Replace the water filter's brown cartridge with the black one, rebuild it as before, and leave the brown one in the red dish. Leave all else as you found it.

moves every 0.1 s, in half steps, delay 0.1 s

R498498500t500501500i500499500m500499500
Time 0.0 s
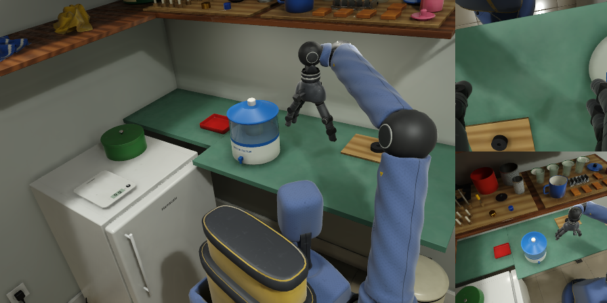C533 R554673546500600500434500575152t500408677i515590678m485590678e589622440

R498498500500510500500t500509500i500491500m500491500
R496500499500528500500t500512500i500488500m500488500
R496500499500548500500t500511499i500489499m500489499
R496498499500562500500t500508499i500490499m500490499e457488471
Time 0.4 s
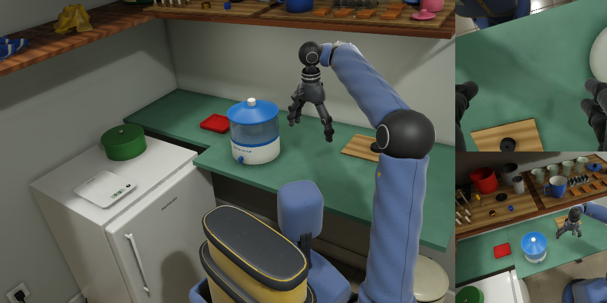C533 R554673546500600499451500587136t500420677i515578678m485578678e586621438

R498496500500574500500t500507500i500489500m500489500e464490475
R498496500500582498500t500506500i500488500m500488500e482496488
R500498500500578498500t500506500i500488500m500488500e492500498
R498500500502568500500t500507500i500488500m500488500e496500501
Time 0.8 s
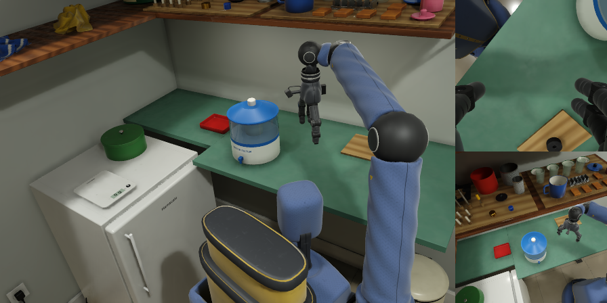C533 R554673546500600499508501600114t500428677i515564678m485564678e582620434

R496498499502556500500t500508500i500488500m500488500e498500502
R496498499500540500500t500508500i500488500m500488500
R498498500500522500500t500509500i500488500m500488500
R498498500500510500500t500509500i500488500m500488500
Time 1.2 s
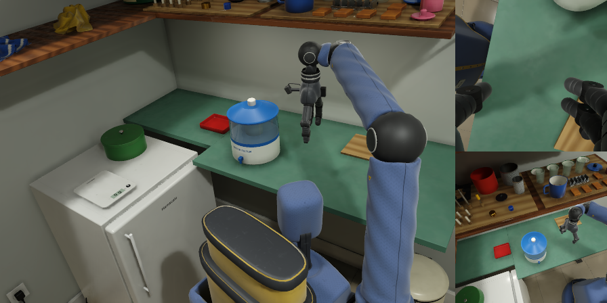C533 R554673546500600500540500592090t500438677i515550678m485550678e580620433

Rt500510500i500488500m500488500
Rt500510500i500488500m500488500
Rt500510500i500490500m500490500
Rt500512500i500495500m500495500
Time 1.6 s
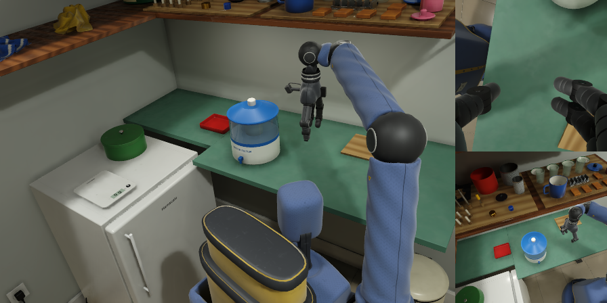C533 R554673546500600500541501591064t500450677i515536678m485536678e580620433

Rt500512500i500496500m500496500
R494498499t500512500i500498500m500498500
Rt500503499i500496499m500496499
Rt500511497i500490498m500490498
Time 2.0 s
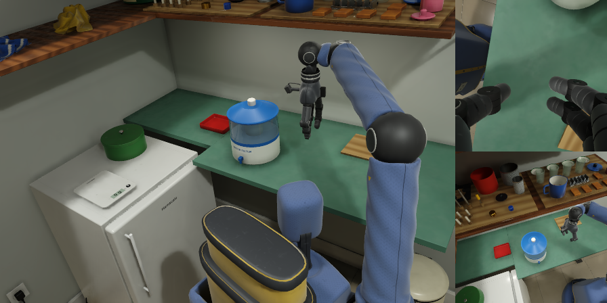C533 R553673546500600500541500591047t500463677i515532678m485532678e580620433

Rt500504499i500498499m500498499
Rt500511498i500494499m500494499
Rt500498501i500505501m500505501
Ri500505501m500505501
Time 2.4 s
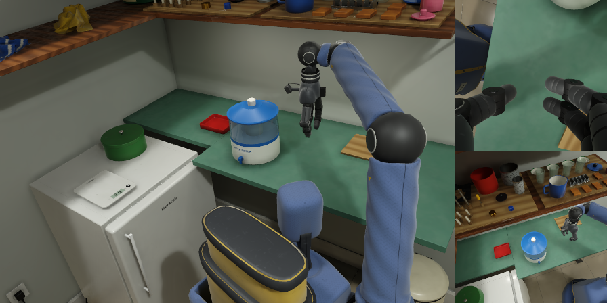C533 R553673546500600500541500591034t500471675i515527677m485527677e580620433

R496498501500504500500t500495502e511502508
R494498501500510502500
R492498500500514502500
R488498500500518502500
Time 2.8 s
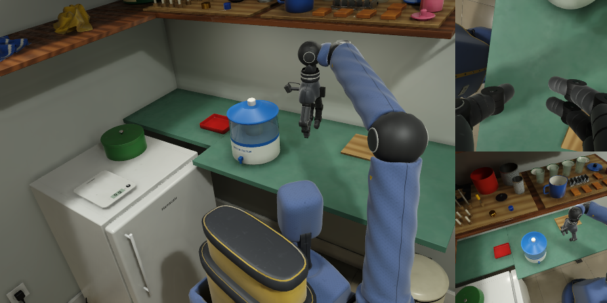C533 R553672546499600499547501588044t500466677i515532678m485532678e581620434

R486498499497522504500
R487498502497528504500
R487498502499532506500
R482496501499536506500
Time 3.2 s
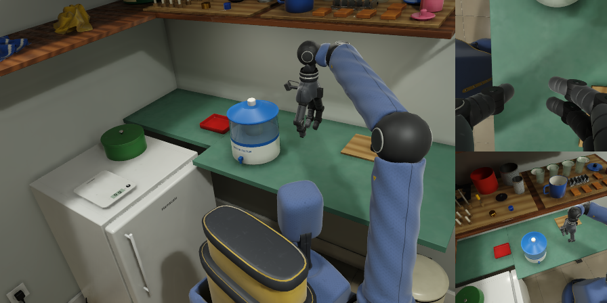C533 R550672546495600498564504577044t500466677i515532678m485532678e583620433

R482496501497540506500
R484496501497544506500
R482496501497548506500
R478496500495552507500
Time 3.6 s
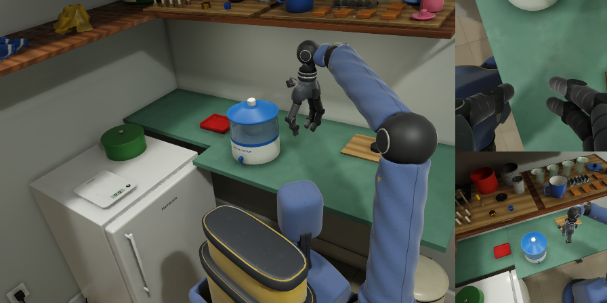C533 R546672546491600497586509551044t500466677i515532678m485532678e586620431

R479496502495556507500
R481496503495558507500
R480494500493560507500
R482494501491564506500
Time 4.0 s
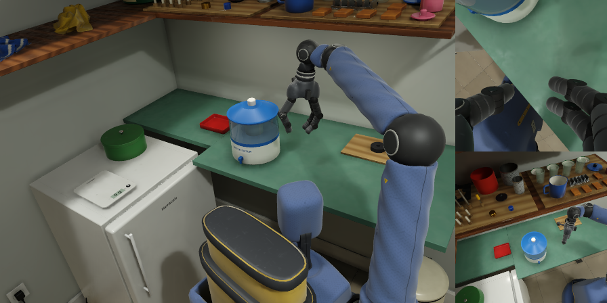C533 R542671547484599497598516508044t500466677i515532678m485532678e590619429

R484496501490568508500
R484496501490568508500
R486494499489570506500
R486496499487572506500
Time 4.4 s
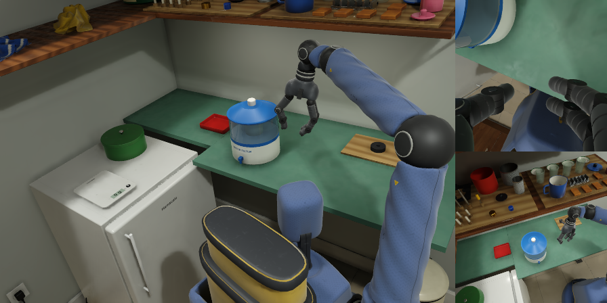C533 R540670547478598498590519462044t500466677i515532678m485532678e593620427

R486496497485574505500
R491496496485576505500
R493496495485576505500
R495498493482576507500
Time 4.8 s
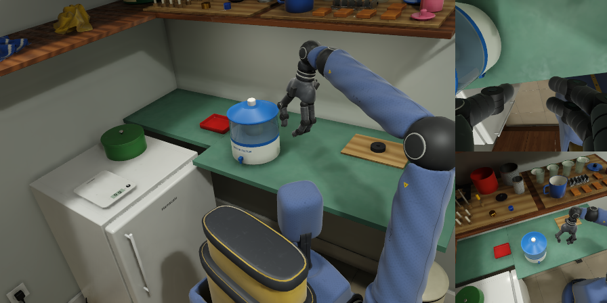C533 R537670546473596501547514413044t500466677i515532678m485532678e598620424

R498498491482576507500
R502498492483576505500
R500498488481576503500
R503498486481576503500
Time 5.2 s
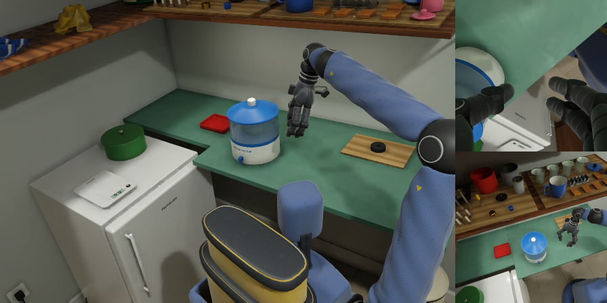C533 R538670544470595504489501401044t500466677i515532678m485532678e604621421

R507500485481576504500
R509500483481574504500
R512502482481572503500
R512500480481572503500
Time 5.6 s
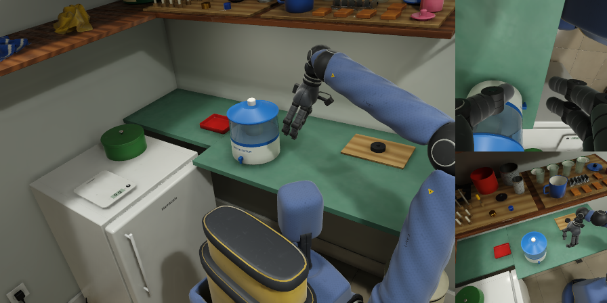C533 R541670541470595507437486424044t500466677i515532678m485532678e609621418

R513500476483570503500
R515502476483568503500
R515502474484566501500
R517502475484562501500
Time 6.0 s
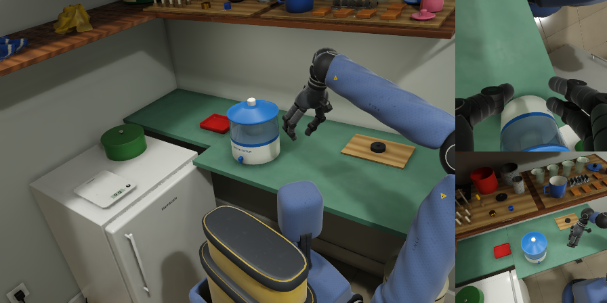C533 R545671535472596511408477469044t500466677i515532678m485532678e613622415

R515502472484560501500
R517502473485558501500
R515500472487554502500
R515500472488552500500
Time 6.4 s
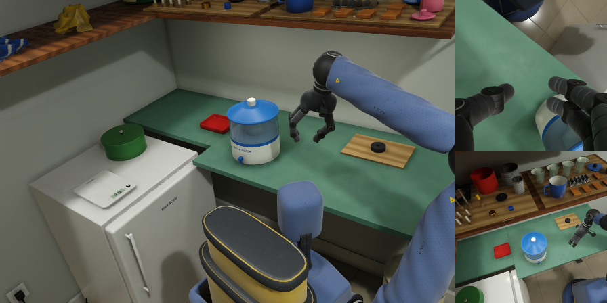C533 R549671530475596512404474510044t500466677i515532678m485532678e616623413

R515502474488548500500
R513502476490544500500
R515500476490540500500
R513500476492536500500e503500494
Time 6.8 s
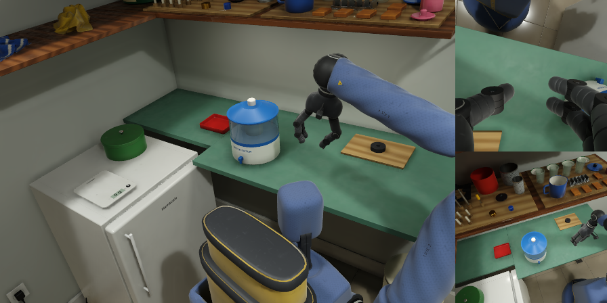C533 R554672523479597513416476549044t500466677i515532678m485532678e619623410

R508500479492534498500e505502497
R509502483494530499500
R505500485494524499500
R505500485494518499500
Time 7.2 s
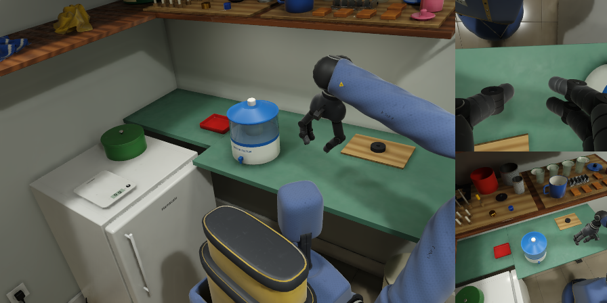C533 R556672519482597513430478568044t500466677i515532678m485532678e621624409

R502498488496514499500
R502498492498512500500
R501500496
hold
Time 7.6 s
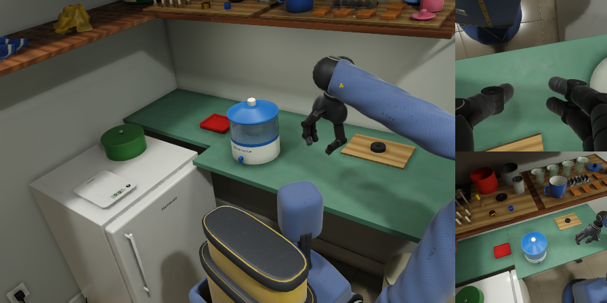C533 R557672517483598513436479574044t500466677i515532678m485532678e621624408

hold
hold
B498504501
R498498502 B495513503
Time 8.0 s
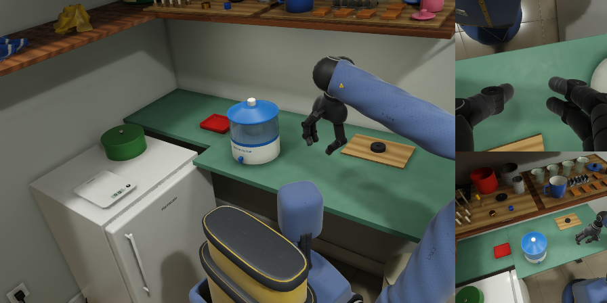C533 R557672517483598513436479574044t500466677i515532678m485532678e620624408

B492523506
B488533509
B484542511
B482549512
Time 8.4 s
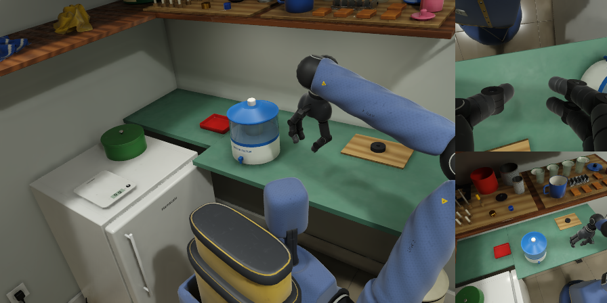C533 R541672526483598512434479572044t500466677i515532678m485532678e607624418

B480555514
B478559515
B477560515
B477560515
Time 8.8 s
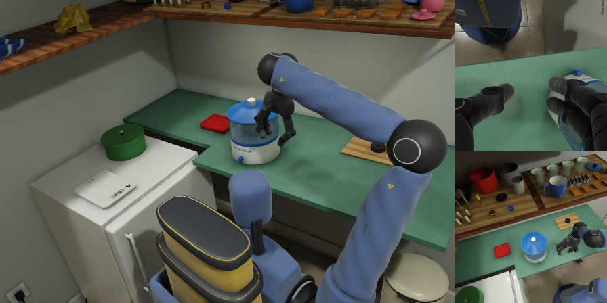C533 R513672539482598511431479569044t500466677i515532678m485532678e584624434

B478559515
B480555514
B482549513
B484542511
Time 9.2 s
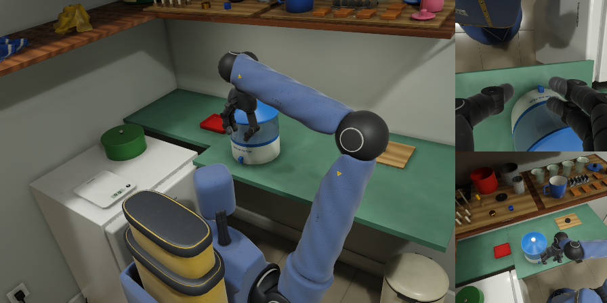C533 R489672550482598511428480567044t500466677i515532678m485532678e566624446

B488533508
B492523506
B495512503
hold
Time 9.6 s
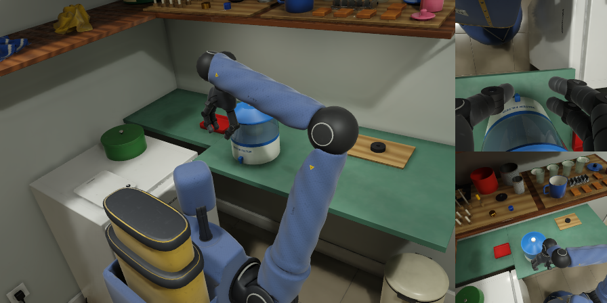C533 R473672556482598510427480565044t500466677i515532678m485532678e551624455

hold
hold
hold
hold
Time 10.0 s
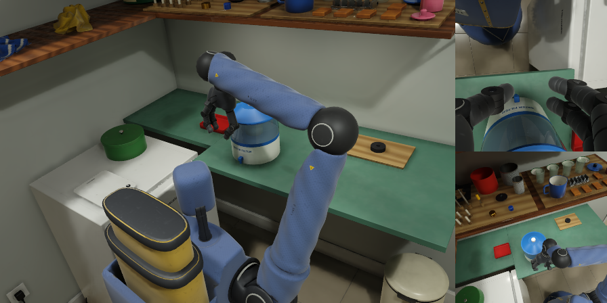C533 R474672556481598510427479565044t500466677i515532678m485532678e551624455

hold
hold
hold
hold
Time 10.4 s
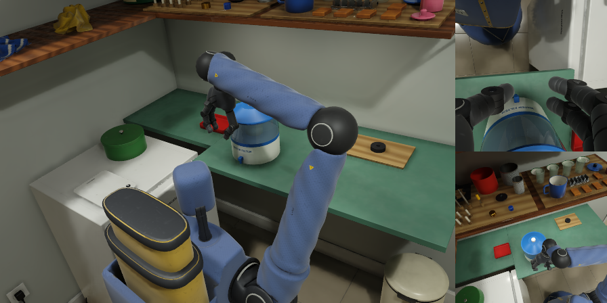C533 R474672556482598510427479565044t500466677i515532678m485532678e551624455

R496500501e518494508
Re529490514
R498500499e532488517
Re534488518
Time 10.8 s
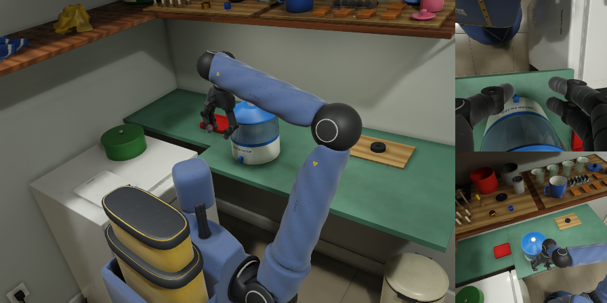C533 R474672556482598510427479565044t500466677i515532678m485532678e555622458

Re535484520
Re537482523
Re537482523
Re535480520
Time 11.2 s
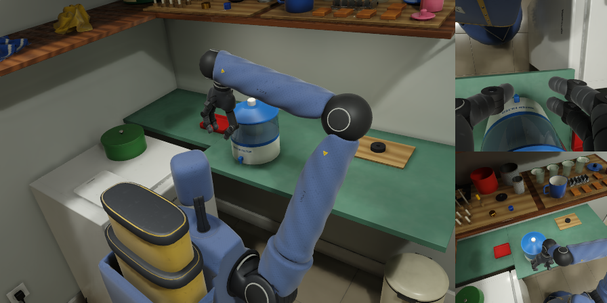C533 R474672556482598510427480565044t500466677i515532678m485532678e562618462

Re534480520
Re533480521
Re531480521
R497498501e529480520
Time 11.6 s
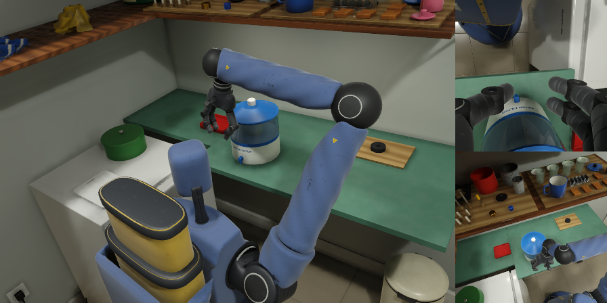C533 R474672556482598510427480565044t500466677i515532678m485532678e568613467

Re526482517
Re522484516
Re517486512
Re514490509
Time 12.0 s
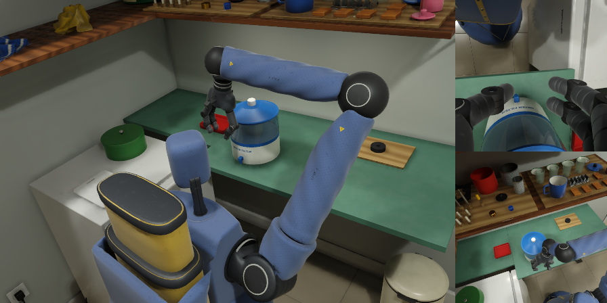C533 R474672556482598510427479565044t500466677i515532678m485532678e572608470

hold
R496496499
hold
hold
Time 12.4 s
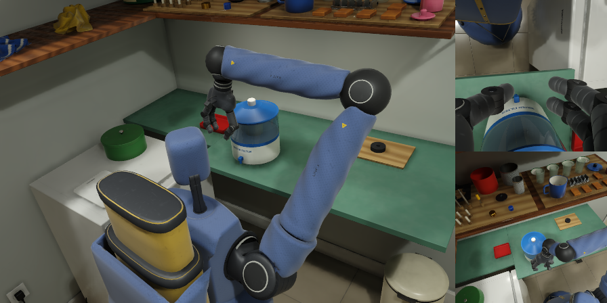C533 R474672556481598510427479565044t500466677i515532678m485532678e573608471

hold
R497498501 E498501
E482509
E453522
E420538
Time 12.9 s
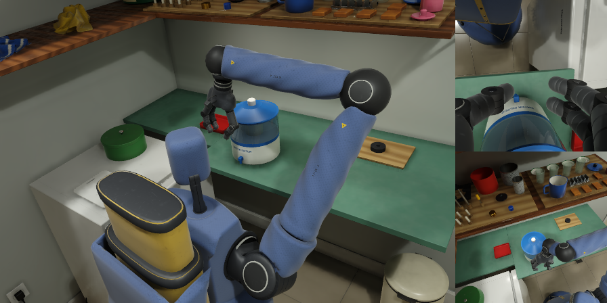C533 R474672556481598510427479565044t500466677i515532678m485532678e573608471

E393551
E381557
E385555
E407545
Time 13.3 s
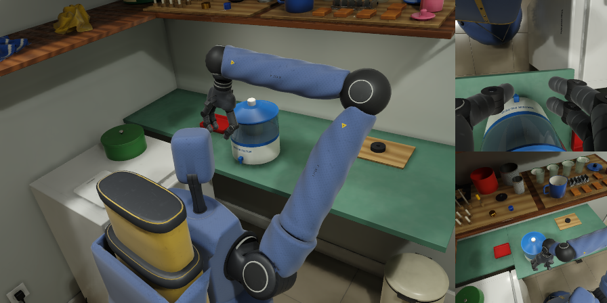C533 R474672556481598510427479565044t500466677i515532678m485532678e573608471

E441529
hold
hold
hold
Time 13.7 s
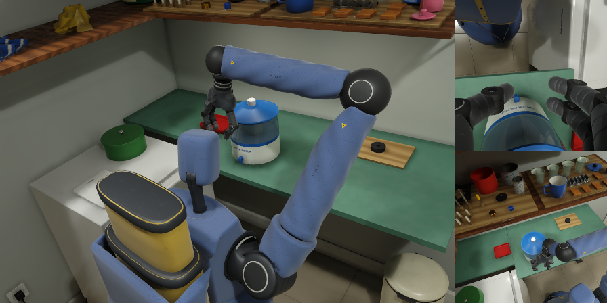C533 R474672556481598510427479565044t500466677i515532678m485532678e573608471

hold
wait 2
R506486513504500494500
R516474525507500488500
R524462537509498481500
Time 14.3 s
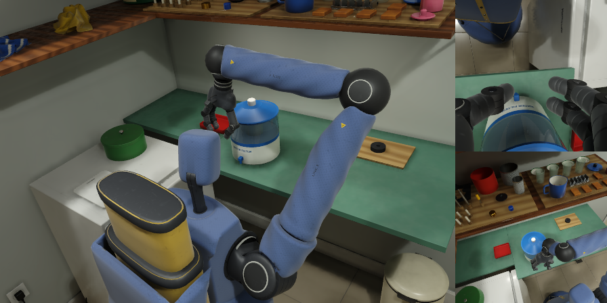C533 R475670558484598512426480565044t500466677i515532678m485532678e569605468

R532452549513498476500
R538446557516498473500
R541444560515496471500e391448465
R538448557515496471500
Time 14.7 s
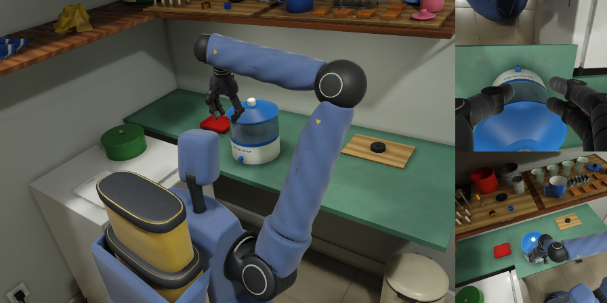C533 R484660569500598521422487561044t500466677i515532678m485532678e548594461

R533454547514498474500
R528466536510498480500
R516476525507498486500
R507486514505500491500
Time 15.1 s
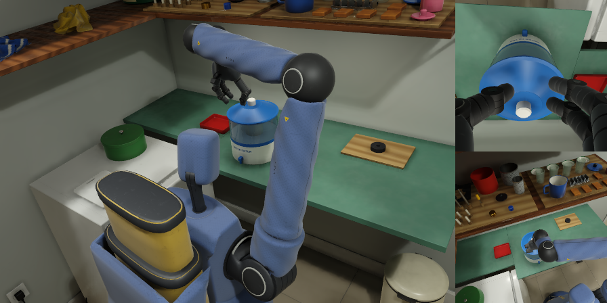C533 R491651579515595528419495559044t500466677i515532678m485532678e534590459

R500494504
R497498499501500497500
hold
hold
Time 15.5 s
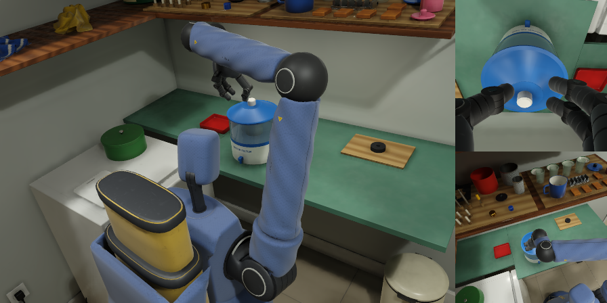C533 R492650580517594529419497559044t500466677i515532678m485532678e533589459

hold
hold
R496498500
R494500501
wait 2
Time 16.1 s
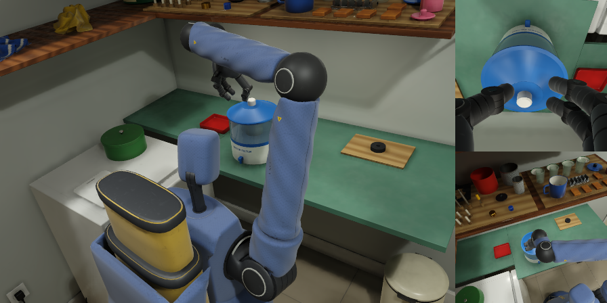C533 R492650580517594529419497559044t500466677i515532678m485532678e533589459

hold
R510504513
R525512526
R540520539498500501500e523510525
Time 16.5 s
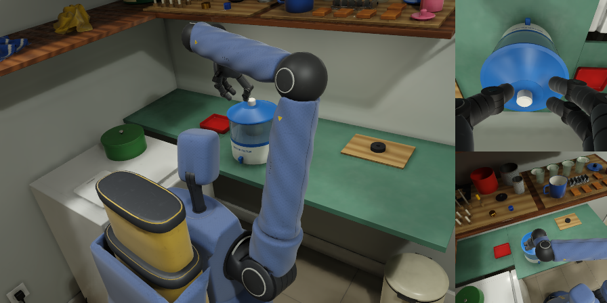C533 R495652583517594529419497559044t500466677i515532678m485532678e534590461

R547526544496500502500e523512531
R539532541494500505500e527514538
R528534536492500506500t500504500i500497500m500497500
R517530523492500506500t500512500i500489500m500489500
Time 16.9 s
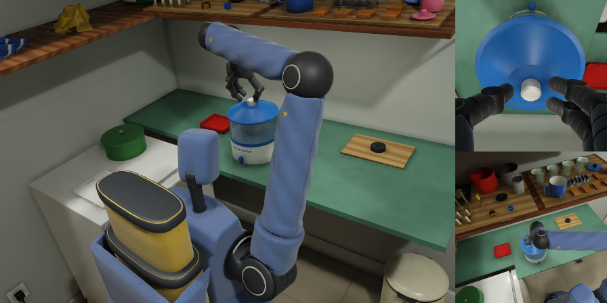C533 R504659592514596524419497559043t500467677i515532678m485532678e539593469

R508522512494500505500t500512500i500489500m500489500
R499510503t500511500i500489500m500489500
Rt500502500i500496500m500496500
Rt500500499i500496500m500501500
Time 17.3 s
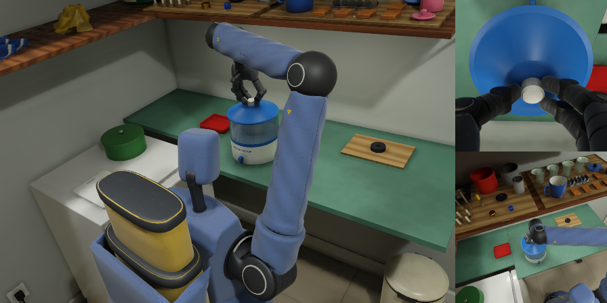C533 R505662593511597522419496559024t500476678i515522678m485523678e541594472

Rt500506498i500498500m500497499
Rt500513495i500494498m500492497
Rt500519494i500490497m500487496
Rt500519493i500489496m500487495
hold
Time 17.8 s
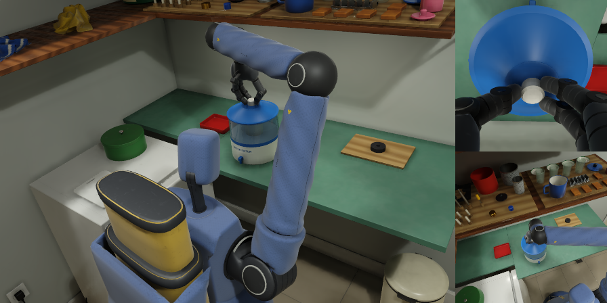C533 R505662593511597522419496559021t500478677i515520677m485522678e542594472

Rm500486495
hold
R496498500m500487496
R494486496503500496500
R491470491508502494500t500515494i500491497m500488496
R484460481510502493500t500513496i500493498m500489497
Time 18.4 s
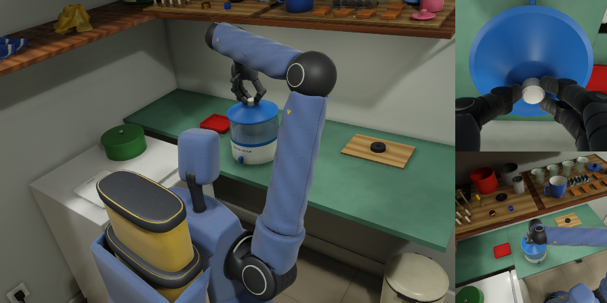C533 R505661593512597522419496559021t500478677i515521677m485522678e541594472

R479458474508500494500t500512496m500490497
R487466473t500514495i500492497m500489496
R503474474501500497500t500515494i500490497m500487496e489492467
R528478469t500517493i500489496m500486495e504494461
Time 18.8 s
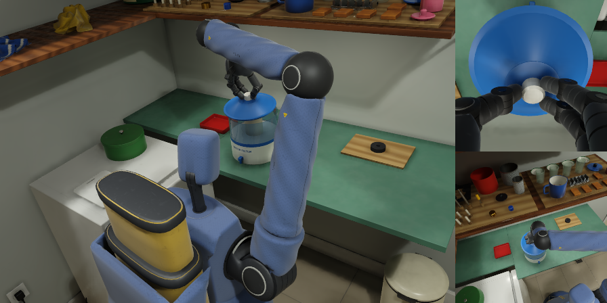C533 R503653588516595528419496559021t500478677i515521677m485522678e537591463

R547480458498500501500e509492443
R566480447e510492422
R575480438498500501500e521498422
R580488436e538506429
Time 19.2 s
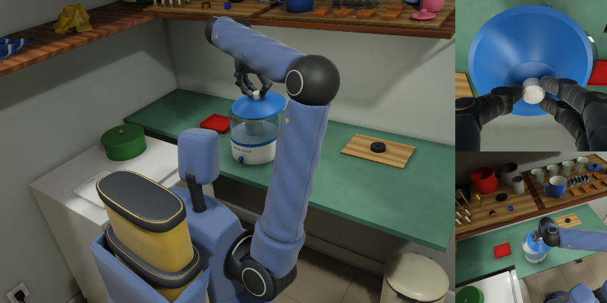C533 R515649578515595527419496559021t500478676i515521677m485522678e541590447

R584496439e547512434
R584506443
R584516448
R582528457501502497500
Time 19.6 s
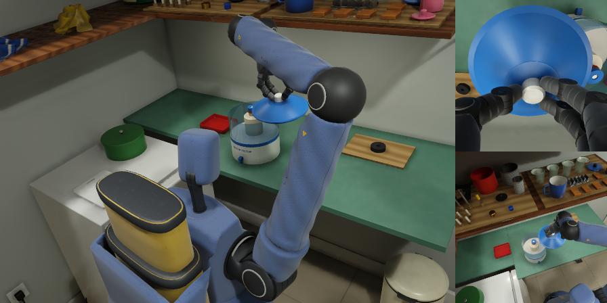C533 R534649564515595527419496559021t500478676i515521677m485522678e553594433

R578540473
R566554500501500497500e555524490
R550566527e559526523
R539570550497500499500e558526553
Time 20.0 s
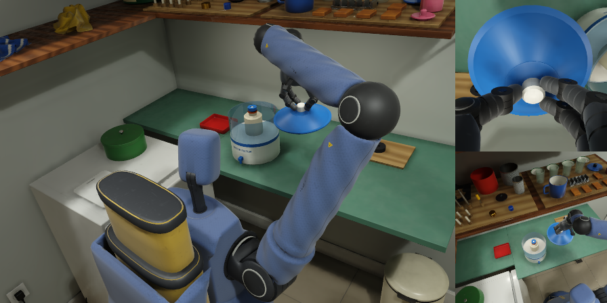C533 R551660561516595528420496559021t500478676i515521677m485522678e567600431

R533568566
R525562577498500501500
R522556580498500501500
R521554587496500502500e516516585
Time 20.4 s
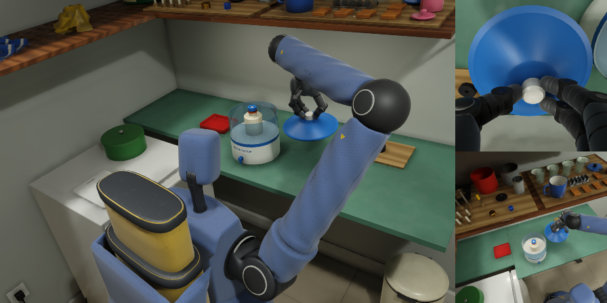C533 R559675576515595526420497559021t500478676i515521677m485522678e574604449

R518550591e508516587
R515544593499500503500e507518590
R515542594499500503500e503522591
R514542595e499524593
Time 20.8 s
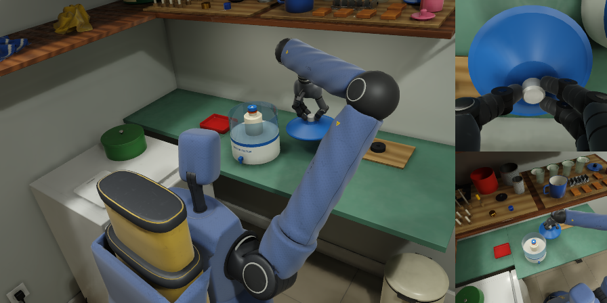C533 R563687596513597523420497559021t500478676i515521677m485522678e574607469

R512542596500500500500e497526592
R510538592500500500500e493528589
R509538586e493530585
R505532573502500499500e495528569
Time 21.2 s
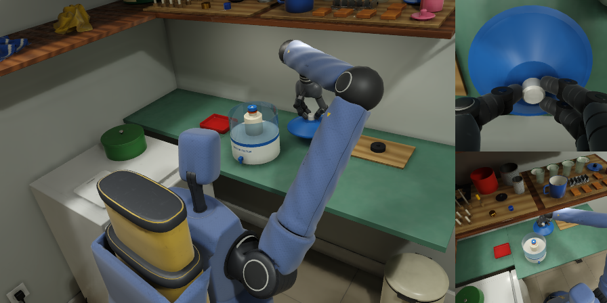C533 R566697617512597521420497559021t500478676i515521677m485523678e572613489

R505526557e497524554
R501522535502500499500e504520536
R497524517e509516520
R498522505e513514509
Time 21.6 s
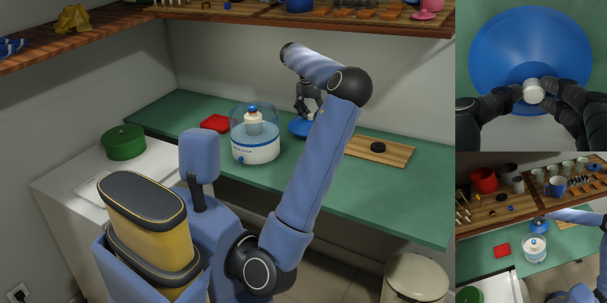C533 R568704627512597521420497559021t500478676i515521677m485523678e571617498

R498522501t500513496i500491497m500488496e516514506
R498514501t500505499i500496499m500495499e511510506
Rt500499500i500501501m500501501e506506504
Rt500498499i500503500m500502500
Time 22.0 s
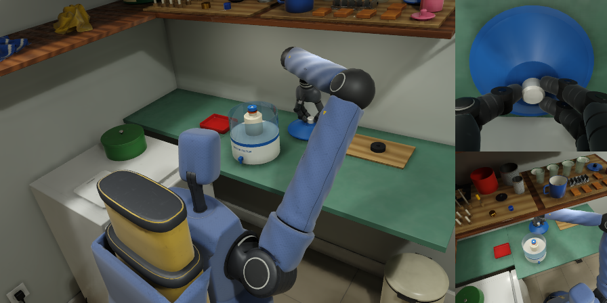C533 R568708628512597522420497559022t500477677i515521677m485523678e573618498

Rt500497500i500504501m500504500
Rt500497500i500506501m500504500
Rt500489500i500513502m500509500
Rt500488500i500515502m500507500
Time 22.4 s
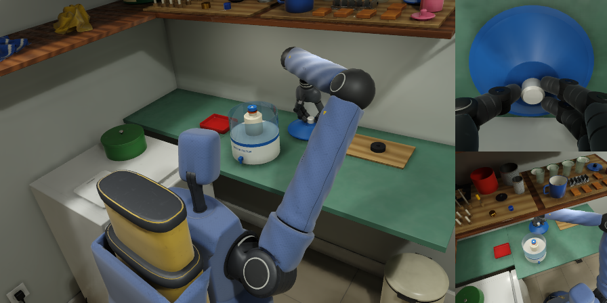C533 R568708628512597522420497559027t500475676i515522676m485527678e573618498

Rt500488500i500516502
Rt500492500i500515502
Rt500499500i500513502
Rt500503500i500512502
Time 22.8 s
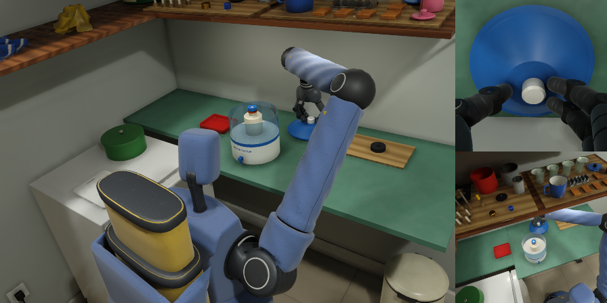C533 R568708628512597522420496559049t500461676i515533677m485533678e573618498

Rt500504500
Ri500508503
hold
R494502501t500503500i500504502m500498499
R494486501i500497501
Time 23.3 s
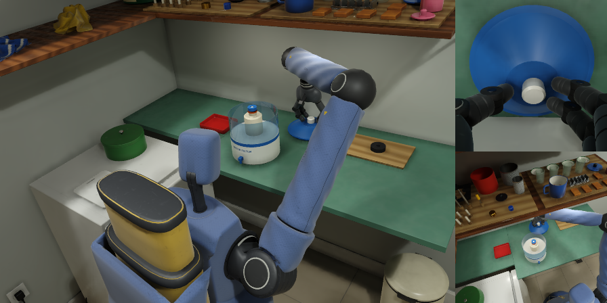C533 R568708628511597522420496559047t500465676i515536678m485533678e574618498

R496466500i500496500m500498500
R487454491502506499500i500494499
R476454478504516500500t500501500i500499499
R462452460506526504500t500505499i500497499m500496499e493478466
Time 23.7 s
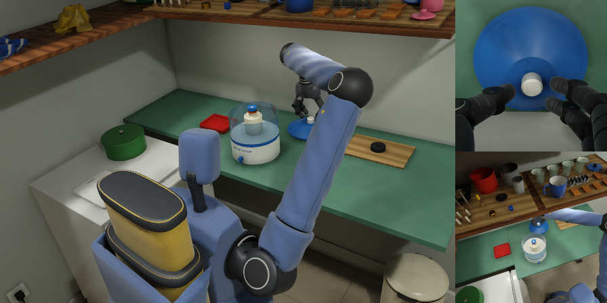C533 R566701627512597522422496562041t500468676i515533678m485531678e571615495

R447448448509536505500t500501500i500499500m500499500
R439442440512542503500t500499501i500498501m500501500
R435440437513544505500
R433438436516546506500t500498500m500501500e491474447
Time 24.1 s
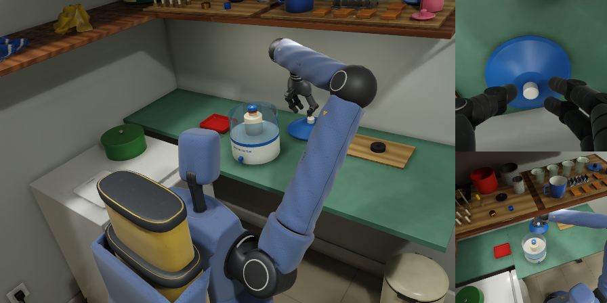C533 R555689615516595527442487581039t500469677i515532678m485530678e570610483

R433436436516546506500i500499500e471464438
R431434437515544508500e453456433
R431432442514544511500e455464446
R429432452509546514500e457472469
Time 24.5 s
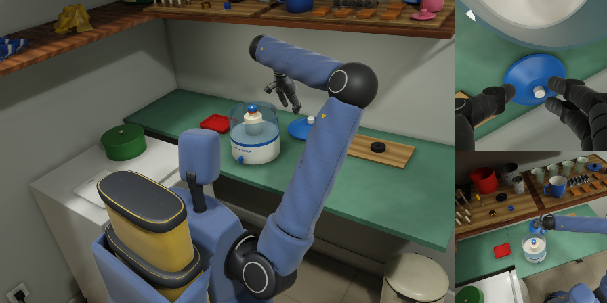C533 R543677603521592532470475592040t500468676i515531678m485530678e564603472

R422438461502546519500e435468479
R408454472501546522500e429470494
R398472479499544521500e443484515
R403486490498540519500e445488524
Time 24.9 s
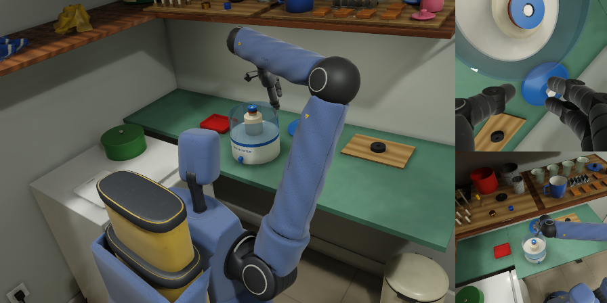C533 R523664593520594528512469594040t500468676i515531678m485530678e548595467

R413496499499538516500e439486522
R430502506499530512500e456492525
R451504508499520507500
R477504507500510504500
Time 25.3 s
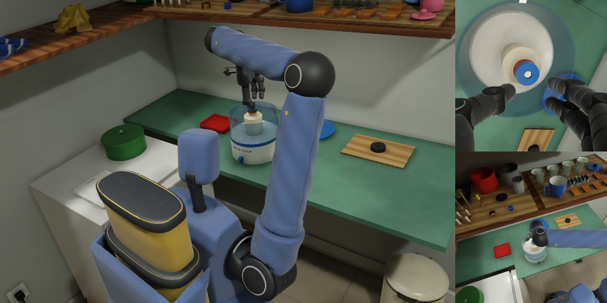C533 R506663592517596523539472588040t500468676i515531678m485530678e538593472

R490500502
hold
hold
R496504502495506504500
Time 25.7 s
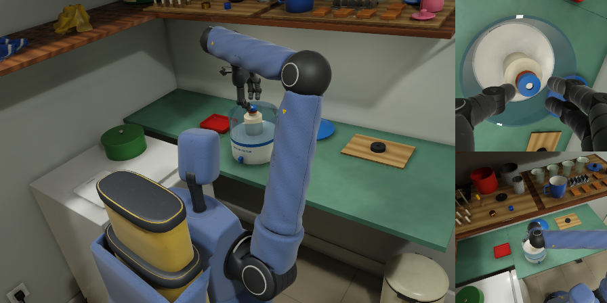C533 R504663593517596522542473587040t500468676i515531678m485530678e538593472

R499512503490512511500
R500520504487514515500
R499522503484514514500t500503500i500495500m500496500e498508525
R498516501487510510500t500510500i500494500m500495500e491502518
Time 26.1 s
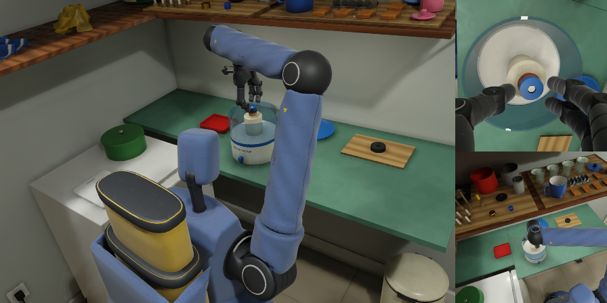C533 R504666593511598515550481585040t500468676i515531678m485530678e540595477

R496510500492508506500e499504516
R497506499495504504500t500504500i500494500m500495500e503506512
Ri500498499m500499500
Rt500504498i500494498m500495498
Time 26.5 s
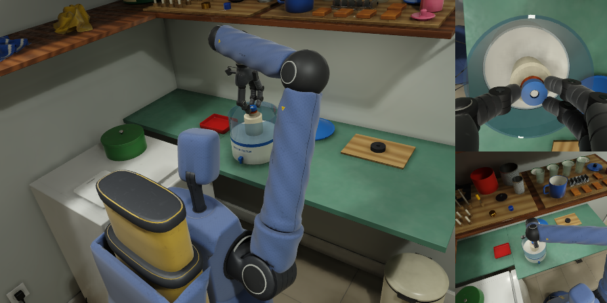C533 R504669593506600508555490583028t500475676i515526679m485526678e538596480

Rt500511496i500491497m500492497
Rt500514495i500488496m500489497
Rm500490497
R497498499500494500500i500488496
R498498501498460496500m500490497
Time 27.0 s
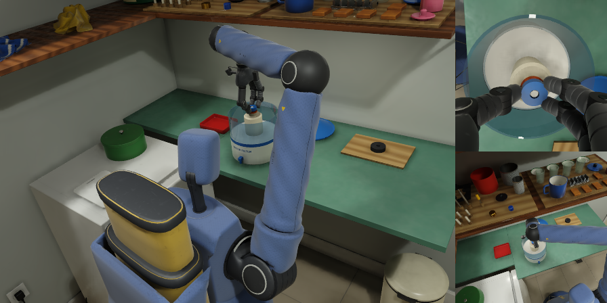C533 R504669593505600508554490584025t500477676i515525678m485525677e539596480

R498498501495424494500e474486481
R498498501494408492500
R498498501496406491500
R498496501497406493500e468488473
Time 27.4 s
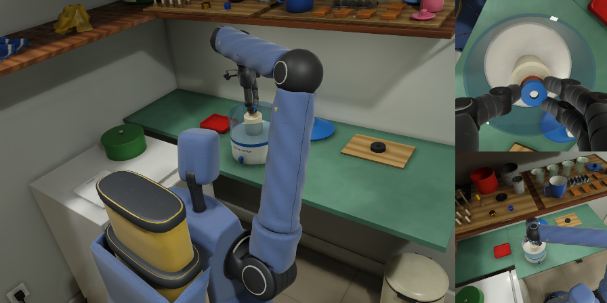C533 R505669593506600507501493600025t500477676i515524677m485524677e534593477

R496498502495406494500
R496498502496406491500
R496496500496406491500e464486475
R496496500497406493500t500514495i500491498m500492498
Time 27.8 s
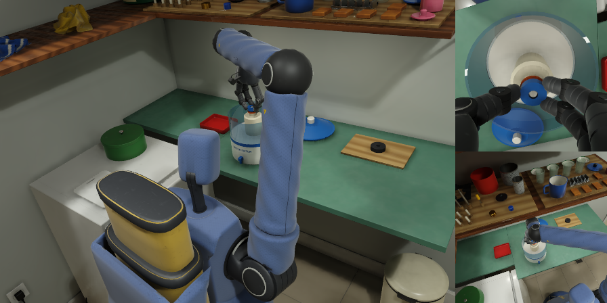C533 R505669593506600507428499570025t500476676i515523677m485523677e524590469

R496498500497406493500
R496498500494406492500
R494496501496406491500e480498494
R494496501496406491500e500502500
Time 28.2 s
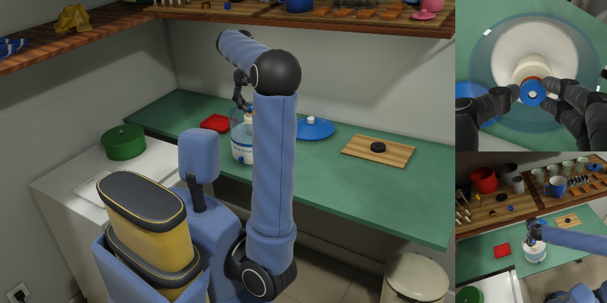C533 R505669594505600508400505505025t500474677i515522677m485522677e519589466

R496496500496406491500e502500504
R494498501494408492500t500517494i500493499m500495499e497500504
R494498501494406492500e497500504
R494496501496406491500e496500502
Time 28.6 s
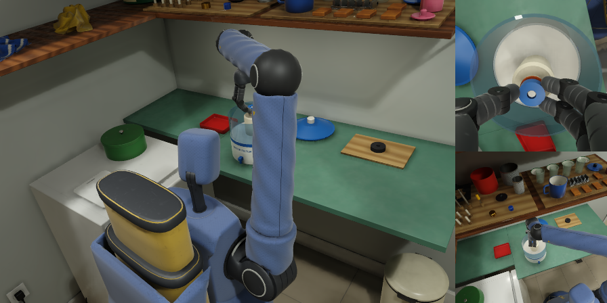C533 R505669594505600507423508437025t500474677i515522677m485522677e519589466

R493496499496406491500e498500501
R493498499496406491500e498500501
R493498499496406491500e498500501
R493498499496408491500e499500503
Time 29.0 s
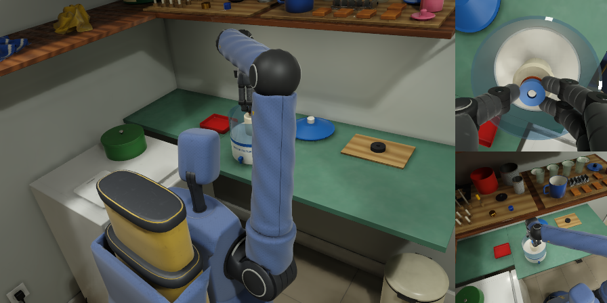C533 R505669594505600507484508402025t500474677i515522678m485521677e519588466

R493498499496406491500e501502502
R494498496496406491500e503502501
R494498496496406491500e504500500
R494498496497406493500e504500500
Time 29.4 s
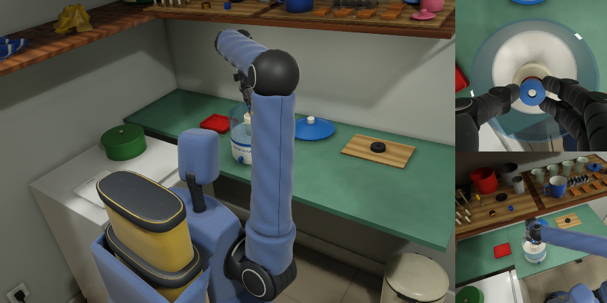C533 R504669594506600508554503416025t500475677i515524678m485522677e518589466

R494498496495408494500e504500500
R496498497494408492500i500490496e504500503
R496498497496406491500e504500503
R496498497496406491500e504502500
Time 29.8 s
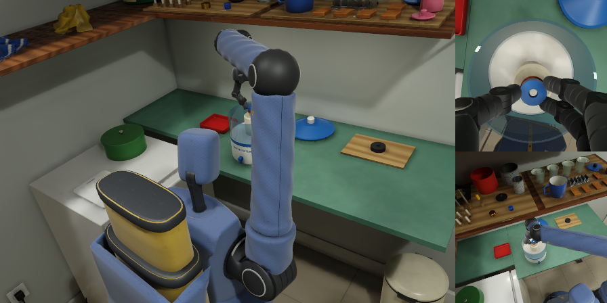C533 R504669594506600508596497472024t500477676i515525679m485523678e519588466

R498498496494406492500e503502501
R498498496494406492500e503500501
R499498498495412494500t500510496i500490497m500495498e503500501
R499498498497434495500t500503499i500496499m500498499e501500502
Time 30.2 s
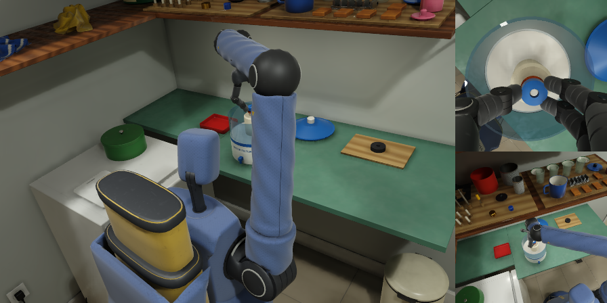C533 R504669593505600507591492542024t500478675i515526679m485524678e519588466

R498498501498460496500t500499500i500501500m500500499
R498498501499480498500t500497500i500502500m500502500e500500504
Rt500497500i500503500m500503500
Rt500496500i500504499m500504500
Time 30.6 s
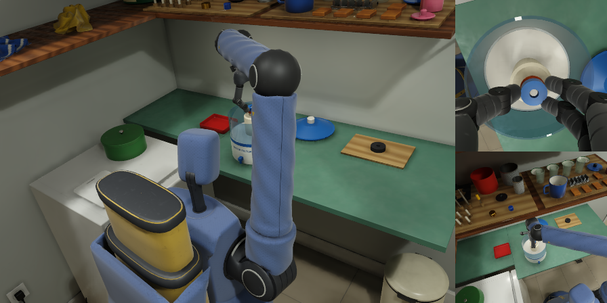C533 R504669593505600508581491559030t500475676i515528679m485526678e519588466

Rt500493500m500505500
hold
R496498500502508499500t500497501
R496498500503540501500t500499501i500499500
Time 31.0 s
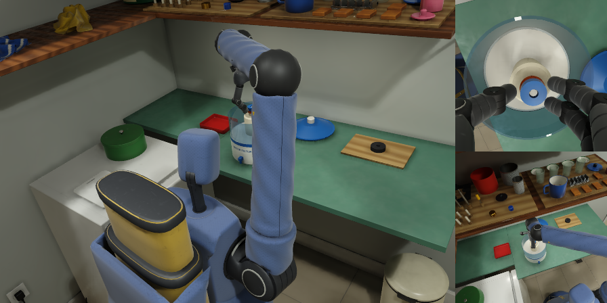C533 R504669593505600508582491556040t500468676i515531678m485530678e519588466

R496498502504576505500i500499500
R497498504506592508500
R498500501504594509500
R497500499503594507500
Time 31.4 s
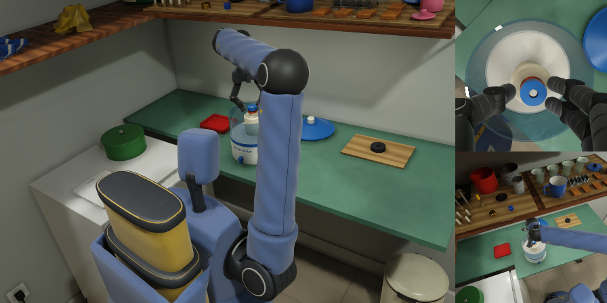C533 R504669594505600508600495495040t500468677i515530678m485530678e527590471

R496498500505594506500
R496498502505592506500
R498500501503592507500
R498500501503594507500
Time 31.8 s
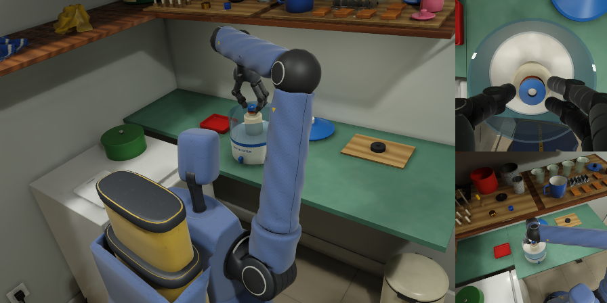C533 R504669594505600508572502430040t500468677i515530678m485530678e534594477

R498498501505594506500
R498498501505594506500
R497498499503594507500
R496500500503592507500
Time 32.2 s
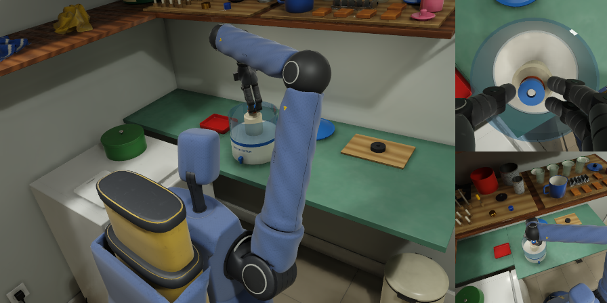C533 R505669594505600508507508401040t500468677i515530678m485530678e541597483

R498498501503592507500e516512521
R500498500505594506500e504506509
R497498499505594506500e499502503
R496500497503594507500e499500503
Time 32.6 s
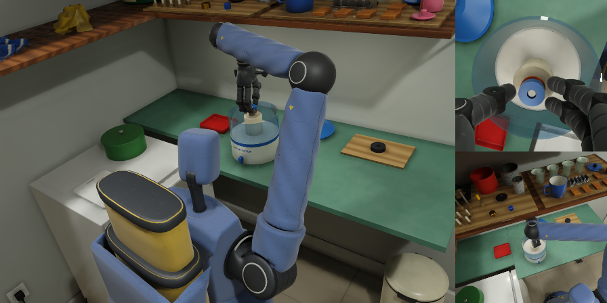C533 R505669594506600508447510416040t500468677i515530678m485530678e544599485

R497498499503594507500e501500502
R497498499505594506500e501502502
R497498499506594508500e502502499
R497498499506594508500e502502499
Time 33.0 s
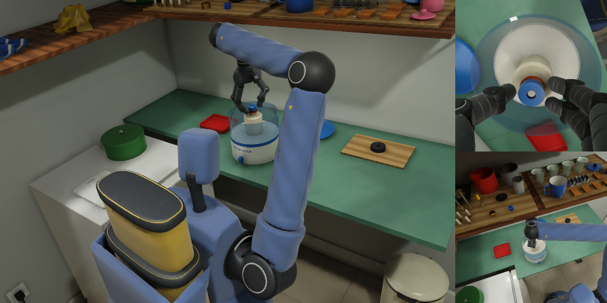C533 R505669594505600508402507482040t500468677i515530678m485530678e543599485

R496498497505594506500e503502501
R495500498505594506500e504500503
R496500500506594508500e503500501
R497498499506592508500e503502501
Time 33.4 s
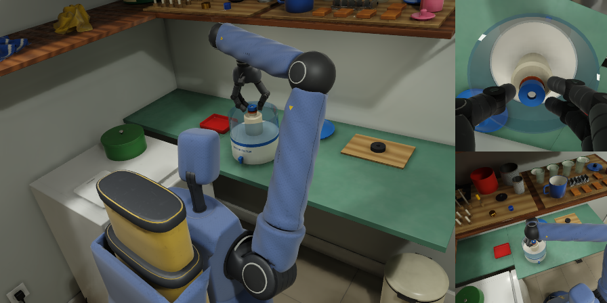C533 R505669594506600508415501552040t500468677i515530678m485530678e544599485

R496498497506594508500e501502502
R495498498506594508500e502500504
R496498500505594506500e502500504
R496498500506594508500e502502504
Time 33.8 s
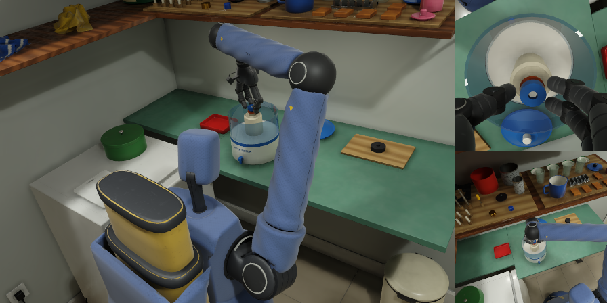C533 R505669593506599508471494595040t500468677i515530678m485530678e544599485

R496500500506594508500t500504500i500496500m500496500e504502503
R497498499504594509500t500505500i500495500m500491500e502502504
R496498500503588507500t500505500i500495500m500496500e499500503
R496500500504562505500t500505500i500495500m500496500e493496494
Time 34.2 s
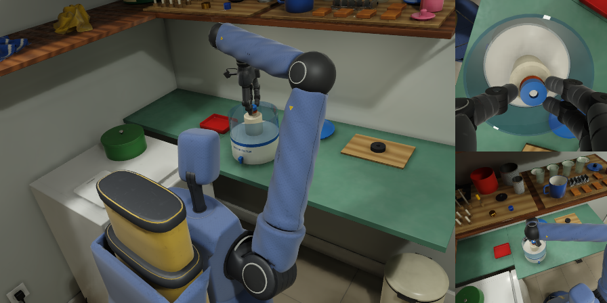C533 R504669593505600507540491591031t500473677i515526678m485525678e543599485

R496498500503532501500t500505500i500495500m500501500e487492486
R497496499501516502500t500503499i500498499m500496499
R497498499500502500500t500507497i500495498m500492498e510504507
R498498501498464496500t500510496i500491497m500488497e502500499
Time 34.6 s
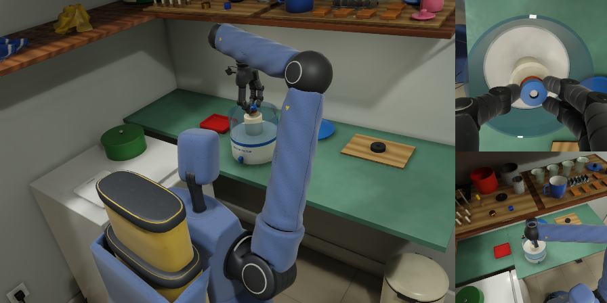C533 R504669593506600507554491584026t500476676i515524678m485526678e542598484

R497496499497426493500t500510496i500492497m500489497
R496496497495408494500t500513496i500491497m500489497e476486476
R497496499495404494500t500513495i500491497m500488496
R497496499496406491500
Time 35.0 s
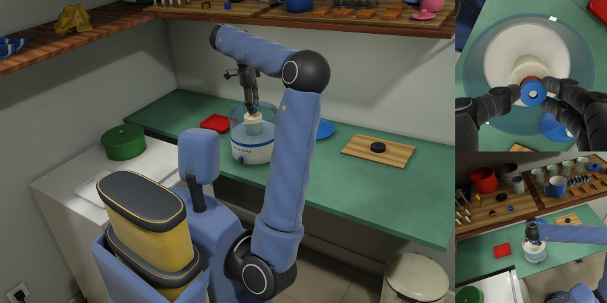C533 R505669593505600507493493599024t500476676i515522677m485524678e538595480

R497496499496406491500e468484473
R497496499494406492500
R497496499494406492500e466486474
R496496500495406494500
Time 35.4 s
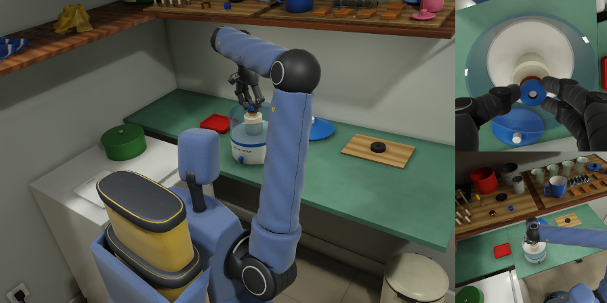C533 R505669594506600507428499570024t500476676i515521677m485524678e530592474

R496496500497406493500e463488473
R496496500496406491500
R496496500496406491500
R496496500494406492500
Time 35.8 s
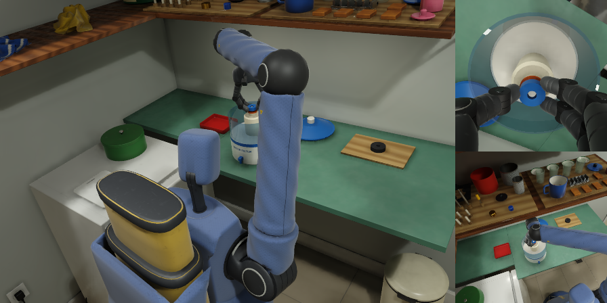C533 R505669594505600508400505505024t500475676i515520676m485522677e522590468

R496496500496406491500t500515495i500495499e474492486
R496496500496406491500e488496493
R496496500496406491500e498500501
R496496502496406491500t500516494m500491498e499500503
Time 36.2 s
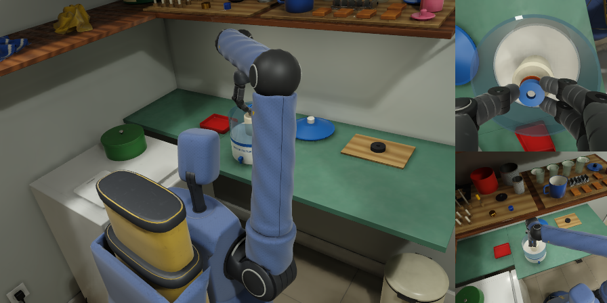C533 R505669594505600507423509437024t500474677i515520677m485522677e519589466

R496496500496406491500e496500502
R494496501496408491500e496500502
R494498501496408491500e496500502
R493498499496406491500e498500501
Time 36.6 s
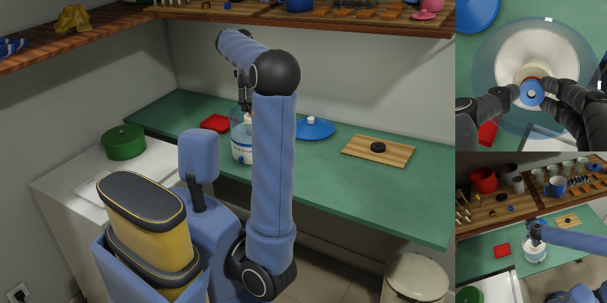C533 R505669594505600507483508402024t500474677i515520677m485522677e519589466

R493496499496406491500e500500500
R493496499496406491500e503500501
R493498499497406493500e503500501
R492498497495406494500e502502499
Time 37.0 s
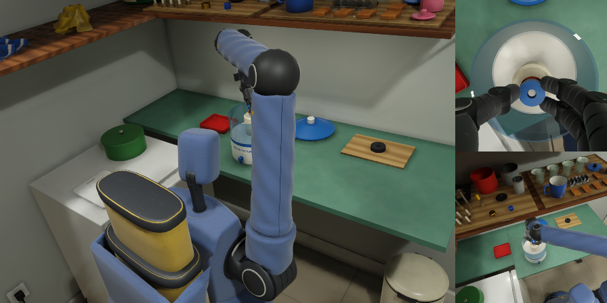C533 R505669594506600508545504411024t500475676i515521677m485522677e518589467

R494498496496406491500e503502501
R494498496496406491500e505500502
R494498496494406492500e505500502
R496498495494406492500i500492497e503500501
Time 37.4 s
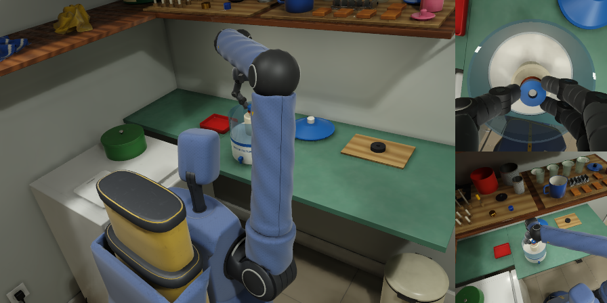C533 R504669594506600508596497472024t500476676i515522678m485523678e519589466

R496498495495406494500e504500498
R496496495495406494500e504500500
R498496496496410491500t500509497i500493498m500491497e503502501
R498498496497434493500t500503499i500497499m500497499
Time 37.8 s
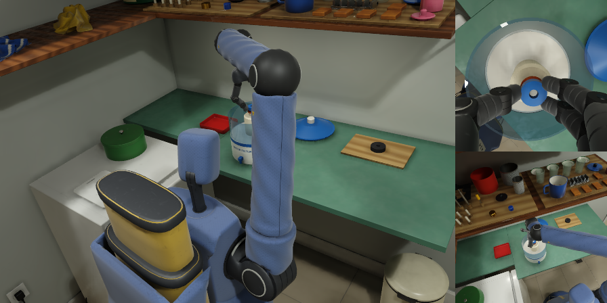C533 R504669594506600508590492542024t500477675i515523678m485524678e519589466

R496498497498460496500t500499500i500501500m500501500e501500502
R497498499499480498500t500497500i500502500m500501500
Rt500496500i500502499m500502499
Rt500496500i500503499m500503499
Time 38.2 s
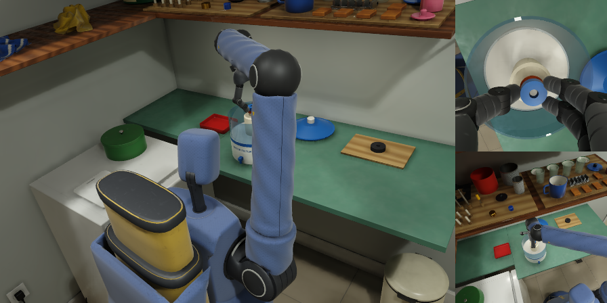C533 R504669593505600508581491559029t500474676i515525678m485526678e519589466

Rt500494501i500506500m500505500
Rm500503500
R497498499500508500500i500503500
R498498501502540504500i500501500
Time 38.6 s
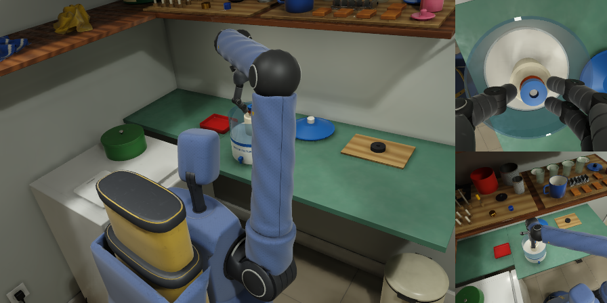C533 R504669593506600508582491557039t500469676i515531678m485530678e519589466

R496498502505576506500
R496498502505592506500
R496498500503594507500
R496500502503594507500
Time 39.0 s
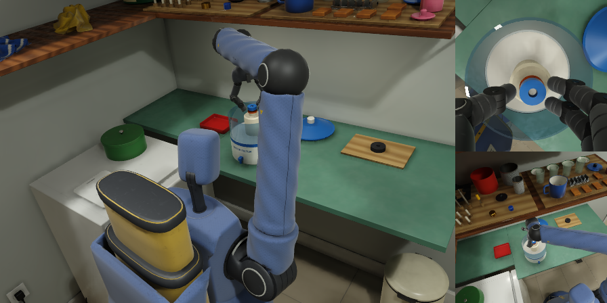C533 R504668594505600508600495495039t500469677i515531678m485530678e526591471

R499498503505594506500
R496498502505594506500
R496500500505594506500
R498500501503592507500
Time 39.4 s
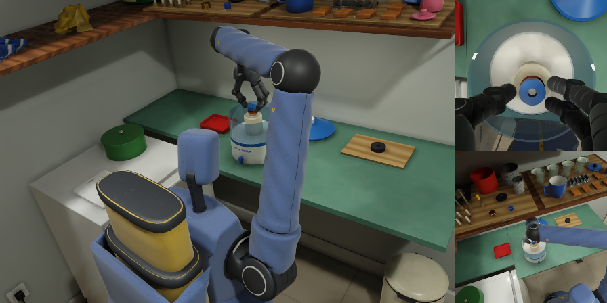C533 R504669594505600508571502430039t500469677i515531678m485530678e534594477

R498498501503592507500
R498498501503594507500
R497498499505594506500
R497500499505594506500
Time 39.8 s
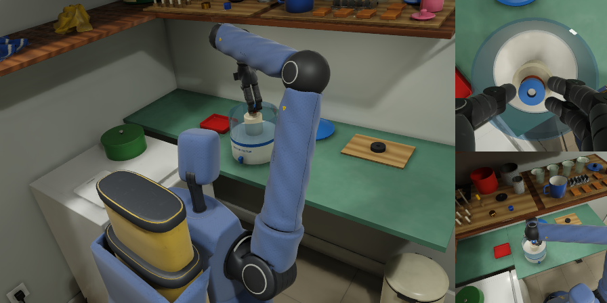C533 R505668594505600508507508401039t500469677i515531678m485530678e541597483

R498498501503594507500e513510518
R498498501503594507500e500502509
R496498497505592506500e497500504
R497500499505592506500e501502502
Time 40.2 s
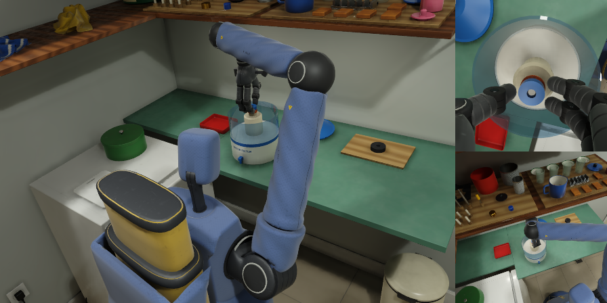C533 R505668594506600508439510421039t500469677i515531678m485530678e543599485

R499500498505594506500e499502503
R497498499504594509500e501500502
R497498499506594508500e503500501
R497498499505594506500e501500502
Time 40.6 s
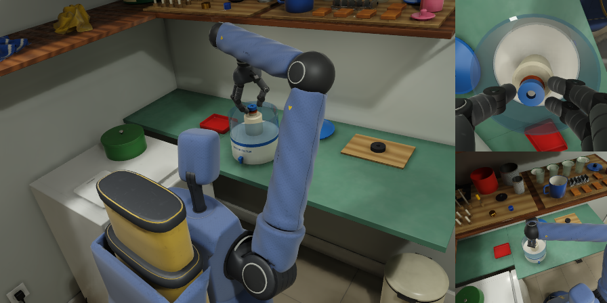C533 R505668594506600508402507482039t500469677i515531678m485530678e543599485

R496498497505594506500e501502502
R496498497506594508500e503502501
R497500499506592508500e503502501
R497498499506594508500e501500502
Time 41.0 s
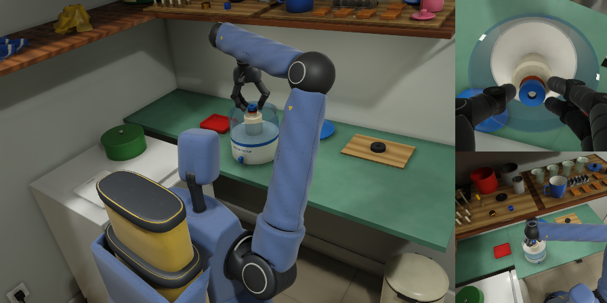C533 R505669593506600508414501552039t500469677i515531678m485530678e543599485

R495498498506594508500e502500504
R495498498506594508500e502500504
R496498500504594509500e502500504
R496498500504594509500e500500504
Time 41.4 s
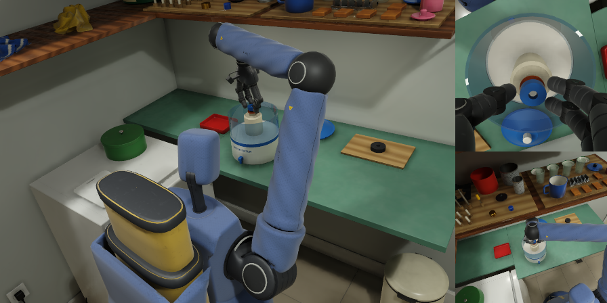C533 R505668593505600508471494595039t500469677i515531678m485530678e543598485

R496500500505592506500t500504500i500496500m500496500e502502504
R496500500505592506500t500505500i500495500m500495500e502502504
R496498500505588506500t500505500e500500500
R496498500504562505500t500505500i500495500m500495500e492496493
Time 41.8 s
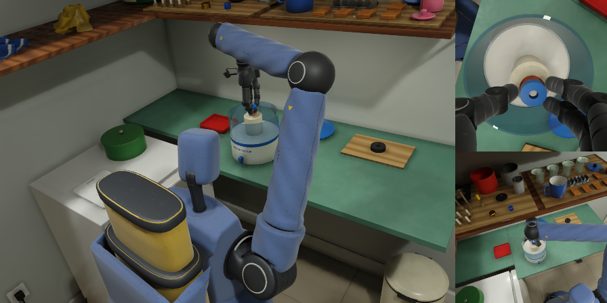C533 R504669593506600508539491591031t500473676i515527678m485526678e543598485

R496498500504534503500t500505500i500495500m500495500e488492488
R497498499501516502500t500501500i500499500m500499500
R497498499500502500500t500505498i500496499m500496499e509504509
R497498499498464496500t500510496i500492497m500492497e503500501
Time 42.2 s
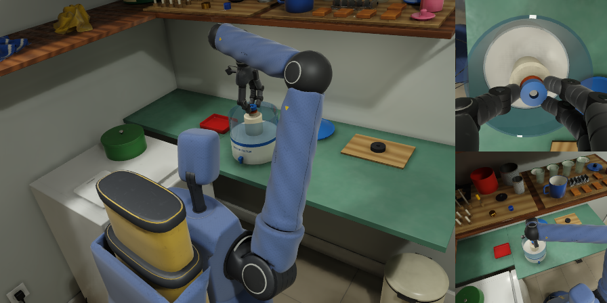C533 R504669593506600508553490584027t500475677i515525678m485525678e542598484

R499498498495426494500t500514495i500489496m500489496
R497496499495410494500t500511496i500491497m500492497e475486479
R497496499495406494500t500512496i500490497m500491497
R497496499496404491500
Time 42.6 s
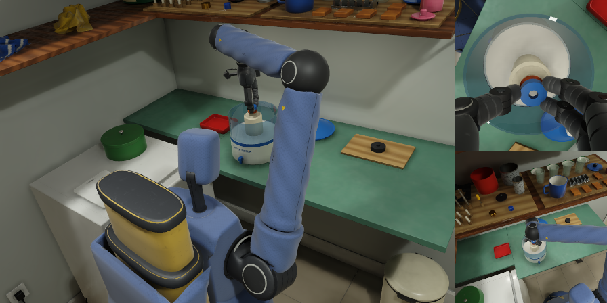C533 R505669593505600507493493600024t500477676i515524677m485523677e537595479

R496496500496406491500e468486473
R496496500495406494500
R496496502495406494500e466486474
R496496500496406491500
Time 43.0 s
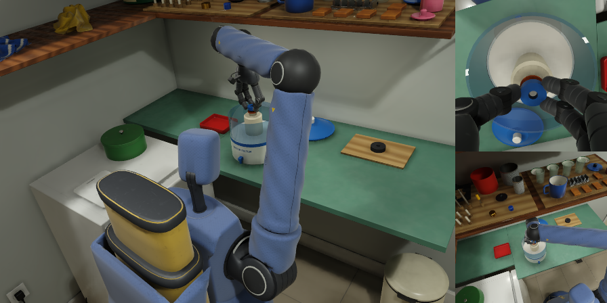C533 R505669594505600507428498570024t500476676i515523677m485522677e530592473

R496496500496406491500
R496496500496406491500
R496496500497406493500t500513495i500494498m500493498e464490475
R496496500495406494500
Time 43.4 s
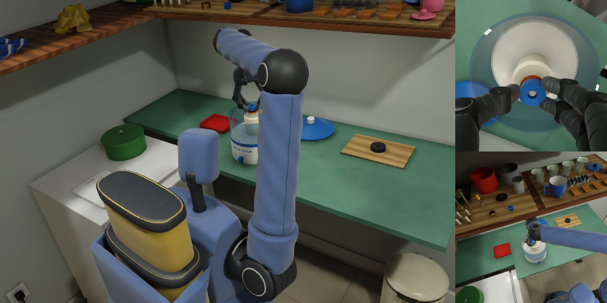C533 R505669594505600508400505505024t500475677i515522677m485521677e522589468

R496496500496406491500e477494489
R496496500496406491500e492498497
R496496500496406491500e498500501
R494496501496406491500e499500503
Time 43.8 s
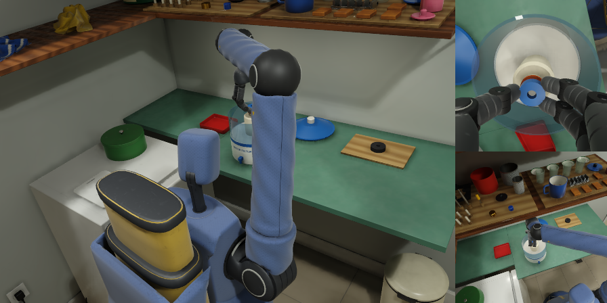C533 R505668594505600508423509437024t500475677i515522677m485521677e519589466

R493496499496406491500e497500504
R495496498496406491500t500515494m500495499e496500502
R495496498496406491500e496500502
R493498499496408491500e499500503
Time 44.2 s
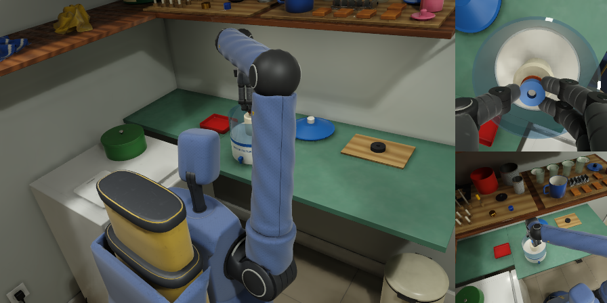C533 R505668594505600508484508402024t500475677i515522677m485521676e519589466

R493498499496408491500e499500503
R495496498496406491500e501500502
R495498498494406492500e503500501
R494498496494406492500e503500501
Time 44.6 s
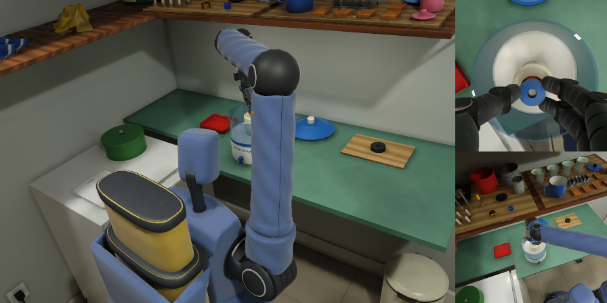C533 R505668594506600507553503416023t500476676i515522677m485521677e518588466

R494498496496406491500e503502501
R496498495497406493500e504502500
R496498495495406494500e503500501
R496498495494408492500e502500504
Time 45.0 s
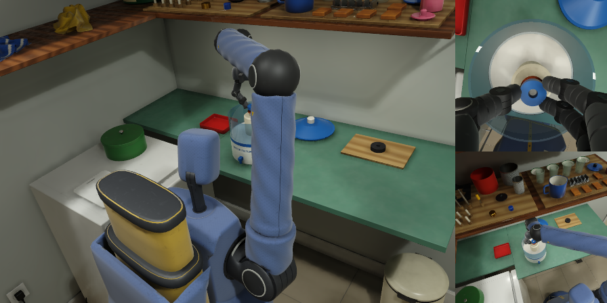C533 R504668594505600508593498464023t500477676i515523678m485522677e519589466

R496498497496408491500e504500503
R498498496496406491500t500512495i500490497m500493498e503500501
R498496496494410492500t500509497i500493498m500494498e503500501
R499496498496434495500t500503499i500497499m500498499
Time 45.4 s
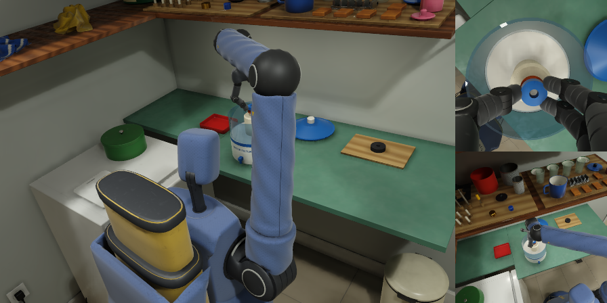C533 R504668594506600508590492542023t500478675i515525678m485523678e519588466

R499498498498460496500t500499500i500501500m500501500e501502502
R497498499499480498500t500498500i500502500m500502500
Rt500497500i500503500m500503500
Rt500496500i500504500m500504500
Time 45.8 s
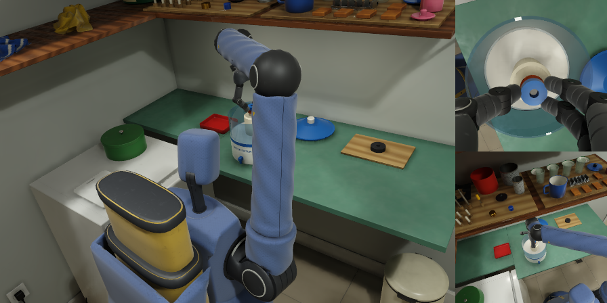C533 R504668593505600508581492559028t500475676i515527678m485525678e519589466

Rt500494501i500504500m500505500
hold
R497498499502506499500t500496501i500501500
R498498501503536501500
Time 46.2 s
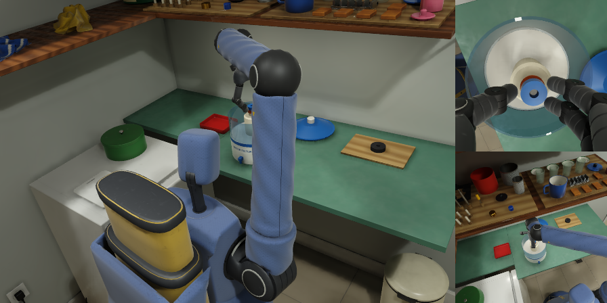C533 R504668593505600508582491557038t500470676i515531678m485530678e519589466

R496498502503568505500
R497500504503582507500t500499500e550516541
R496498502505584506500e560520549
R498498501504582505500
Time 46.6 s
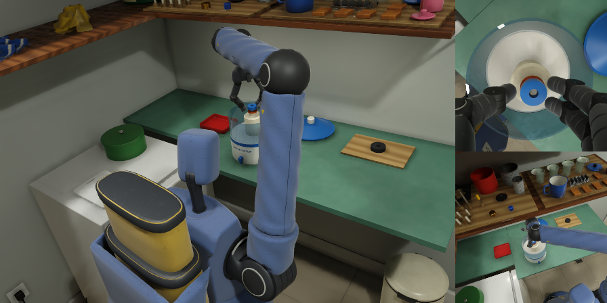C533 R504668594505600508599494511039t500468677i515531678m485530678e525590470

R496498500503582505500
R494498501503584507500
R496500502503584507500
R500500500503582505500e506504513
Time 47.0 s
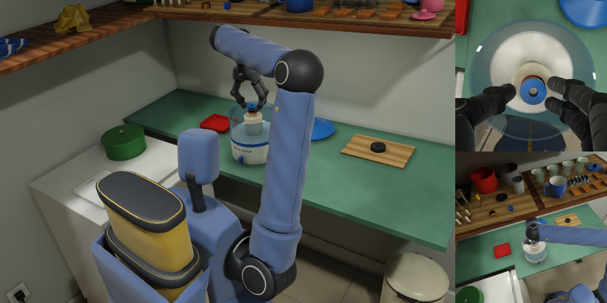C533 R504668594505600508581501442040t500468677i515531678m485530678e536595479

R498498501504578505500e496500506
R495496498504578505500e498502505
R498500501503580507500t500503500i500497500m500498500e496500502
R498500501505580506500t500505500i500494500m500496500
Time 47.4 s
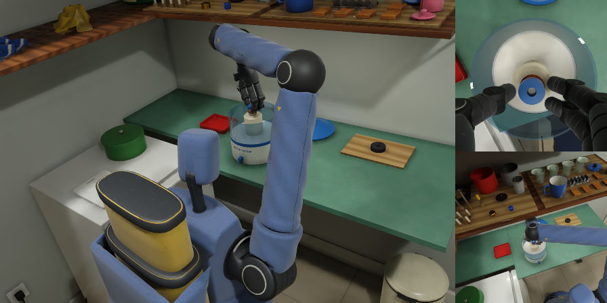C533 R504668594505600508533506406039t500469677i515530678m485530678e536595479

R497498499504578505500t500505500m500496500e502500504
R500498500503560505500t500505500i500494500m500496500
R496496500502536504500t500499500i500495500m500496500
R498498501501520502500m500496501
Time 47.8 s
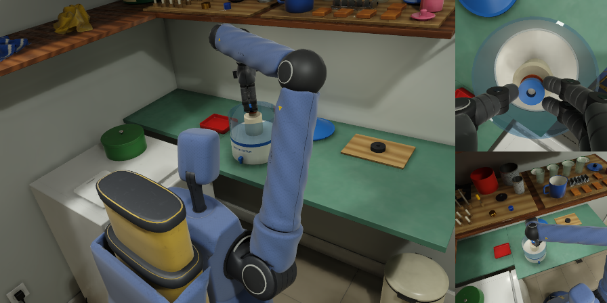C533 R505668594505600508488508401029t500473677i515523678m485525678e537595480

R497498499t500501499i500499499m500499500
R496498500498478496500t500507498i500496498m500498499
R496498500497440493500t500511497i500493498m500496498
R496498500497418493500t500512497i500492498m500494498
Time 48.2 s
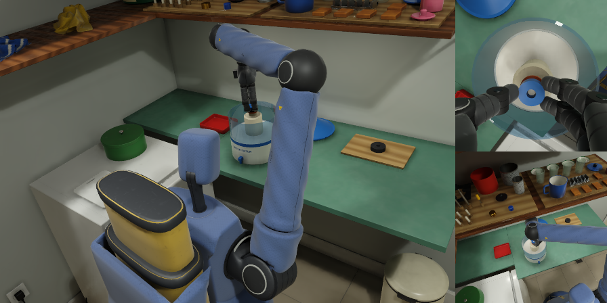C533 R505668594506600508506507400026t500474676i515522678m485523677e535594479

R495498498495412494500t500512496i500491497m500493497
R495498498495410494500t500512496i500489496m500492497
R495498498495410494500t500513495m500492497
R494498496497412493500
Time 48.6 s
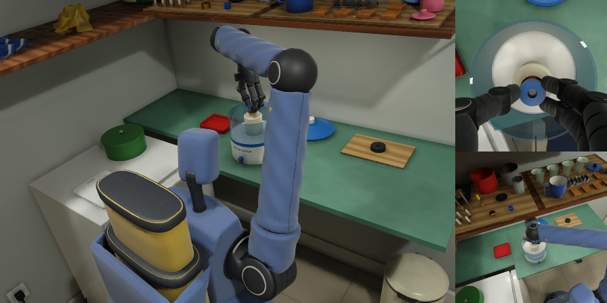C533 R504668594505600507567502426024t500476676i515522678m485522677e528592474

R494498496497412493500i500489496
R496496495495412494500t500512497i500488496
R496496497494412492500
R496494497497412493500
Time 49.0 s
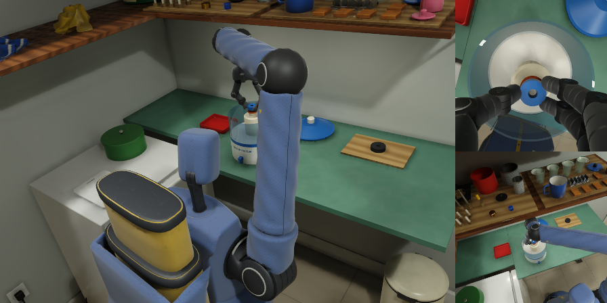C533 R504668594506600507599496484023t500477675i515522678m485522677e521589469

R496494497497412493500e483496483
R498494496497412493500e493500494
R497496499495412494500e500500500
R497496499497440495500e501500502
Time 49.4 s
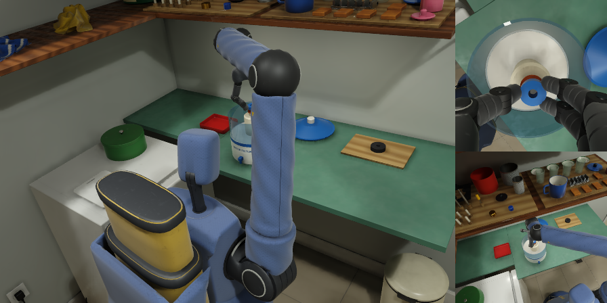C533 R504667594505600508587492549023t500477676i515522678m485522677e519589466

R497498499498476496500
hold
hold
R497494499506500495500e513500499
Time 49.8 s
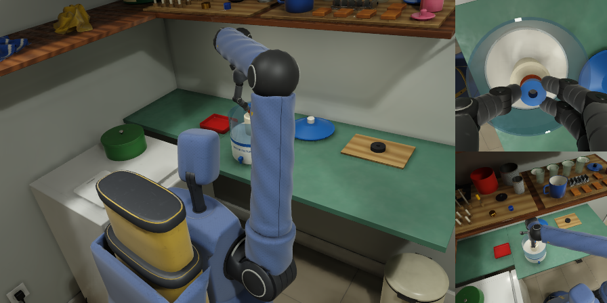C533 R504667593506600507581491558023t500476676i515522678m485522677e518589466

R496488497512500492500e518500492
R499484494512502492500e516500486
R502482490512506492500e517498483
R512484479510512493500e524498476
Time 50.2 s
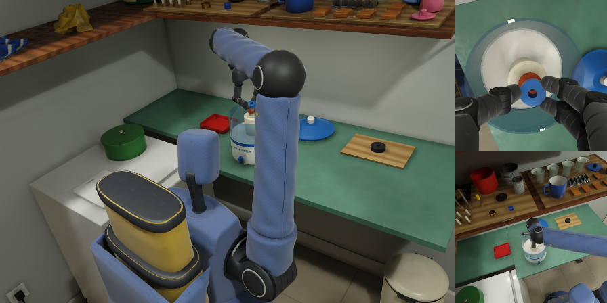C533 R505664592511598516581482556023t500476676i515522678m485522677e522588463

R526488466508518498500e533500467
R544492453506528504500e560506468
R561498441503536507500e581512471
R574510437499542512500e580514469
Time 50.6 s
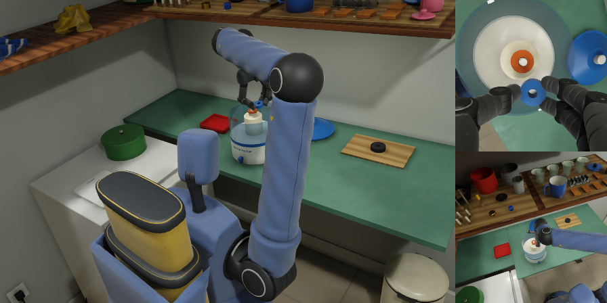C533 R515663582513597519591481537023t500476676i515522678m485522677e536590455

R577520438495546513500e573516468
R571540445493548514500
R567562453493548512500
R558580464492548511500
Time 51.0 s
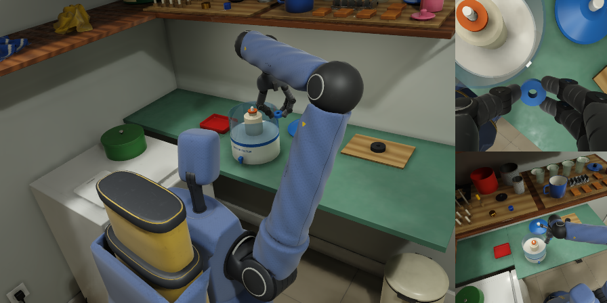C533 R532672570508599512600492503023t500476676i515522678m485522677e555595449

R547588474492546511500
R543592478493546510500
R542594481493544508500e579542514
R537594480494542505500e570542514
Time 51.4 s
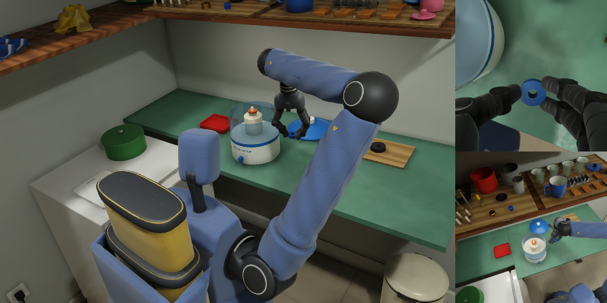C533 R542693564503600505595499468023t500476676i515522678m485522677e574604452

R534590482494540505500e570546514
R533578485495536504500e562542511
R527564487497530504500e550534508
R514546491496518502500
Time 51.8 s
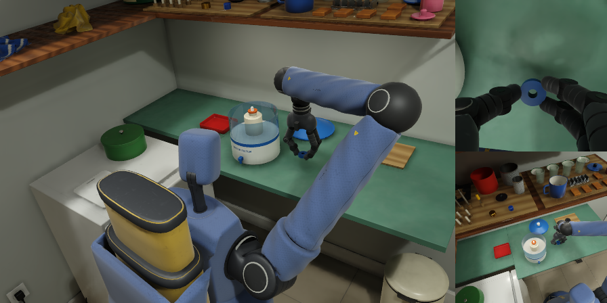C533 R550711561500600501582500443023t500476676i515522678m485522677e587612454

R505534496498508501500
R499530498
R498524501t500509497i500490497m500495499
R498512501t500503499i500497499m500498500
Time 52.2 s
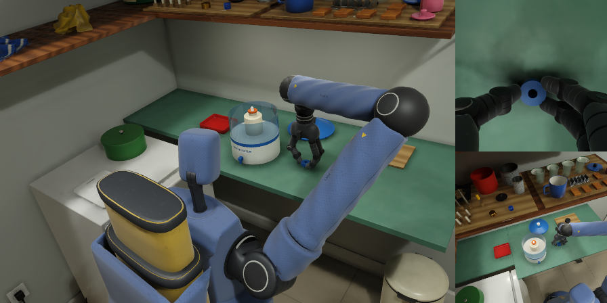C533 R551718560500600500580500440023t500476676i515522678m485522677e591616456

R497502499t500499500i500501500m500501500
Rt500498500i500502500m500502500
Rt500497500i500503500m500503500
Rt500496500i500505500m500504500
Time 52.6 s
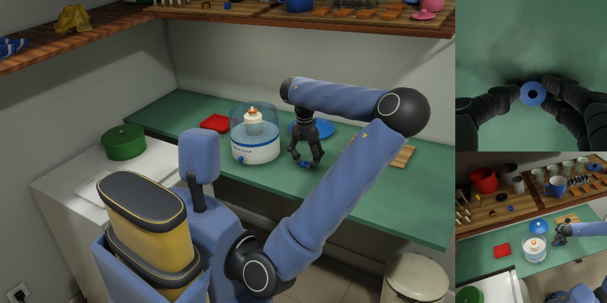C533 R551719560500600500580500441027t500474676i515523678m485525677e591616456

Rt500493500i500509500m500507500
Rt500493501i500509501m500508501
Rt500493501i500508501m500508501
Ri500506501
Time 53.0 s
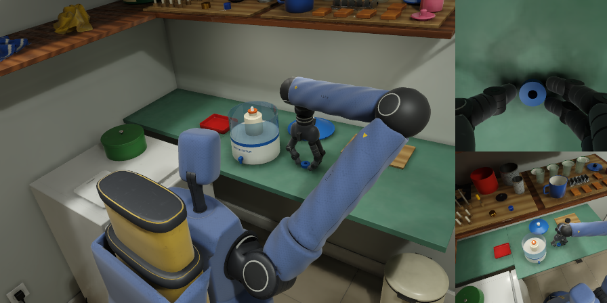C533 R551719560500600500580500441041t500468676i515531678m485531678e591616456

Rm500505501
Rt500501500i500501500m500500501
Rt500507498i500495499m500495499
Rt500513497i500490498m500490498
Rt500514496i500488497m500488497
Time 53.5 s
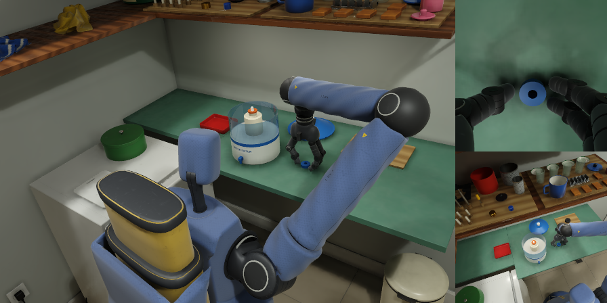C533 R551719560500600500580500440038t500470676i515530677m485531678e591616456

R497496499t500491501i500507501m500506501
R496476500500502500500t500476503i500520502m500521502
R494454501502508499500t500465502i500533501m500532501
R483442506504528498500t500477500i500522500m500522500
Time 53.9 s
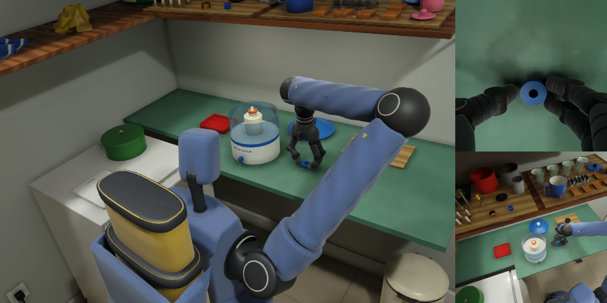C533 R551716560500600500579500439055t500460677i515538678m485538678e589615455

R470436512504552498500t500490500i500511500m500510500e472480497
R460426514505574497500t500499500
R455414517507586497500
R452412516508590498500i500499500
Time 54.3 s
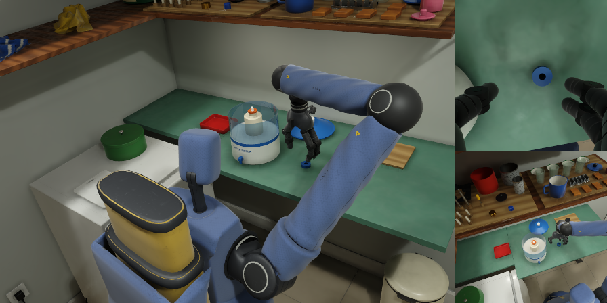C533 R544701563502600504545502411087t500444677i515554678m485554678e582609455

R450412517509590500500e458474509
R453412518512590501500e453474509
R451414518512590503500e452474511
R454420519511588506500e442470507
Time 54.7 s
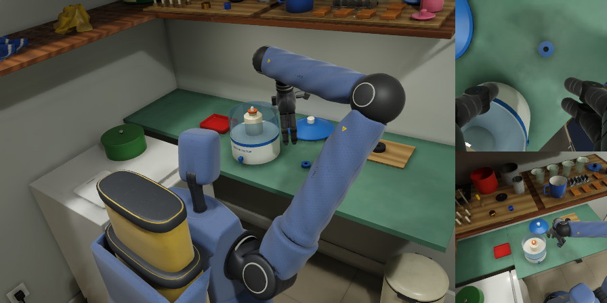C533 R534681567506599509477510403087t500445677i515554678m485554678e572603457

R455428521511584506500e408454488
R451438527513586505500e414460491
R446446532518588505500e447480518
R452468538520586506500e478496534
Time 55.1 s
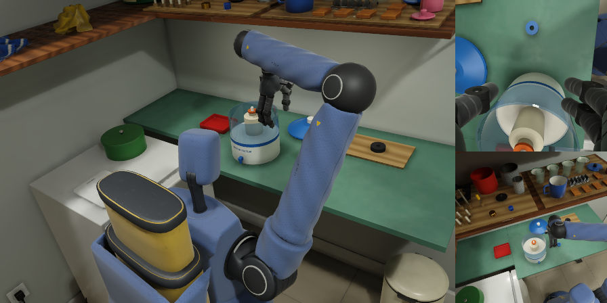C533 R524666572510599513422516440087t500445677i515554678m485554678e555596458

R452484540520580506500e488502541
R453492542521576508500e492504544
R450498543524576509500e494506545
R452502544527576510500e486502537
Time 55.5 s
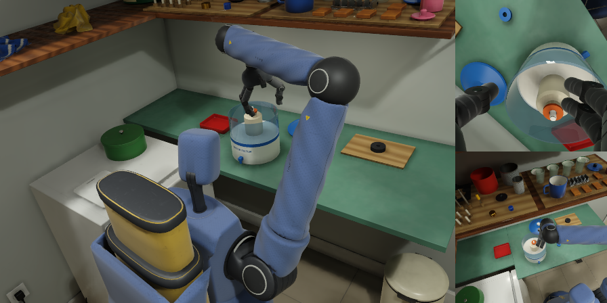C533 R514663582516597521401516500087t500445677i515554678m485554678e551596467

R459510544527572510500e465492514
R463514539525562511500e455486499
R469512528520548510500e474494506
R480508518514532507500
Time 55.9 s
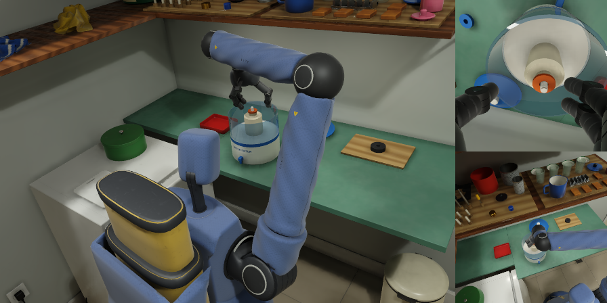C533 R506665591522593529414505551087t500445677i515554678m485554678e542594470

R492506511508514503500
hold
hold
hold
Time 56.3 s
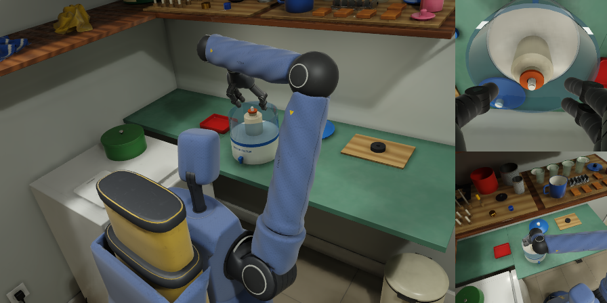C533 R504666593523592531420500560087t500445677i515554678m485554678e542594471

R498518501
R500540500
R500554500
R497556499t500504500i500496500m500496500e528514518
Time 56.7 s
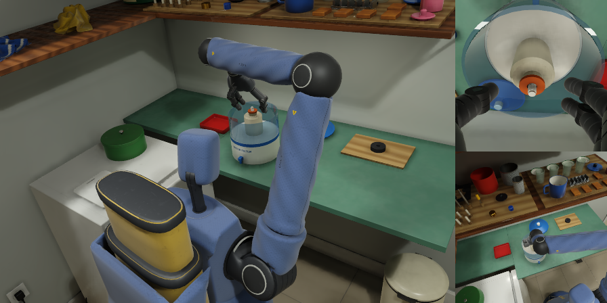C533 R505672593523592531420500560087t500445677i515554678m485554678e547596474

R496546500t500512500i500488500m500488500e522510514
R496530500t500512500i500488500e517508512
R497516499t500501500i500499500m500499500e512506507
Rt500504499i500497499m500497499e505504502
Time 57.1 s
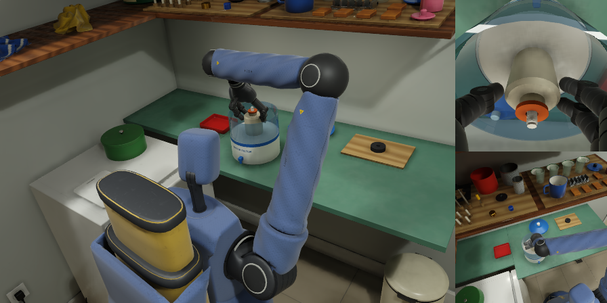C533 R505682593523592531420500559067t500455677i515544678m485545678e550598476

R497498499t500509499i500493499m500493499
Rt500513498i500490499m500490499
Ri500491499
Rt500512498i500489499m500490499
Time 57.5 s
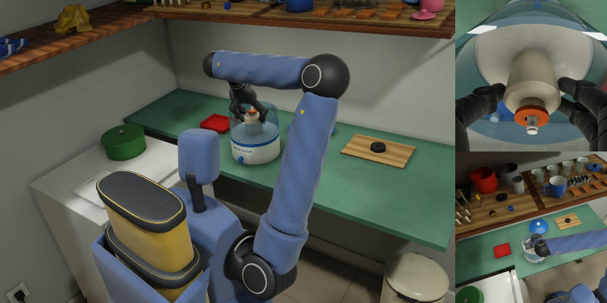C533 R505682593523592531420500559065t500456676i515543678m485543678e550598476

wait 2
R497474499
R497452499
R496438500
R496432500e469484481
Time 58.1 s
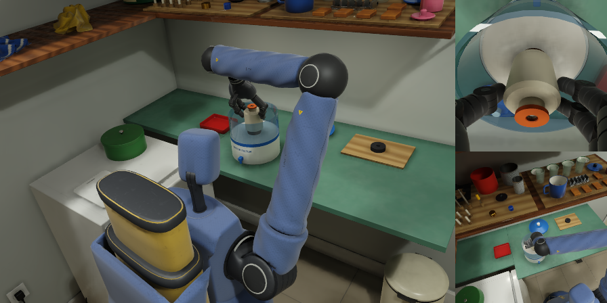C533 R505674593523592531419500559064t500456676i515543678m485543678e547596474

R496430500e463482478
R495430498e450478468
R494432496e438476461
R494436492e446482465
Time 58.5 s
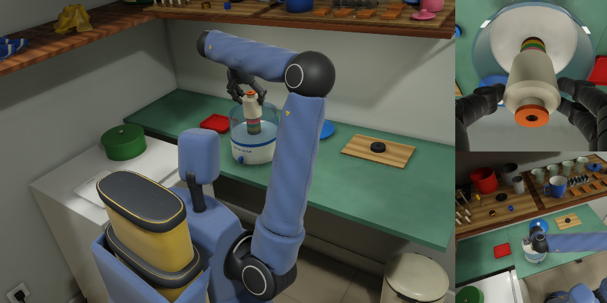C533 R504659593523592531420500559064t500456676i515543678m485543678e536591467

R501450488500500500500e473490475
R515466484e494494478
R537478476e516498468
R558486464e535502457
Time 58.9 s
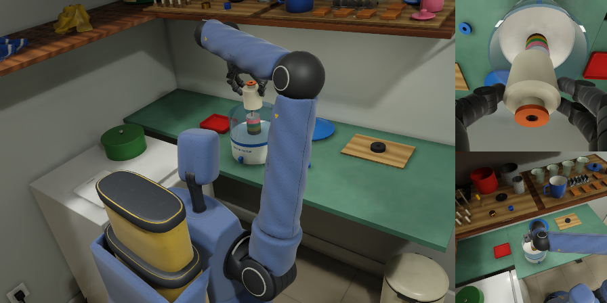C533 R508651589522593531419500559064t500456676i515543678m485543678e534590460

R575496454502500499500e552506447
R585506451503500496500e563510442
R591516453e569514445
R588528461501502497500e570518452
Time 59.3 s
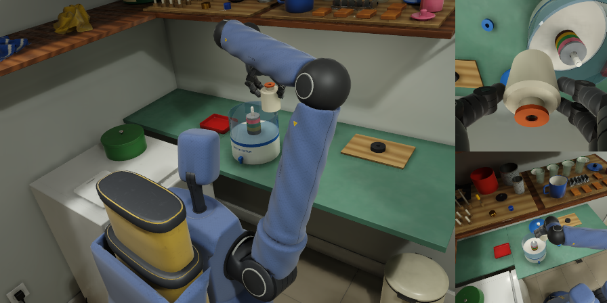C533 R528652579523592532419500559064t500456676i515543678m485543678e548592448

R582548477e571524471
R574566492498500501500e581534500
R562580506496500502500
R554586512
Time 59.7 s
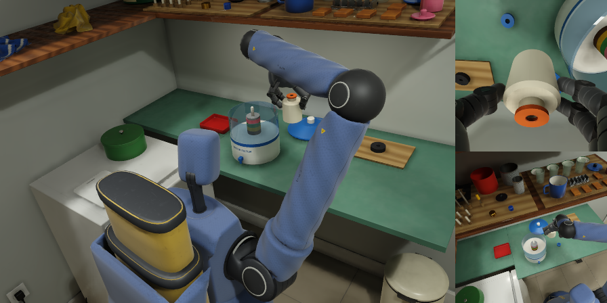C533 R545667576523592531420499560064t500456676i515543678m485543678e565599446

R545588516
R542590518500500500500e558534524
R536590521e551532525
R531586519e548532528
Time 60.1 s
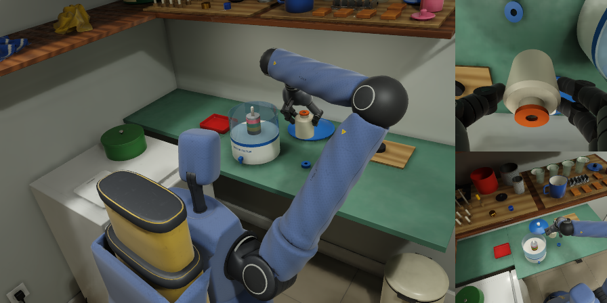C533 R555688581523592531420500560064t500456676i515543678m485543678e577606451

R523574516e540528525
R515558513e531524523
R506542508e521518517
R500532504
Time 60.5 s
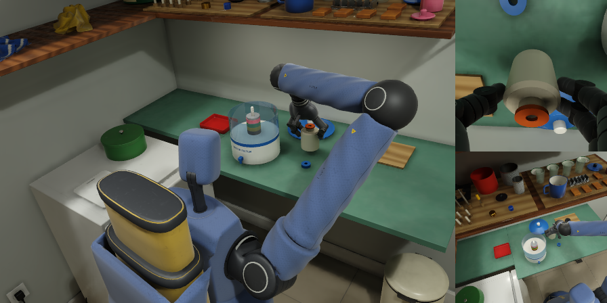C533 R560702584523592531420500560064t500456676i515543678m485543678e583611456

R498528501
R498526501t500509499i500493499m500493499
R497514499t500503500i500497500m500498500
Rt500499500i500501500m500501500
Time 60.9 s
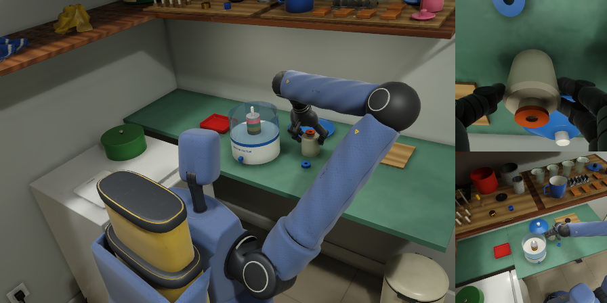C533 R560707584523592531420500560065t500456677i515543678m485543678e586613458

Rt500498500i500502500m500502500
Rt500497500i500504500m500503500
Rt500496500i500504500m500504500
Rt500491500i500509500m500509500
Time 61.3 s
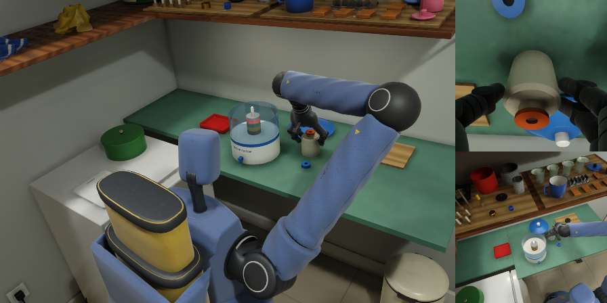C533 R560708584523592531420500560072t500452677i515546678m485547678e586613458

Ri500507500m500507500
Rt500495500
hold
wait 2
R498474501
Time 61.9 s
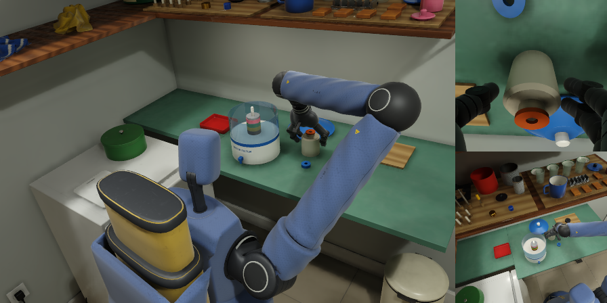C533 R560708584523592531420500560085t500445677i515553678m485553678e586613458

R498448501t500504500i500496500m500496500e483486488
R496428500t500505500i500495500m500495500e474478481
R492418502t500505500i500495500m500495500e468478484
R483408506t500505500i500495500m500495500e461474492
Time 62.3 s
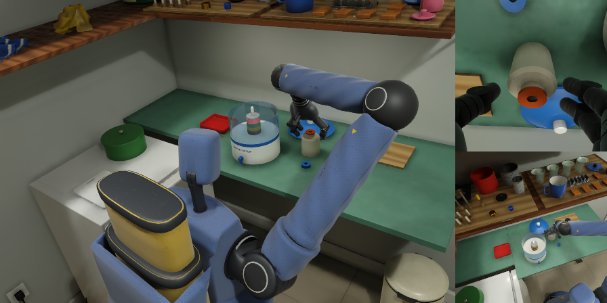C533 R559696584522592531420499559078t500449677i515550678m485550678e580608454

R472402511t500505500i500495500m500495500e453470498
R458402515502500499500t500501500i500499500m500499500e444468504
R445408519t500504500i500497500m500497500e441470510
R432422521t500502500e437472521
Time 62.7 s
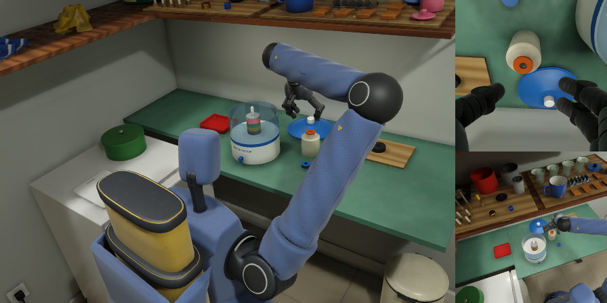C533 R553675587522592532419499559070t500453677i515546678m485546678e568601455

R418440523t500505500i500496500m500496500e437474530
R406464526498500501500t500501500i500499500m500499500e442480540
R398482528495500504500e446486550
R395496527493500508500t500499500e448490553
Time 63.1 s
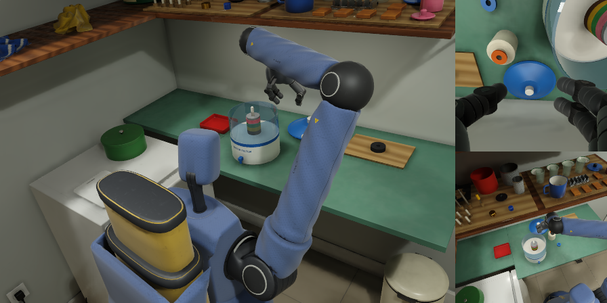C533 R537664591522592531420499559064t500456677i515543678m485543678e557597460

R395500520493498508500t500499500
R404506507493498508500
R418512494491500509500
R439512489492500506500
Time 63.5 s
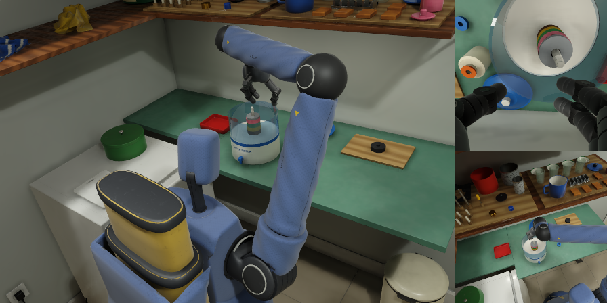C533 R513665595516595525419498559065t500455677i515543678m485543678e545595472

R456510490495500504500
R475504494
hold
hold
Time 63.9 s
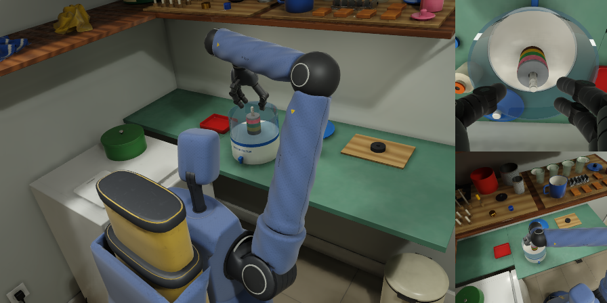C533 R505667593514596522420498559065t500455677i515543678m485543678e544595474

hold
hold
R498508501495500504500e496500502
R498518501490500507500e494500505
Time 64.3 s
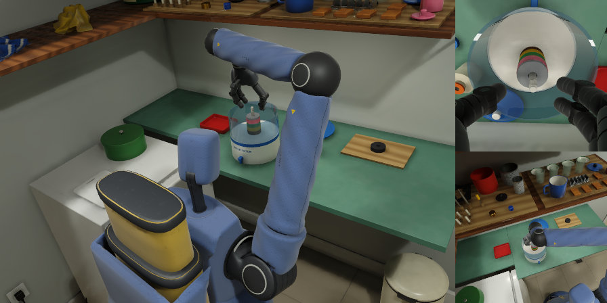C533 R505667593513597522420498559065t500455677i515543678m485543678e543595474

R497526504486498509500e494502511
R498534505485498511500e506508522
R499544503489500510500
R501552502492500506500
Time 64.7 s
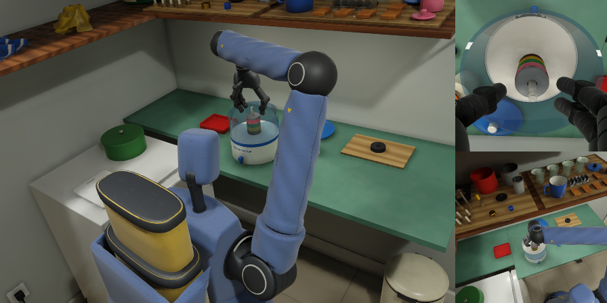C533 R505674594506599512419498559065t500455677i515543678m485543678e545597478

R498556501495500503500
R496558500t500504500i500496500m500496500
R496546500t500511500i500489500m500489500
R497532499t500503500i500497500m500497500
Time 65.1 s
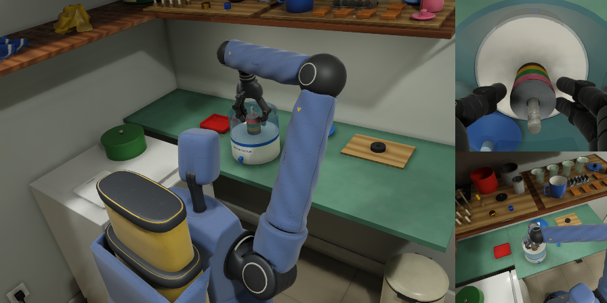C533 R505687594505600509420498559062t500457677i515542678m485542678e552601484

R497514499t500502500i500498500m500498500
R497502499t500501500i500499500m500499500
Rt500506499i500496499m500495499
Rt500503500i500496500m500496500
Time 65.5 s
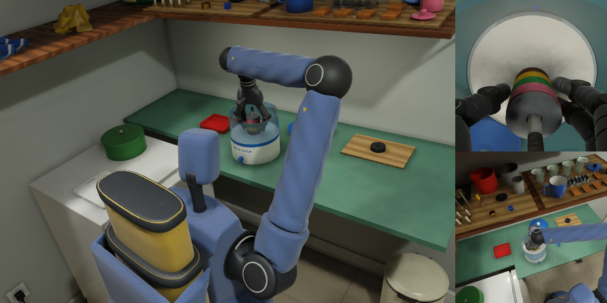C533 R505690593504600509419498559053t500462677i515537678m485537678e554602484

Ri500499500m500499500
Rt500504499i500497499m500497499
Rt500507498i500495499m500495499
Rt500507498m500494499
R498494501t500508498i500495499m500494499
R497476499e489492490
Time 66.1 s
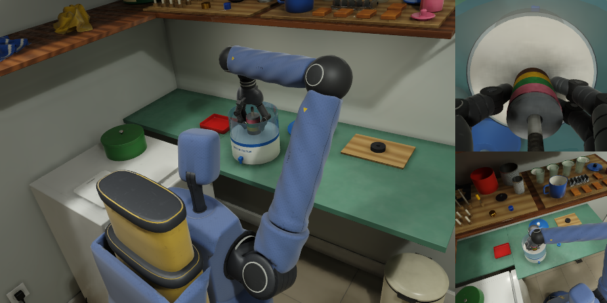C533 R505690593504600509419498559047t500465676i515534678m485534678e554602484

R497456499i500495499m500494499e475484485
R496444500e468482484
R496440500500500500500e464482484
R496438500e459482484
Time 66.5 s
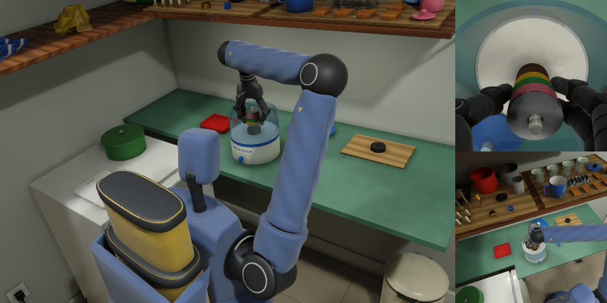C533 R505681593504599509419498559046t500465676i515534678m485534678e547598480

R497440499e457482483
R496448500505500496500e462484480
R496456497509500491500e473486475
R497464488509500491500e486488471
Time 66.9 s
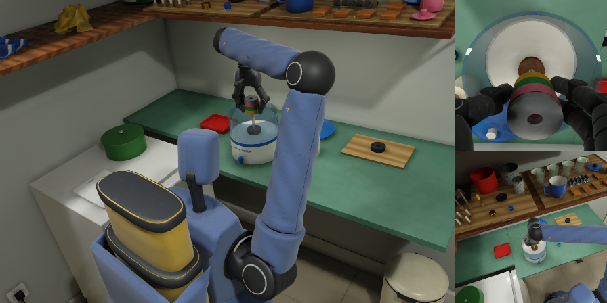C533 R505669593506599511419498559046t500465676i515534678m485534678e539595475

R501470478510500493500e498490463
R512476459506502495500e512492450
R524482442e526494442
R543492436498500501500e543500440
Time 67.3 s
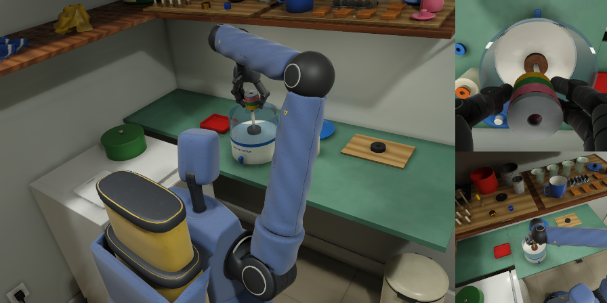C533 R507663587510598517420498560046t500465676i515534678m485534678e542593465

R564504435495500503500e553506442
R578510439493500503500e552510445
R581516447493500503500e550512450
R577532457495500503500e557518460
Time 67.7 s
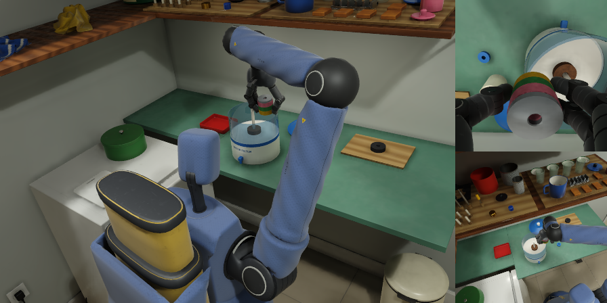C533 R523665573508599515420497559046t500465676i515534678m485534678e554595452

R574550465495500503500e563524470
R566568476e568530484
R556578483496500500500e569534492
R551582485e569536496
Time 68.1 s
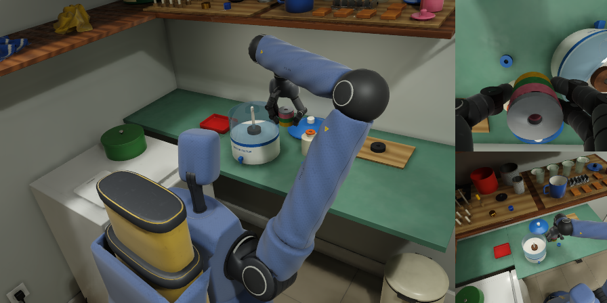C533 R539678566505599512420498559046t500465676i515534678m485534678e569601448

R547584487498500501500e566536496
R541576488498500501500e558534497
R535566490498500501500e548530500
R525548493498500501500e538524500
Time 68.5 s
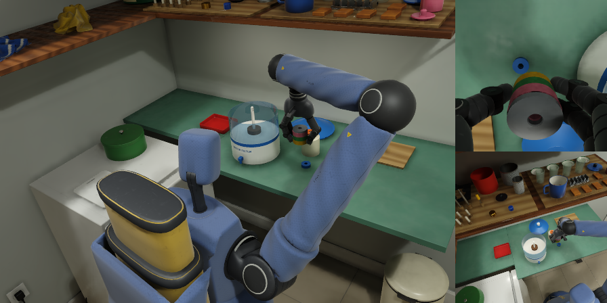C533 R550696563505599510420498559046t500465676i515534678m485534678e582608447

R515532495e526518499
R507516497e514510498
hold
hold
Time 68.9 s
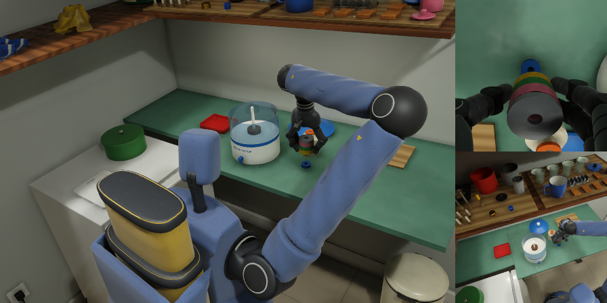C533 R553703562504600509420498559046t500465676i515534678m485534678e585611447

hold
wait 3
R498494501
hold
hold
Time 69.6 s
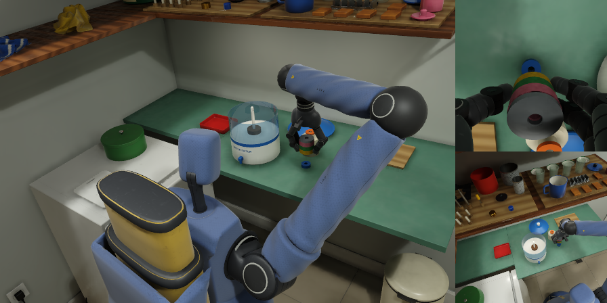C533 R553703562504599509420498559046t500465676i515534678m485534678e585610447

R497498499
hold
R496504495
R491516491
R490530487
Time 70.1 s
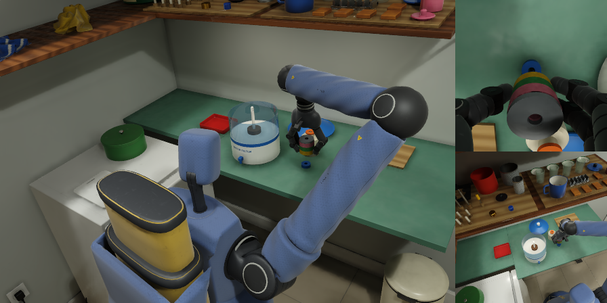C533 R553705561504599509420498560046t500465676i515534678m485534678e586611447

R491540486
R493538490
R496528495e516512501
R497516499e509508500
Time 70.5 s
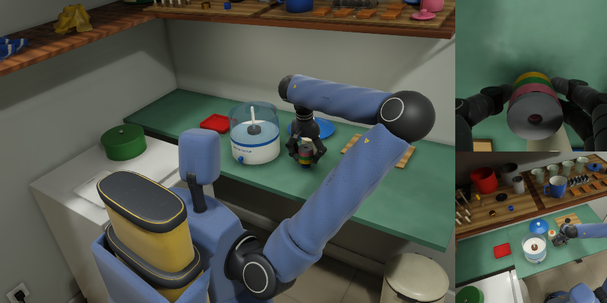C533 R552713559504599509420498560046t500465676i515534678m485534678e590614448

R496512500e510508502
R496510500t500503499i500497499m500497499e510506502
Rt500499500i500499500m500499500e506504499
Rt500499500i500502500m500502500
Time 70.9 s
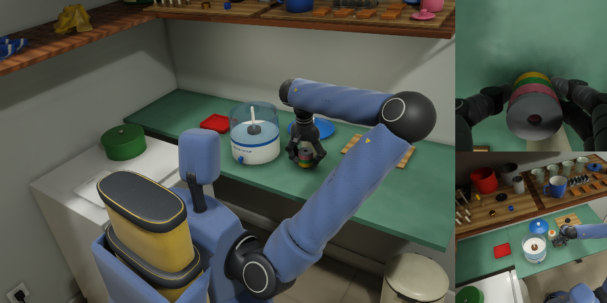C533 R552715559504599509420498559047t500465676i515534677m485534678e591615448

Rt500498500i500503500m500503500
Rt500497500i500505500m500504500
Rt500492500i500508500m500507500
hold
hold
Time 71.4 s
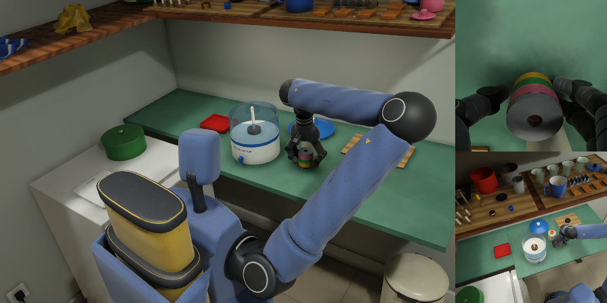C533 R552716559504599509420498559061t500457676i515541678m485541678e591615448

hold
hold
Rm500501500
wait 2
R497474499
R497450499
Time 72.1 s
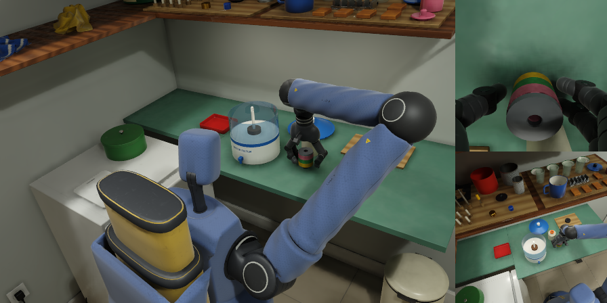C533 R552715559504600509420498559065t500456676i515543678m485543678e591615448

R497432499e475480481
R496426500e467476482
R486428504e464474490
R478432510502500499500e462474498
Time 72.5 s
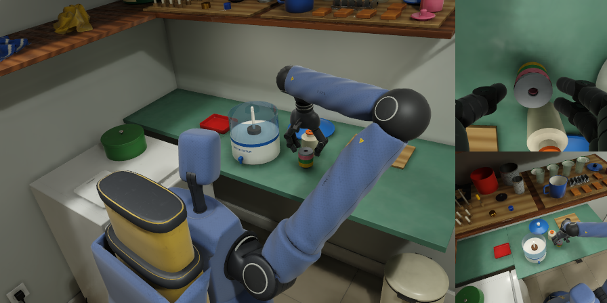C533 R551698559504599509420498559065t500456676i515543678m485543678e583609444

R467424515503500496500e453470502
R457412520503500496500e443466505
R449408524503500496500e434462509
R447410525505500496500e432464510
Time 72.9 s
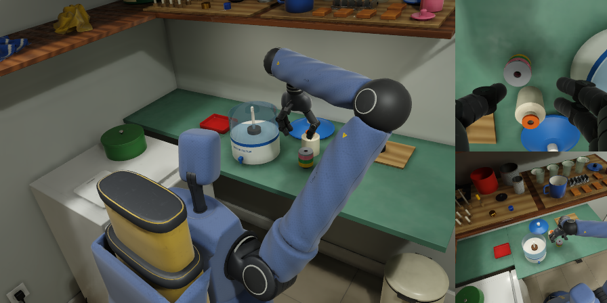C533 R543680564506599512420498559065t500456676i515543678m485543678e570602445

R441416530506500495500e432468514
R435428537506500495500e432472525
R424450549506500495500e439478540
R415470559506500495500e444484550
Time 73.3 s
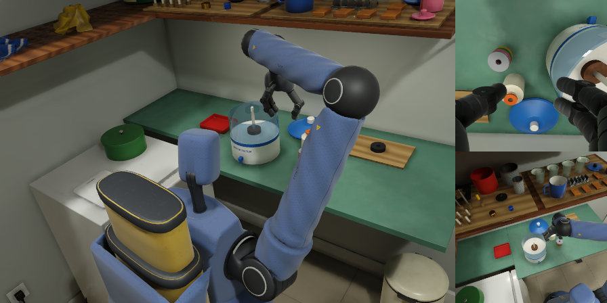C533 R529665572510598516419498559065t500456676i515543678m485543678e555595451

R412484563506500495500e449488557
R415492564506500495500e455492559
R427504561505500497500e465498558
R439514555505500497500e476504553
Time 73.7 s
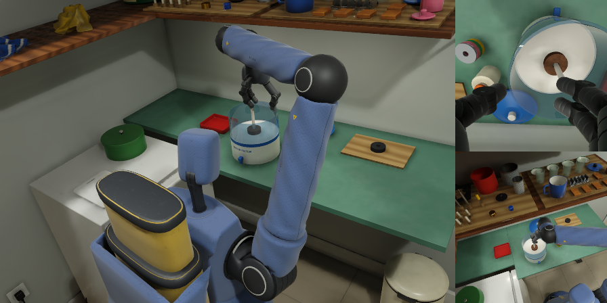C533 R511663586513597520420499559065t500456676i515543678m485543678e542592464

R458518542e491508542
R474516530e501508530
R487508515503498501500
hold
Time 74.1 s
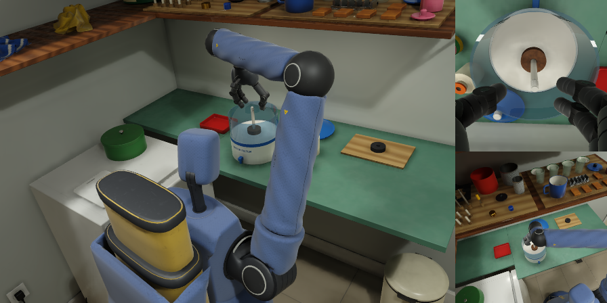C533 R505667593514597522419498559065t500456676i515543678m485543678e540593471

hold
hold
R498512501495500503500
R498526501490500507500
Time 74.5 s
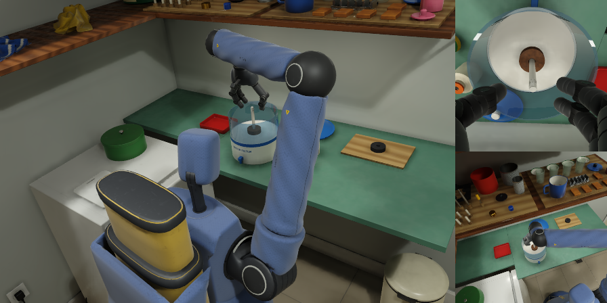C533 R505668593513597521419498559065t500456676i515543678m485543678e541594472

R499538503487500510500
R499546503485500511500
R499556503488500508500e532520536
R498562501492500506500e537522531
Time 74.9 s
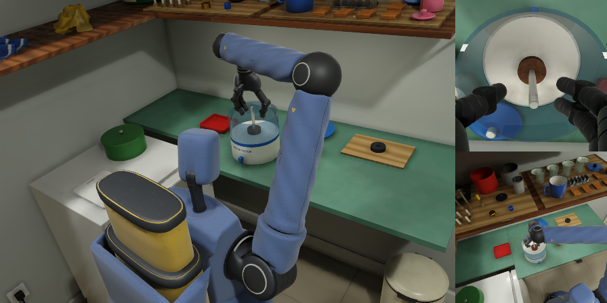C533 R505679594506599511419498559065t500456676i515543678m485543678e547598479

R497562499495500504500e541524527
R497560499t500504500i500496500m500496500
R496546500t500511500i500489500m500489500
R496530500500500500500t500503500i500498500m500498500
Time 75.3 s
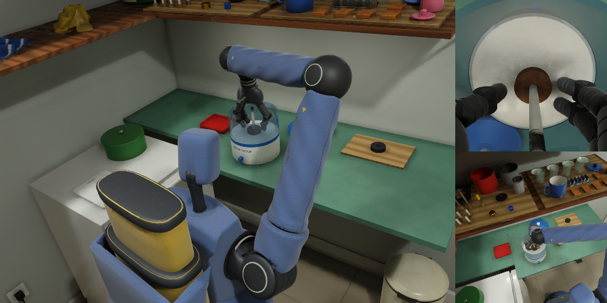C533 R505692593504599509419498559057t500460676i515539678m485540678e555602484

R497514499t500501500i500498500m500498500
Rt500501500i500500501m500499500
Rt500505500i500496500m500495500
Rt500509499i500493499m500492499
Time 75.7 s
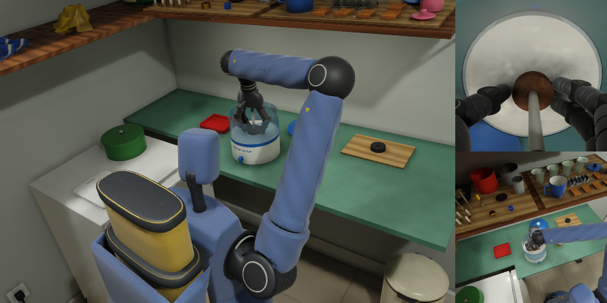C533 R505693593504600509419498559053t500462676i515537678m485537678e556603485

Rt500511498i500491498m500491498
hold
Rt500510498i500493499m500491498
hold
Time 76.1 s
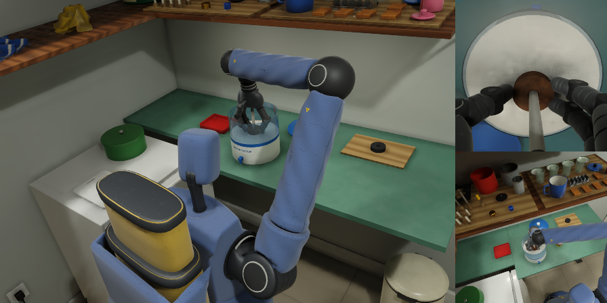C533 R505693593504600509419498559046t500465676i515534677m485534678e556603485

R496496500
R496476500t500511497
R497454499
R497440499e467480480
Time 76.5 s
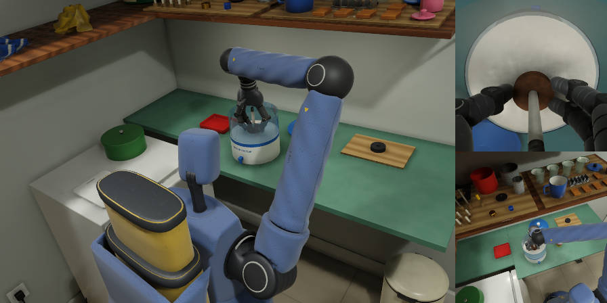C533 R505689593504600509419498559046t500466676i515534678m485534678e553602484

R498436501e459478479
R496434500e457480483
R497436499e457480483
R496442500503500496500e458480480
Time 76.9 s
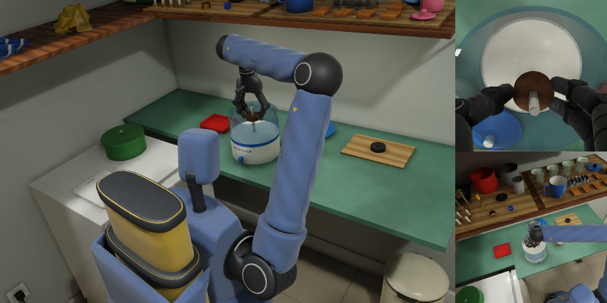C533 R505675593504600509419498559046t500466676i515534678m485534678e544597479

R495448498506502495500e462484480
R493454499510502493500e469486477
R490460502513502490500e473486480
R475468514515504489500e470490492
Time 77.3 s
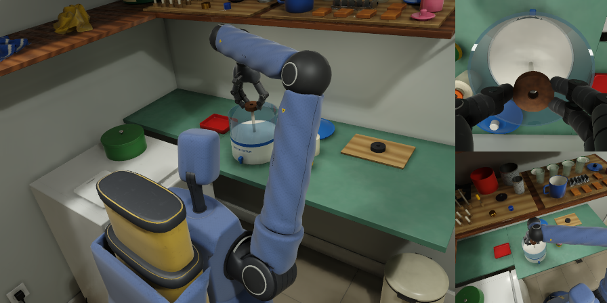C533 R505665593509598516420498560046t500466676i515534678m485534678e537593474

R461478529516508488500
R455490554515510489500
R453498575510512493500
R457508593507514497500
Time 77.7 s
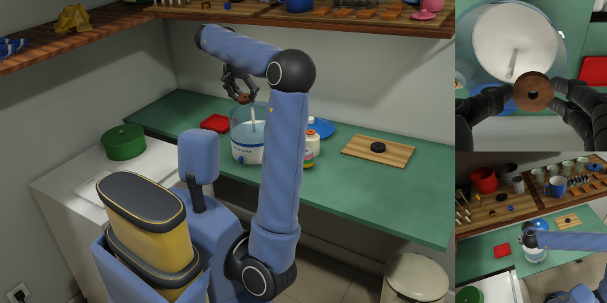C533 R496662605517595524425497566046t500466676i515534678m485534678e526593481

R465516600505514497500e436522585
R478526599504512498500e444526583
R492534592504512500500e467532580
R525546577504512500500
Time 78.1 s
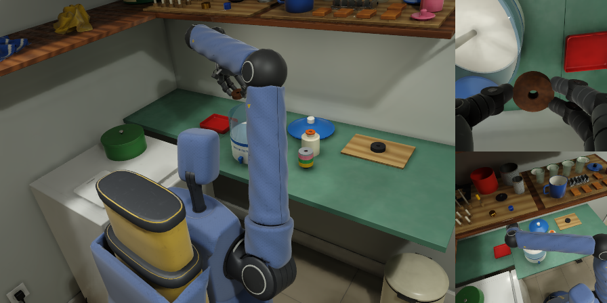C533 R491668627520595524432496573046t500466676i515534678m485534678e513599500

R557552560504510500500
R580550544501510502500
R592544532498510505500
R599538527496510506500e552526531
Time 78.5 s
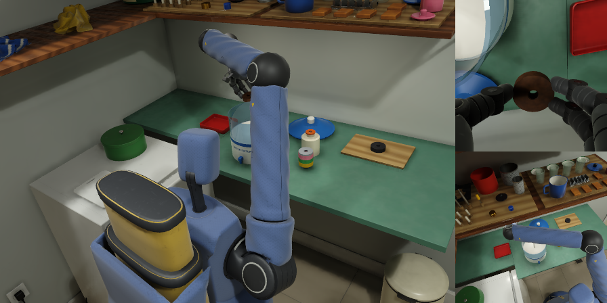C533 R507679638520595522438495578046t500466676i515534678m485534678e521606511

R600534524494510505500e540526530
R592528521492508506500e531526534
R580522520492506506500e522528534
R561516513495506503500
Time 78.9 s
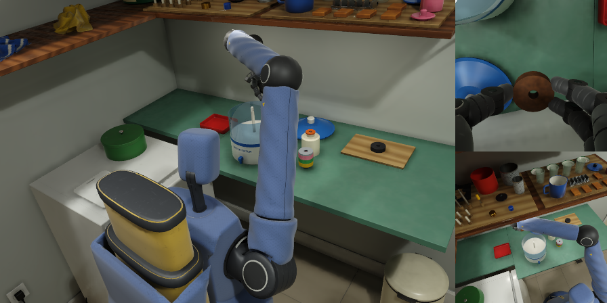C533 R528686643516598515443497582046t500466676i515534678m485534678e528611517

R541512507496504502500
R519502502498502501500
hold
R497498499
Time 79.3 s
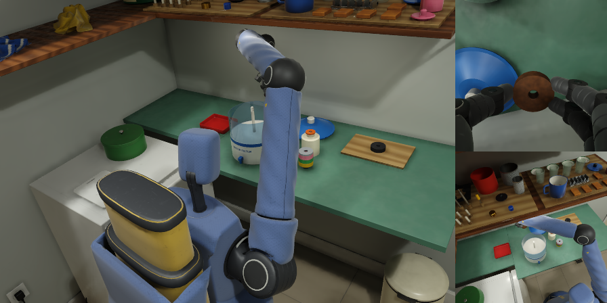C533 R534688644515598513445498584046t500466676i515534678m485534678e530613520

hold
hold
hold
B500500504
B500500516
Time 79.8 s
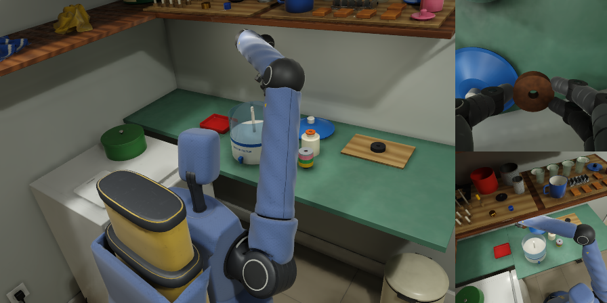C533 R533688645515598513445498583046t500466676i515534678m485534678e529613520

B500500532
B501499547
B501499558
B501499564
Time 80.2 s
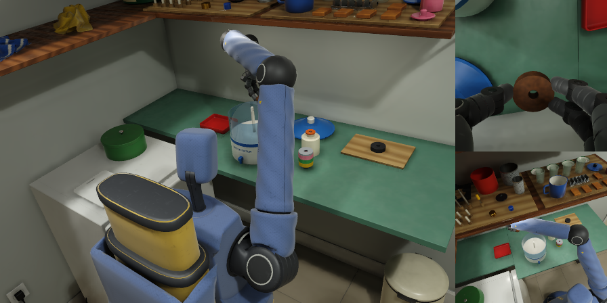C533 R508688654513598515434498575046t500466676i515534678m485534678e522613530

B502499566
B502499562
B501499553
B500499540
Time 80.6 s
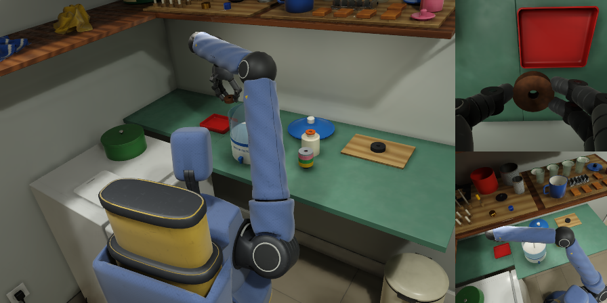C533 R473688662511598517421498562046t500466676i515534678m485534678e509613543

B500499524
hold
hold
hold
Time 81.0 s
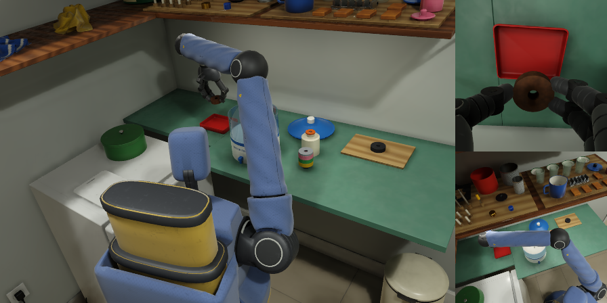C533 R465688663510598517419498558046t500466676i515534678m485534678e505613545

hold
R493518490498500502500 B500500500
R489542483494500504500
R487562479490500507500
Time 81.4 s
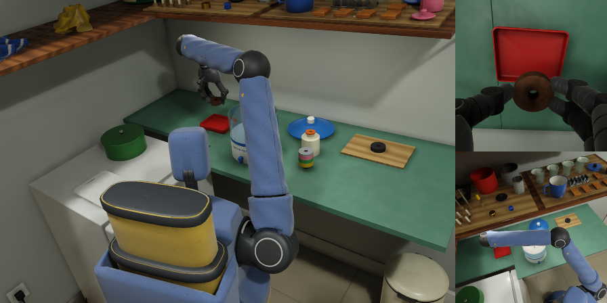C533 R464691662509598516419498558046t500466676i515534678m485534678e507614545

R486566475490500507500
R486556477492500507500
R489538483494500504500
R493518490
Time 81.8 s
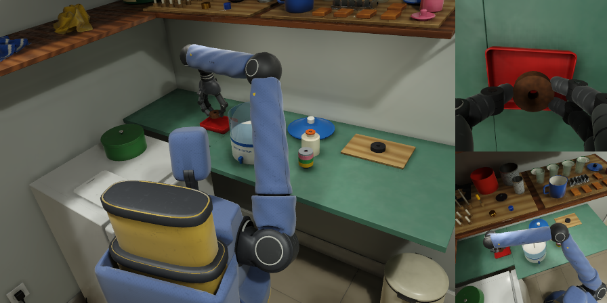C533 R461705657505599510419498558046t500466676i515534678m485534678e516618551

hold
hold
hold
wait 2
R500498498
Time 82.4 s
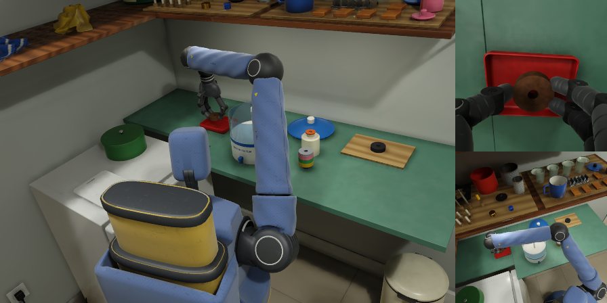C533 R461706656504599509419498558046t500466676i515534678m485534678e518619552

R500500498
Re498500500
hold
hold
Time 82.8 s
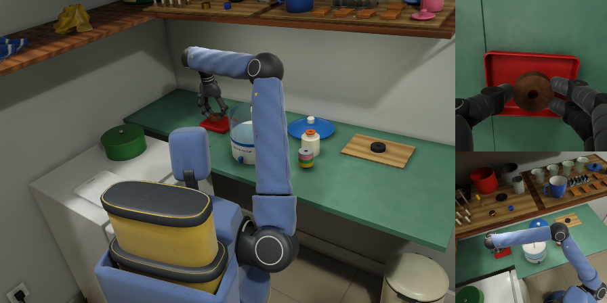C533 R461706656504599509419498558046t500466676i515534678m485534678e518618551

hold
R508506505
R515516511
R513524511
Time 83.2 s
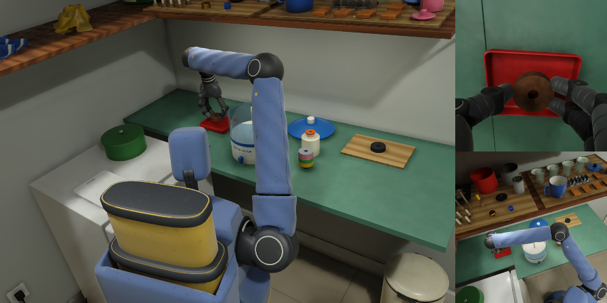C533 R463708658504599509419498559046t500466676i515534678m485534678e519620553

R507526508
R502524502500498500500
R500524500
R500524498
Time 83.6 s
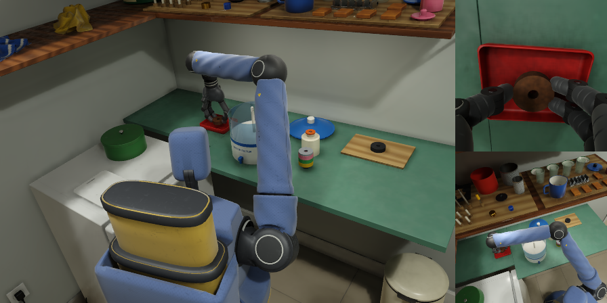C533 R464715659504600509418498558046t500466676i515534678m485534678e522622555

R498520498t500508498i500495499m500493499
R498510498t500503500i500498500m500498500
Rt500499500i500501500m500501500
Rt500498500i500502500m500502500
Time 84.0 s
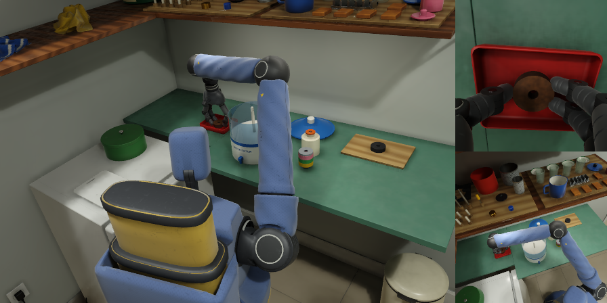C533 R464717659504600509418498558048t500465676i515534678m485536678e523623556

Rt500497500i500504500m500503500
Rt500496500i500505500m500504500
Rt500490500i500509500m500507500
Rt500489500i500510500
Rt500490500i500509500
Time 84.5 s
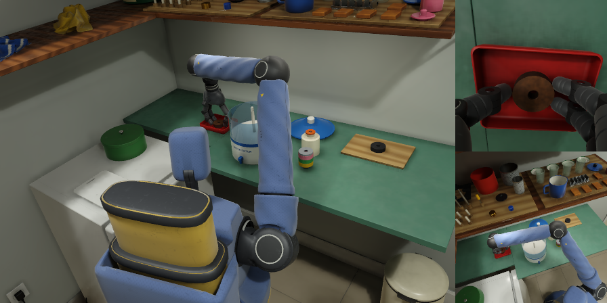C533 R464718659504600509418498558060t500459676i515540678m485541678e523624557

Rt500493501i500506501
Ri500504501
Rt500502500i500499500m500498500
Rt500509499i500494499m500495499
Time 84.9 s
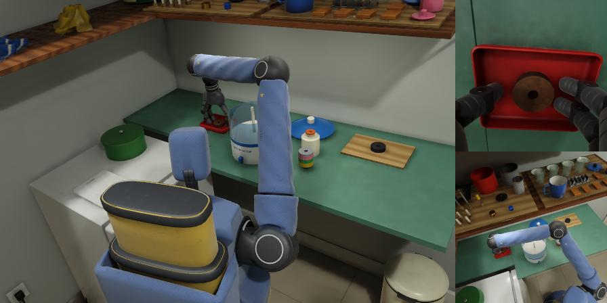C533 R464718659504600509418498558071t500451677i515547678m485543678e523624557

Rt500514498i500490499m500492499
Ri500490499m500493499
R498496498t500505500i500496500m500498500
R498478498t500493501i500504501m500506501
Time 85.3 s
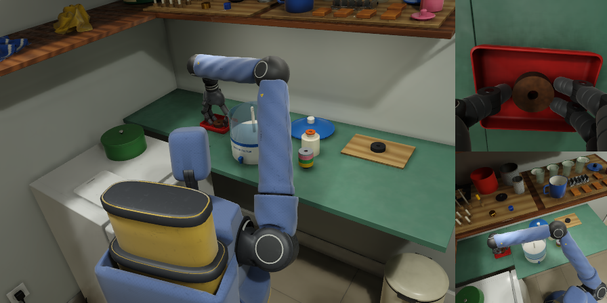C533 R464718659504600509418498558051t500464675i515537677m485536677e523624557

R500460498t500491501i500507501m500508501e481486487
R502464498t500493501i500505501e485488487
R502482500500498500500m500503500e494498496
hold
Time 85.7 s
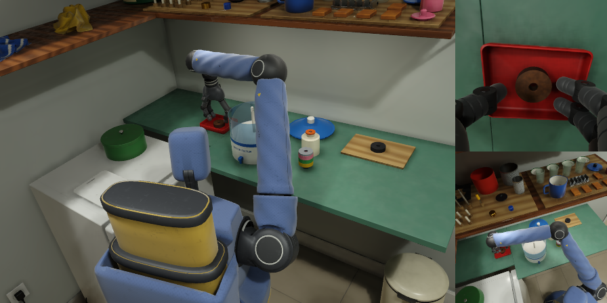C533 R465712659504600509418498557066t500455676i515543678m485544678e521621554

hold
hold
R502490498500498500500
R510480499500494500500
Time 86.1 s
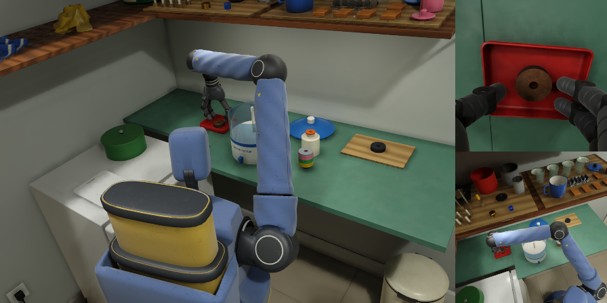C533 R465711659503600509417498556066t500455676i515543678m485544678e521621554

R526466500500488500500
R540454499500480500500
R554442500500472500500
R560436502500468500500
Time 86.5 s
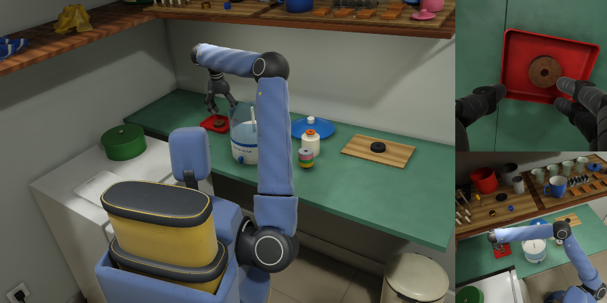C533 R474702659502600509410498543066t500455676i515543678m485544678e523617548

R560436502500470498500
R552444500500474498500e492478470
R538456501502480500500e492482478
R526468502502486500500
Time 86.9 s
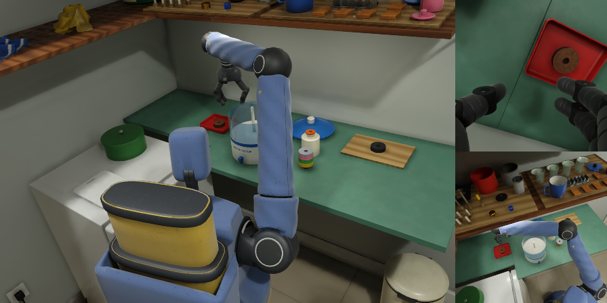C533 R485690660500600510403497524066t500455676i515543678m485544678e523611541

R512484499
R502494498500498498500
hold
R496498498
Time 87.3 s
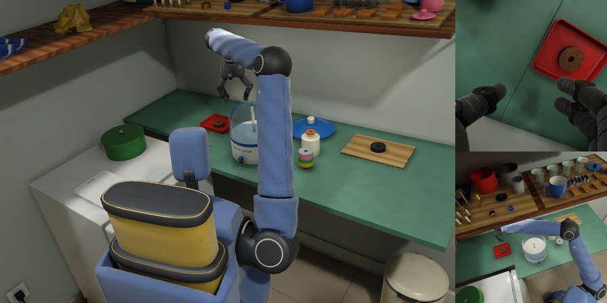C533 R487688660500600510402498521066t500455676i515543678m485544678e523610540

B500500499
B500500491
B501500477
B501500462
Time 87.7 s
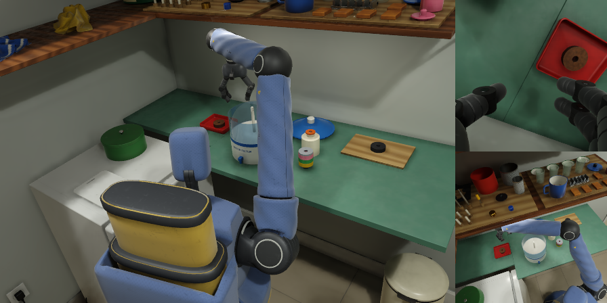C533 R494688659501600510403498525066t500455676i515543678m485544678e525610537

B501499450
B501499440
B502499434
B502500432
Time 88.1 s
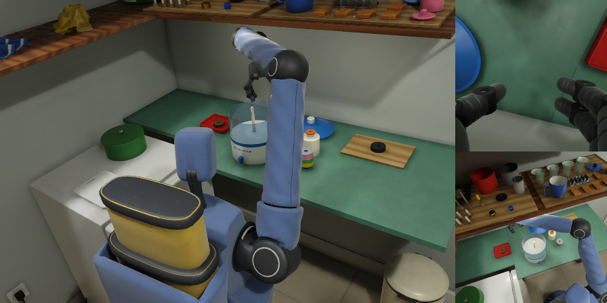C533 R528688649502600510409498541066t500455677i515543678m485544678e537610524

B501500435
B501499442
B501499454
B501500468
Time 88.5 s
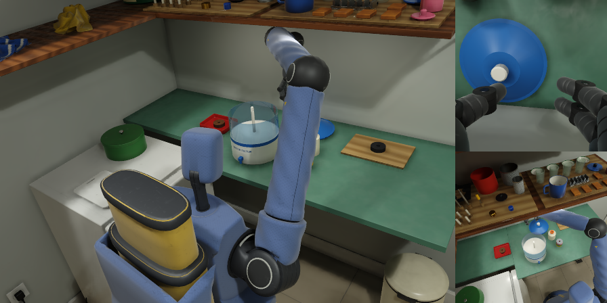C533 R560688632503599509417498556066t500455677i515543678m485544678e547610508

B500500484
hold
hold
hold
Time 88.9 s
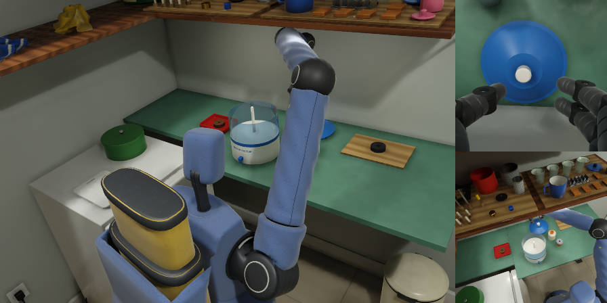C533 R564688630504600509419498559066t500455677i515543678m485544678e548610505

R513502486 B500500500
R530506471
R546510455
R557514445
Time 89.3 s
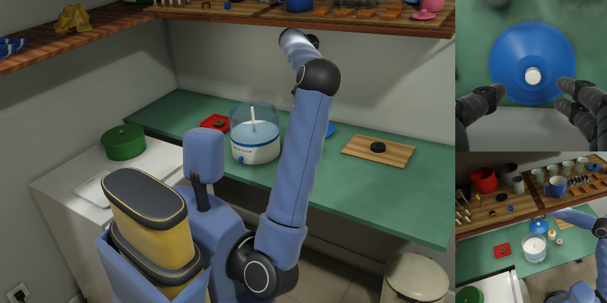C533 R571690624504599509419498559066t500455677i515543678m485544678e554610500

R563516440
R568516435e569510450
R569516434e569512450
R571518433e559508449
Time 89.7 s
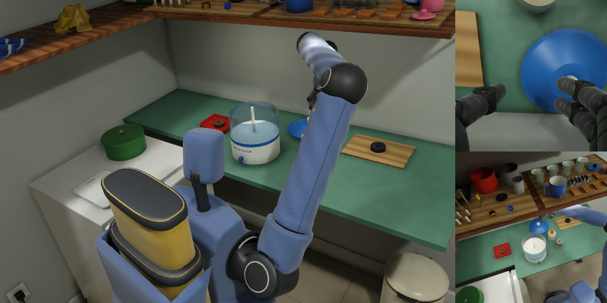C533 R586694610504599510419497559066t500455677i515543678m485544678e569610487

R571518433e547506448
R569518434e543508448
R569518434e539508450
R571518433e542510451
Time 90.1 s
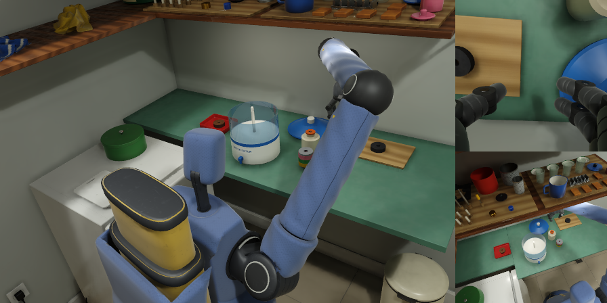C533 R602699595504599510419497559066t500455677i515543678m485544678e579612474

R569516434e558524451
R568516435e557528454
R562516442e539520459
R553512450497502499500e526512468
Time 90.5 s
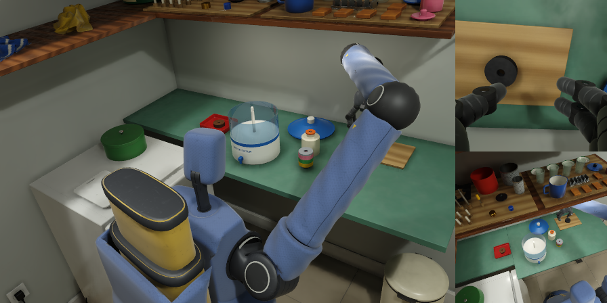C533 R618703581504599510419497559066t500455677i515543678m485544678e590616462

R539508462e517508477
R525506475e512506485
R511502487e506504495
Re503504501
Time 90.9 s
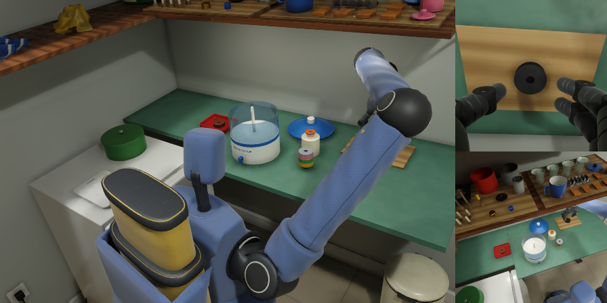C533 R625705575504600509420498559066t500455677i515543678m485544678e592617458

hold
hold
hold
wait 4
R498510501
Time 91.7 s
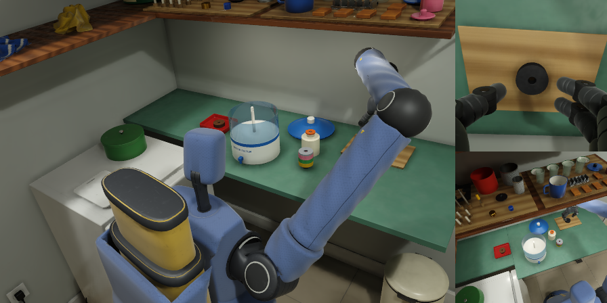C533 R625705575504600509420498559066t500455677i515543678m485544678e592617458

R498526501
R498538501
R498540501t500504500i500496500m500496500
R497532499t500511500i500489500m500488500e519516497
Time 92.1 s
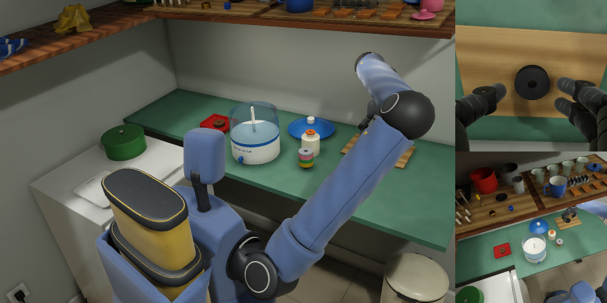C533 R625712575504600508420498559066t500455677i515543678m485544678e596620458

R497522499t500503500i500497500m500498500e514512497
R496510500t500502500i500498500m500498500e511508499
Rt500501500i500499500m500499500e506506499
Rt500506499i500496499m500495499
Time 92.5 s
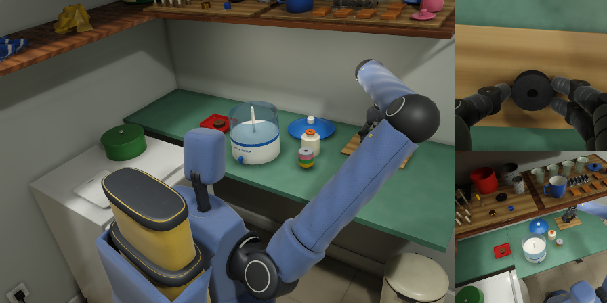C533 R625716575504600509420498559054t500461677i515536678m485539678e598621457

Rt500510498i500493499m500492499
Rt500512497i500491498m500491498
Ri500492499m500493499
Rt500509498i500491499m500492499
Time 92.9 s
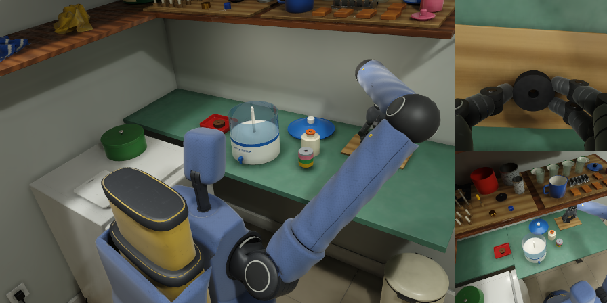C533 R624716575504600509420498559046t500466676i515535677m485534678e598621457

hold
R499496498
R497482499t500509498m500492498
R491468500
R473462501502500499500
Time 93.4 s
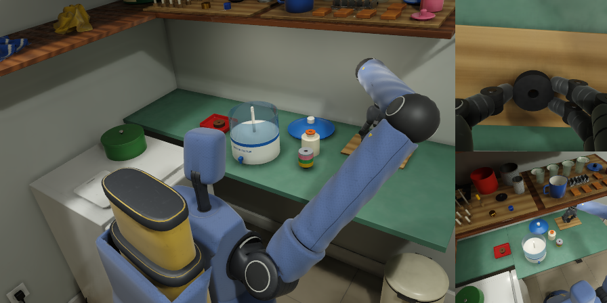C533 R624713575504600509420498559046t500465676i515534678m485534678e596620457

R453462500
R431458498e477480490
R413456498501500497500e471476488
R404452498e470476486
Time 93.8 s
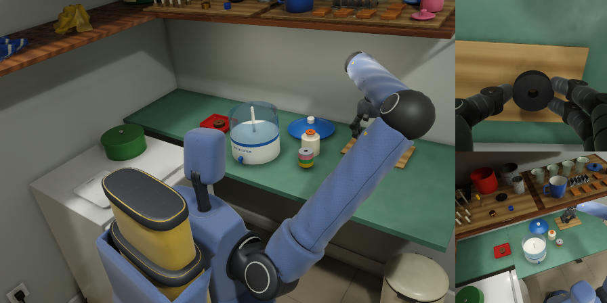C533 R610704575505599510420498560046t500465676i515534678m485534678e591615454

R402452499502500499500e471476488
R402450499e471478488
R402450499502500499500e470480491
R402452499504500498500e470480491
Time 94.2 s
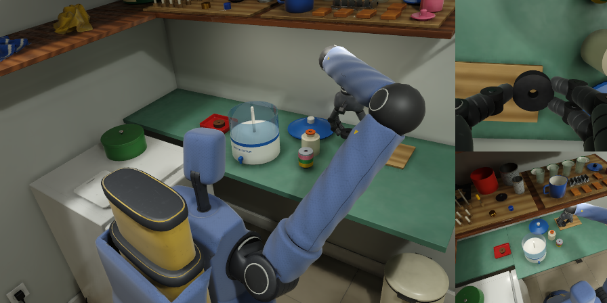C533 R589694574507599512420499560046t500465676i515534678m485534678e583610451

R402450499e469478492
R402450498504500498500e467478493
R402450499505500497500e467480493
R404450498505500497500e464480492
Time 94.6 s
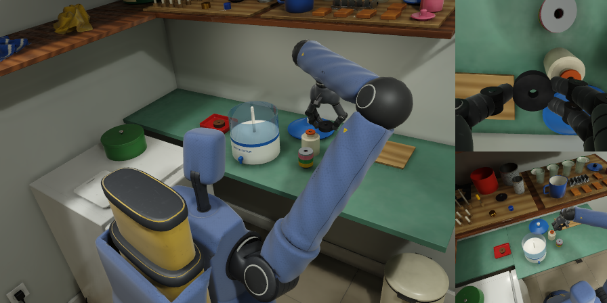C533 R568684574510598515420499560046t500465676i515534678m485534678e575604449

R403448501504500498500e461478495
R403446504504500498500e457478500
R404446507504500498500e454478504
R406448511504498498500e452480507
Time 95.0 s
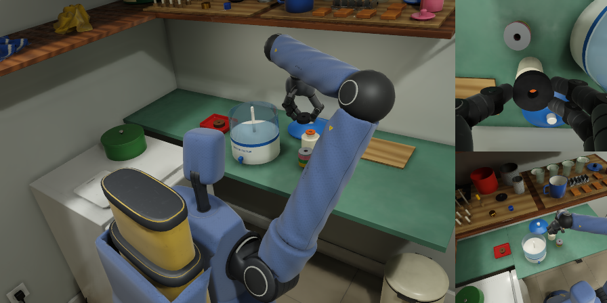C533 R547672575512598519420498560046t500465676i515534678m485534678e564598449

R406450515505498497500e448480514
R403456522505500497500e447482519
R401462527505500497500e446482526
R403474535504500498500e448486539
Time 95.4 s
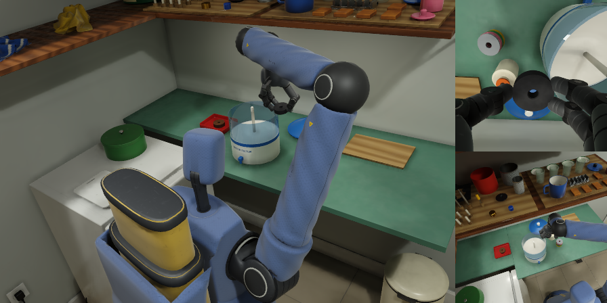C533 R527663579515596522420499559046t500465676i515534678m485534678e550594454

R406484540e451492548
R419498547497500504500e456498559
R433508549492500506500e464502564
R452512541490498507500e474506559
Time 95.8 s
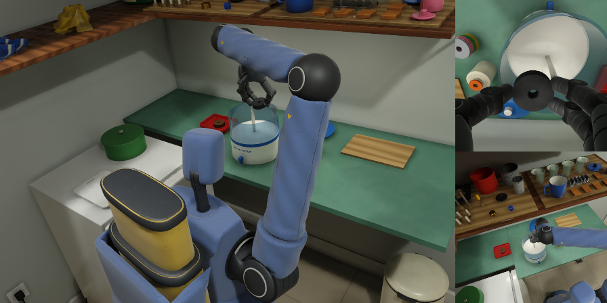C533 R509662589513597520420499560046t500465676i515534678m485534678e539592467

R467510528492498506500e487508543
R484502513e498506522
Re504504507
R497498499501500502500
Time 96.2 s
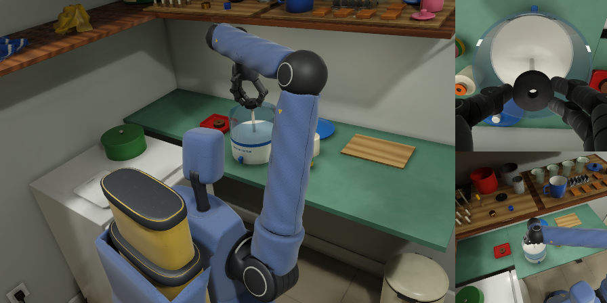C533 R505664593510598516419498559046t500465676i515534678m485534678e536593472

hold
R498500501
R496506502496500502500
R498514501493500504500
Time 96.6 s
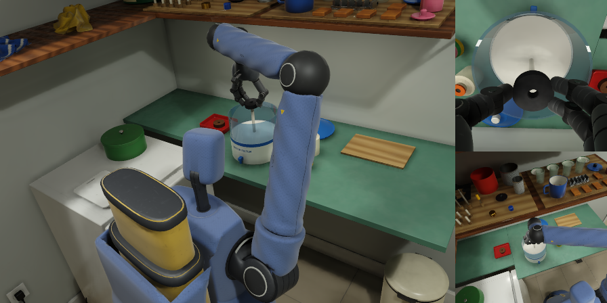C533 R505664593509598516419498559046t500465676i515534678m485534678e537594473

R499518503494500505500
R499520503494500505500
R498524501493500504500
R496528502495500503500
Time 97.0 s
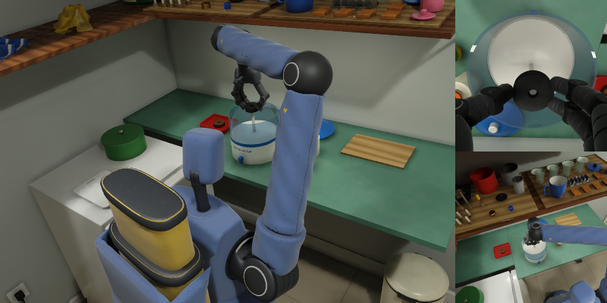C533 R505670593505599510419498559046t500465676i515534678m485534678e540596477

R498542501e531514515
R498558501e542518516
R497564499e548522522
R497564499e547524525
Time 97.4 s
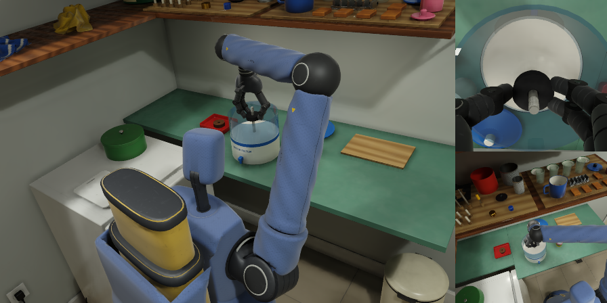C533 R505681594505599509420498559046t500465676i515534678m485533678e548599481

R496554500498500501500e538520521
R496542500e529516516
R497530499
R497522499t500507499i500494499m500495499
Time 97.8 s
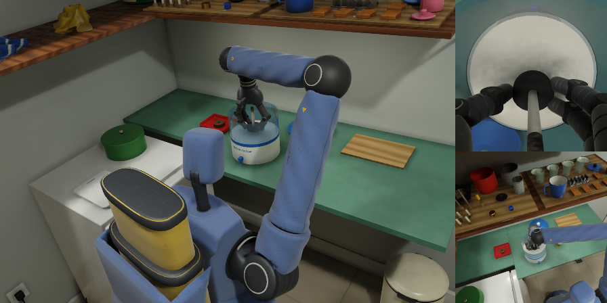C533 R505692594504600508420498559046t500465676i515534678m485533678e554603485

R497510499t500502500i500498500m500498500
Rt500499500i500501500m500501500
R498498501t500498500i500502500m500502500
Rt500497500i500504500m500504500
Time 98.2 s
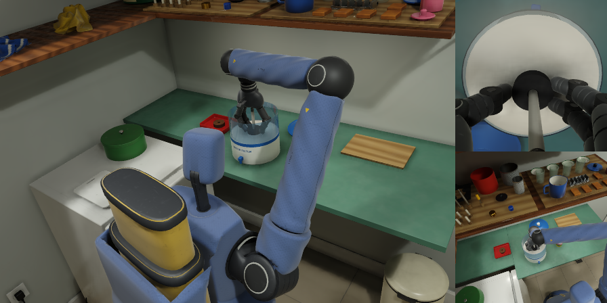C533 R505693594504600509420498559049t500463676i515535678m485535678e555603485

Rt500496500i500505500m500504500
Rt500493500i500509500m500507500
Rm500506500
Ri500504500
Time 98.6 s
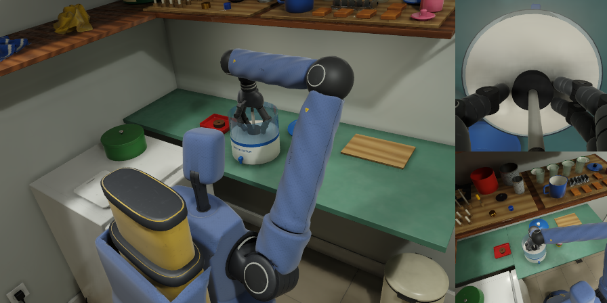C533 R505693594504600509420498559062t500457676i515542678m485541678e555603485

hold
hold
hold
R497476499504500498500
R496450497507500496500
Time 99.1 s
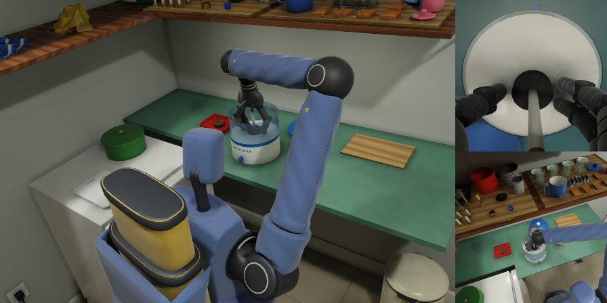C533 R505692594504599509420498559065t500456676i515543678m485543678e554603484

R494426497508500494500e459474465
R495414498508500494500e446468461
R496418500508502494500
R499428498508502494500
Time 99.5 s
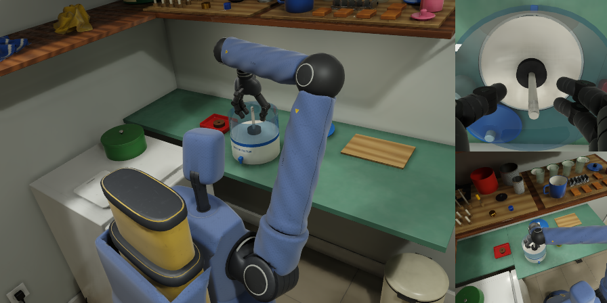C533 R505674593508598516420497560065t500456676i515543678m485543678e545596476

R508440485506500495500
R519450467504500495500
R537464451503500496500e510488438
R556478439e527494431
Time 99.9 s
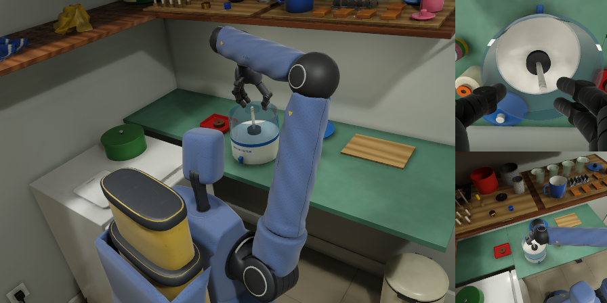C533 R510664587511597519420497560065t500456676i515543678m485543678e543593465

R569492434498500501500e546502433
R577506437495500503500e552508441
R581518439493500504500e553512447
R578528443491500505500e555516455
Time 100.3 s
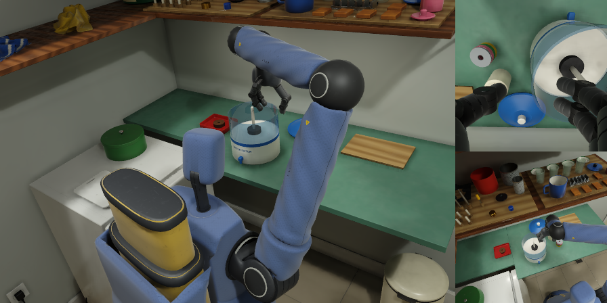C533 R528665573509598517420497559065t500456676i515543678m485543678e555595451

R571548454491500505500e562522467
R560570464493500504500e568530480
R553584472494500501500e571534490
R547586478494500501500e570536495
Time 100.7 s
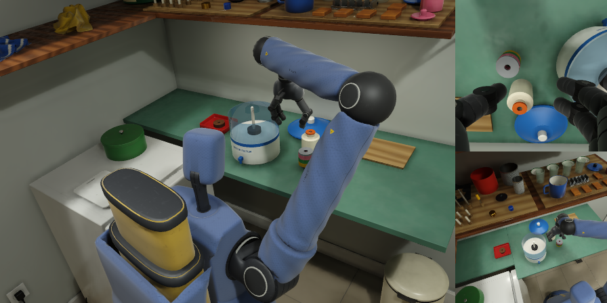C533 R542680564506599512420497559065t500456676i515543678m485543678e570601445

R540580481495500503500e562534497
R534570482496500502500e554532494
R525552487498500501500e541526496
R516536492498500501500e529518499
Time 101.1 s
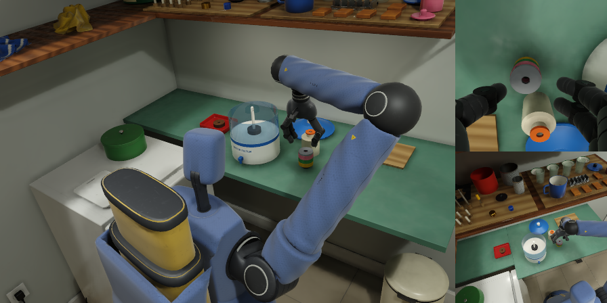C533 R551695560504599509419498559065t500456676i515543678m485543678e582608444

R505518497
R499504498
hold
R497496499
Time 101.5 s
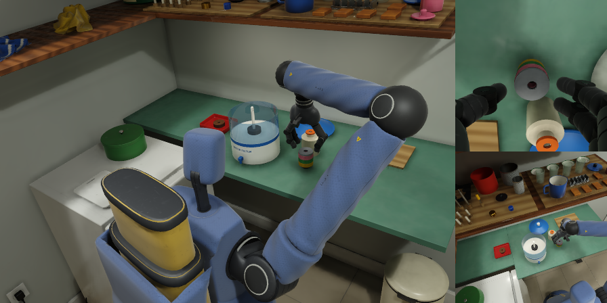C533 R552698559504600509420498559065t500456676i515543678m485543678e583609444

R498500501
R497520499
R496542497
R497558499
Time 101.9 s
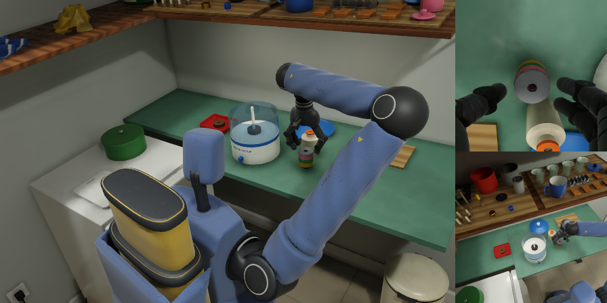C533 R552701559504600509420498559065t500456676i515543678m485543678e584610445

R498564501t500504500i500496500m500496500e530524514
R497552499t500511500i500489500m500489500
R496534497t500503500i500498500m500498500
R497516499t500502500i500498500m500498500
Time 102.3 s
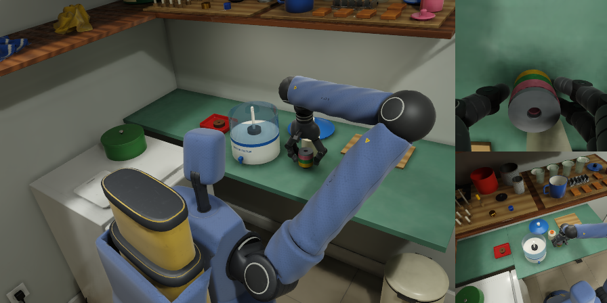C533 R552715559504600509420498559052t500463677i515537678m485536678e591615448

Rt500501500i500499500m500499500
Rt500505500i500496500m500496500
Rt500503500i500497500m500497500
Rm500499500
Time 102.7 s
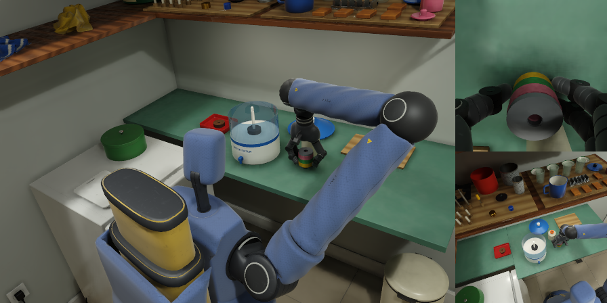C533 R552715559504600509420498559049t500464677i515535678m485536678e591615448

Rt500503499i500497499m500497499
Rt500507498i500495499m500495499
Ri500495499m500494499
R496494502t500508498i500494499m500493499
R496478500t500507499
R494460501
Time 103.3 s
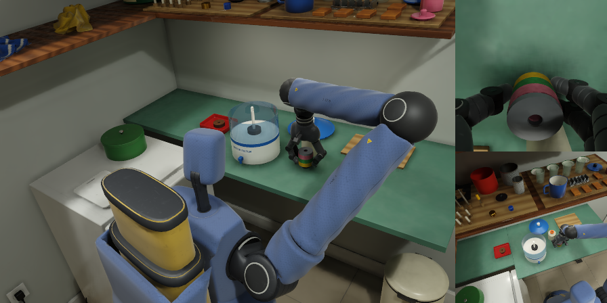C533 R552714559504600509420498559046t500465676i515534678m485534678e591615448

R483444502e474478489
R472432508502500499500e464472492
R463420511503500496500e456468494
R458412511e448466496
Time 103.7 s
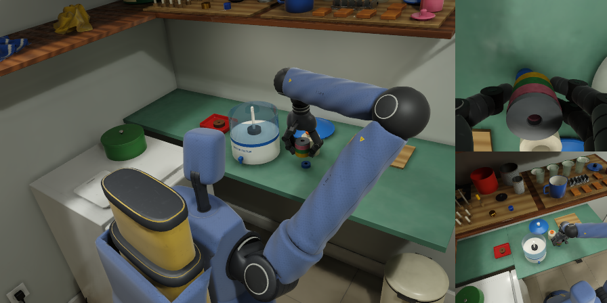C533 R547700561505599510420498559046t500465676i515534678m485534678e583609446

R456408512502500499500e444466496
R457408513502500499500e440466498
R456408514503500496500e436466502
R453410518e431466507
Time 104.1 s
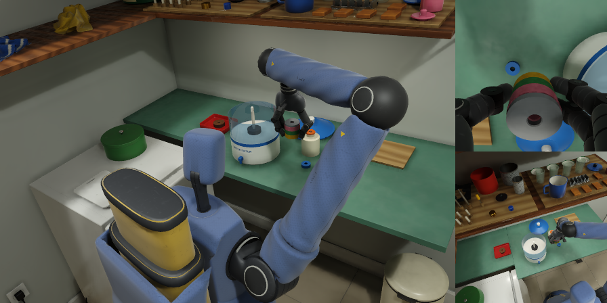C533 R538680563506599512419498559046t500465676i515534678m485534678e569601446

R446418526502500499500e429468515
R437430535504500498500
R427450545504500495500
R421470555504500495500
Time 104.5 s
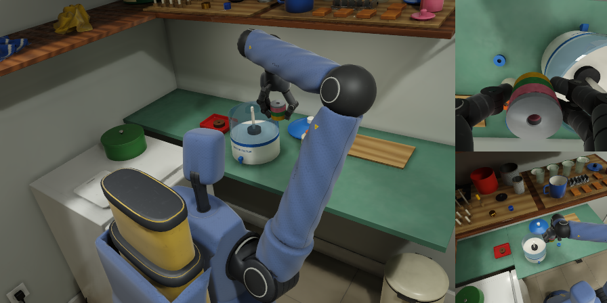C533 R525665571508599514419498559046t500465676i515534678m485534678e553594452

R423482563506500495500e447490555
R426490566507500496500e450492556
R438498562e462498556
R454506558
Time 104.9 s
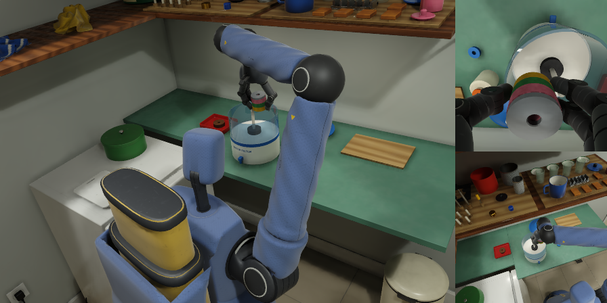C533 R509663585511598517420498559046t500465676i515534678m485534678e541592465

R472508549501500502500
R482506534499500503500
R489502517
hold
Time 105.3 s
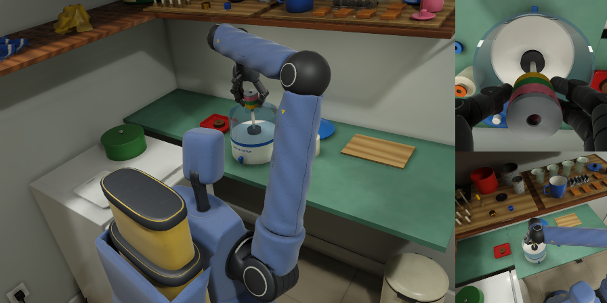C533 R505665593509598516420498559046t500465676i515534678m485534678e537594473

hold
hold
hold
hold
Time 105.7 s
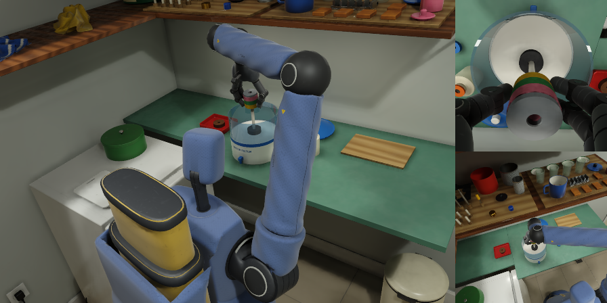C533 R505665593509598517420498559046t500465676i515534678m485534678e538594473

hold
R497500499
hold
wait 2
R496506500496500502500
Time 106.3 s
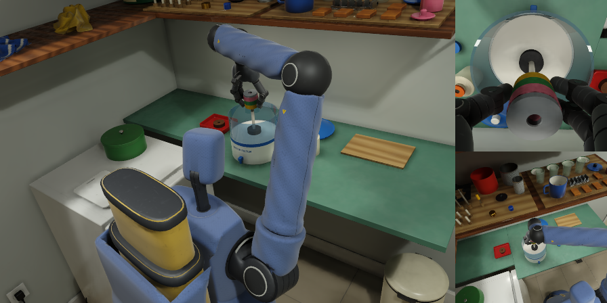C533 R505665593509598517420498559046t500465676i515534678m485534678e538594473

R498516501493500504500
R499520503491500505500
R498520501492500506500
R498524501494500505500
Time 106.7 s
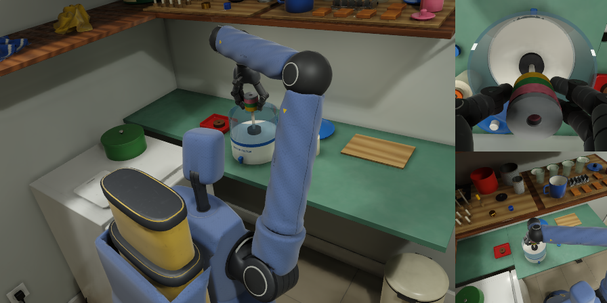C533 R505669593506599512420498559046t500465676i515534678m485534678e540595477

R500530500
R497536499498500501500e524512512
R496536500e524512512
R496538502e529514516
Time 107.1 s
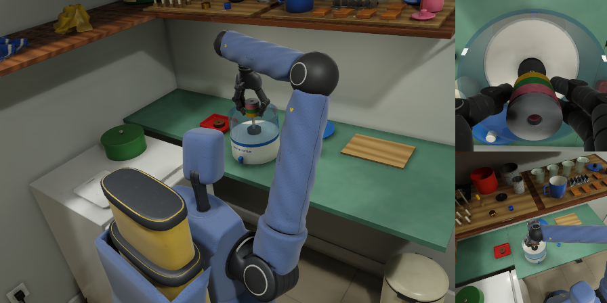C533 R505676593504599509420498559046t500465676i515534678m485534678e545598480

R498540501e532516517
R497540499e531516515
R497538499e528516515
R497532499e523512513
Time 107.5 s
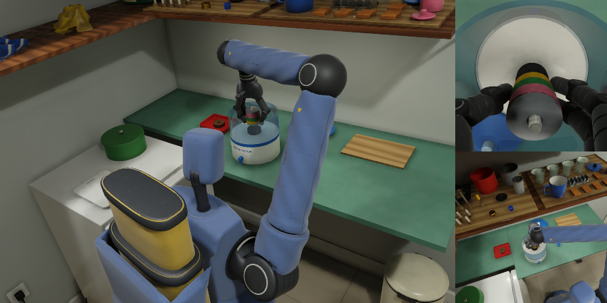C533 R505686593504599509420498559046t500465676i515534678m485534678e552601483

R497524499t500506498i500497499m500495499e517510511
R497512499t500502500i500499500m500498500
Rt500499500i500501500m500501500
Rt500498500i500502500m500502500
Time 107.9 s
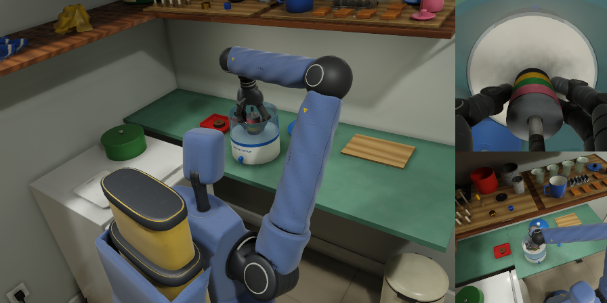C533 R505690593504599509420498559047t500465676i515534678m485535678e554602484

Rt500496500i500503500m500503500
Rt500496500i500504500m500504500
Rt500492500i500507500m500507500
hold
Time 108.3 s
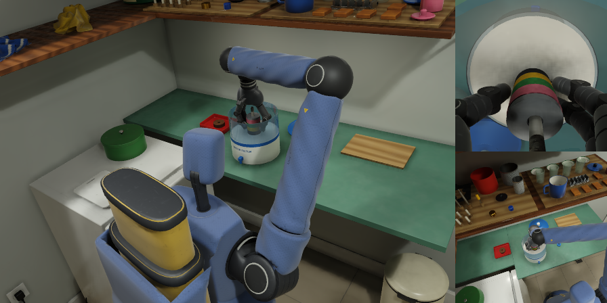C533 R505691593504599509420498559057t500459676i515539678m485539678e554602484

Ri500505500
hold
hold
hold
R496476500502500499500
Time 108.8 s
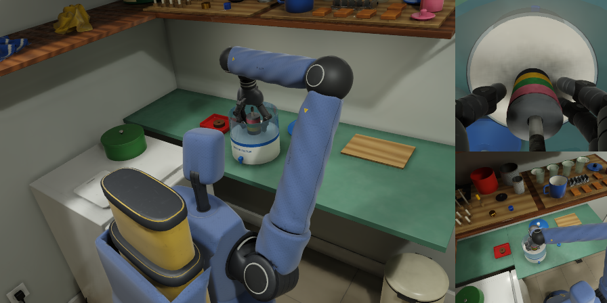C533 R505690593504599509420498559066t500455676i515543678m485543678e554602484

R496454500504500495500
R496434497508500494500
R496424497510500493500t500496500i500504500m500505500e454472463
R497428499508500494500t500490500i500510500m500510500
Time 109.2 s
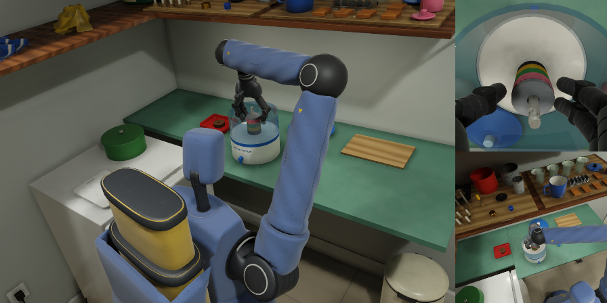C533 R505677593508599515419497559067t500454676i515544678m485544678e547598477

R498442501506500495500
R513462507506500495500
R531474511507502492500
R554480512509502491500
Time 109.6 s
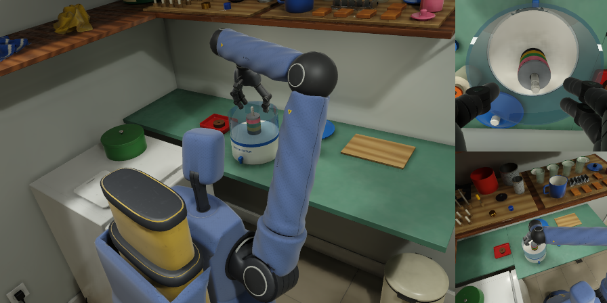C533 R509668595512597520420498560085t500446676i515553678m485553678e542595473

R570480508511500490500m500501500e519498472
R587484497512500489500e534498457
R593490483512500489500e545502447
R595496475511500490500e552506443
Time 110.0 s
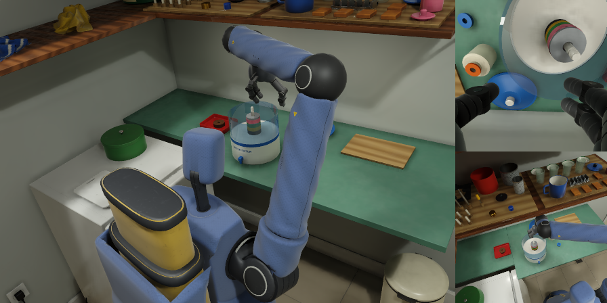C533 R528665594519594528420499559085t500445676i515553678m485553678e549595464

R593502471509500491500e554510444
R587518472506500495500e556514452
R579538474503500496500
R566560479
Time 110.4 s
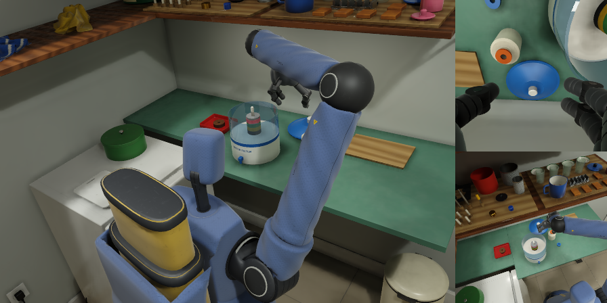C533 R548669588522592532419499559085t500445676i515553678m485553678e561598454

R550576483
R537578485497502499500e550524496
R527570486e539520497
R515552490e533518498
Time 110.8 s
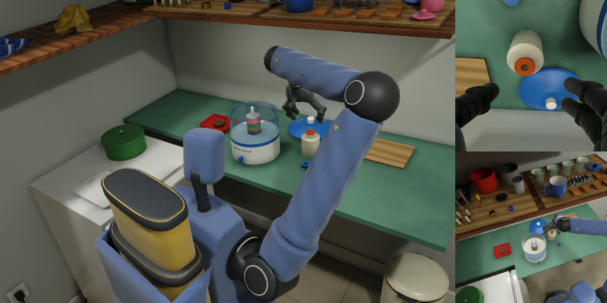C533 R558686585523592531420500560085t500445676i515553678m485553678e573603452

R510536493e525514500
R504518495
hold
hold
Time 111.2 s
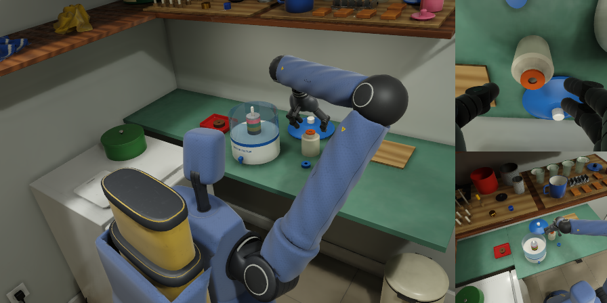C533 R560692584523592531420500560085t500445676i515553678m485553678e576605452

hold
hold
R496516500
R496538500
R497552499
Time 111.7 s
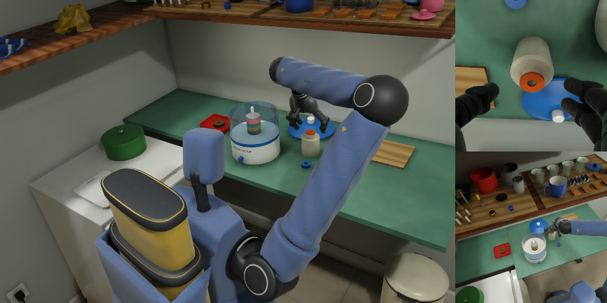C533 R560696584523592531420500560085t500445676i515553678m485553678e577606454

R497556499t500504500i500495500m500496500e523516513
R497546499t500512500i500488500m500488500
R497530499t500512500m500488500
R496514500t500503500i500498500m500498500
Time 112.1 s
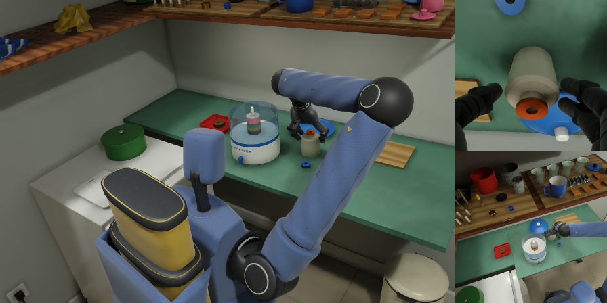C533 R560706584523592531420500560068t500454677i515544678m485545678e581609456

Rt500506499i500495499m500495499
Rt500511498i500492499m500492499
Rt500512498i500491499m500491499
R497498499t500513498i500490499m500490499
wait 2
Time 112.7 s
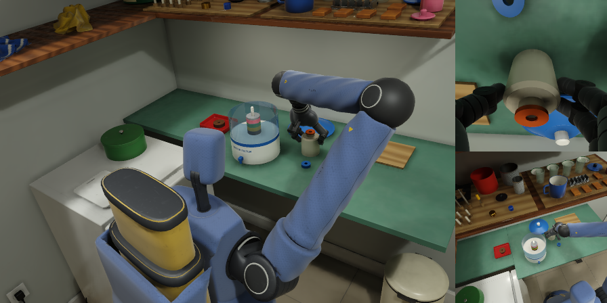C533 R559707584523592531420500560064t500456676i515543677m485543678e581609456

R497478499
R495456498
R486438491e476482476
R480428483e469478471
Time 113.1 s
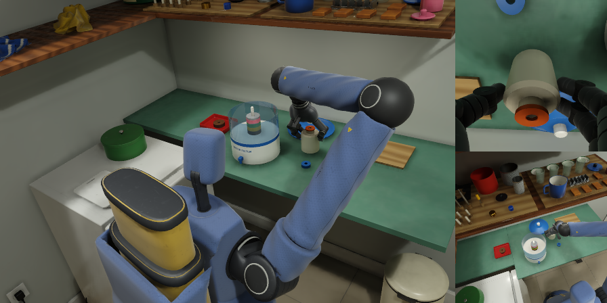C533 R559699583523592531420500560064t500456676i515543678m485543678e578607453

R471414479e465476469
R465406480e459474470
R458404481e452472473
R452406482e447472476
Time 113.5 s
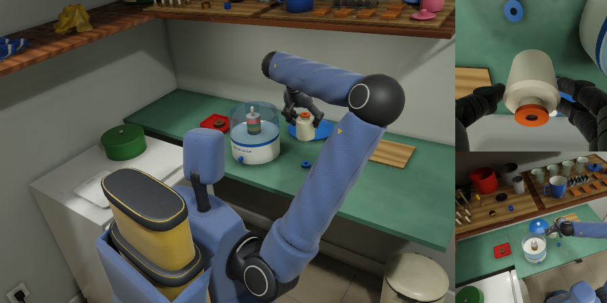C533 R552680579523592531420499560064t500456676i515543678m485543678e569601446

R449406484499500498500e442472481
R444408489501500497500e440472484
R436414495e437474492
R428424501502500499500e433476501
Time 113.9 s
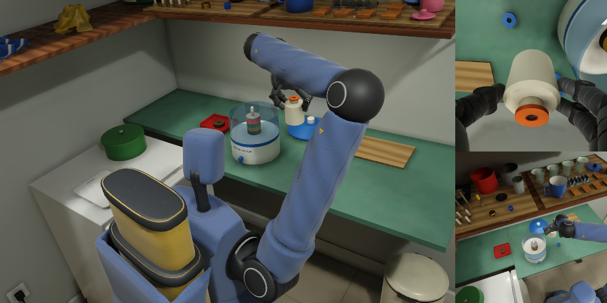C533 R540660576523592532420500559064t500456676i515543678m485543678e555594443

R421444517e433478519
R411460533e434482542
R407474547e434486555
R411484549498500501500e439490559
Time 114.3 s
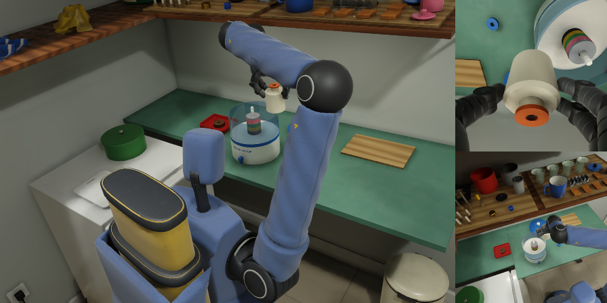C533 R521650582524592532420500560064t500456676i515543678m485543678e540590451

R420496546e449494558
R432504543e462500552
R449508531e476502540
R465508523e485502528
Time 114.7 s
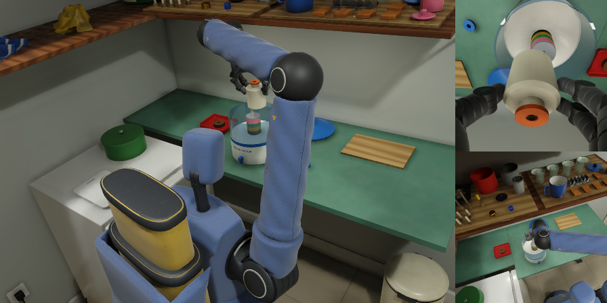C533 R507651592524592531420500560064t500456676i515543678m485543678e529590462

R481502510
R490500503498498501500
hold
R497498499500500500500
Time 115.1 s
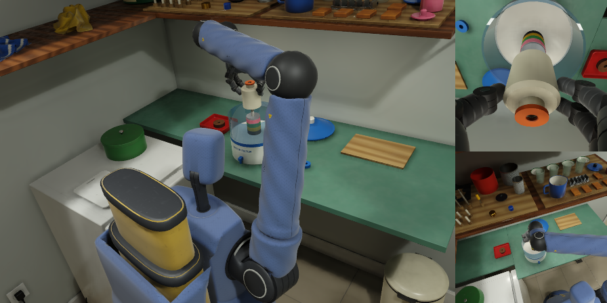C533 R505652593523593530420500559064t500456676i515543678m485543678e528590464

R497500499
R496514497
R496532497
R497546499
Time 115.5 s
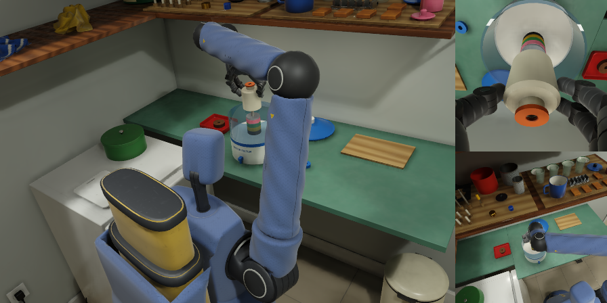C533 R504656593523592531420500560064t500456676i515543678m485543678e531590464

R496556500
R496560500e537510514
R497556499e534510514
R497544499e529510512
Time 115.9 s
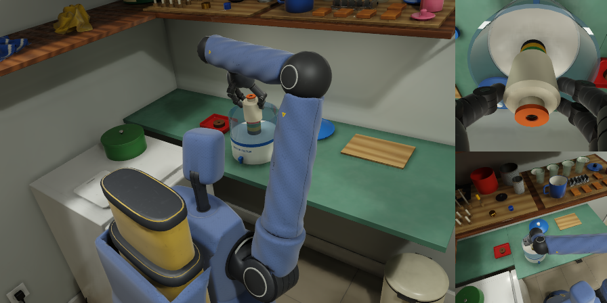C533 R505669593523592531420500560064t500456676i515543678m485543678e539593468

R496534500e522510511
R496526500e518508509
R496522500e515506508
R497522499e515506508
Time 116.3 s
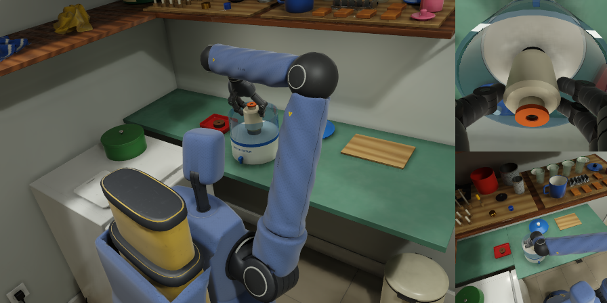C533 R504676593523592531420500559064t500456676i515543678m485543678e542594470

R497524499e516506509
R497522499e514506509
R497520499t500509499i500493499m500493499e511506508
R497512499t500503500i500497500m500498500e507504505
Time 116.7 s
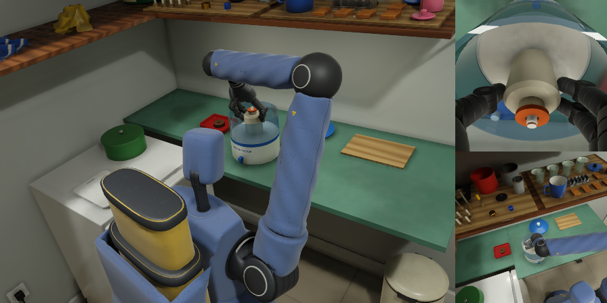C533 R504682593523592531420500559065t500456676i515543678m485543678e544595472

Rt500499500i500501500m500501500
Rt500498500i500502500m500502500
Rt500497500i500503500m500503500
Rt500496500i500504500m500504500
Rt500491500i500509500m500509500
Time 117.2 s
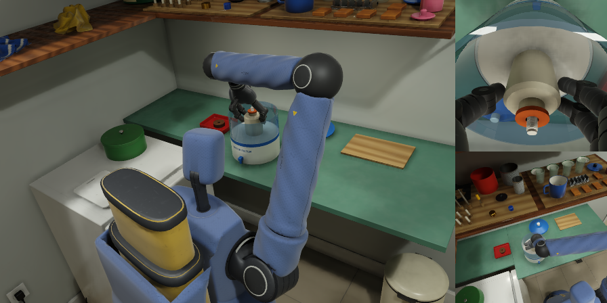C533 R504682593523592531420500559070t500453676i515545678m485546678e545595472

Rm500507500
Rt500495500i500505500
hold
hold
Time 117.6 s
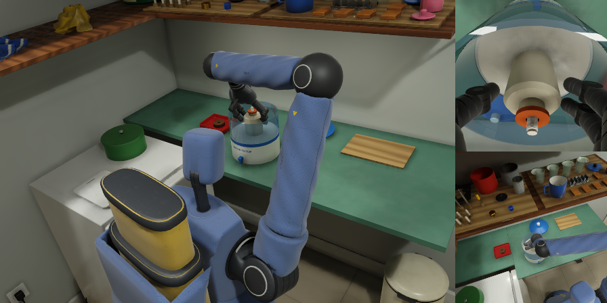C533 R505682593523592531420500559085t500445676i515553678m485553678e545595472

hold
R496476500
R496454500t500505500i500495500m500496500
R496440497t500512500i500488500m500488500
R497438499500498500500t500512500i500488500m500488500e473488478
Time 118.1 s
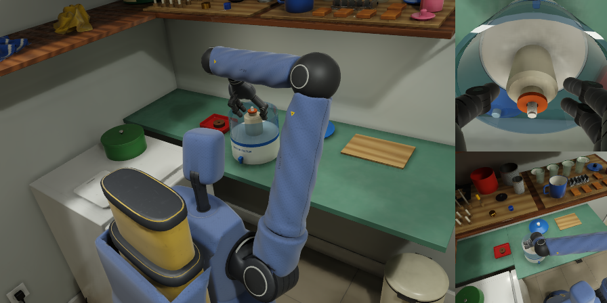C533 R504674593523592531420500559076t500450676i515548678m485549678e542594469

R501448493495488498500t500512500i500488500m500488500
R504462486489472492500t500512500i500488500m500488500
R515474476483456489500t500501500i500499500m500499500
R525480466478442489500t500504499i500497499m500496499
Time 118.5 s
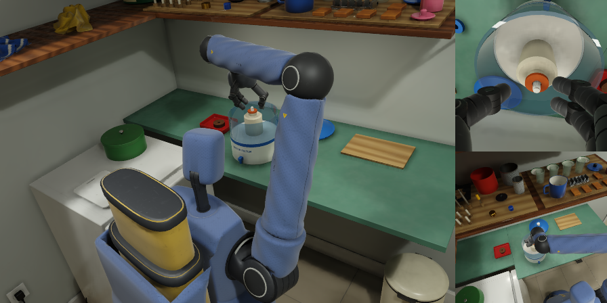C533 R506665589521594528409508541050t500463677i515536678m485536678e537591463

R535484459474430489500t500503500i500497500m500496500e494490451
R542488455474422489500e486488448
R542494455474422489500t500504501i500496501m500496501
R543502457477422490500t500502500i500499500m500499500
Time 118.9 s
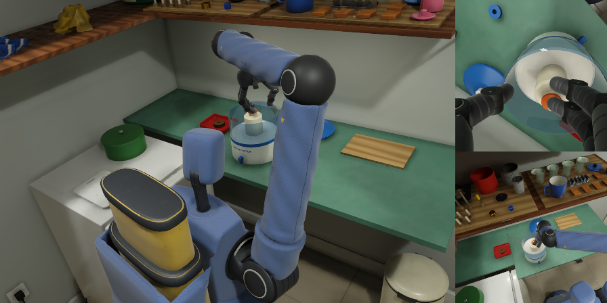C533 R515663580515597519403518483044t500466677i515533678m485533678e536589452

R545510461477420492500t500501500m500499500e509498466
R547520460478420493500t500501500i500498500m500498500e520502474
R546536467481418494500e525504478
R544550472483416493500e526506480
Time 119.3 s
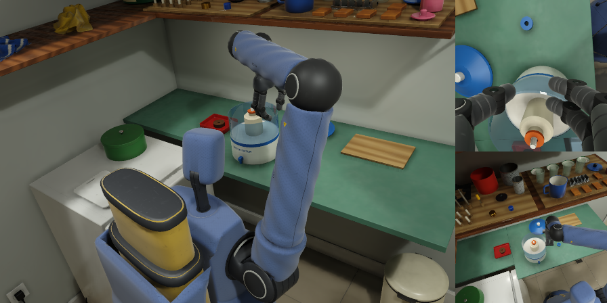C533 R526668571510599512433515427041t500468677i515531678m485531678e539590445

R542562476485416492500e546512494
R541566479487416493500e583526511
R543570482488416495500e608538525
R543572482487414498500e603542525
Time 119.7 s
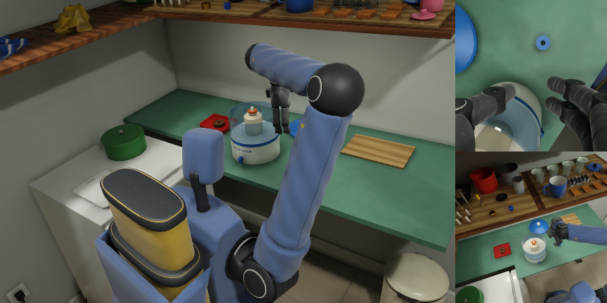C533 R536683566508599507492508401040t500468677i515531678m485530678e556595447

R541574483487414498500e568530514
R538574482487414498500
R535568484488418499500e542520507
R534562487491426500500e572538521
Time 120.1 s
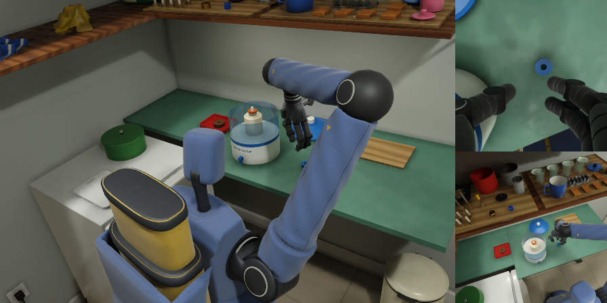C533 R545700562505600502554499416040t500468677i515530678m485530678e568600449

R530552489494440501500e572542521
R520536492494456501500e542526512
R508520494496474500500e514510506
hold
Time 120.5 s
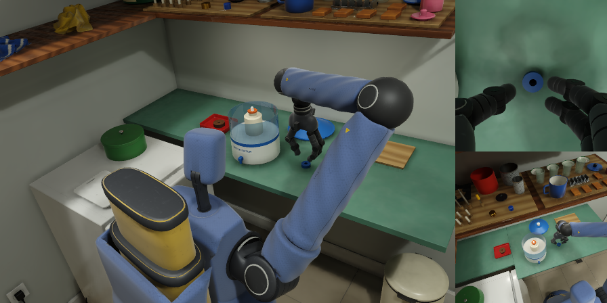C533 R551709560503600499580497440040t500468677i515530678m485530678e578606452

hold
hold
hold
hold
R496520502
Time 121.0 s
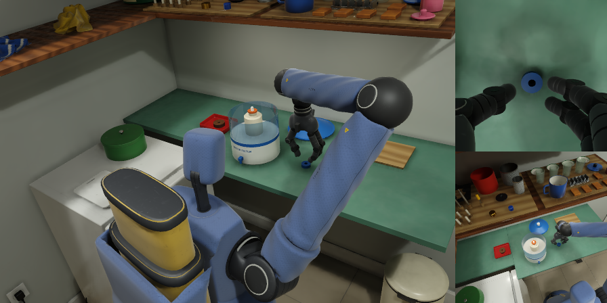C533 R551709560504600499580497440040t500468677i515530678m485530678e578606452

R497542504t500504500i500496500m500495500
R499546503t500505500i500495500
R497536499t500505500i500495500m500494500
R497518499t500505500i500495500m500494500
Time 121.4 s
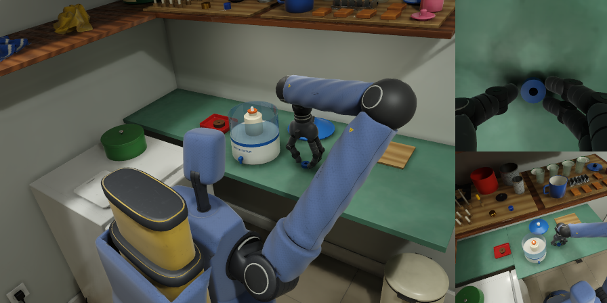C533 R551718560504600499580496440031t500473677i515526678m485526678e583610455

Rt500505500i500495500
R497502499t500503499i500498499m500497499
Rt500509497i500495498m500494498
R497502499499498498500t500514495i500491497m500491497
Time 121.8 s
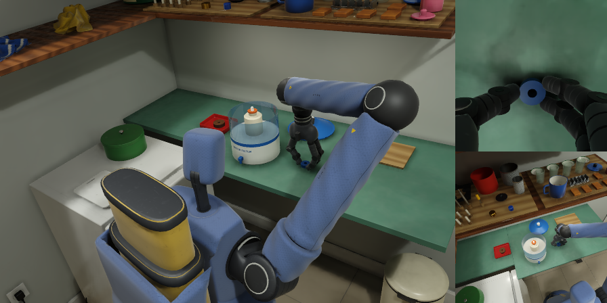C533 R551718561503600500580497440026t500475676i515524678m485522678e584610455

Rt500514495i500490497m500490497
Ri500489497m500489497
R497498499t500513496
R497482499
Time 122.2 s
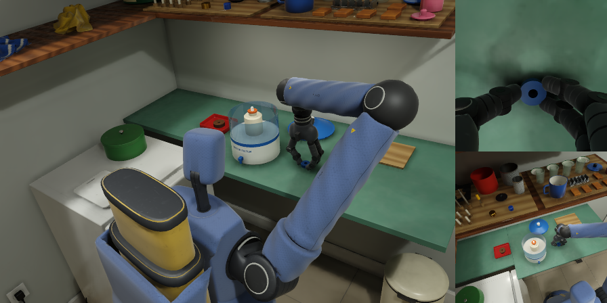C533 R551718561504600499580497441023t500477676i515523678m485522678e583610455

R494462501500496500500
R484444504502488499500e467476484
R475432509503478496500
R466420513503470496500e465478494
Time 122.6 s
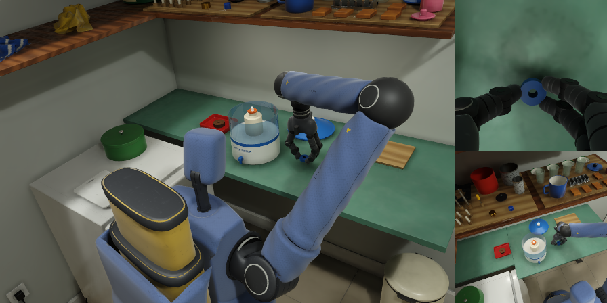C533 R548708561505600501586497448023t500477676i515523678m485522678e576605452

R461412516503466496500e473486501
R461410516504464495500
R456408516503464494500
R455406517503464494500
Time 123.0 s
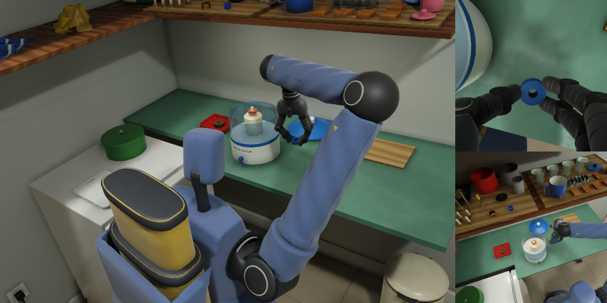C533 R540688565507600506596495473023t500477676i515523678m485522678e566600450

R454410520503462494500
R451414523503460494500
R445422529503460492500
R434440542503460489500e416474512
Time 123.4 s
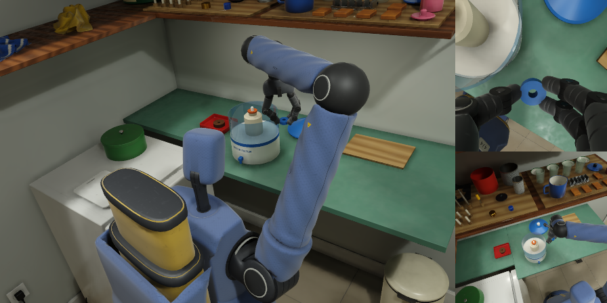C533 R529669570509599510599490503023t500477676i515523678m485522678e548592450

R426458553505460488500e425482521
R422474557505460488500
R423484561504462491500
R434496560501466493500
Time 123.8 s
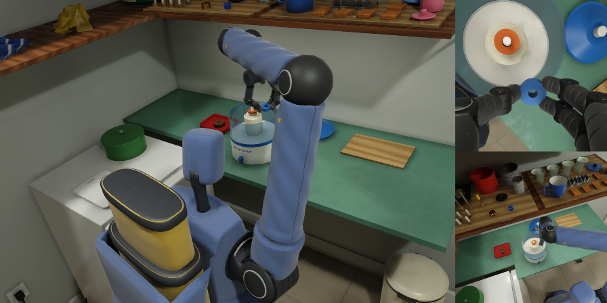C533 R513663583514598517593482532023t500477676i515523678m485522678e532589457

R447504553498470496500
R460508544496478500500
R476508531495486503500
R486504516
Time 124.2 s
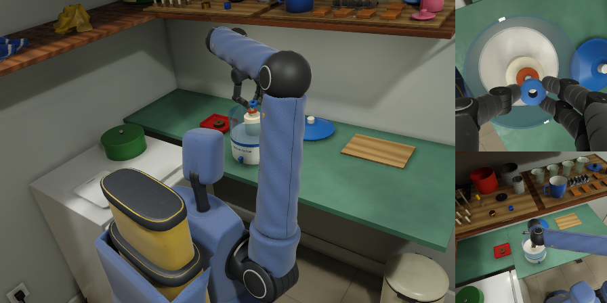C533 R504664593512598515586482548023t500477676i515523678m485522678e524590466

hold
hold
hold
R498502501496494502500
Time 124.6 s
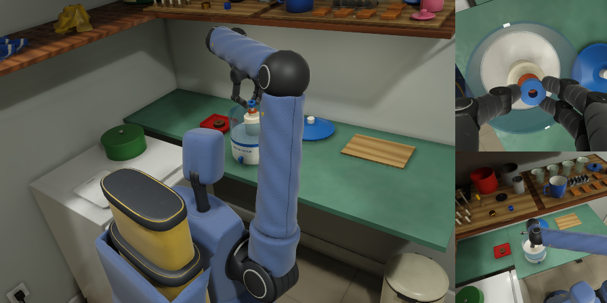C533 R504664593511598515585483549023t500477676i515523678m485522678e525590467

R499504503491490505500
R499508503491492505500
R498512501493494504500
R497512499495496503500
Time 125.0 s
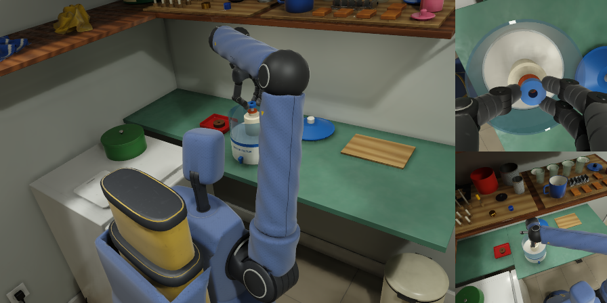C533 R504666594507599510583489555023t500477676i515523678m485522678e525590469

R498514501496504505500
R496508502498540505500
R496502502504576507500
R496500502505592506500
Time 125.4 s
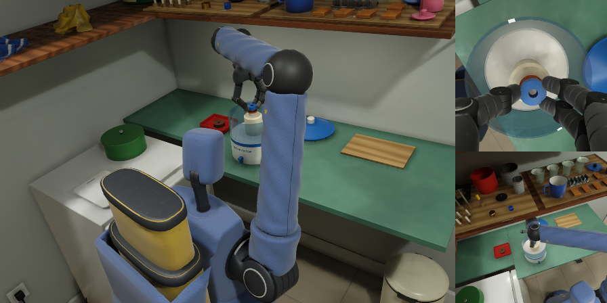C533 R504668594505600508595493529023t500477676i515523678m485522678e529592473

R498500501505594506500t500511496m500490496
R496502502505594506500
R498502501504596507500i500491497m500491497
R498500501504596507500t500513496i500490497m500491497
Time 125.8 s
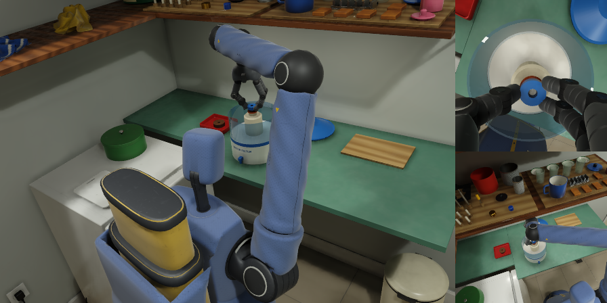C533 R504668594505600508591498459023t500476676i515522678m485521677e536595480

R496500500505596506500t500514495
R497500499505594506500
R497500499505594509500e523514522
R498500501505596509500e513506511
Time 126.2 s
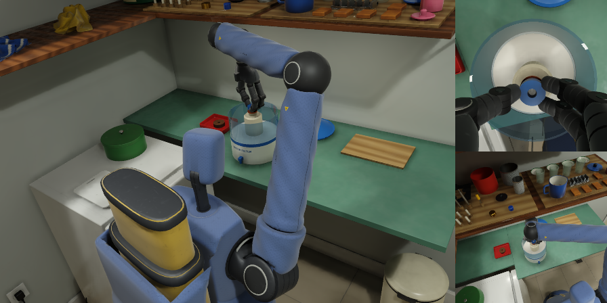C533 R504668594505600508541505409023t500476676i515522677m485520677e541599485

R497500499505596506500e505502504
R497500499505594506500e505502502
R497500499506594508500e507502501
R497500499506594508500e507502501
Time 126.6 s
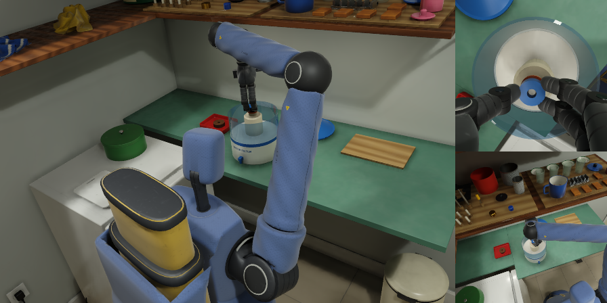C533 R505668594505600507470508405023t500475677i515521677m485520677e541599485

R497500499505594506500e507504501
R499500498505594506500e507502501
R499500498507594505500e508502498
R499500498507594505500e508502498
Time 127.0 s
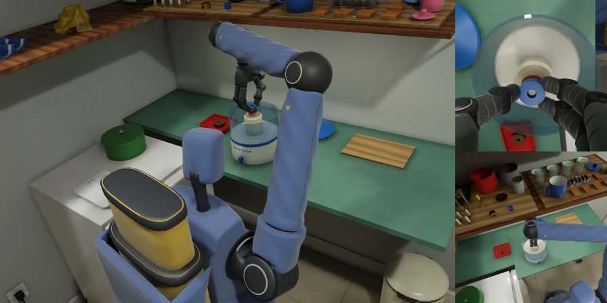C533 R505668594506600507414508449023t500475677i515521677m485520677e542599485

R499500498506594508500e506502499
R498500496506594508500e506502499
R496500497505596506500e504502500
R496500497505596506500e504500500
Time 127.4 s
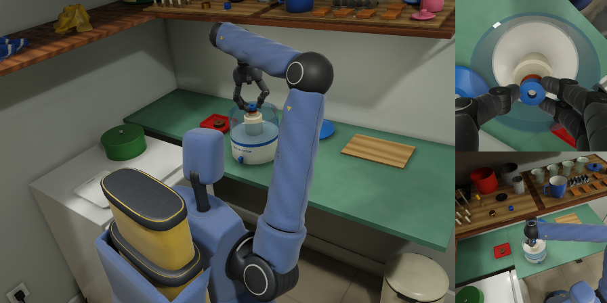C533 R505668594505600507402504519023t500476676i515521677m485521677e542599485

R496500497505594506500e504500500
R496500497505594506500e504502500
R496500497506594508500e504502500
R495500498506594508500e506502499
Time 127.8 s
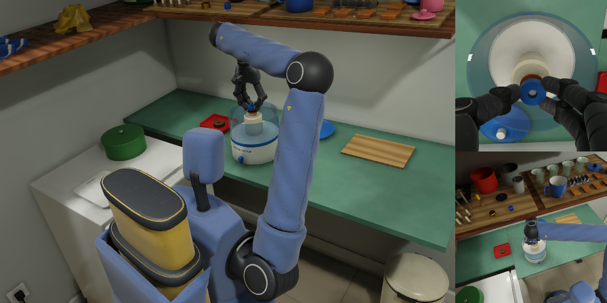C533 R505668594505600507439497579023t500476676i515522677m485521678e542599485

R495500498505594506500e505502502
R495500498505594506500e504502503
R496500500506594508500e504502500
R496500500506594508500e505502502
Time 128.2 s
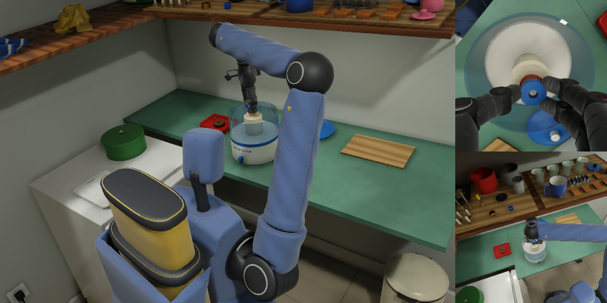C533 R505669593505600507507492599023t500477675i515523678m485522678e542599485

R496500500505590506500t500510497i500492498m500492498e505502502
R496500500505568504500t500503499i500497499m500497499e497496495
R496498500504542503500t500499500i500501500m500501500e492494489
R498500501503518501500t500497500i500502500m500502500
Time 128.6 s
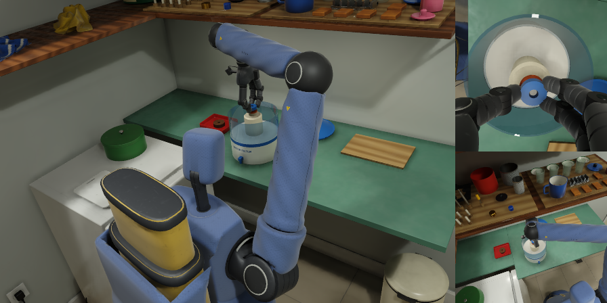C533 R504669593505600507554491584024t500477675i515524678m485523678e541598484

R498500501502504499500t500496500i500503499m500503499
Rt500496500i500504500m500504500
Rt500494501i500506500m500506500
Ri500504500
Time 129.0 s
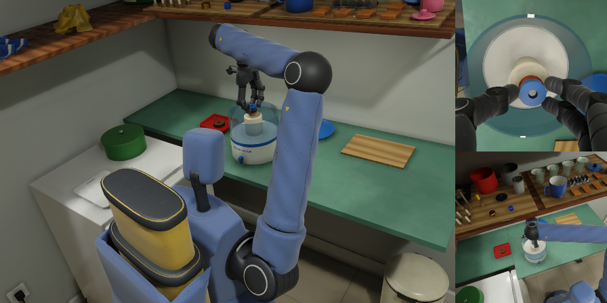C533 R505669594506600508557491581034t500471676i515528678m485527678e541598483

R497498499500494500500
R497498499498460496500e487492489
R497498499496424493500
R496496500495408491500e472484476
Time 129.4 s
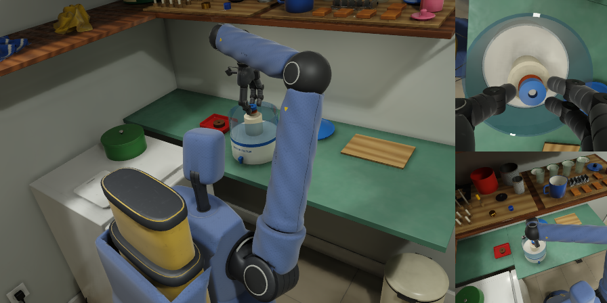C533 R505669593506600508530491595040t500468676i515530678m485530678e538596481

R498498501494406492500
R500498500495406494500e470486473
R498498501496406493500
R497496499496406493500
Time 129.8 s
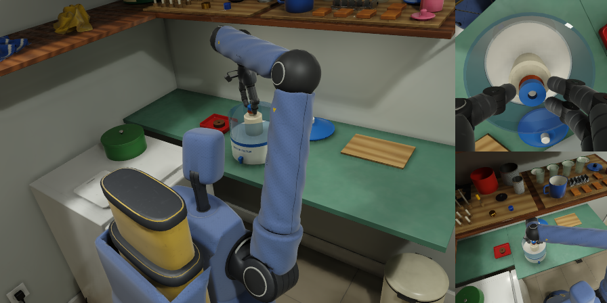C533 R505669594506600507459495591040t500468676i515531678m485530678e531593475

R498498501495408491500
R499498503495408491500e466488475
R496498502496406493500
R496498500495406494500e469490476
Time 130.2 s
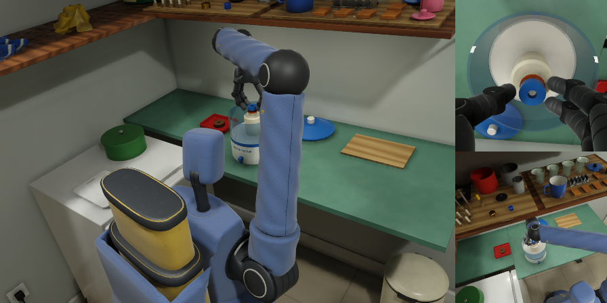C533 R505669594506600508409502541040t500468676i515531678m485530678e523590469

R498498501495406494500
R496498502496406493500e482496487
R498498501496408493500e498498496
R498498501496408493500e503500501
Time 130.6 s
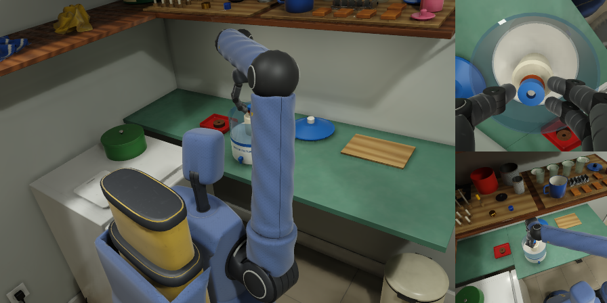C533 R505669594505600507405507471040t500468676i515531678m485530678e518589466

R496498502495406491500e504500503
R496498500495406491500e502502504
R494498501495406491500e501500502
R496498500494406492500e501500502
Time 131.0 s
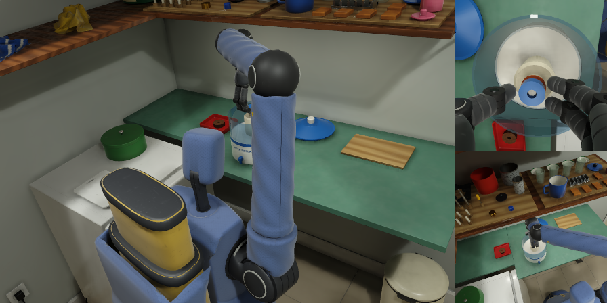C533 R505669594506600508449510415040t500468676i515531678m485530678e518589466

R495498498494406492500e501500502
R496500500496406493500e503502501
R496498500496406493500e503502501
R496498497494408492500e502500504
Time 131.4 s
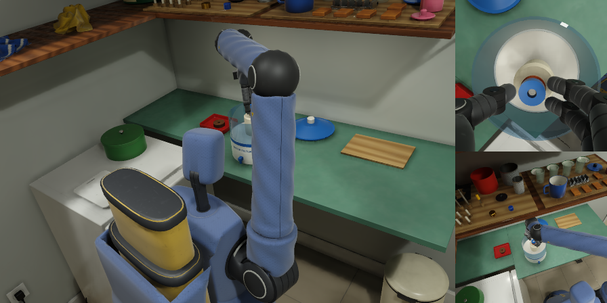C533 R505669594505600508519507402040t500468676i515531678m485530678e518589466

R495498498494406492500e502500504
R496500500495406491500e501500502
R497498499495406491500e503502501
R496498497494406492500e503502501
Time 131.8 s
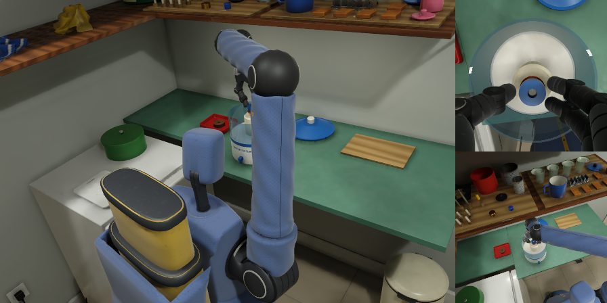C533 R504669594506600508579500439040t500468676i515531678m485530678e518589466

R497498499494406492500e503500501
R497498499494406492500e503500501
R496498497495406494500t500504500i500496500m500496500e503500501
R497500499496408493500t500505500i500495500m500495500e504502500
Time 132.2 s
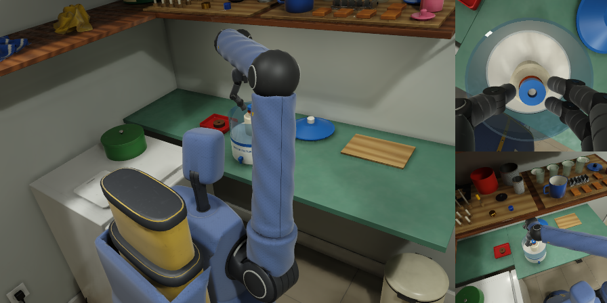C533 R504669594505600507600494507038t500469676i515530678m485530678e519589466

R497498499496412493500m500495500e503502501
R497498499497438495500t500505500i500495500m500495500e502500504
R497498499498466496500t500505500i500495500m500495500
R497500499499484498500t500501500i500499500m500499500
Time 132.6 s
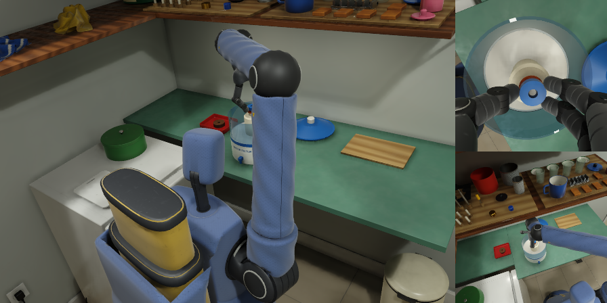C533 R504669594505600508584491553028t500474677i515524678m485524678e519589465

R497500499500498500500t500505498i500497499m500497499e506502508
R496498500501536502500t500510496i500493497m500493497e520506517
R496498502503576505500t500514494i500489496m500489496
R496498502504592507500t500513495
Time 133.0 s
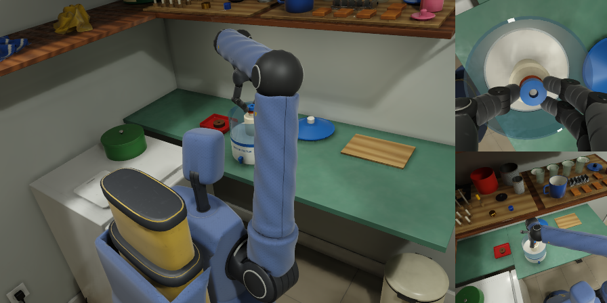C533 R504669594505600508595493529026t500475676i515524677m485523677e522590468

R496498502505594506500t500514495i500490497m500489497
R498498501505594506500m500490497
R498498501505594506500
R496498502505594509500
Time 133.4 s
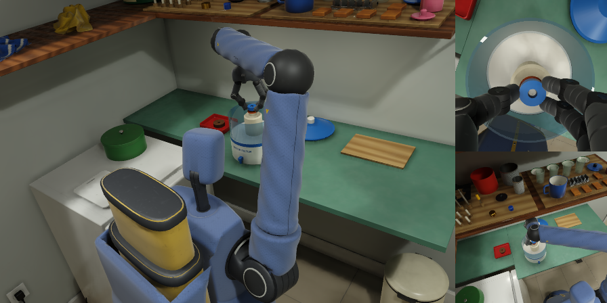C533 R504669594506600508591498458025t500475676i515523677m485522677e530592474

R498498501505592509500
R497498499505592506500
R497498499505594506500
R498498501505594509500
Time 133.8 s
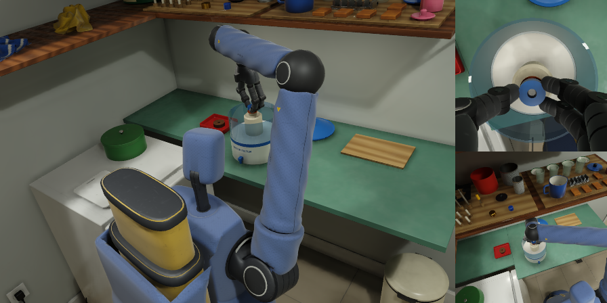C533 R504669594506600508541505409025t500474677i515522677m485522677e537596480

R498498501506594508500
R497498499505594506500
R497498499505594506500t500516494i500493498m500492498e515510515
R498498501506594508500e506504503
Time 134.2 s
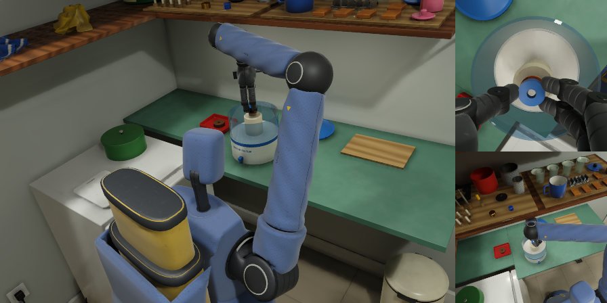C533 R505669594506600507478508403025t500474677i515521676m485521677e542599485

R499498498506592508500e504502500
R499498498506592508500e504502500
R499498498505594506500e506500499
R499498498507594505500e506500499
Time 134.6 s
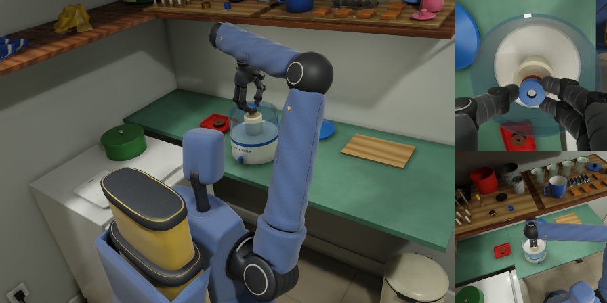C533 R505669594505600507414508449025t500474677i515521676m485522677e542599486

R499498498507594505500e506500499
R498498496506594508500e504502498
R496498497506594508500e504502498
R496498497505594506500e502500499
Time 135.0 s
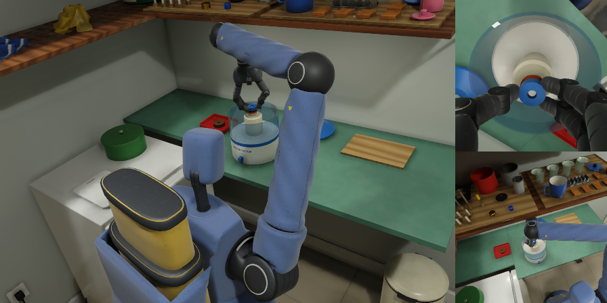C533 R505669594505600507402504519025t500475676i515522676m485523678e543599485

R496498497505594506500e503500501
R496498497505594506500e503500501
R495498498505594506500e503502501
R495498498505594506500e503502501
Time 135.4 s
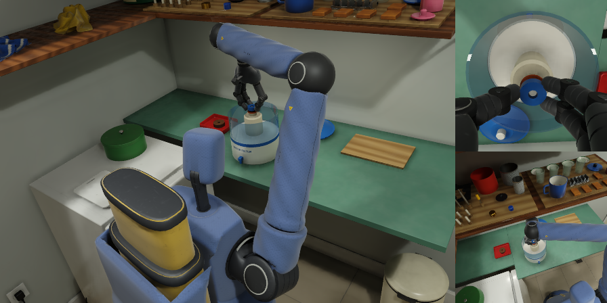C533 R505669594506600507439497580025t500475676i515523677m485523678e543599485

R495498498505592506500e502502499
R496498500506592508500e503502501
R496498500506594508500i500491498m500489496e503502501
R496498500505594506500e503500501
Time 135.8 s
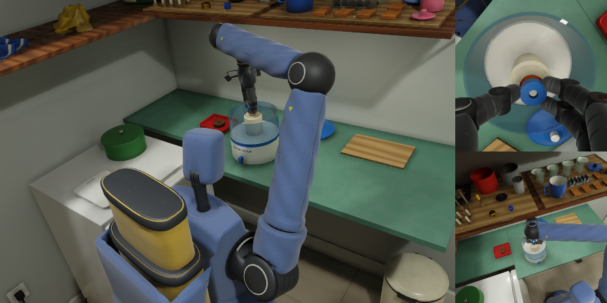C533 R505669593505600507507492599025t500476676i515523677m485524678e543599485

R496498500505590506500t500510496i500493498m500491497e503500501
R496498502505568504500t500503499i500497499m500497499e497498495
R496498502504542503500t500499500i500501500m500501500e489494488
R496498500503520501500t500498500i500502500m500502500
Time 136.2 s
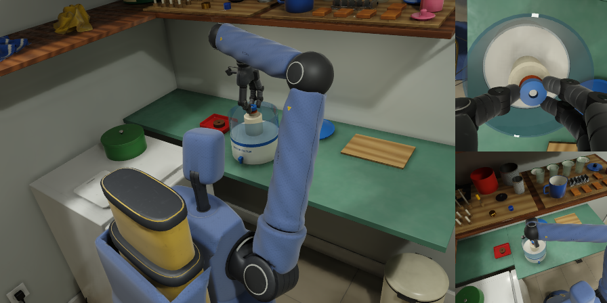C533 R504669593506600507556491582027t500475676i515524678m485524678e541598484

R497498499t500497500i500504500m500503500
Rt500496500i500504500m500504500
hold
Rt500498500m500503500
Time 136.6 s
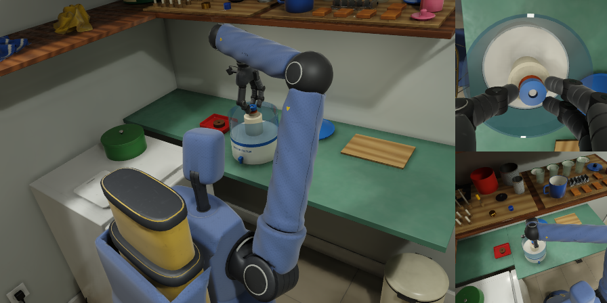C533 R505669593506600508558490581035t500471676i515528678m485529678e541598483

R497498499500492500500t500498501i500502500
R497498499498460496500e488494490
R498498501496424493500t500498501
R496498500495408491500e470484477
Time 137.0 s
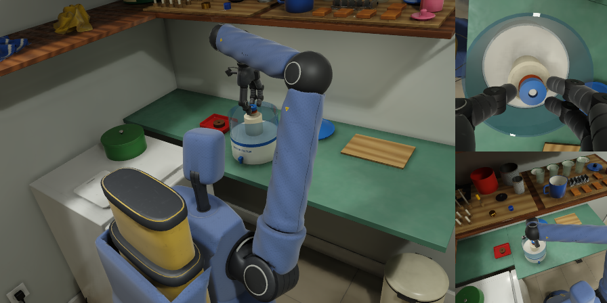C533 R505669593506600508530491595039t500469677i515530678m485530678e539597481

R498498501494406492500
R498498501495406494500e470484473
R498498501496406493500
R499498498496406493500
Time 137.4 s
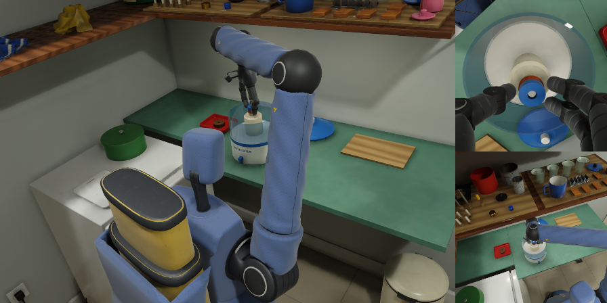C533 R505669594506600507459495591039t500468677i515530678m485530678e531593475

R498498501495406491500
R497498504495406491500e464488474
R496498502496408493500
R497496499496408493500
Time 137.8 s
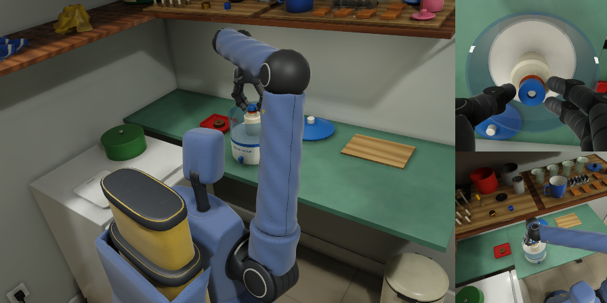C533 R505669594506600508409502541039t500468677i515530678m485530678e524590469

R498498501495406494500
R496498502494406492500
R496498502495406491500e486498491
R496498500496406493500e506500499
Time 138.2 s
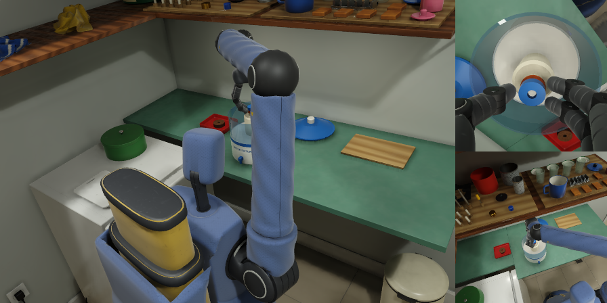C533 R505669594506600507405508470039t500468677i515530678m485530678e518589466

R498498501496408493500e507500501
R496498500496408493500e503500501
R495498498495406491500e501502502
R496498500495406491500e500502504
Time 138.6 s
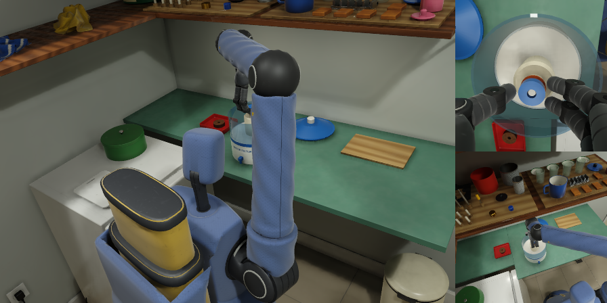C533 R505669594506600508449510415039t500468677i515530678m485530678e518589466

R496498500494406492500e500500504
R496498500494406492500e502500504
R496498500495406491500e503500501
R496500500495406491500e501500502
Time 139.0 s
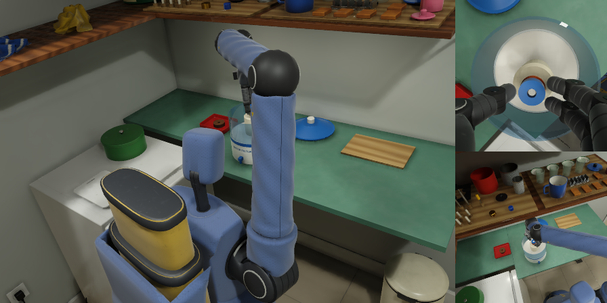C533 R505669594506600508519507402039t500468677i515530678m485530678e518589466

R495498498494408492500e501500502
R496498497494406492500e503502501
R497498499495406494500e503502501
R497500499495406494500e503500501
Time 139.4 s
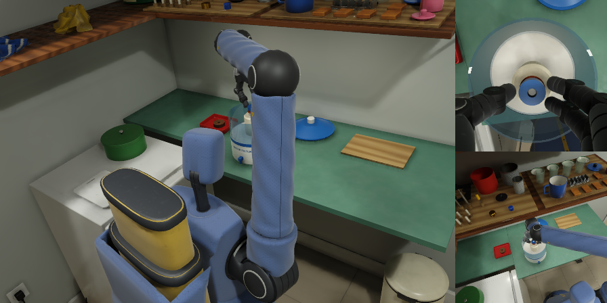C533 R504669594505600508579500439039t500468677i515530678m485530678e518589466

R496498497495406491500e503500501
R496498497495406491500e504500503
R497498499494406492500t500505500i500496500m500495500e504500503
R497498499494406492500i500495500m500494500e501500502
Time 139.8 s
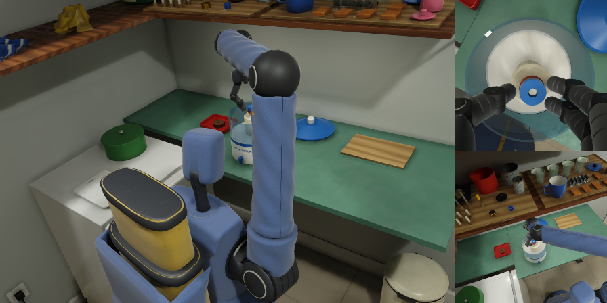C533 R504669594506600508600494507038t500469677i515530678m485529678e519589466

R497500499496412493500t500505500e503502501
R497498499497438495500t500505500i500495500m500494500e503502501
R497498499498468496500t500505500i500499500
R496498500499484498500t500504499i500497499m500497499
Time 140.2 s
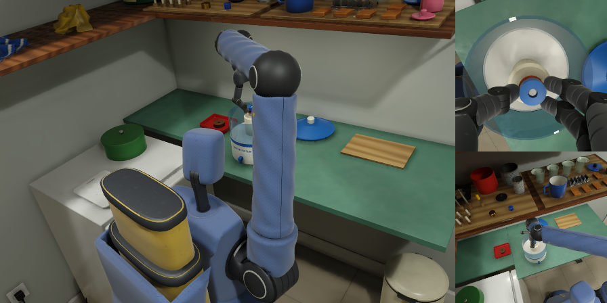C533 R504669594506600508584491553027t500475677i515526678m485523679e519589465

R497498499500498500500t500508497i500493498m500494498
R497500499502536504500t500508496i500492497m500494497
R496498502504574507500e533510528
R496498502504592507500t500510496i500490497m500491497
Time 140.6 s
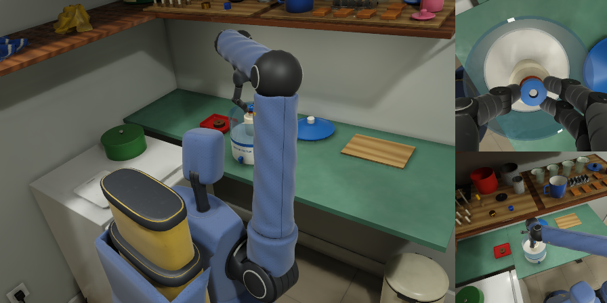C533 R504669594505600508592492538025t500476676i515525678m485522678e520589466

R496498500505596506500t500512496m500491497
R496498500505594506500t500514496i500490498m500490498
R496498502504594507500t500515495i500489497
R496498502504594507500
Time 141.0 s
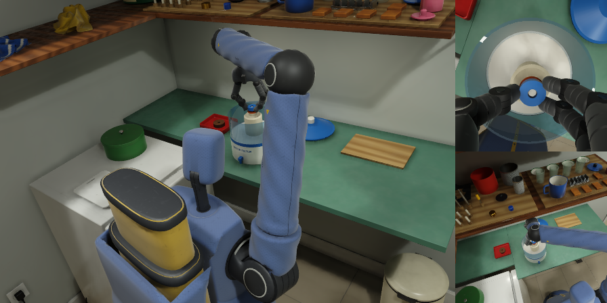C533 R504669594506600508591498458024t500476677i515523677m485520677e530592474

R496498502505592506500m500491497
R497498499506592508500
R498498501505594509500
R498498501505594509500
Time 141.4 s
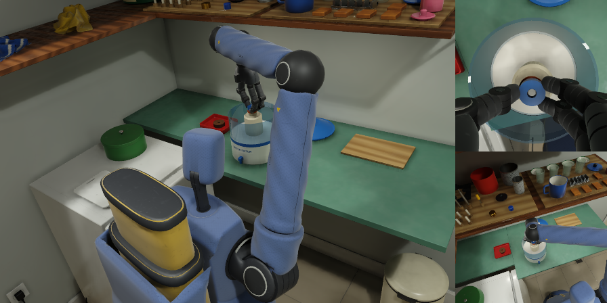C533 R505669594505600508541505409023t500475677i515522677m485520677e537596480

R496498502505594506500
R497498499505594506500
R497498499506594508500t500517494i500492498m500492498e524512519
R498498501506594508500e514506506
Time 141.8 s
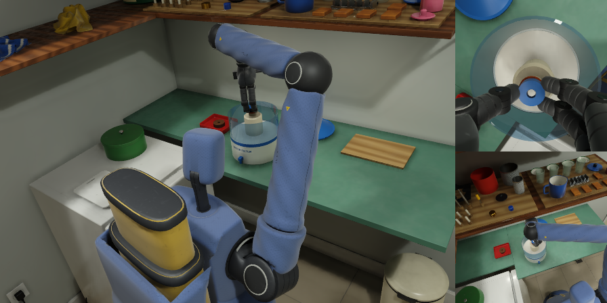C533 R505669594505600507470509405023t500475677i515522677m485520677e542599485

R499498498505594506500e505502502
R499498498505594506500e504502500
R499498498507594505500e506502499
R499498498507592505500t500516494i500493499m500493498e505500497
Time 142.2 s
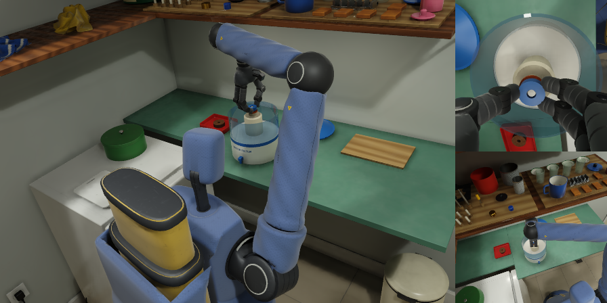C533 R505669594506600507414509450023t500475677i515522677m485520677e543599486

R499498498506592508500e504500498
R498498496506594508500e504502498
R498498496505594506500t500514495i500493499m500493498e503502501
R496498497505594506500e503500501
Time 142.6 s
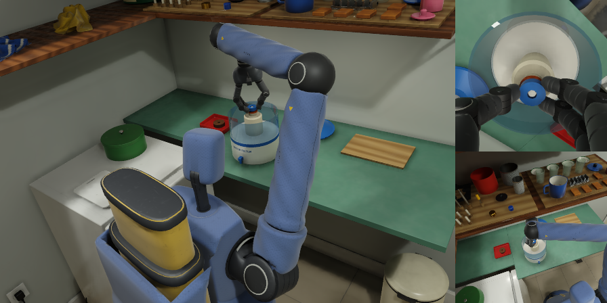C533 R505669594505600507402504519023t500476677i515523677m485521678e543599485

R496498497505594506500t500512495i500493498e502500499
R496498497505594506500i500494498m500493497e502500499
R495498498505594506500t500511496m500493498e502500499
R495498498505592506500e503500501
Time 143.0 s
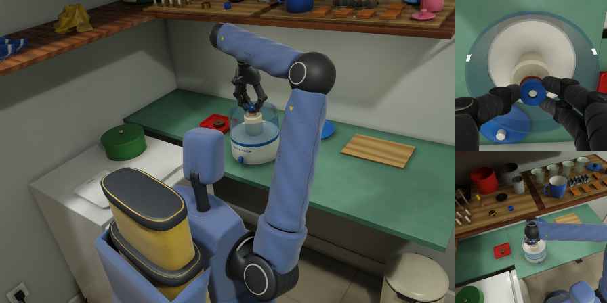C533 R505669594505600507439497580023t500476676i515523678m485522678e544599485

R495498498505592506500t500512496i500492498m500491497e501502502
R495498498505594506500e501502502
R496498500506594508500e503502501
R496498500506594508500e504502500
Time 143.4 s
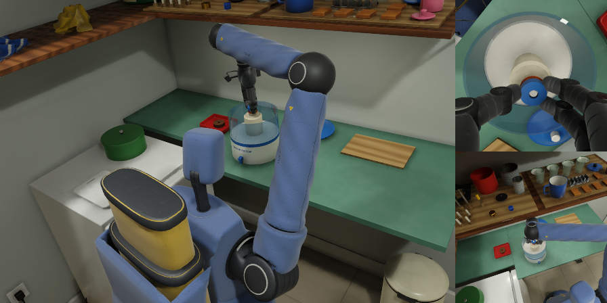C533 R505670593506600507507492599023t500477676i515524678m485522679e544599485

R496498500505590506500t500509497i500493498m500493497e502500499
R496498502505568504500t500503499i500497499m500497499e495496494
R496498502504540503500t500499500i500501500m500501500e492494489
R497498499503518501500t500498500i500502500m500502500
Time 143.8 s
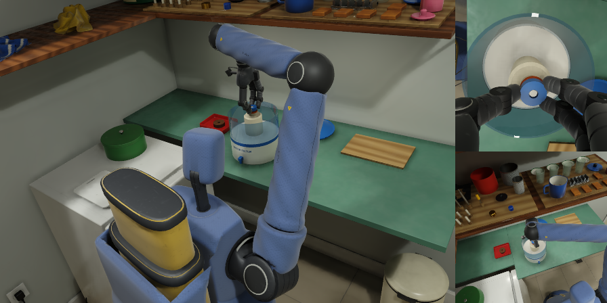C533 R504670593506600507555491583025t500476676i515524678m485523679e542598484

R497498499t500497500i500503500m500504500
Rt500496500i500504500m500504500
R497498499500500500500t500493500i500506499m500507499
Rt500495500i500504499
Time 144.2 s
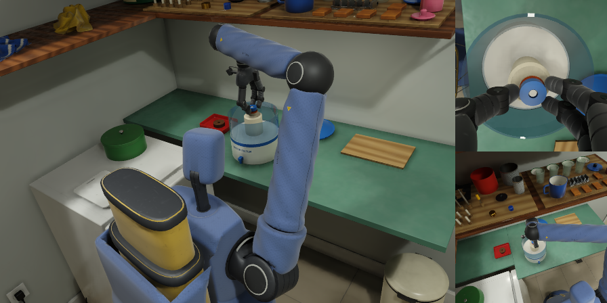C533 R505670593506600508558491581035t500471676i515529678m485527678e542598484

Ri500502500m500503500
R496498500500496500500e493496495
R496498502498466496500e467482472
R497498499496430493500i500499500e458478463
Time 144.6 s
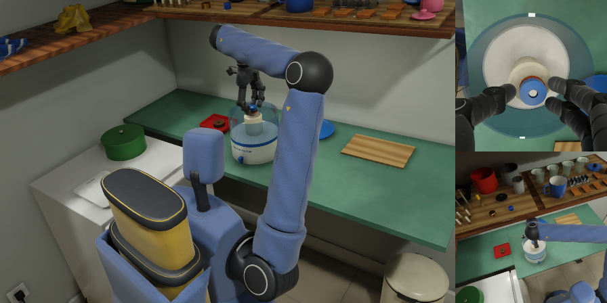C533 R505670594505600507548491587040t500468676i515531678m485531678e539596481

R496496497496416493500
R500498500496416493500
R501500502496416493500
R498498501496412493500
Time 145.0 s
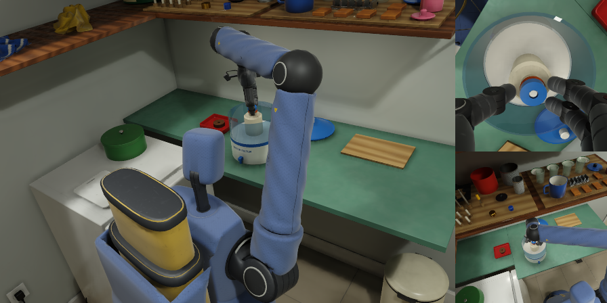C533 R505670593506600508485493599040t500468676i515531678m485531678e532593475

R496496502495410494500
R496496502495412494500e467488477
R496498502496410493500
R497498499496410493500
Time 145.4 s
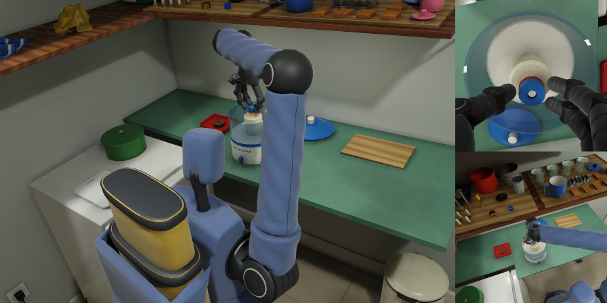C533 R505669594506600507425499566040t500468676i515531678m485531678e525591470

R498500501496412493500
R498498501496412493500
R498498501496410493500
R496496500496410493500t500501501i500498500m500498500e487498493
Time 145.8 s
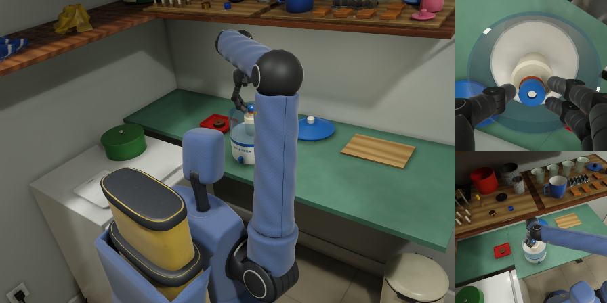C533 R505669594505600508400505503040t500468676i515531678m485531678e519589466

R496498500495410491500t500509500i500495500m500494500e499500503
R496500502495412491500t500505500i500495500e503500505
R496498502497432495500t500505500i500495500m500494500
R496498500498460496500t500499500i500495500m500495500e501502502
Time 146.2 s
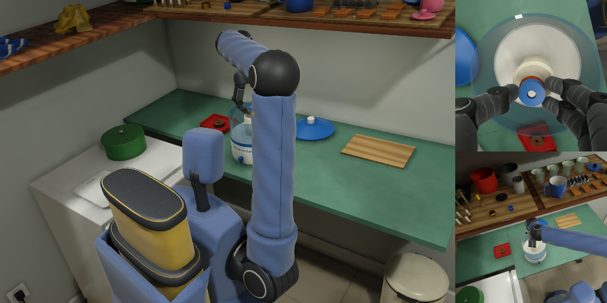C533 R505670594506600508418509444030t500473677i515526678m485525678e519589466

R495498498499480498500t500502500i500499500m500499500
R496498500499492498500t500508497i500496498m500496498
R497498499501524502500t500514495i500493497m500493497
R497498499503566505500t500516494i500491497m500490496
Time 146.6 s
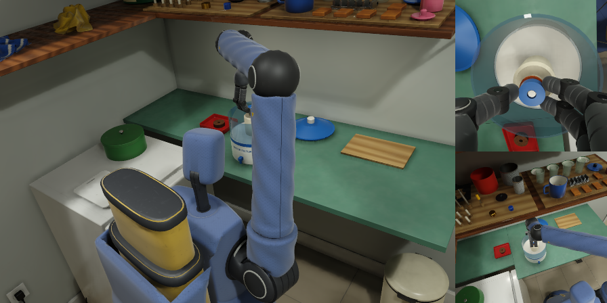C533 R505670594506600508419509443027t500473677i515523677m485522678e519589466

R497498499504588507500m500491497
R496498497506594508500t500515495i500492498
R496498497506596508500m500490497
R496498497504596507500e528512528
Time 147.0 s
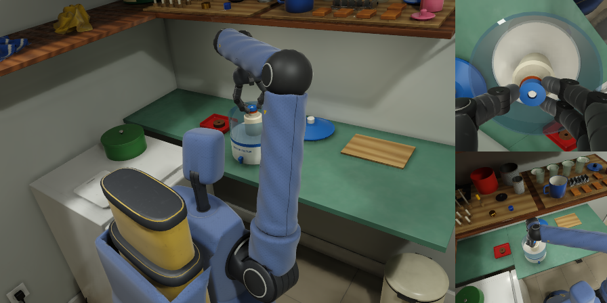C533 R505670594505600508400504508025t500475676i515523677m485523678e529592472

R495498498504594507500i500491497
R495498498504594507500
R495498498504594507500e531516529
R496498500505594506500
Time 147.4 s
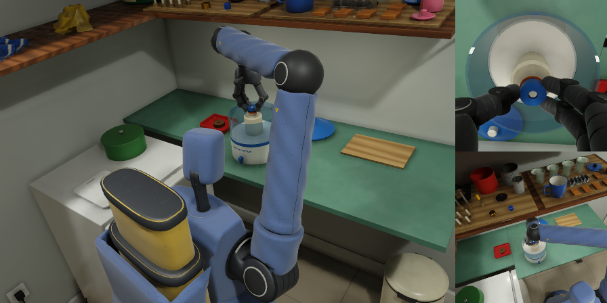C533 R505670594506600508431498572025t500476676i515523677m485523678e535595478

R495498498505594506500e531516529
R496498500505594509500
R496498500505594509500e530518527
R496498500506594508500t500512496i500490497m500487495
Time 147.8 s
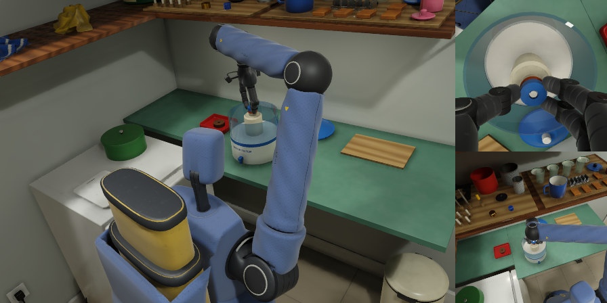C533 R505670593505600507495493600024t500477676i515522677m485524678e542598483

R496498500505594506500e515512515
R496498502505594506500e501502506
R497498499505566504500e501500502
R499498498502528504500
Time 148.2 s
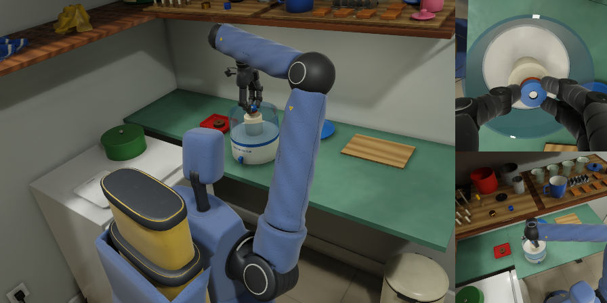C533 R504670594506600508555490583023t500477675i515521677m485524678e544599485

hold
hold
R499496498501498497500t500507498i500496499m500491498e490494494
R501496497499496498500t500502500i500499500m500498500e485490488
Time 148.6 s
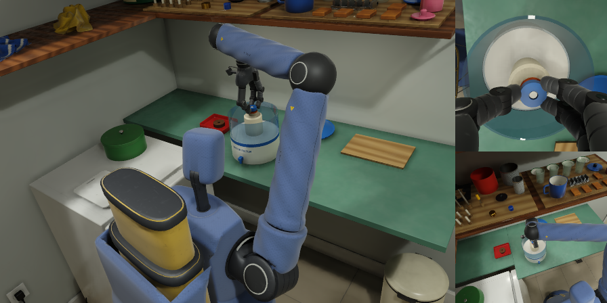C533 R504670594506600508556491582023t500477676i515521677m485524678e543599485

Rt500499500i500501500m500501500e491494491
Rt500498500i500502500m500502500
Rt500497499i500503499m500503499
Rt500495500i500506500m500505500
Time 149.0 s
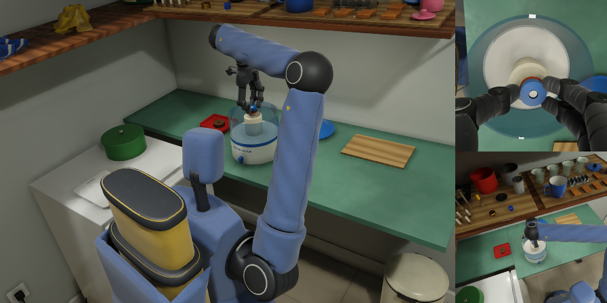C533 R504669594505600507556491582028t500474676i515524678m485526678e542598484

R497498499t500492500i500509500m500506500
Ri500509500m500505500
Rt500496501i500505500
R497496499502500499500i500501500
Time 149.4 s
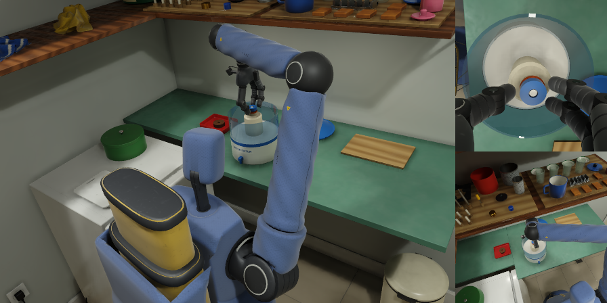C533 R505669593506600507556491582043t500467676i515533678m485532678e542598484

R497486499507500496500e493494483
R496476497510498493500e481486469
R495472496512496489500e480482463
R503474494514494488500e489482458
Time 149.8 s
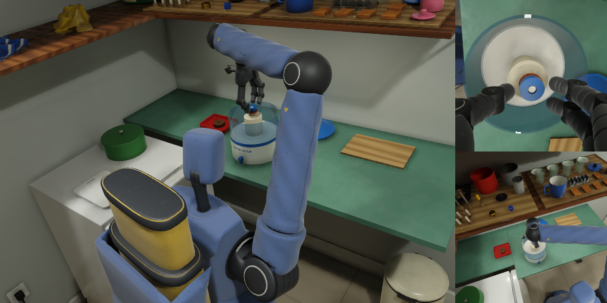C533 R505665593510598514554483582044t500466677i515533678m485532678e539595478

R521484489510484488500e505488454
R538490487507472487500e519494454
R559494496507460483500e529498456
R576496507505452479500e541504467
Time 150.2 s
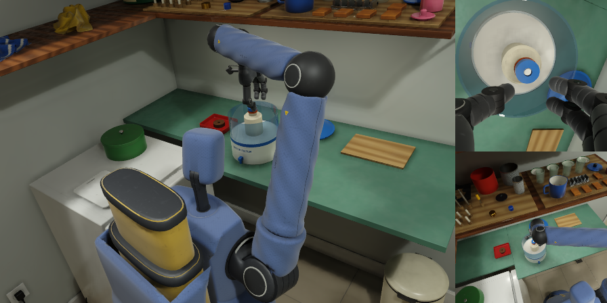C533 R514663592517596523534473590044t500466677i515533678m485532678e541593467

R583502520504448478500
R587514531501446477500
R578532536499448476500
R569548541497450477500e533514507
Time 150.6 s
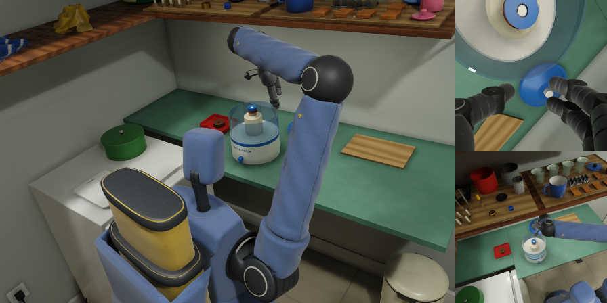C533 R533667598521593531491470595044t500466677i515533678m485532678e551595465

R563560546492452481500e542522528
R558562551488456486500
R559564552487456489500
R557562553487456489500
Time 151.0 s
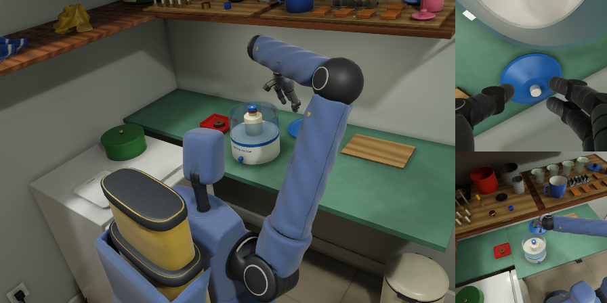C533 R547681609520593531455481587044t500466677i515533678m485532678e558600473

R559558552488456490500e519524549
R557556552488456490500
R551550545489460492500
R544544540492466493500
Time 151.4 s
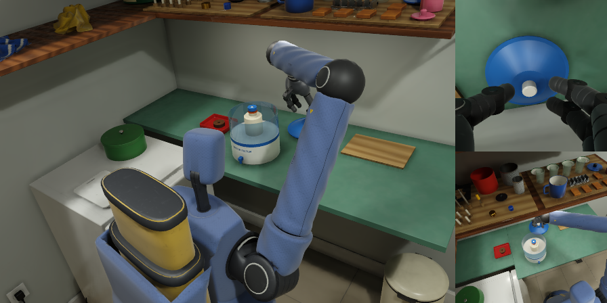C533 R560693620516595527428492569044t500466677i515533678m485532678e561605483

R532532531495476494500
R520520521497484495500
R507508510
R501502502502498499500e501500502
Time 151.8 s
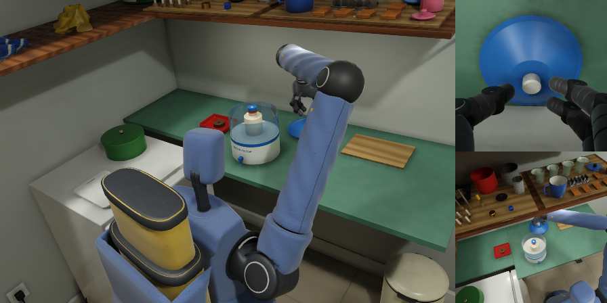C533 R566699625515595526419497559044t500466677i515533678m485532678e562608488

hold
hold
R504514512495500503500
R511528521490500507500t500505500i500497500m500496500
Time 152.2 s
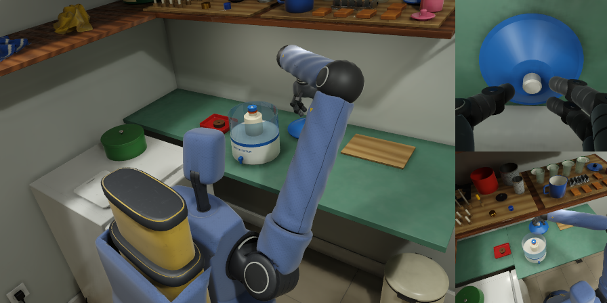C533 R566700625514596526419497559044t500466677i515533678m485532678e562608490

R509538518492500506500t500512500i500489500m500488500
R505534506496500502500t500512500i500489500
R500518500t500507500i500489500m500489500
R496502500500500500500i500496500m500499500
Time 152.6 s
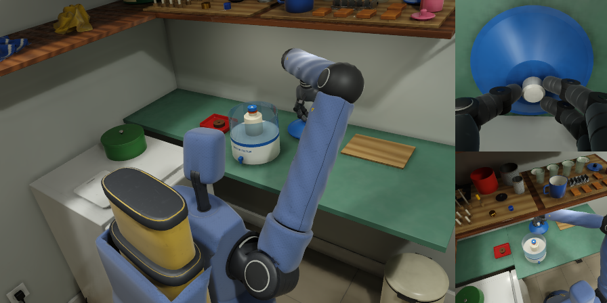C533 R568707628512597522419497559024t500477677i515524678m485523678e564612495

Rt500504499i500499500m500497499
Rt500511496i500496498m500493497
Rt500517493i500491496m500488496
Rt500518493i500489496m500487496
Ri500489496
Rt500512496i500493498m500490497
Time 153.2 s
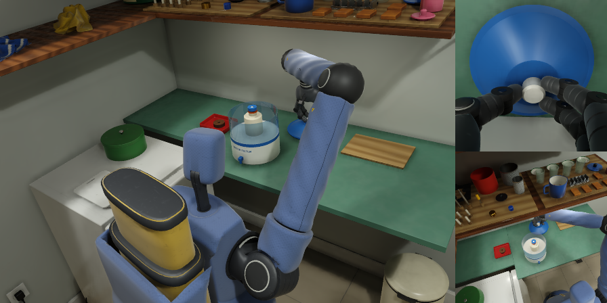C533 R568707628511597522419496559021t500478676i515522677m485522678e565612495

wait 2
R497482499
R497464495
R494458480
R490462460t500513495i500492497e494480463
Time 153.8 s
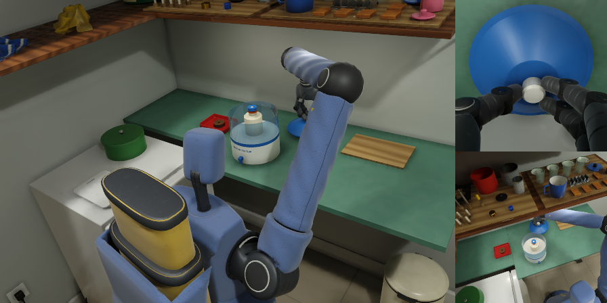C533 R568703627511597522419496559022t500478677i515522678m485522678e563610492

R488460439t500514495i500490497m500488496e503476442
R487454423502500499500t500516494i500489497m500487496e528486433
R484450414t500517493i500489496m500486495e532488424
R484448409499500498500
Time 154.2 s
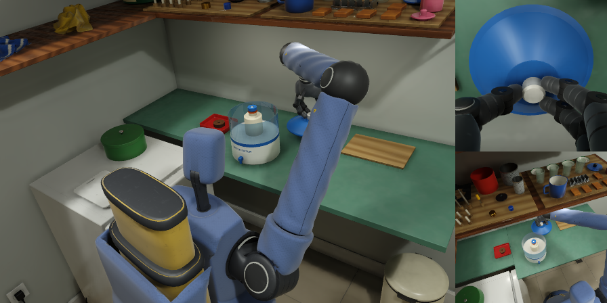C533 R566694613512597523419496559021t500479676i515522678m485522678e567606476

R479448409499500498500e518488423
R478448410501500497500e531498425
R482448410e519494420
R480446411500502500500e499486417
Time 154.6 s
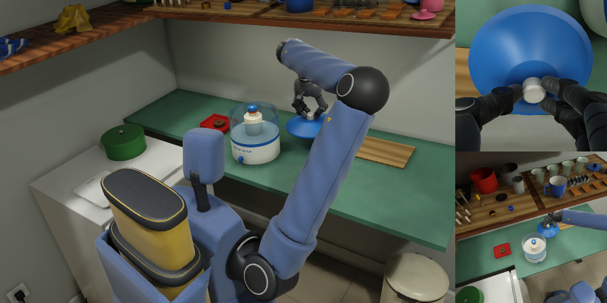C533 R562683592514596525419496558021t500479676i515522678m485522678e571603457

R476444411501502497500
R474442412501500497500
R473438415501500497500
R472436420503500496500e476488420
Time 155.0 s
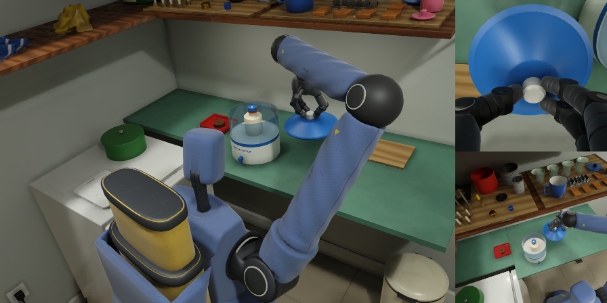C533 R558671573515595527419496559021t500479676i515522678m485522678e569600438

R461430435e462484432
R449426450500500500500e452482453
R434430478
R422440507
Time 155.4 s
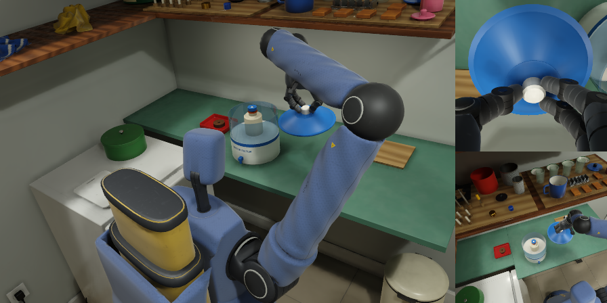C533 R549656559517594530419496559021t500479676i515522678m485522678e559596427

R415454531496502500500
R409468546496500502500e437474556
R408480553e445480558
R412486556e451486562
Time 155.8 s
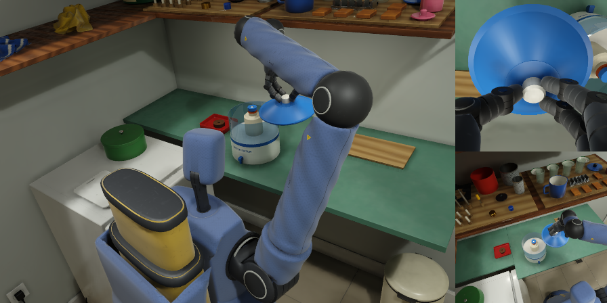C533 R531648567516595527419497559021t500479676i515522678m485522678e545591438

R415498561500500500500e457492568
R415508563e464496569
R420516563e471500565
R430518555e477502560
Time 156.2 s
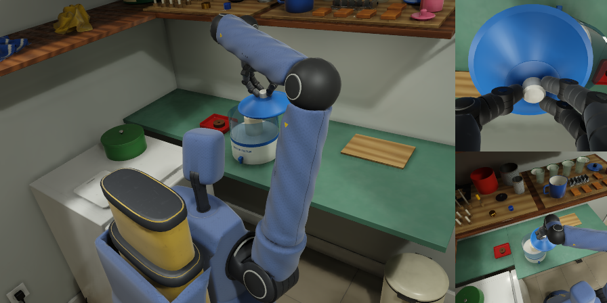C533 R512648580517595527420497559021t500479676i515522678m485522678e534589454

R449520545503500501500e489506549
R468522537
R490522528
R504520520
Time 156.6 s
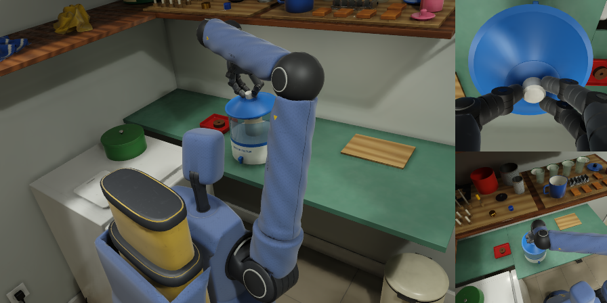C533 R503654590517595527420497560021t500479676i515522678m485522678e532590463

R506514511
hold
R497496499
hold
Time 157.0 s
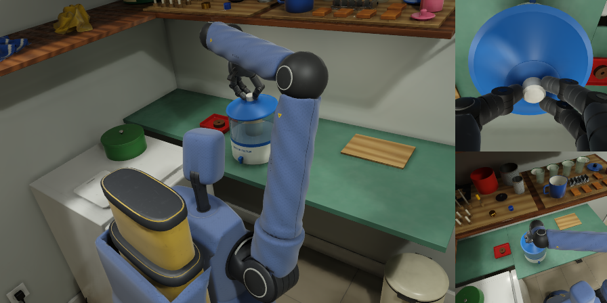C533 R504656592516595528420496559021t500479676i515522678m485522678e534591465

Rt500515494i500488496
hold
R498502501499500503500
R501512502498500505500
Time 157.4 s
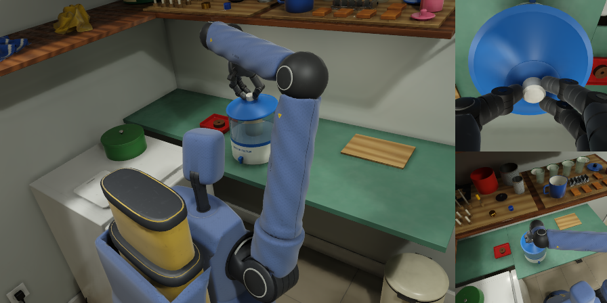C533 R504656592515595527420496559021t500479676i515522678m485522678e535591465

R504518503497500506500
R502518504497500506500
R497514504497500504500
R496514502496500502500
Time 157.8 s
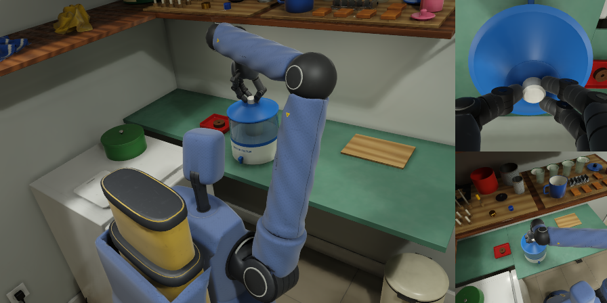C533 R505661593511596525420494560021t500479676i515522678m485522678e540593467

R496512502t500508497i500494498m500493497
Rt500501500i500499500m500499500
Rt500499500i500502500m500502500
Rt500497500i500503500m500503500
Rt500496500i500504500m500504500
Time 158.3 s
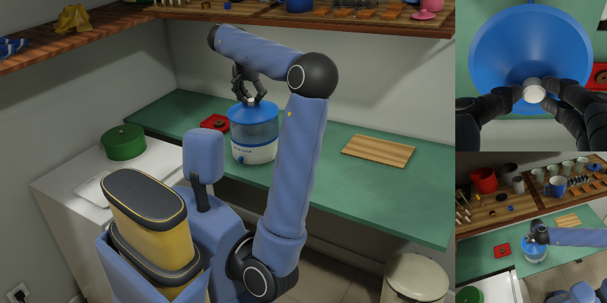C533 R505662593511596524420494560024t500477677i515523678m485524678e541594468

Rt500491500i500509500m500507500
Rt500488500i500512501m500507500
Rt500487500i500511501
Rt500490501i500508501
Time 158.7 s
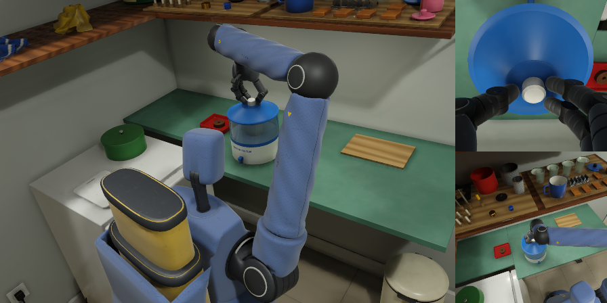C533 R505662593511596524420494560041t500469676i515532678m485531678e541594469

Rt500493501
Rt500501500i500504500
Rt500504500
hold
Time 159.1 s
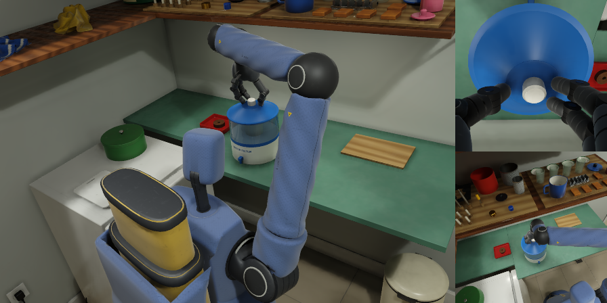C533 R506662593511596524420494560050t500462677i515537678m485533678e541594469

Rt500503500i500501501
Ri500499501
R495492498502500499500t500490500i500508501m500510500
R493482495506500495500t500479500i500518500m500518500
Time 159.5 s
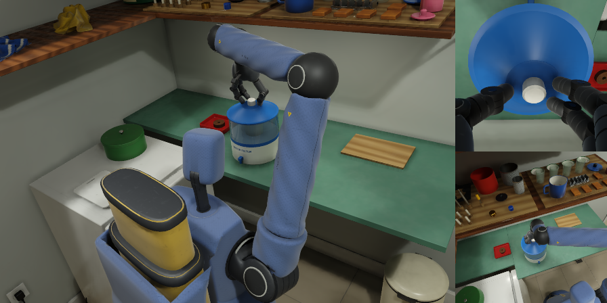C533 R505662593511596525420494560050t500464677i515539679m485534678e541594468

R488472486510500493500t500483500i500514500
R478466475510500493500t500491500i500507500e479486464
R469466462503500494500t500499500i500500499e470484459
R457466448e465484460
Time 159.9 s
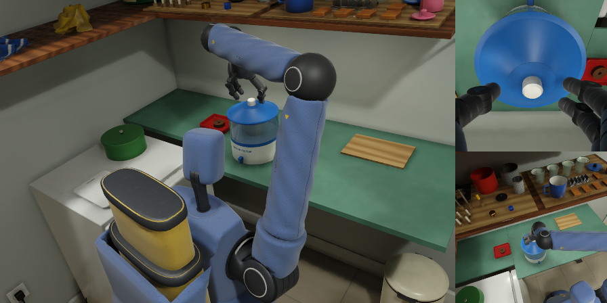C533 R501655588516594530420494559081t500447677i515551678m485550678e536591460

R450470438495500498500
R445474430491500500500
R447478433489500501500
R454482443489500501500e478494489
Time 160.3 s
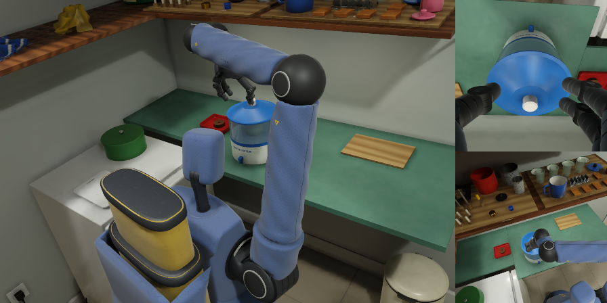C533 R491650573516595526420497559080t500448677i515551678m485550678e529588452

R461486455491500500500e489498506
R472490467492500502500e493500508
R483494480e494500505
R491496491e494500505
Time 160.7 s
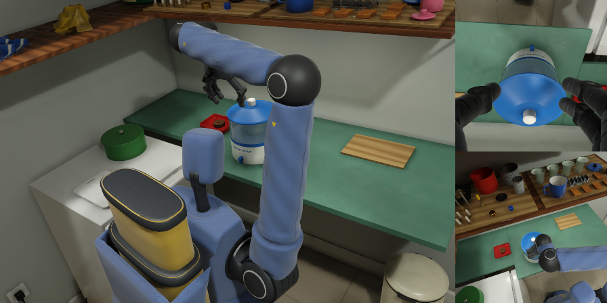C533 R485647565515596522419499559080t500448677i515551678m485550678e528588452

Re496500505
hold
hold
hold
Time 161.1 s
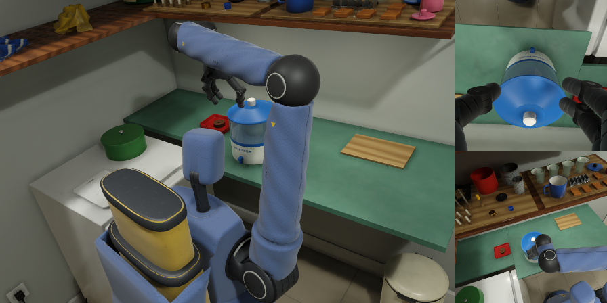C533 R485647565515597521419500559080t500448677i515551678m485550678e527588452

hold
hold
hold
hold
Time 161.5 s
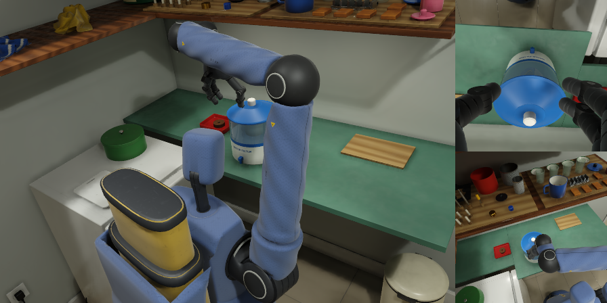C533 R485647565515597521419500559080t500448677i515551678m485550678e527588452

hold
hold
hold
hold
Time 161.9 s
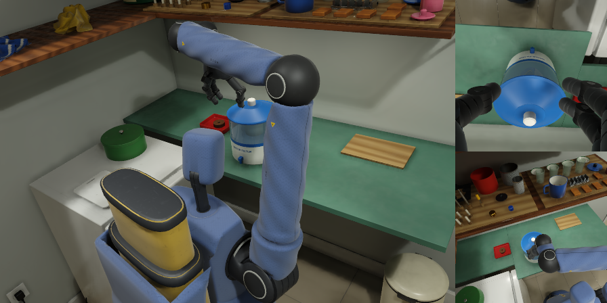C533 R485647565515597521419500559080t500448677i515551678m485550678e527588452

done
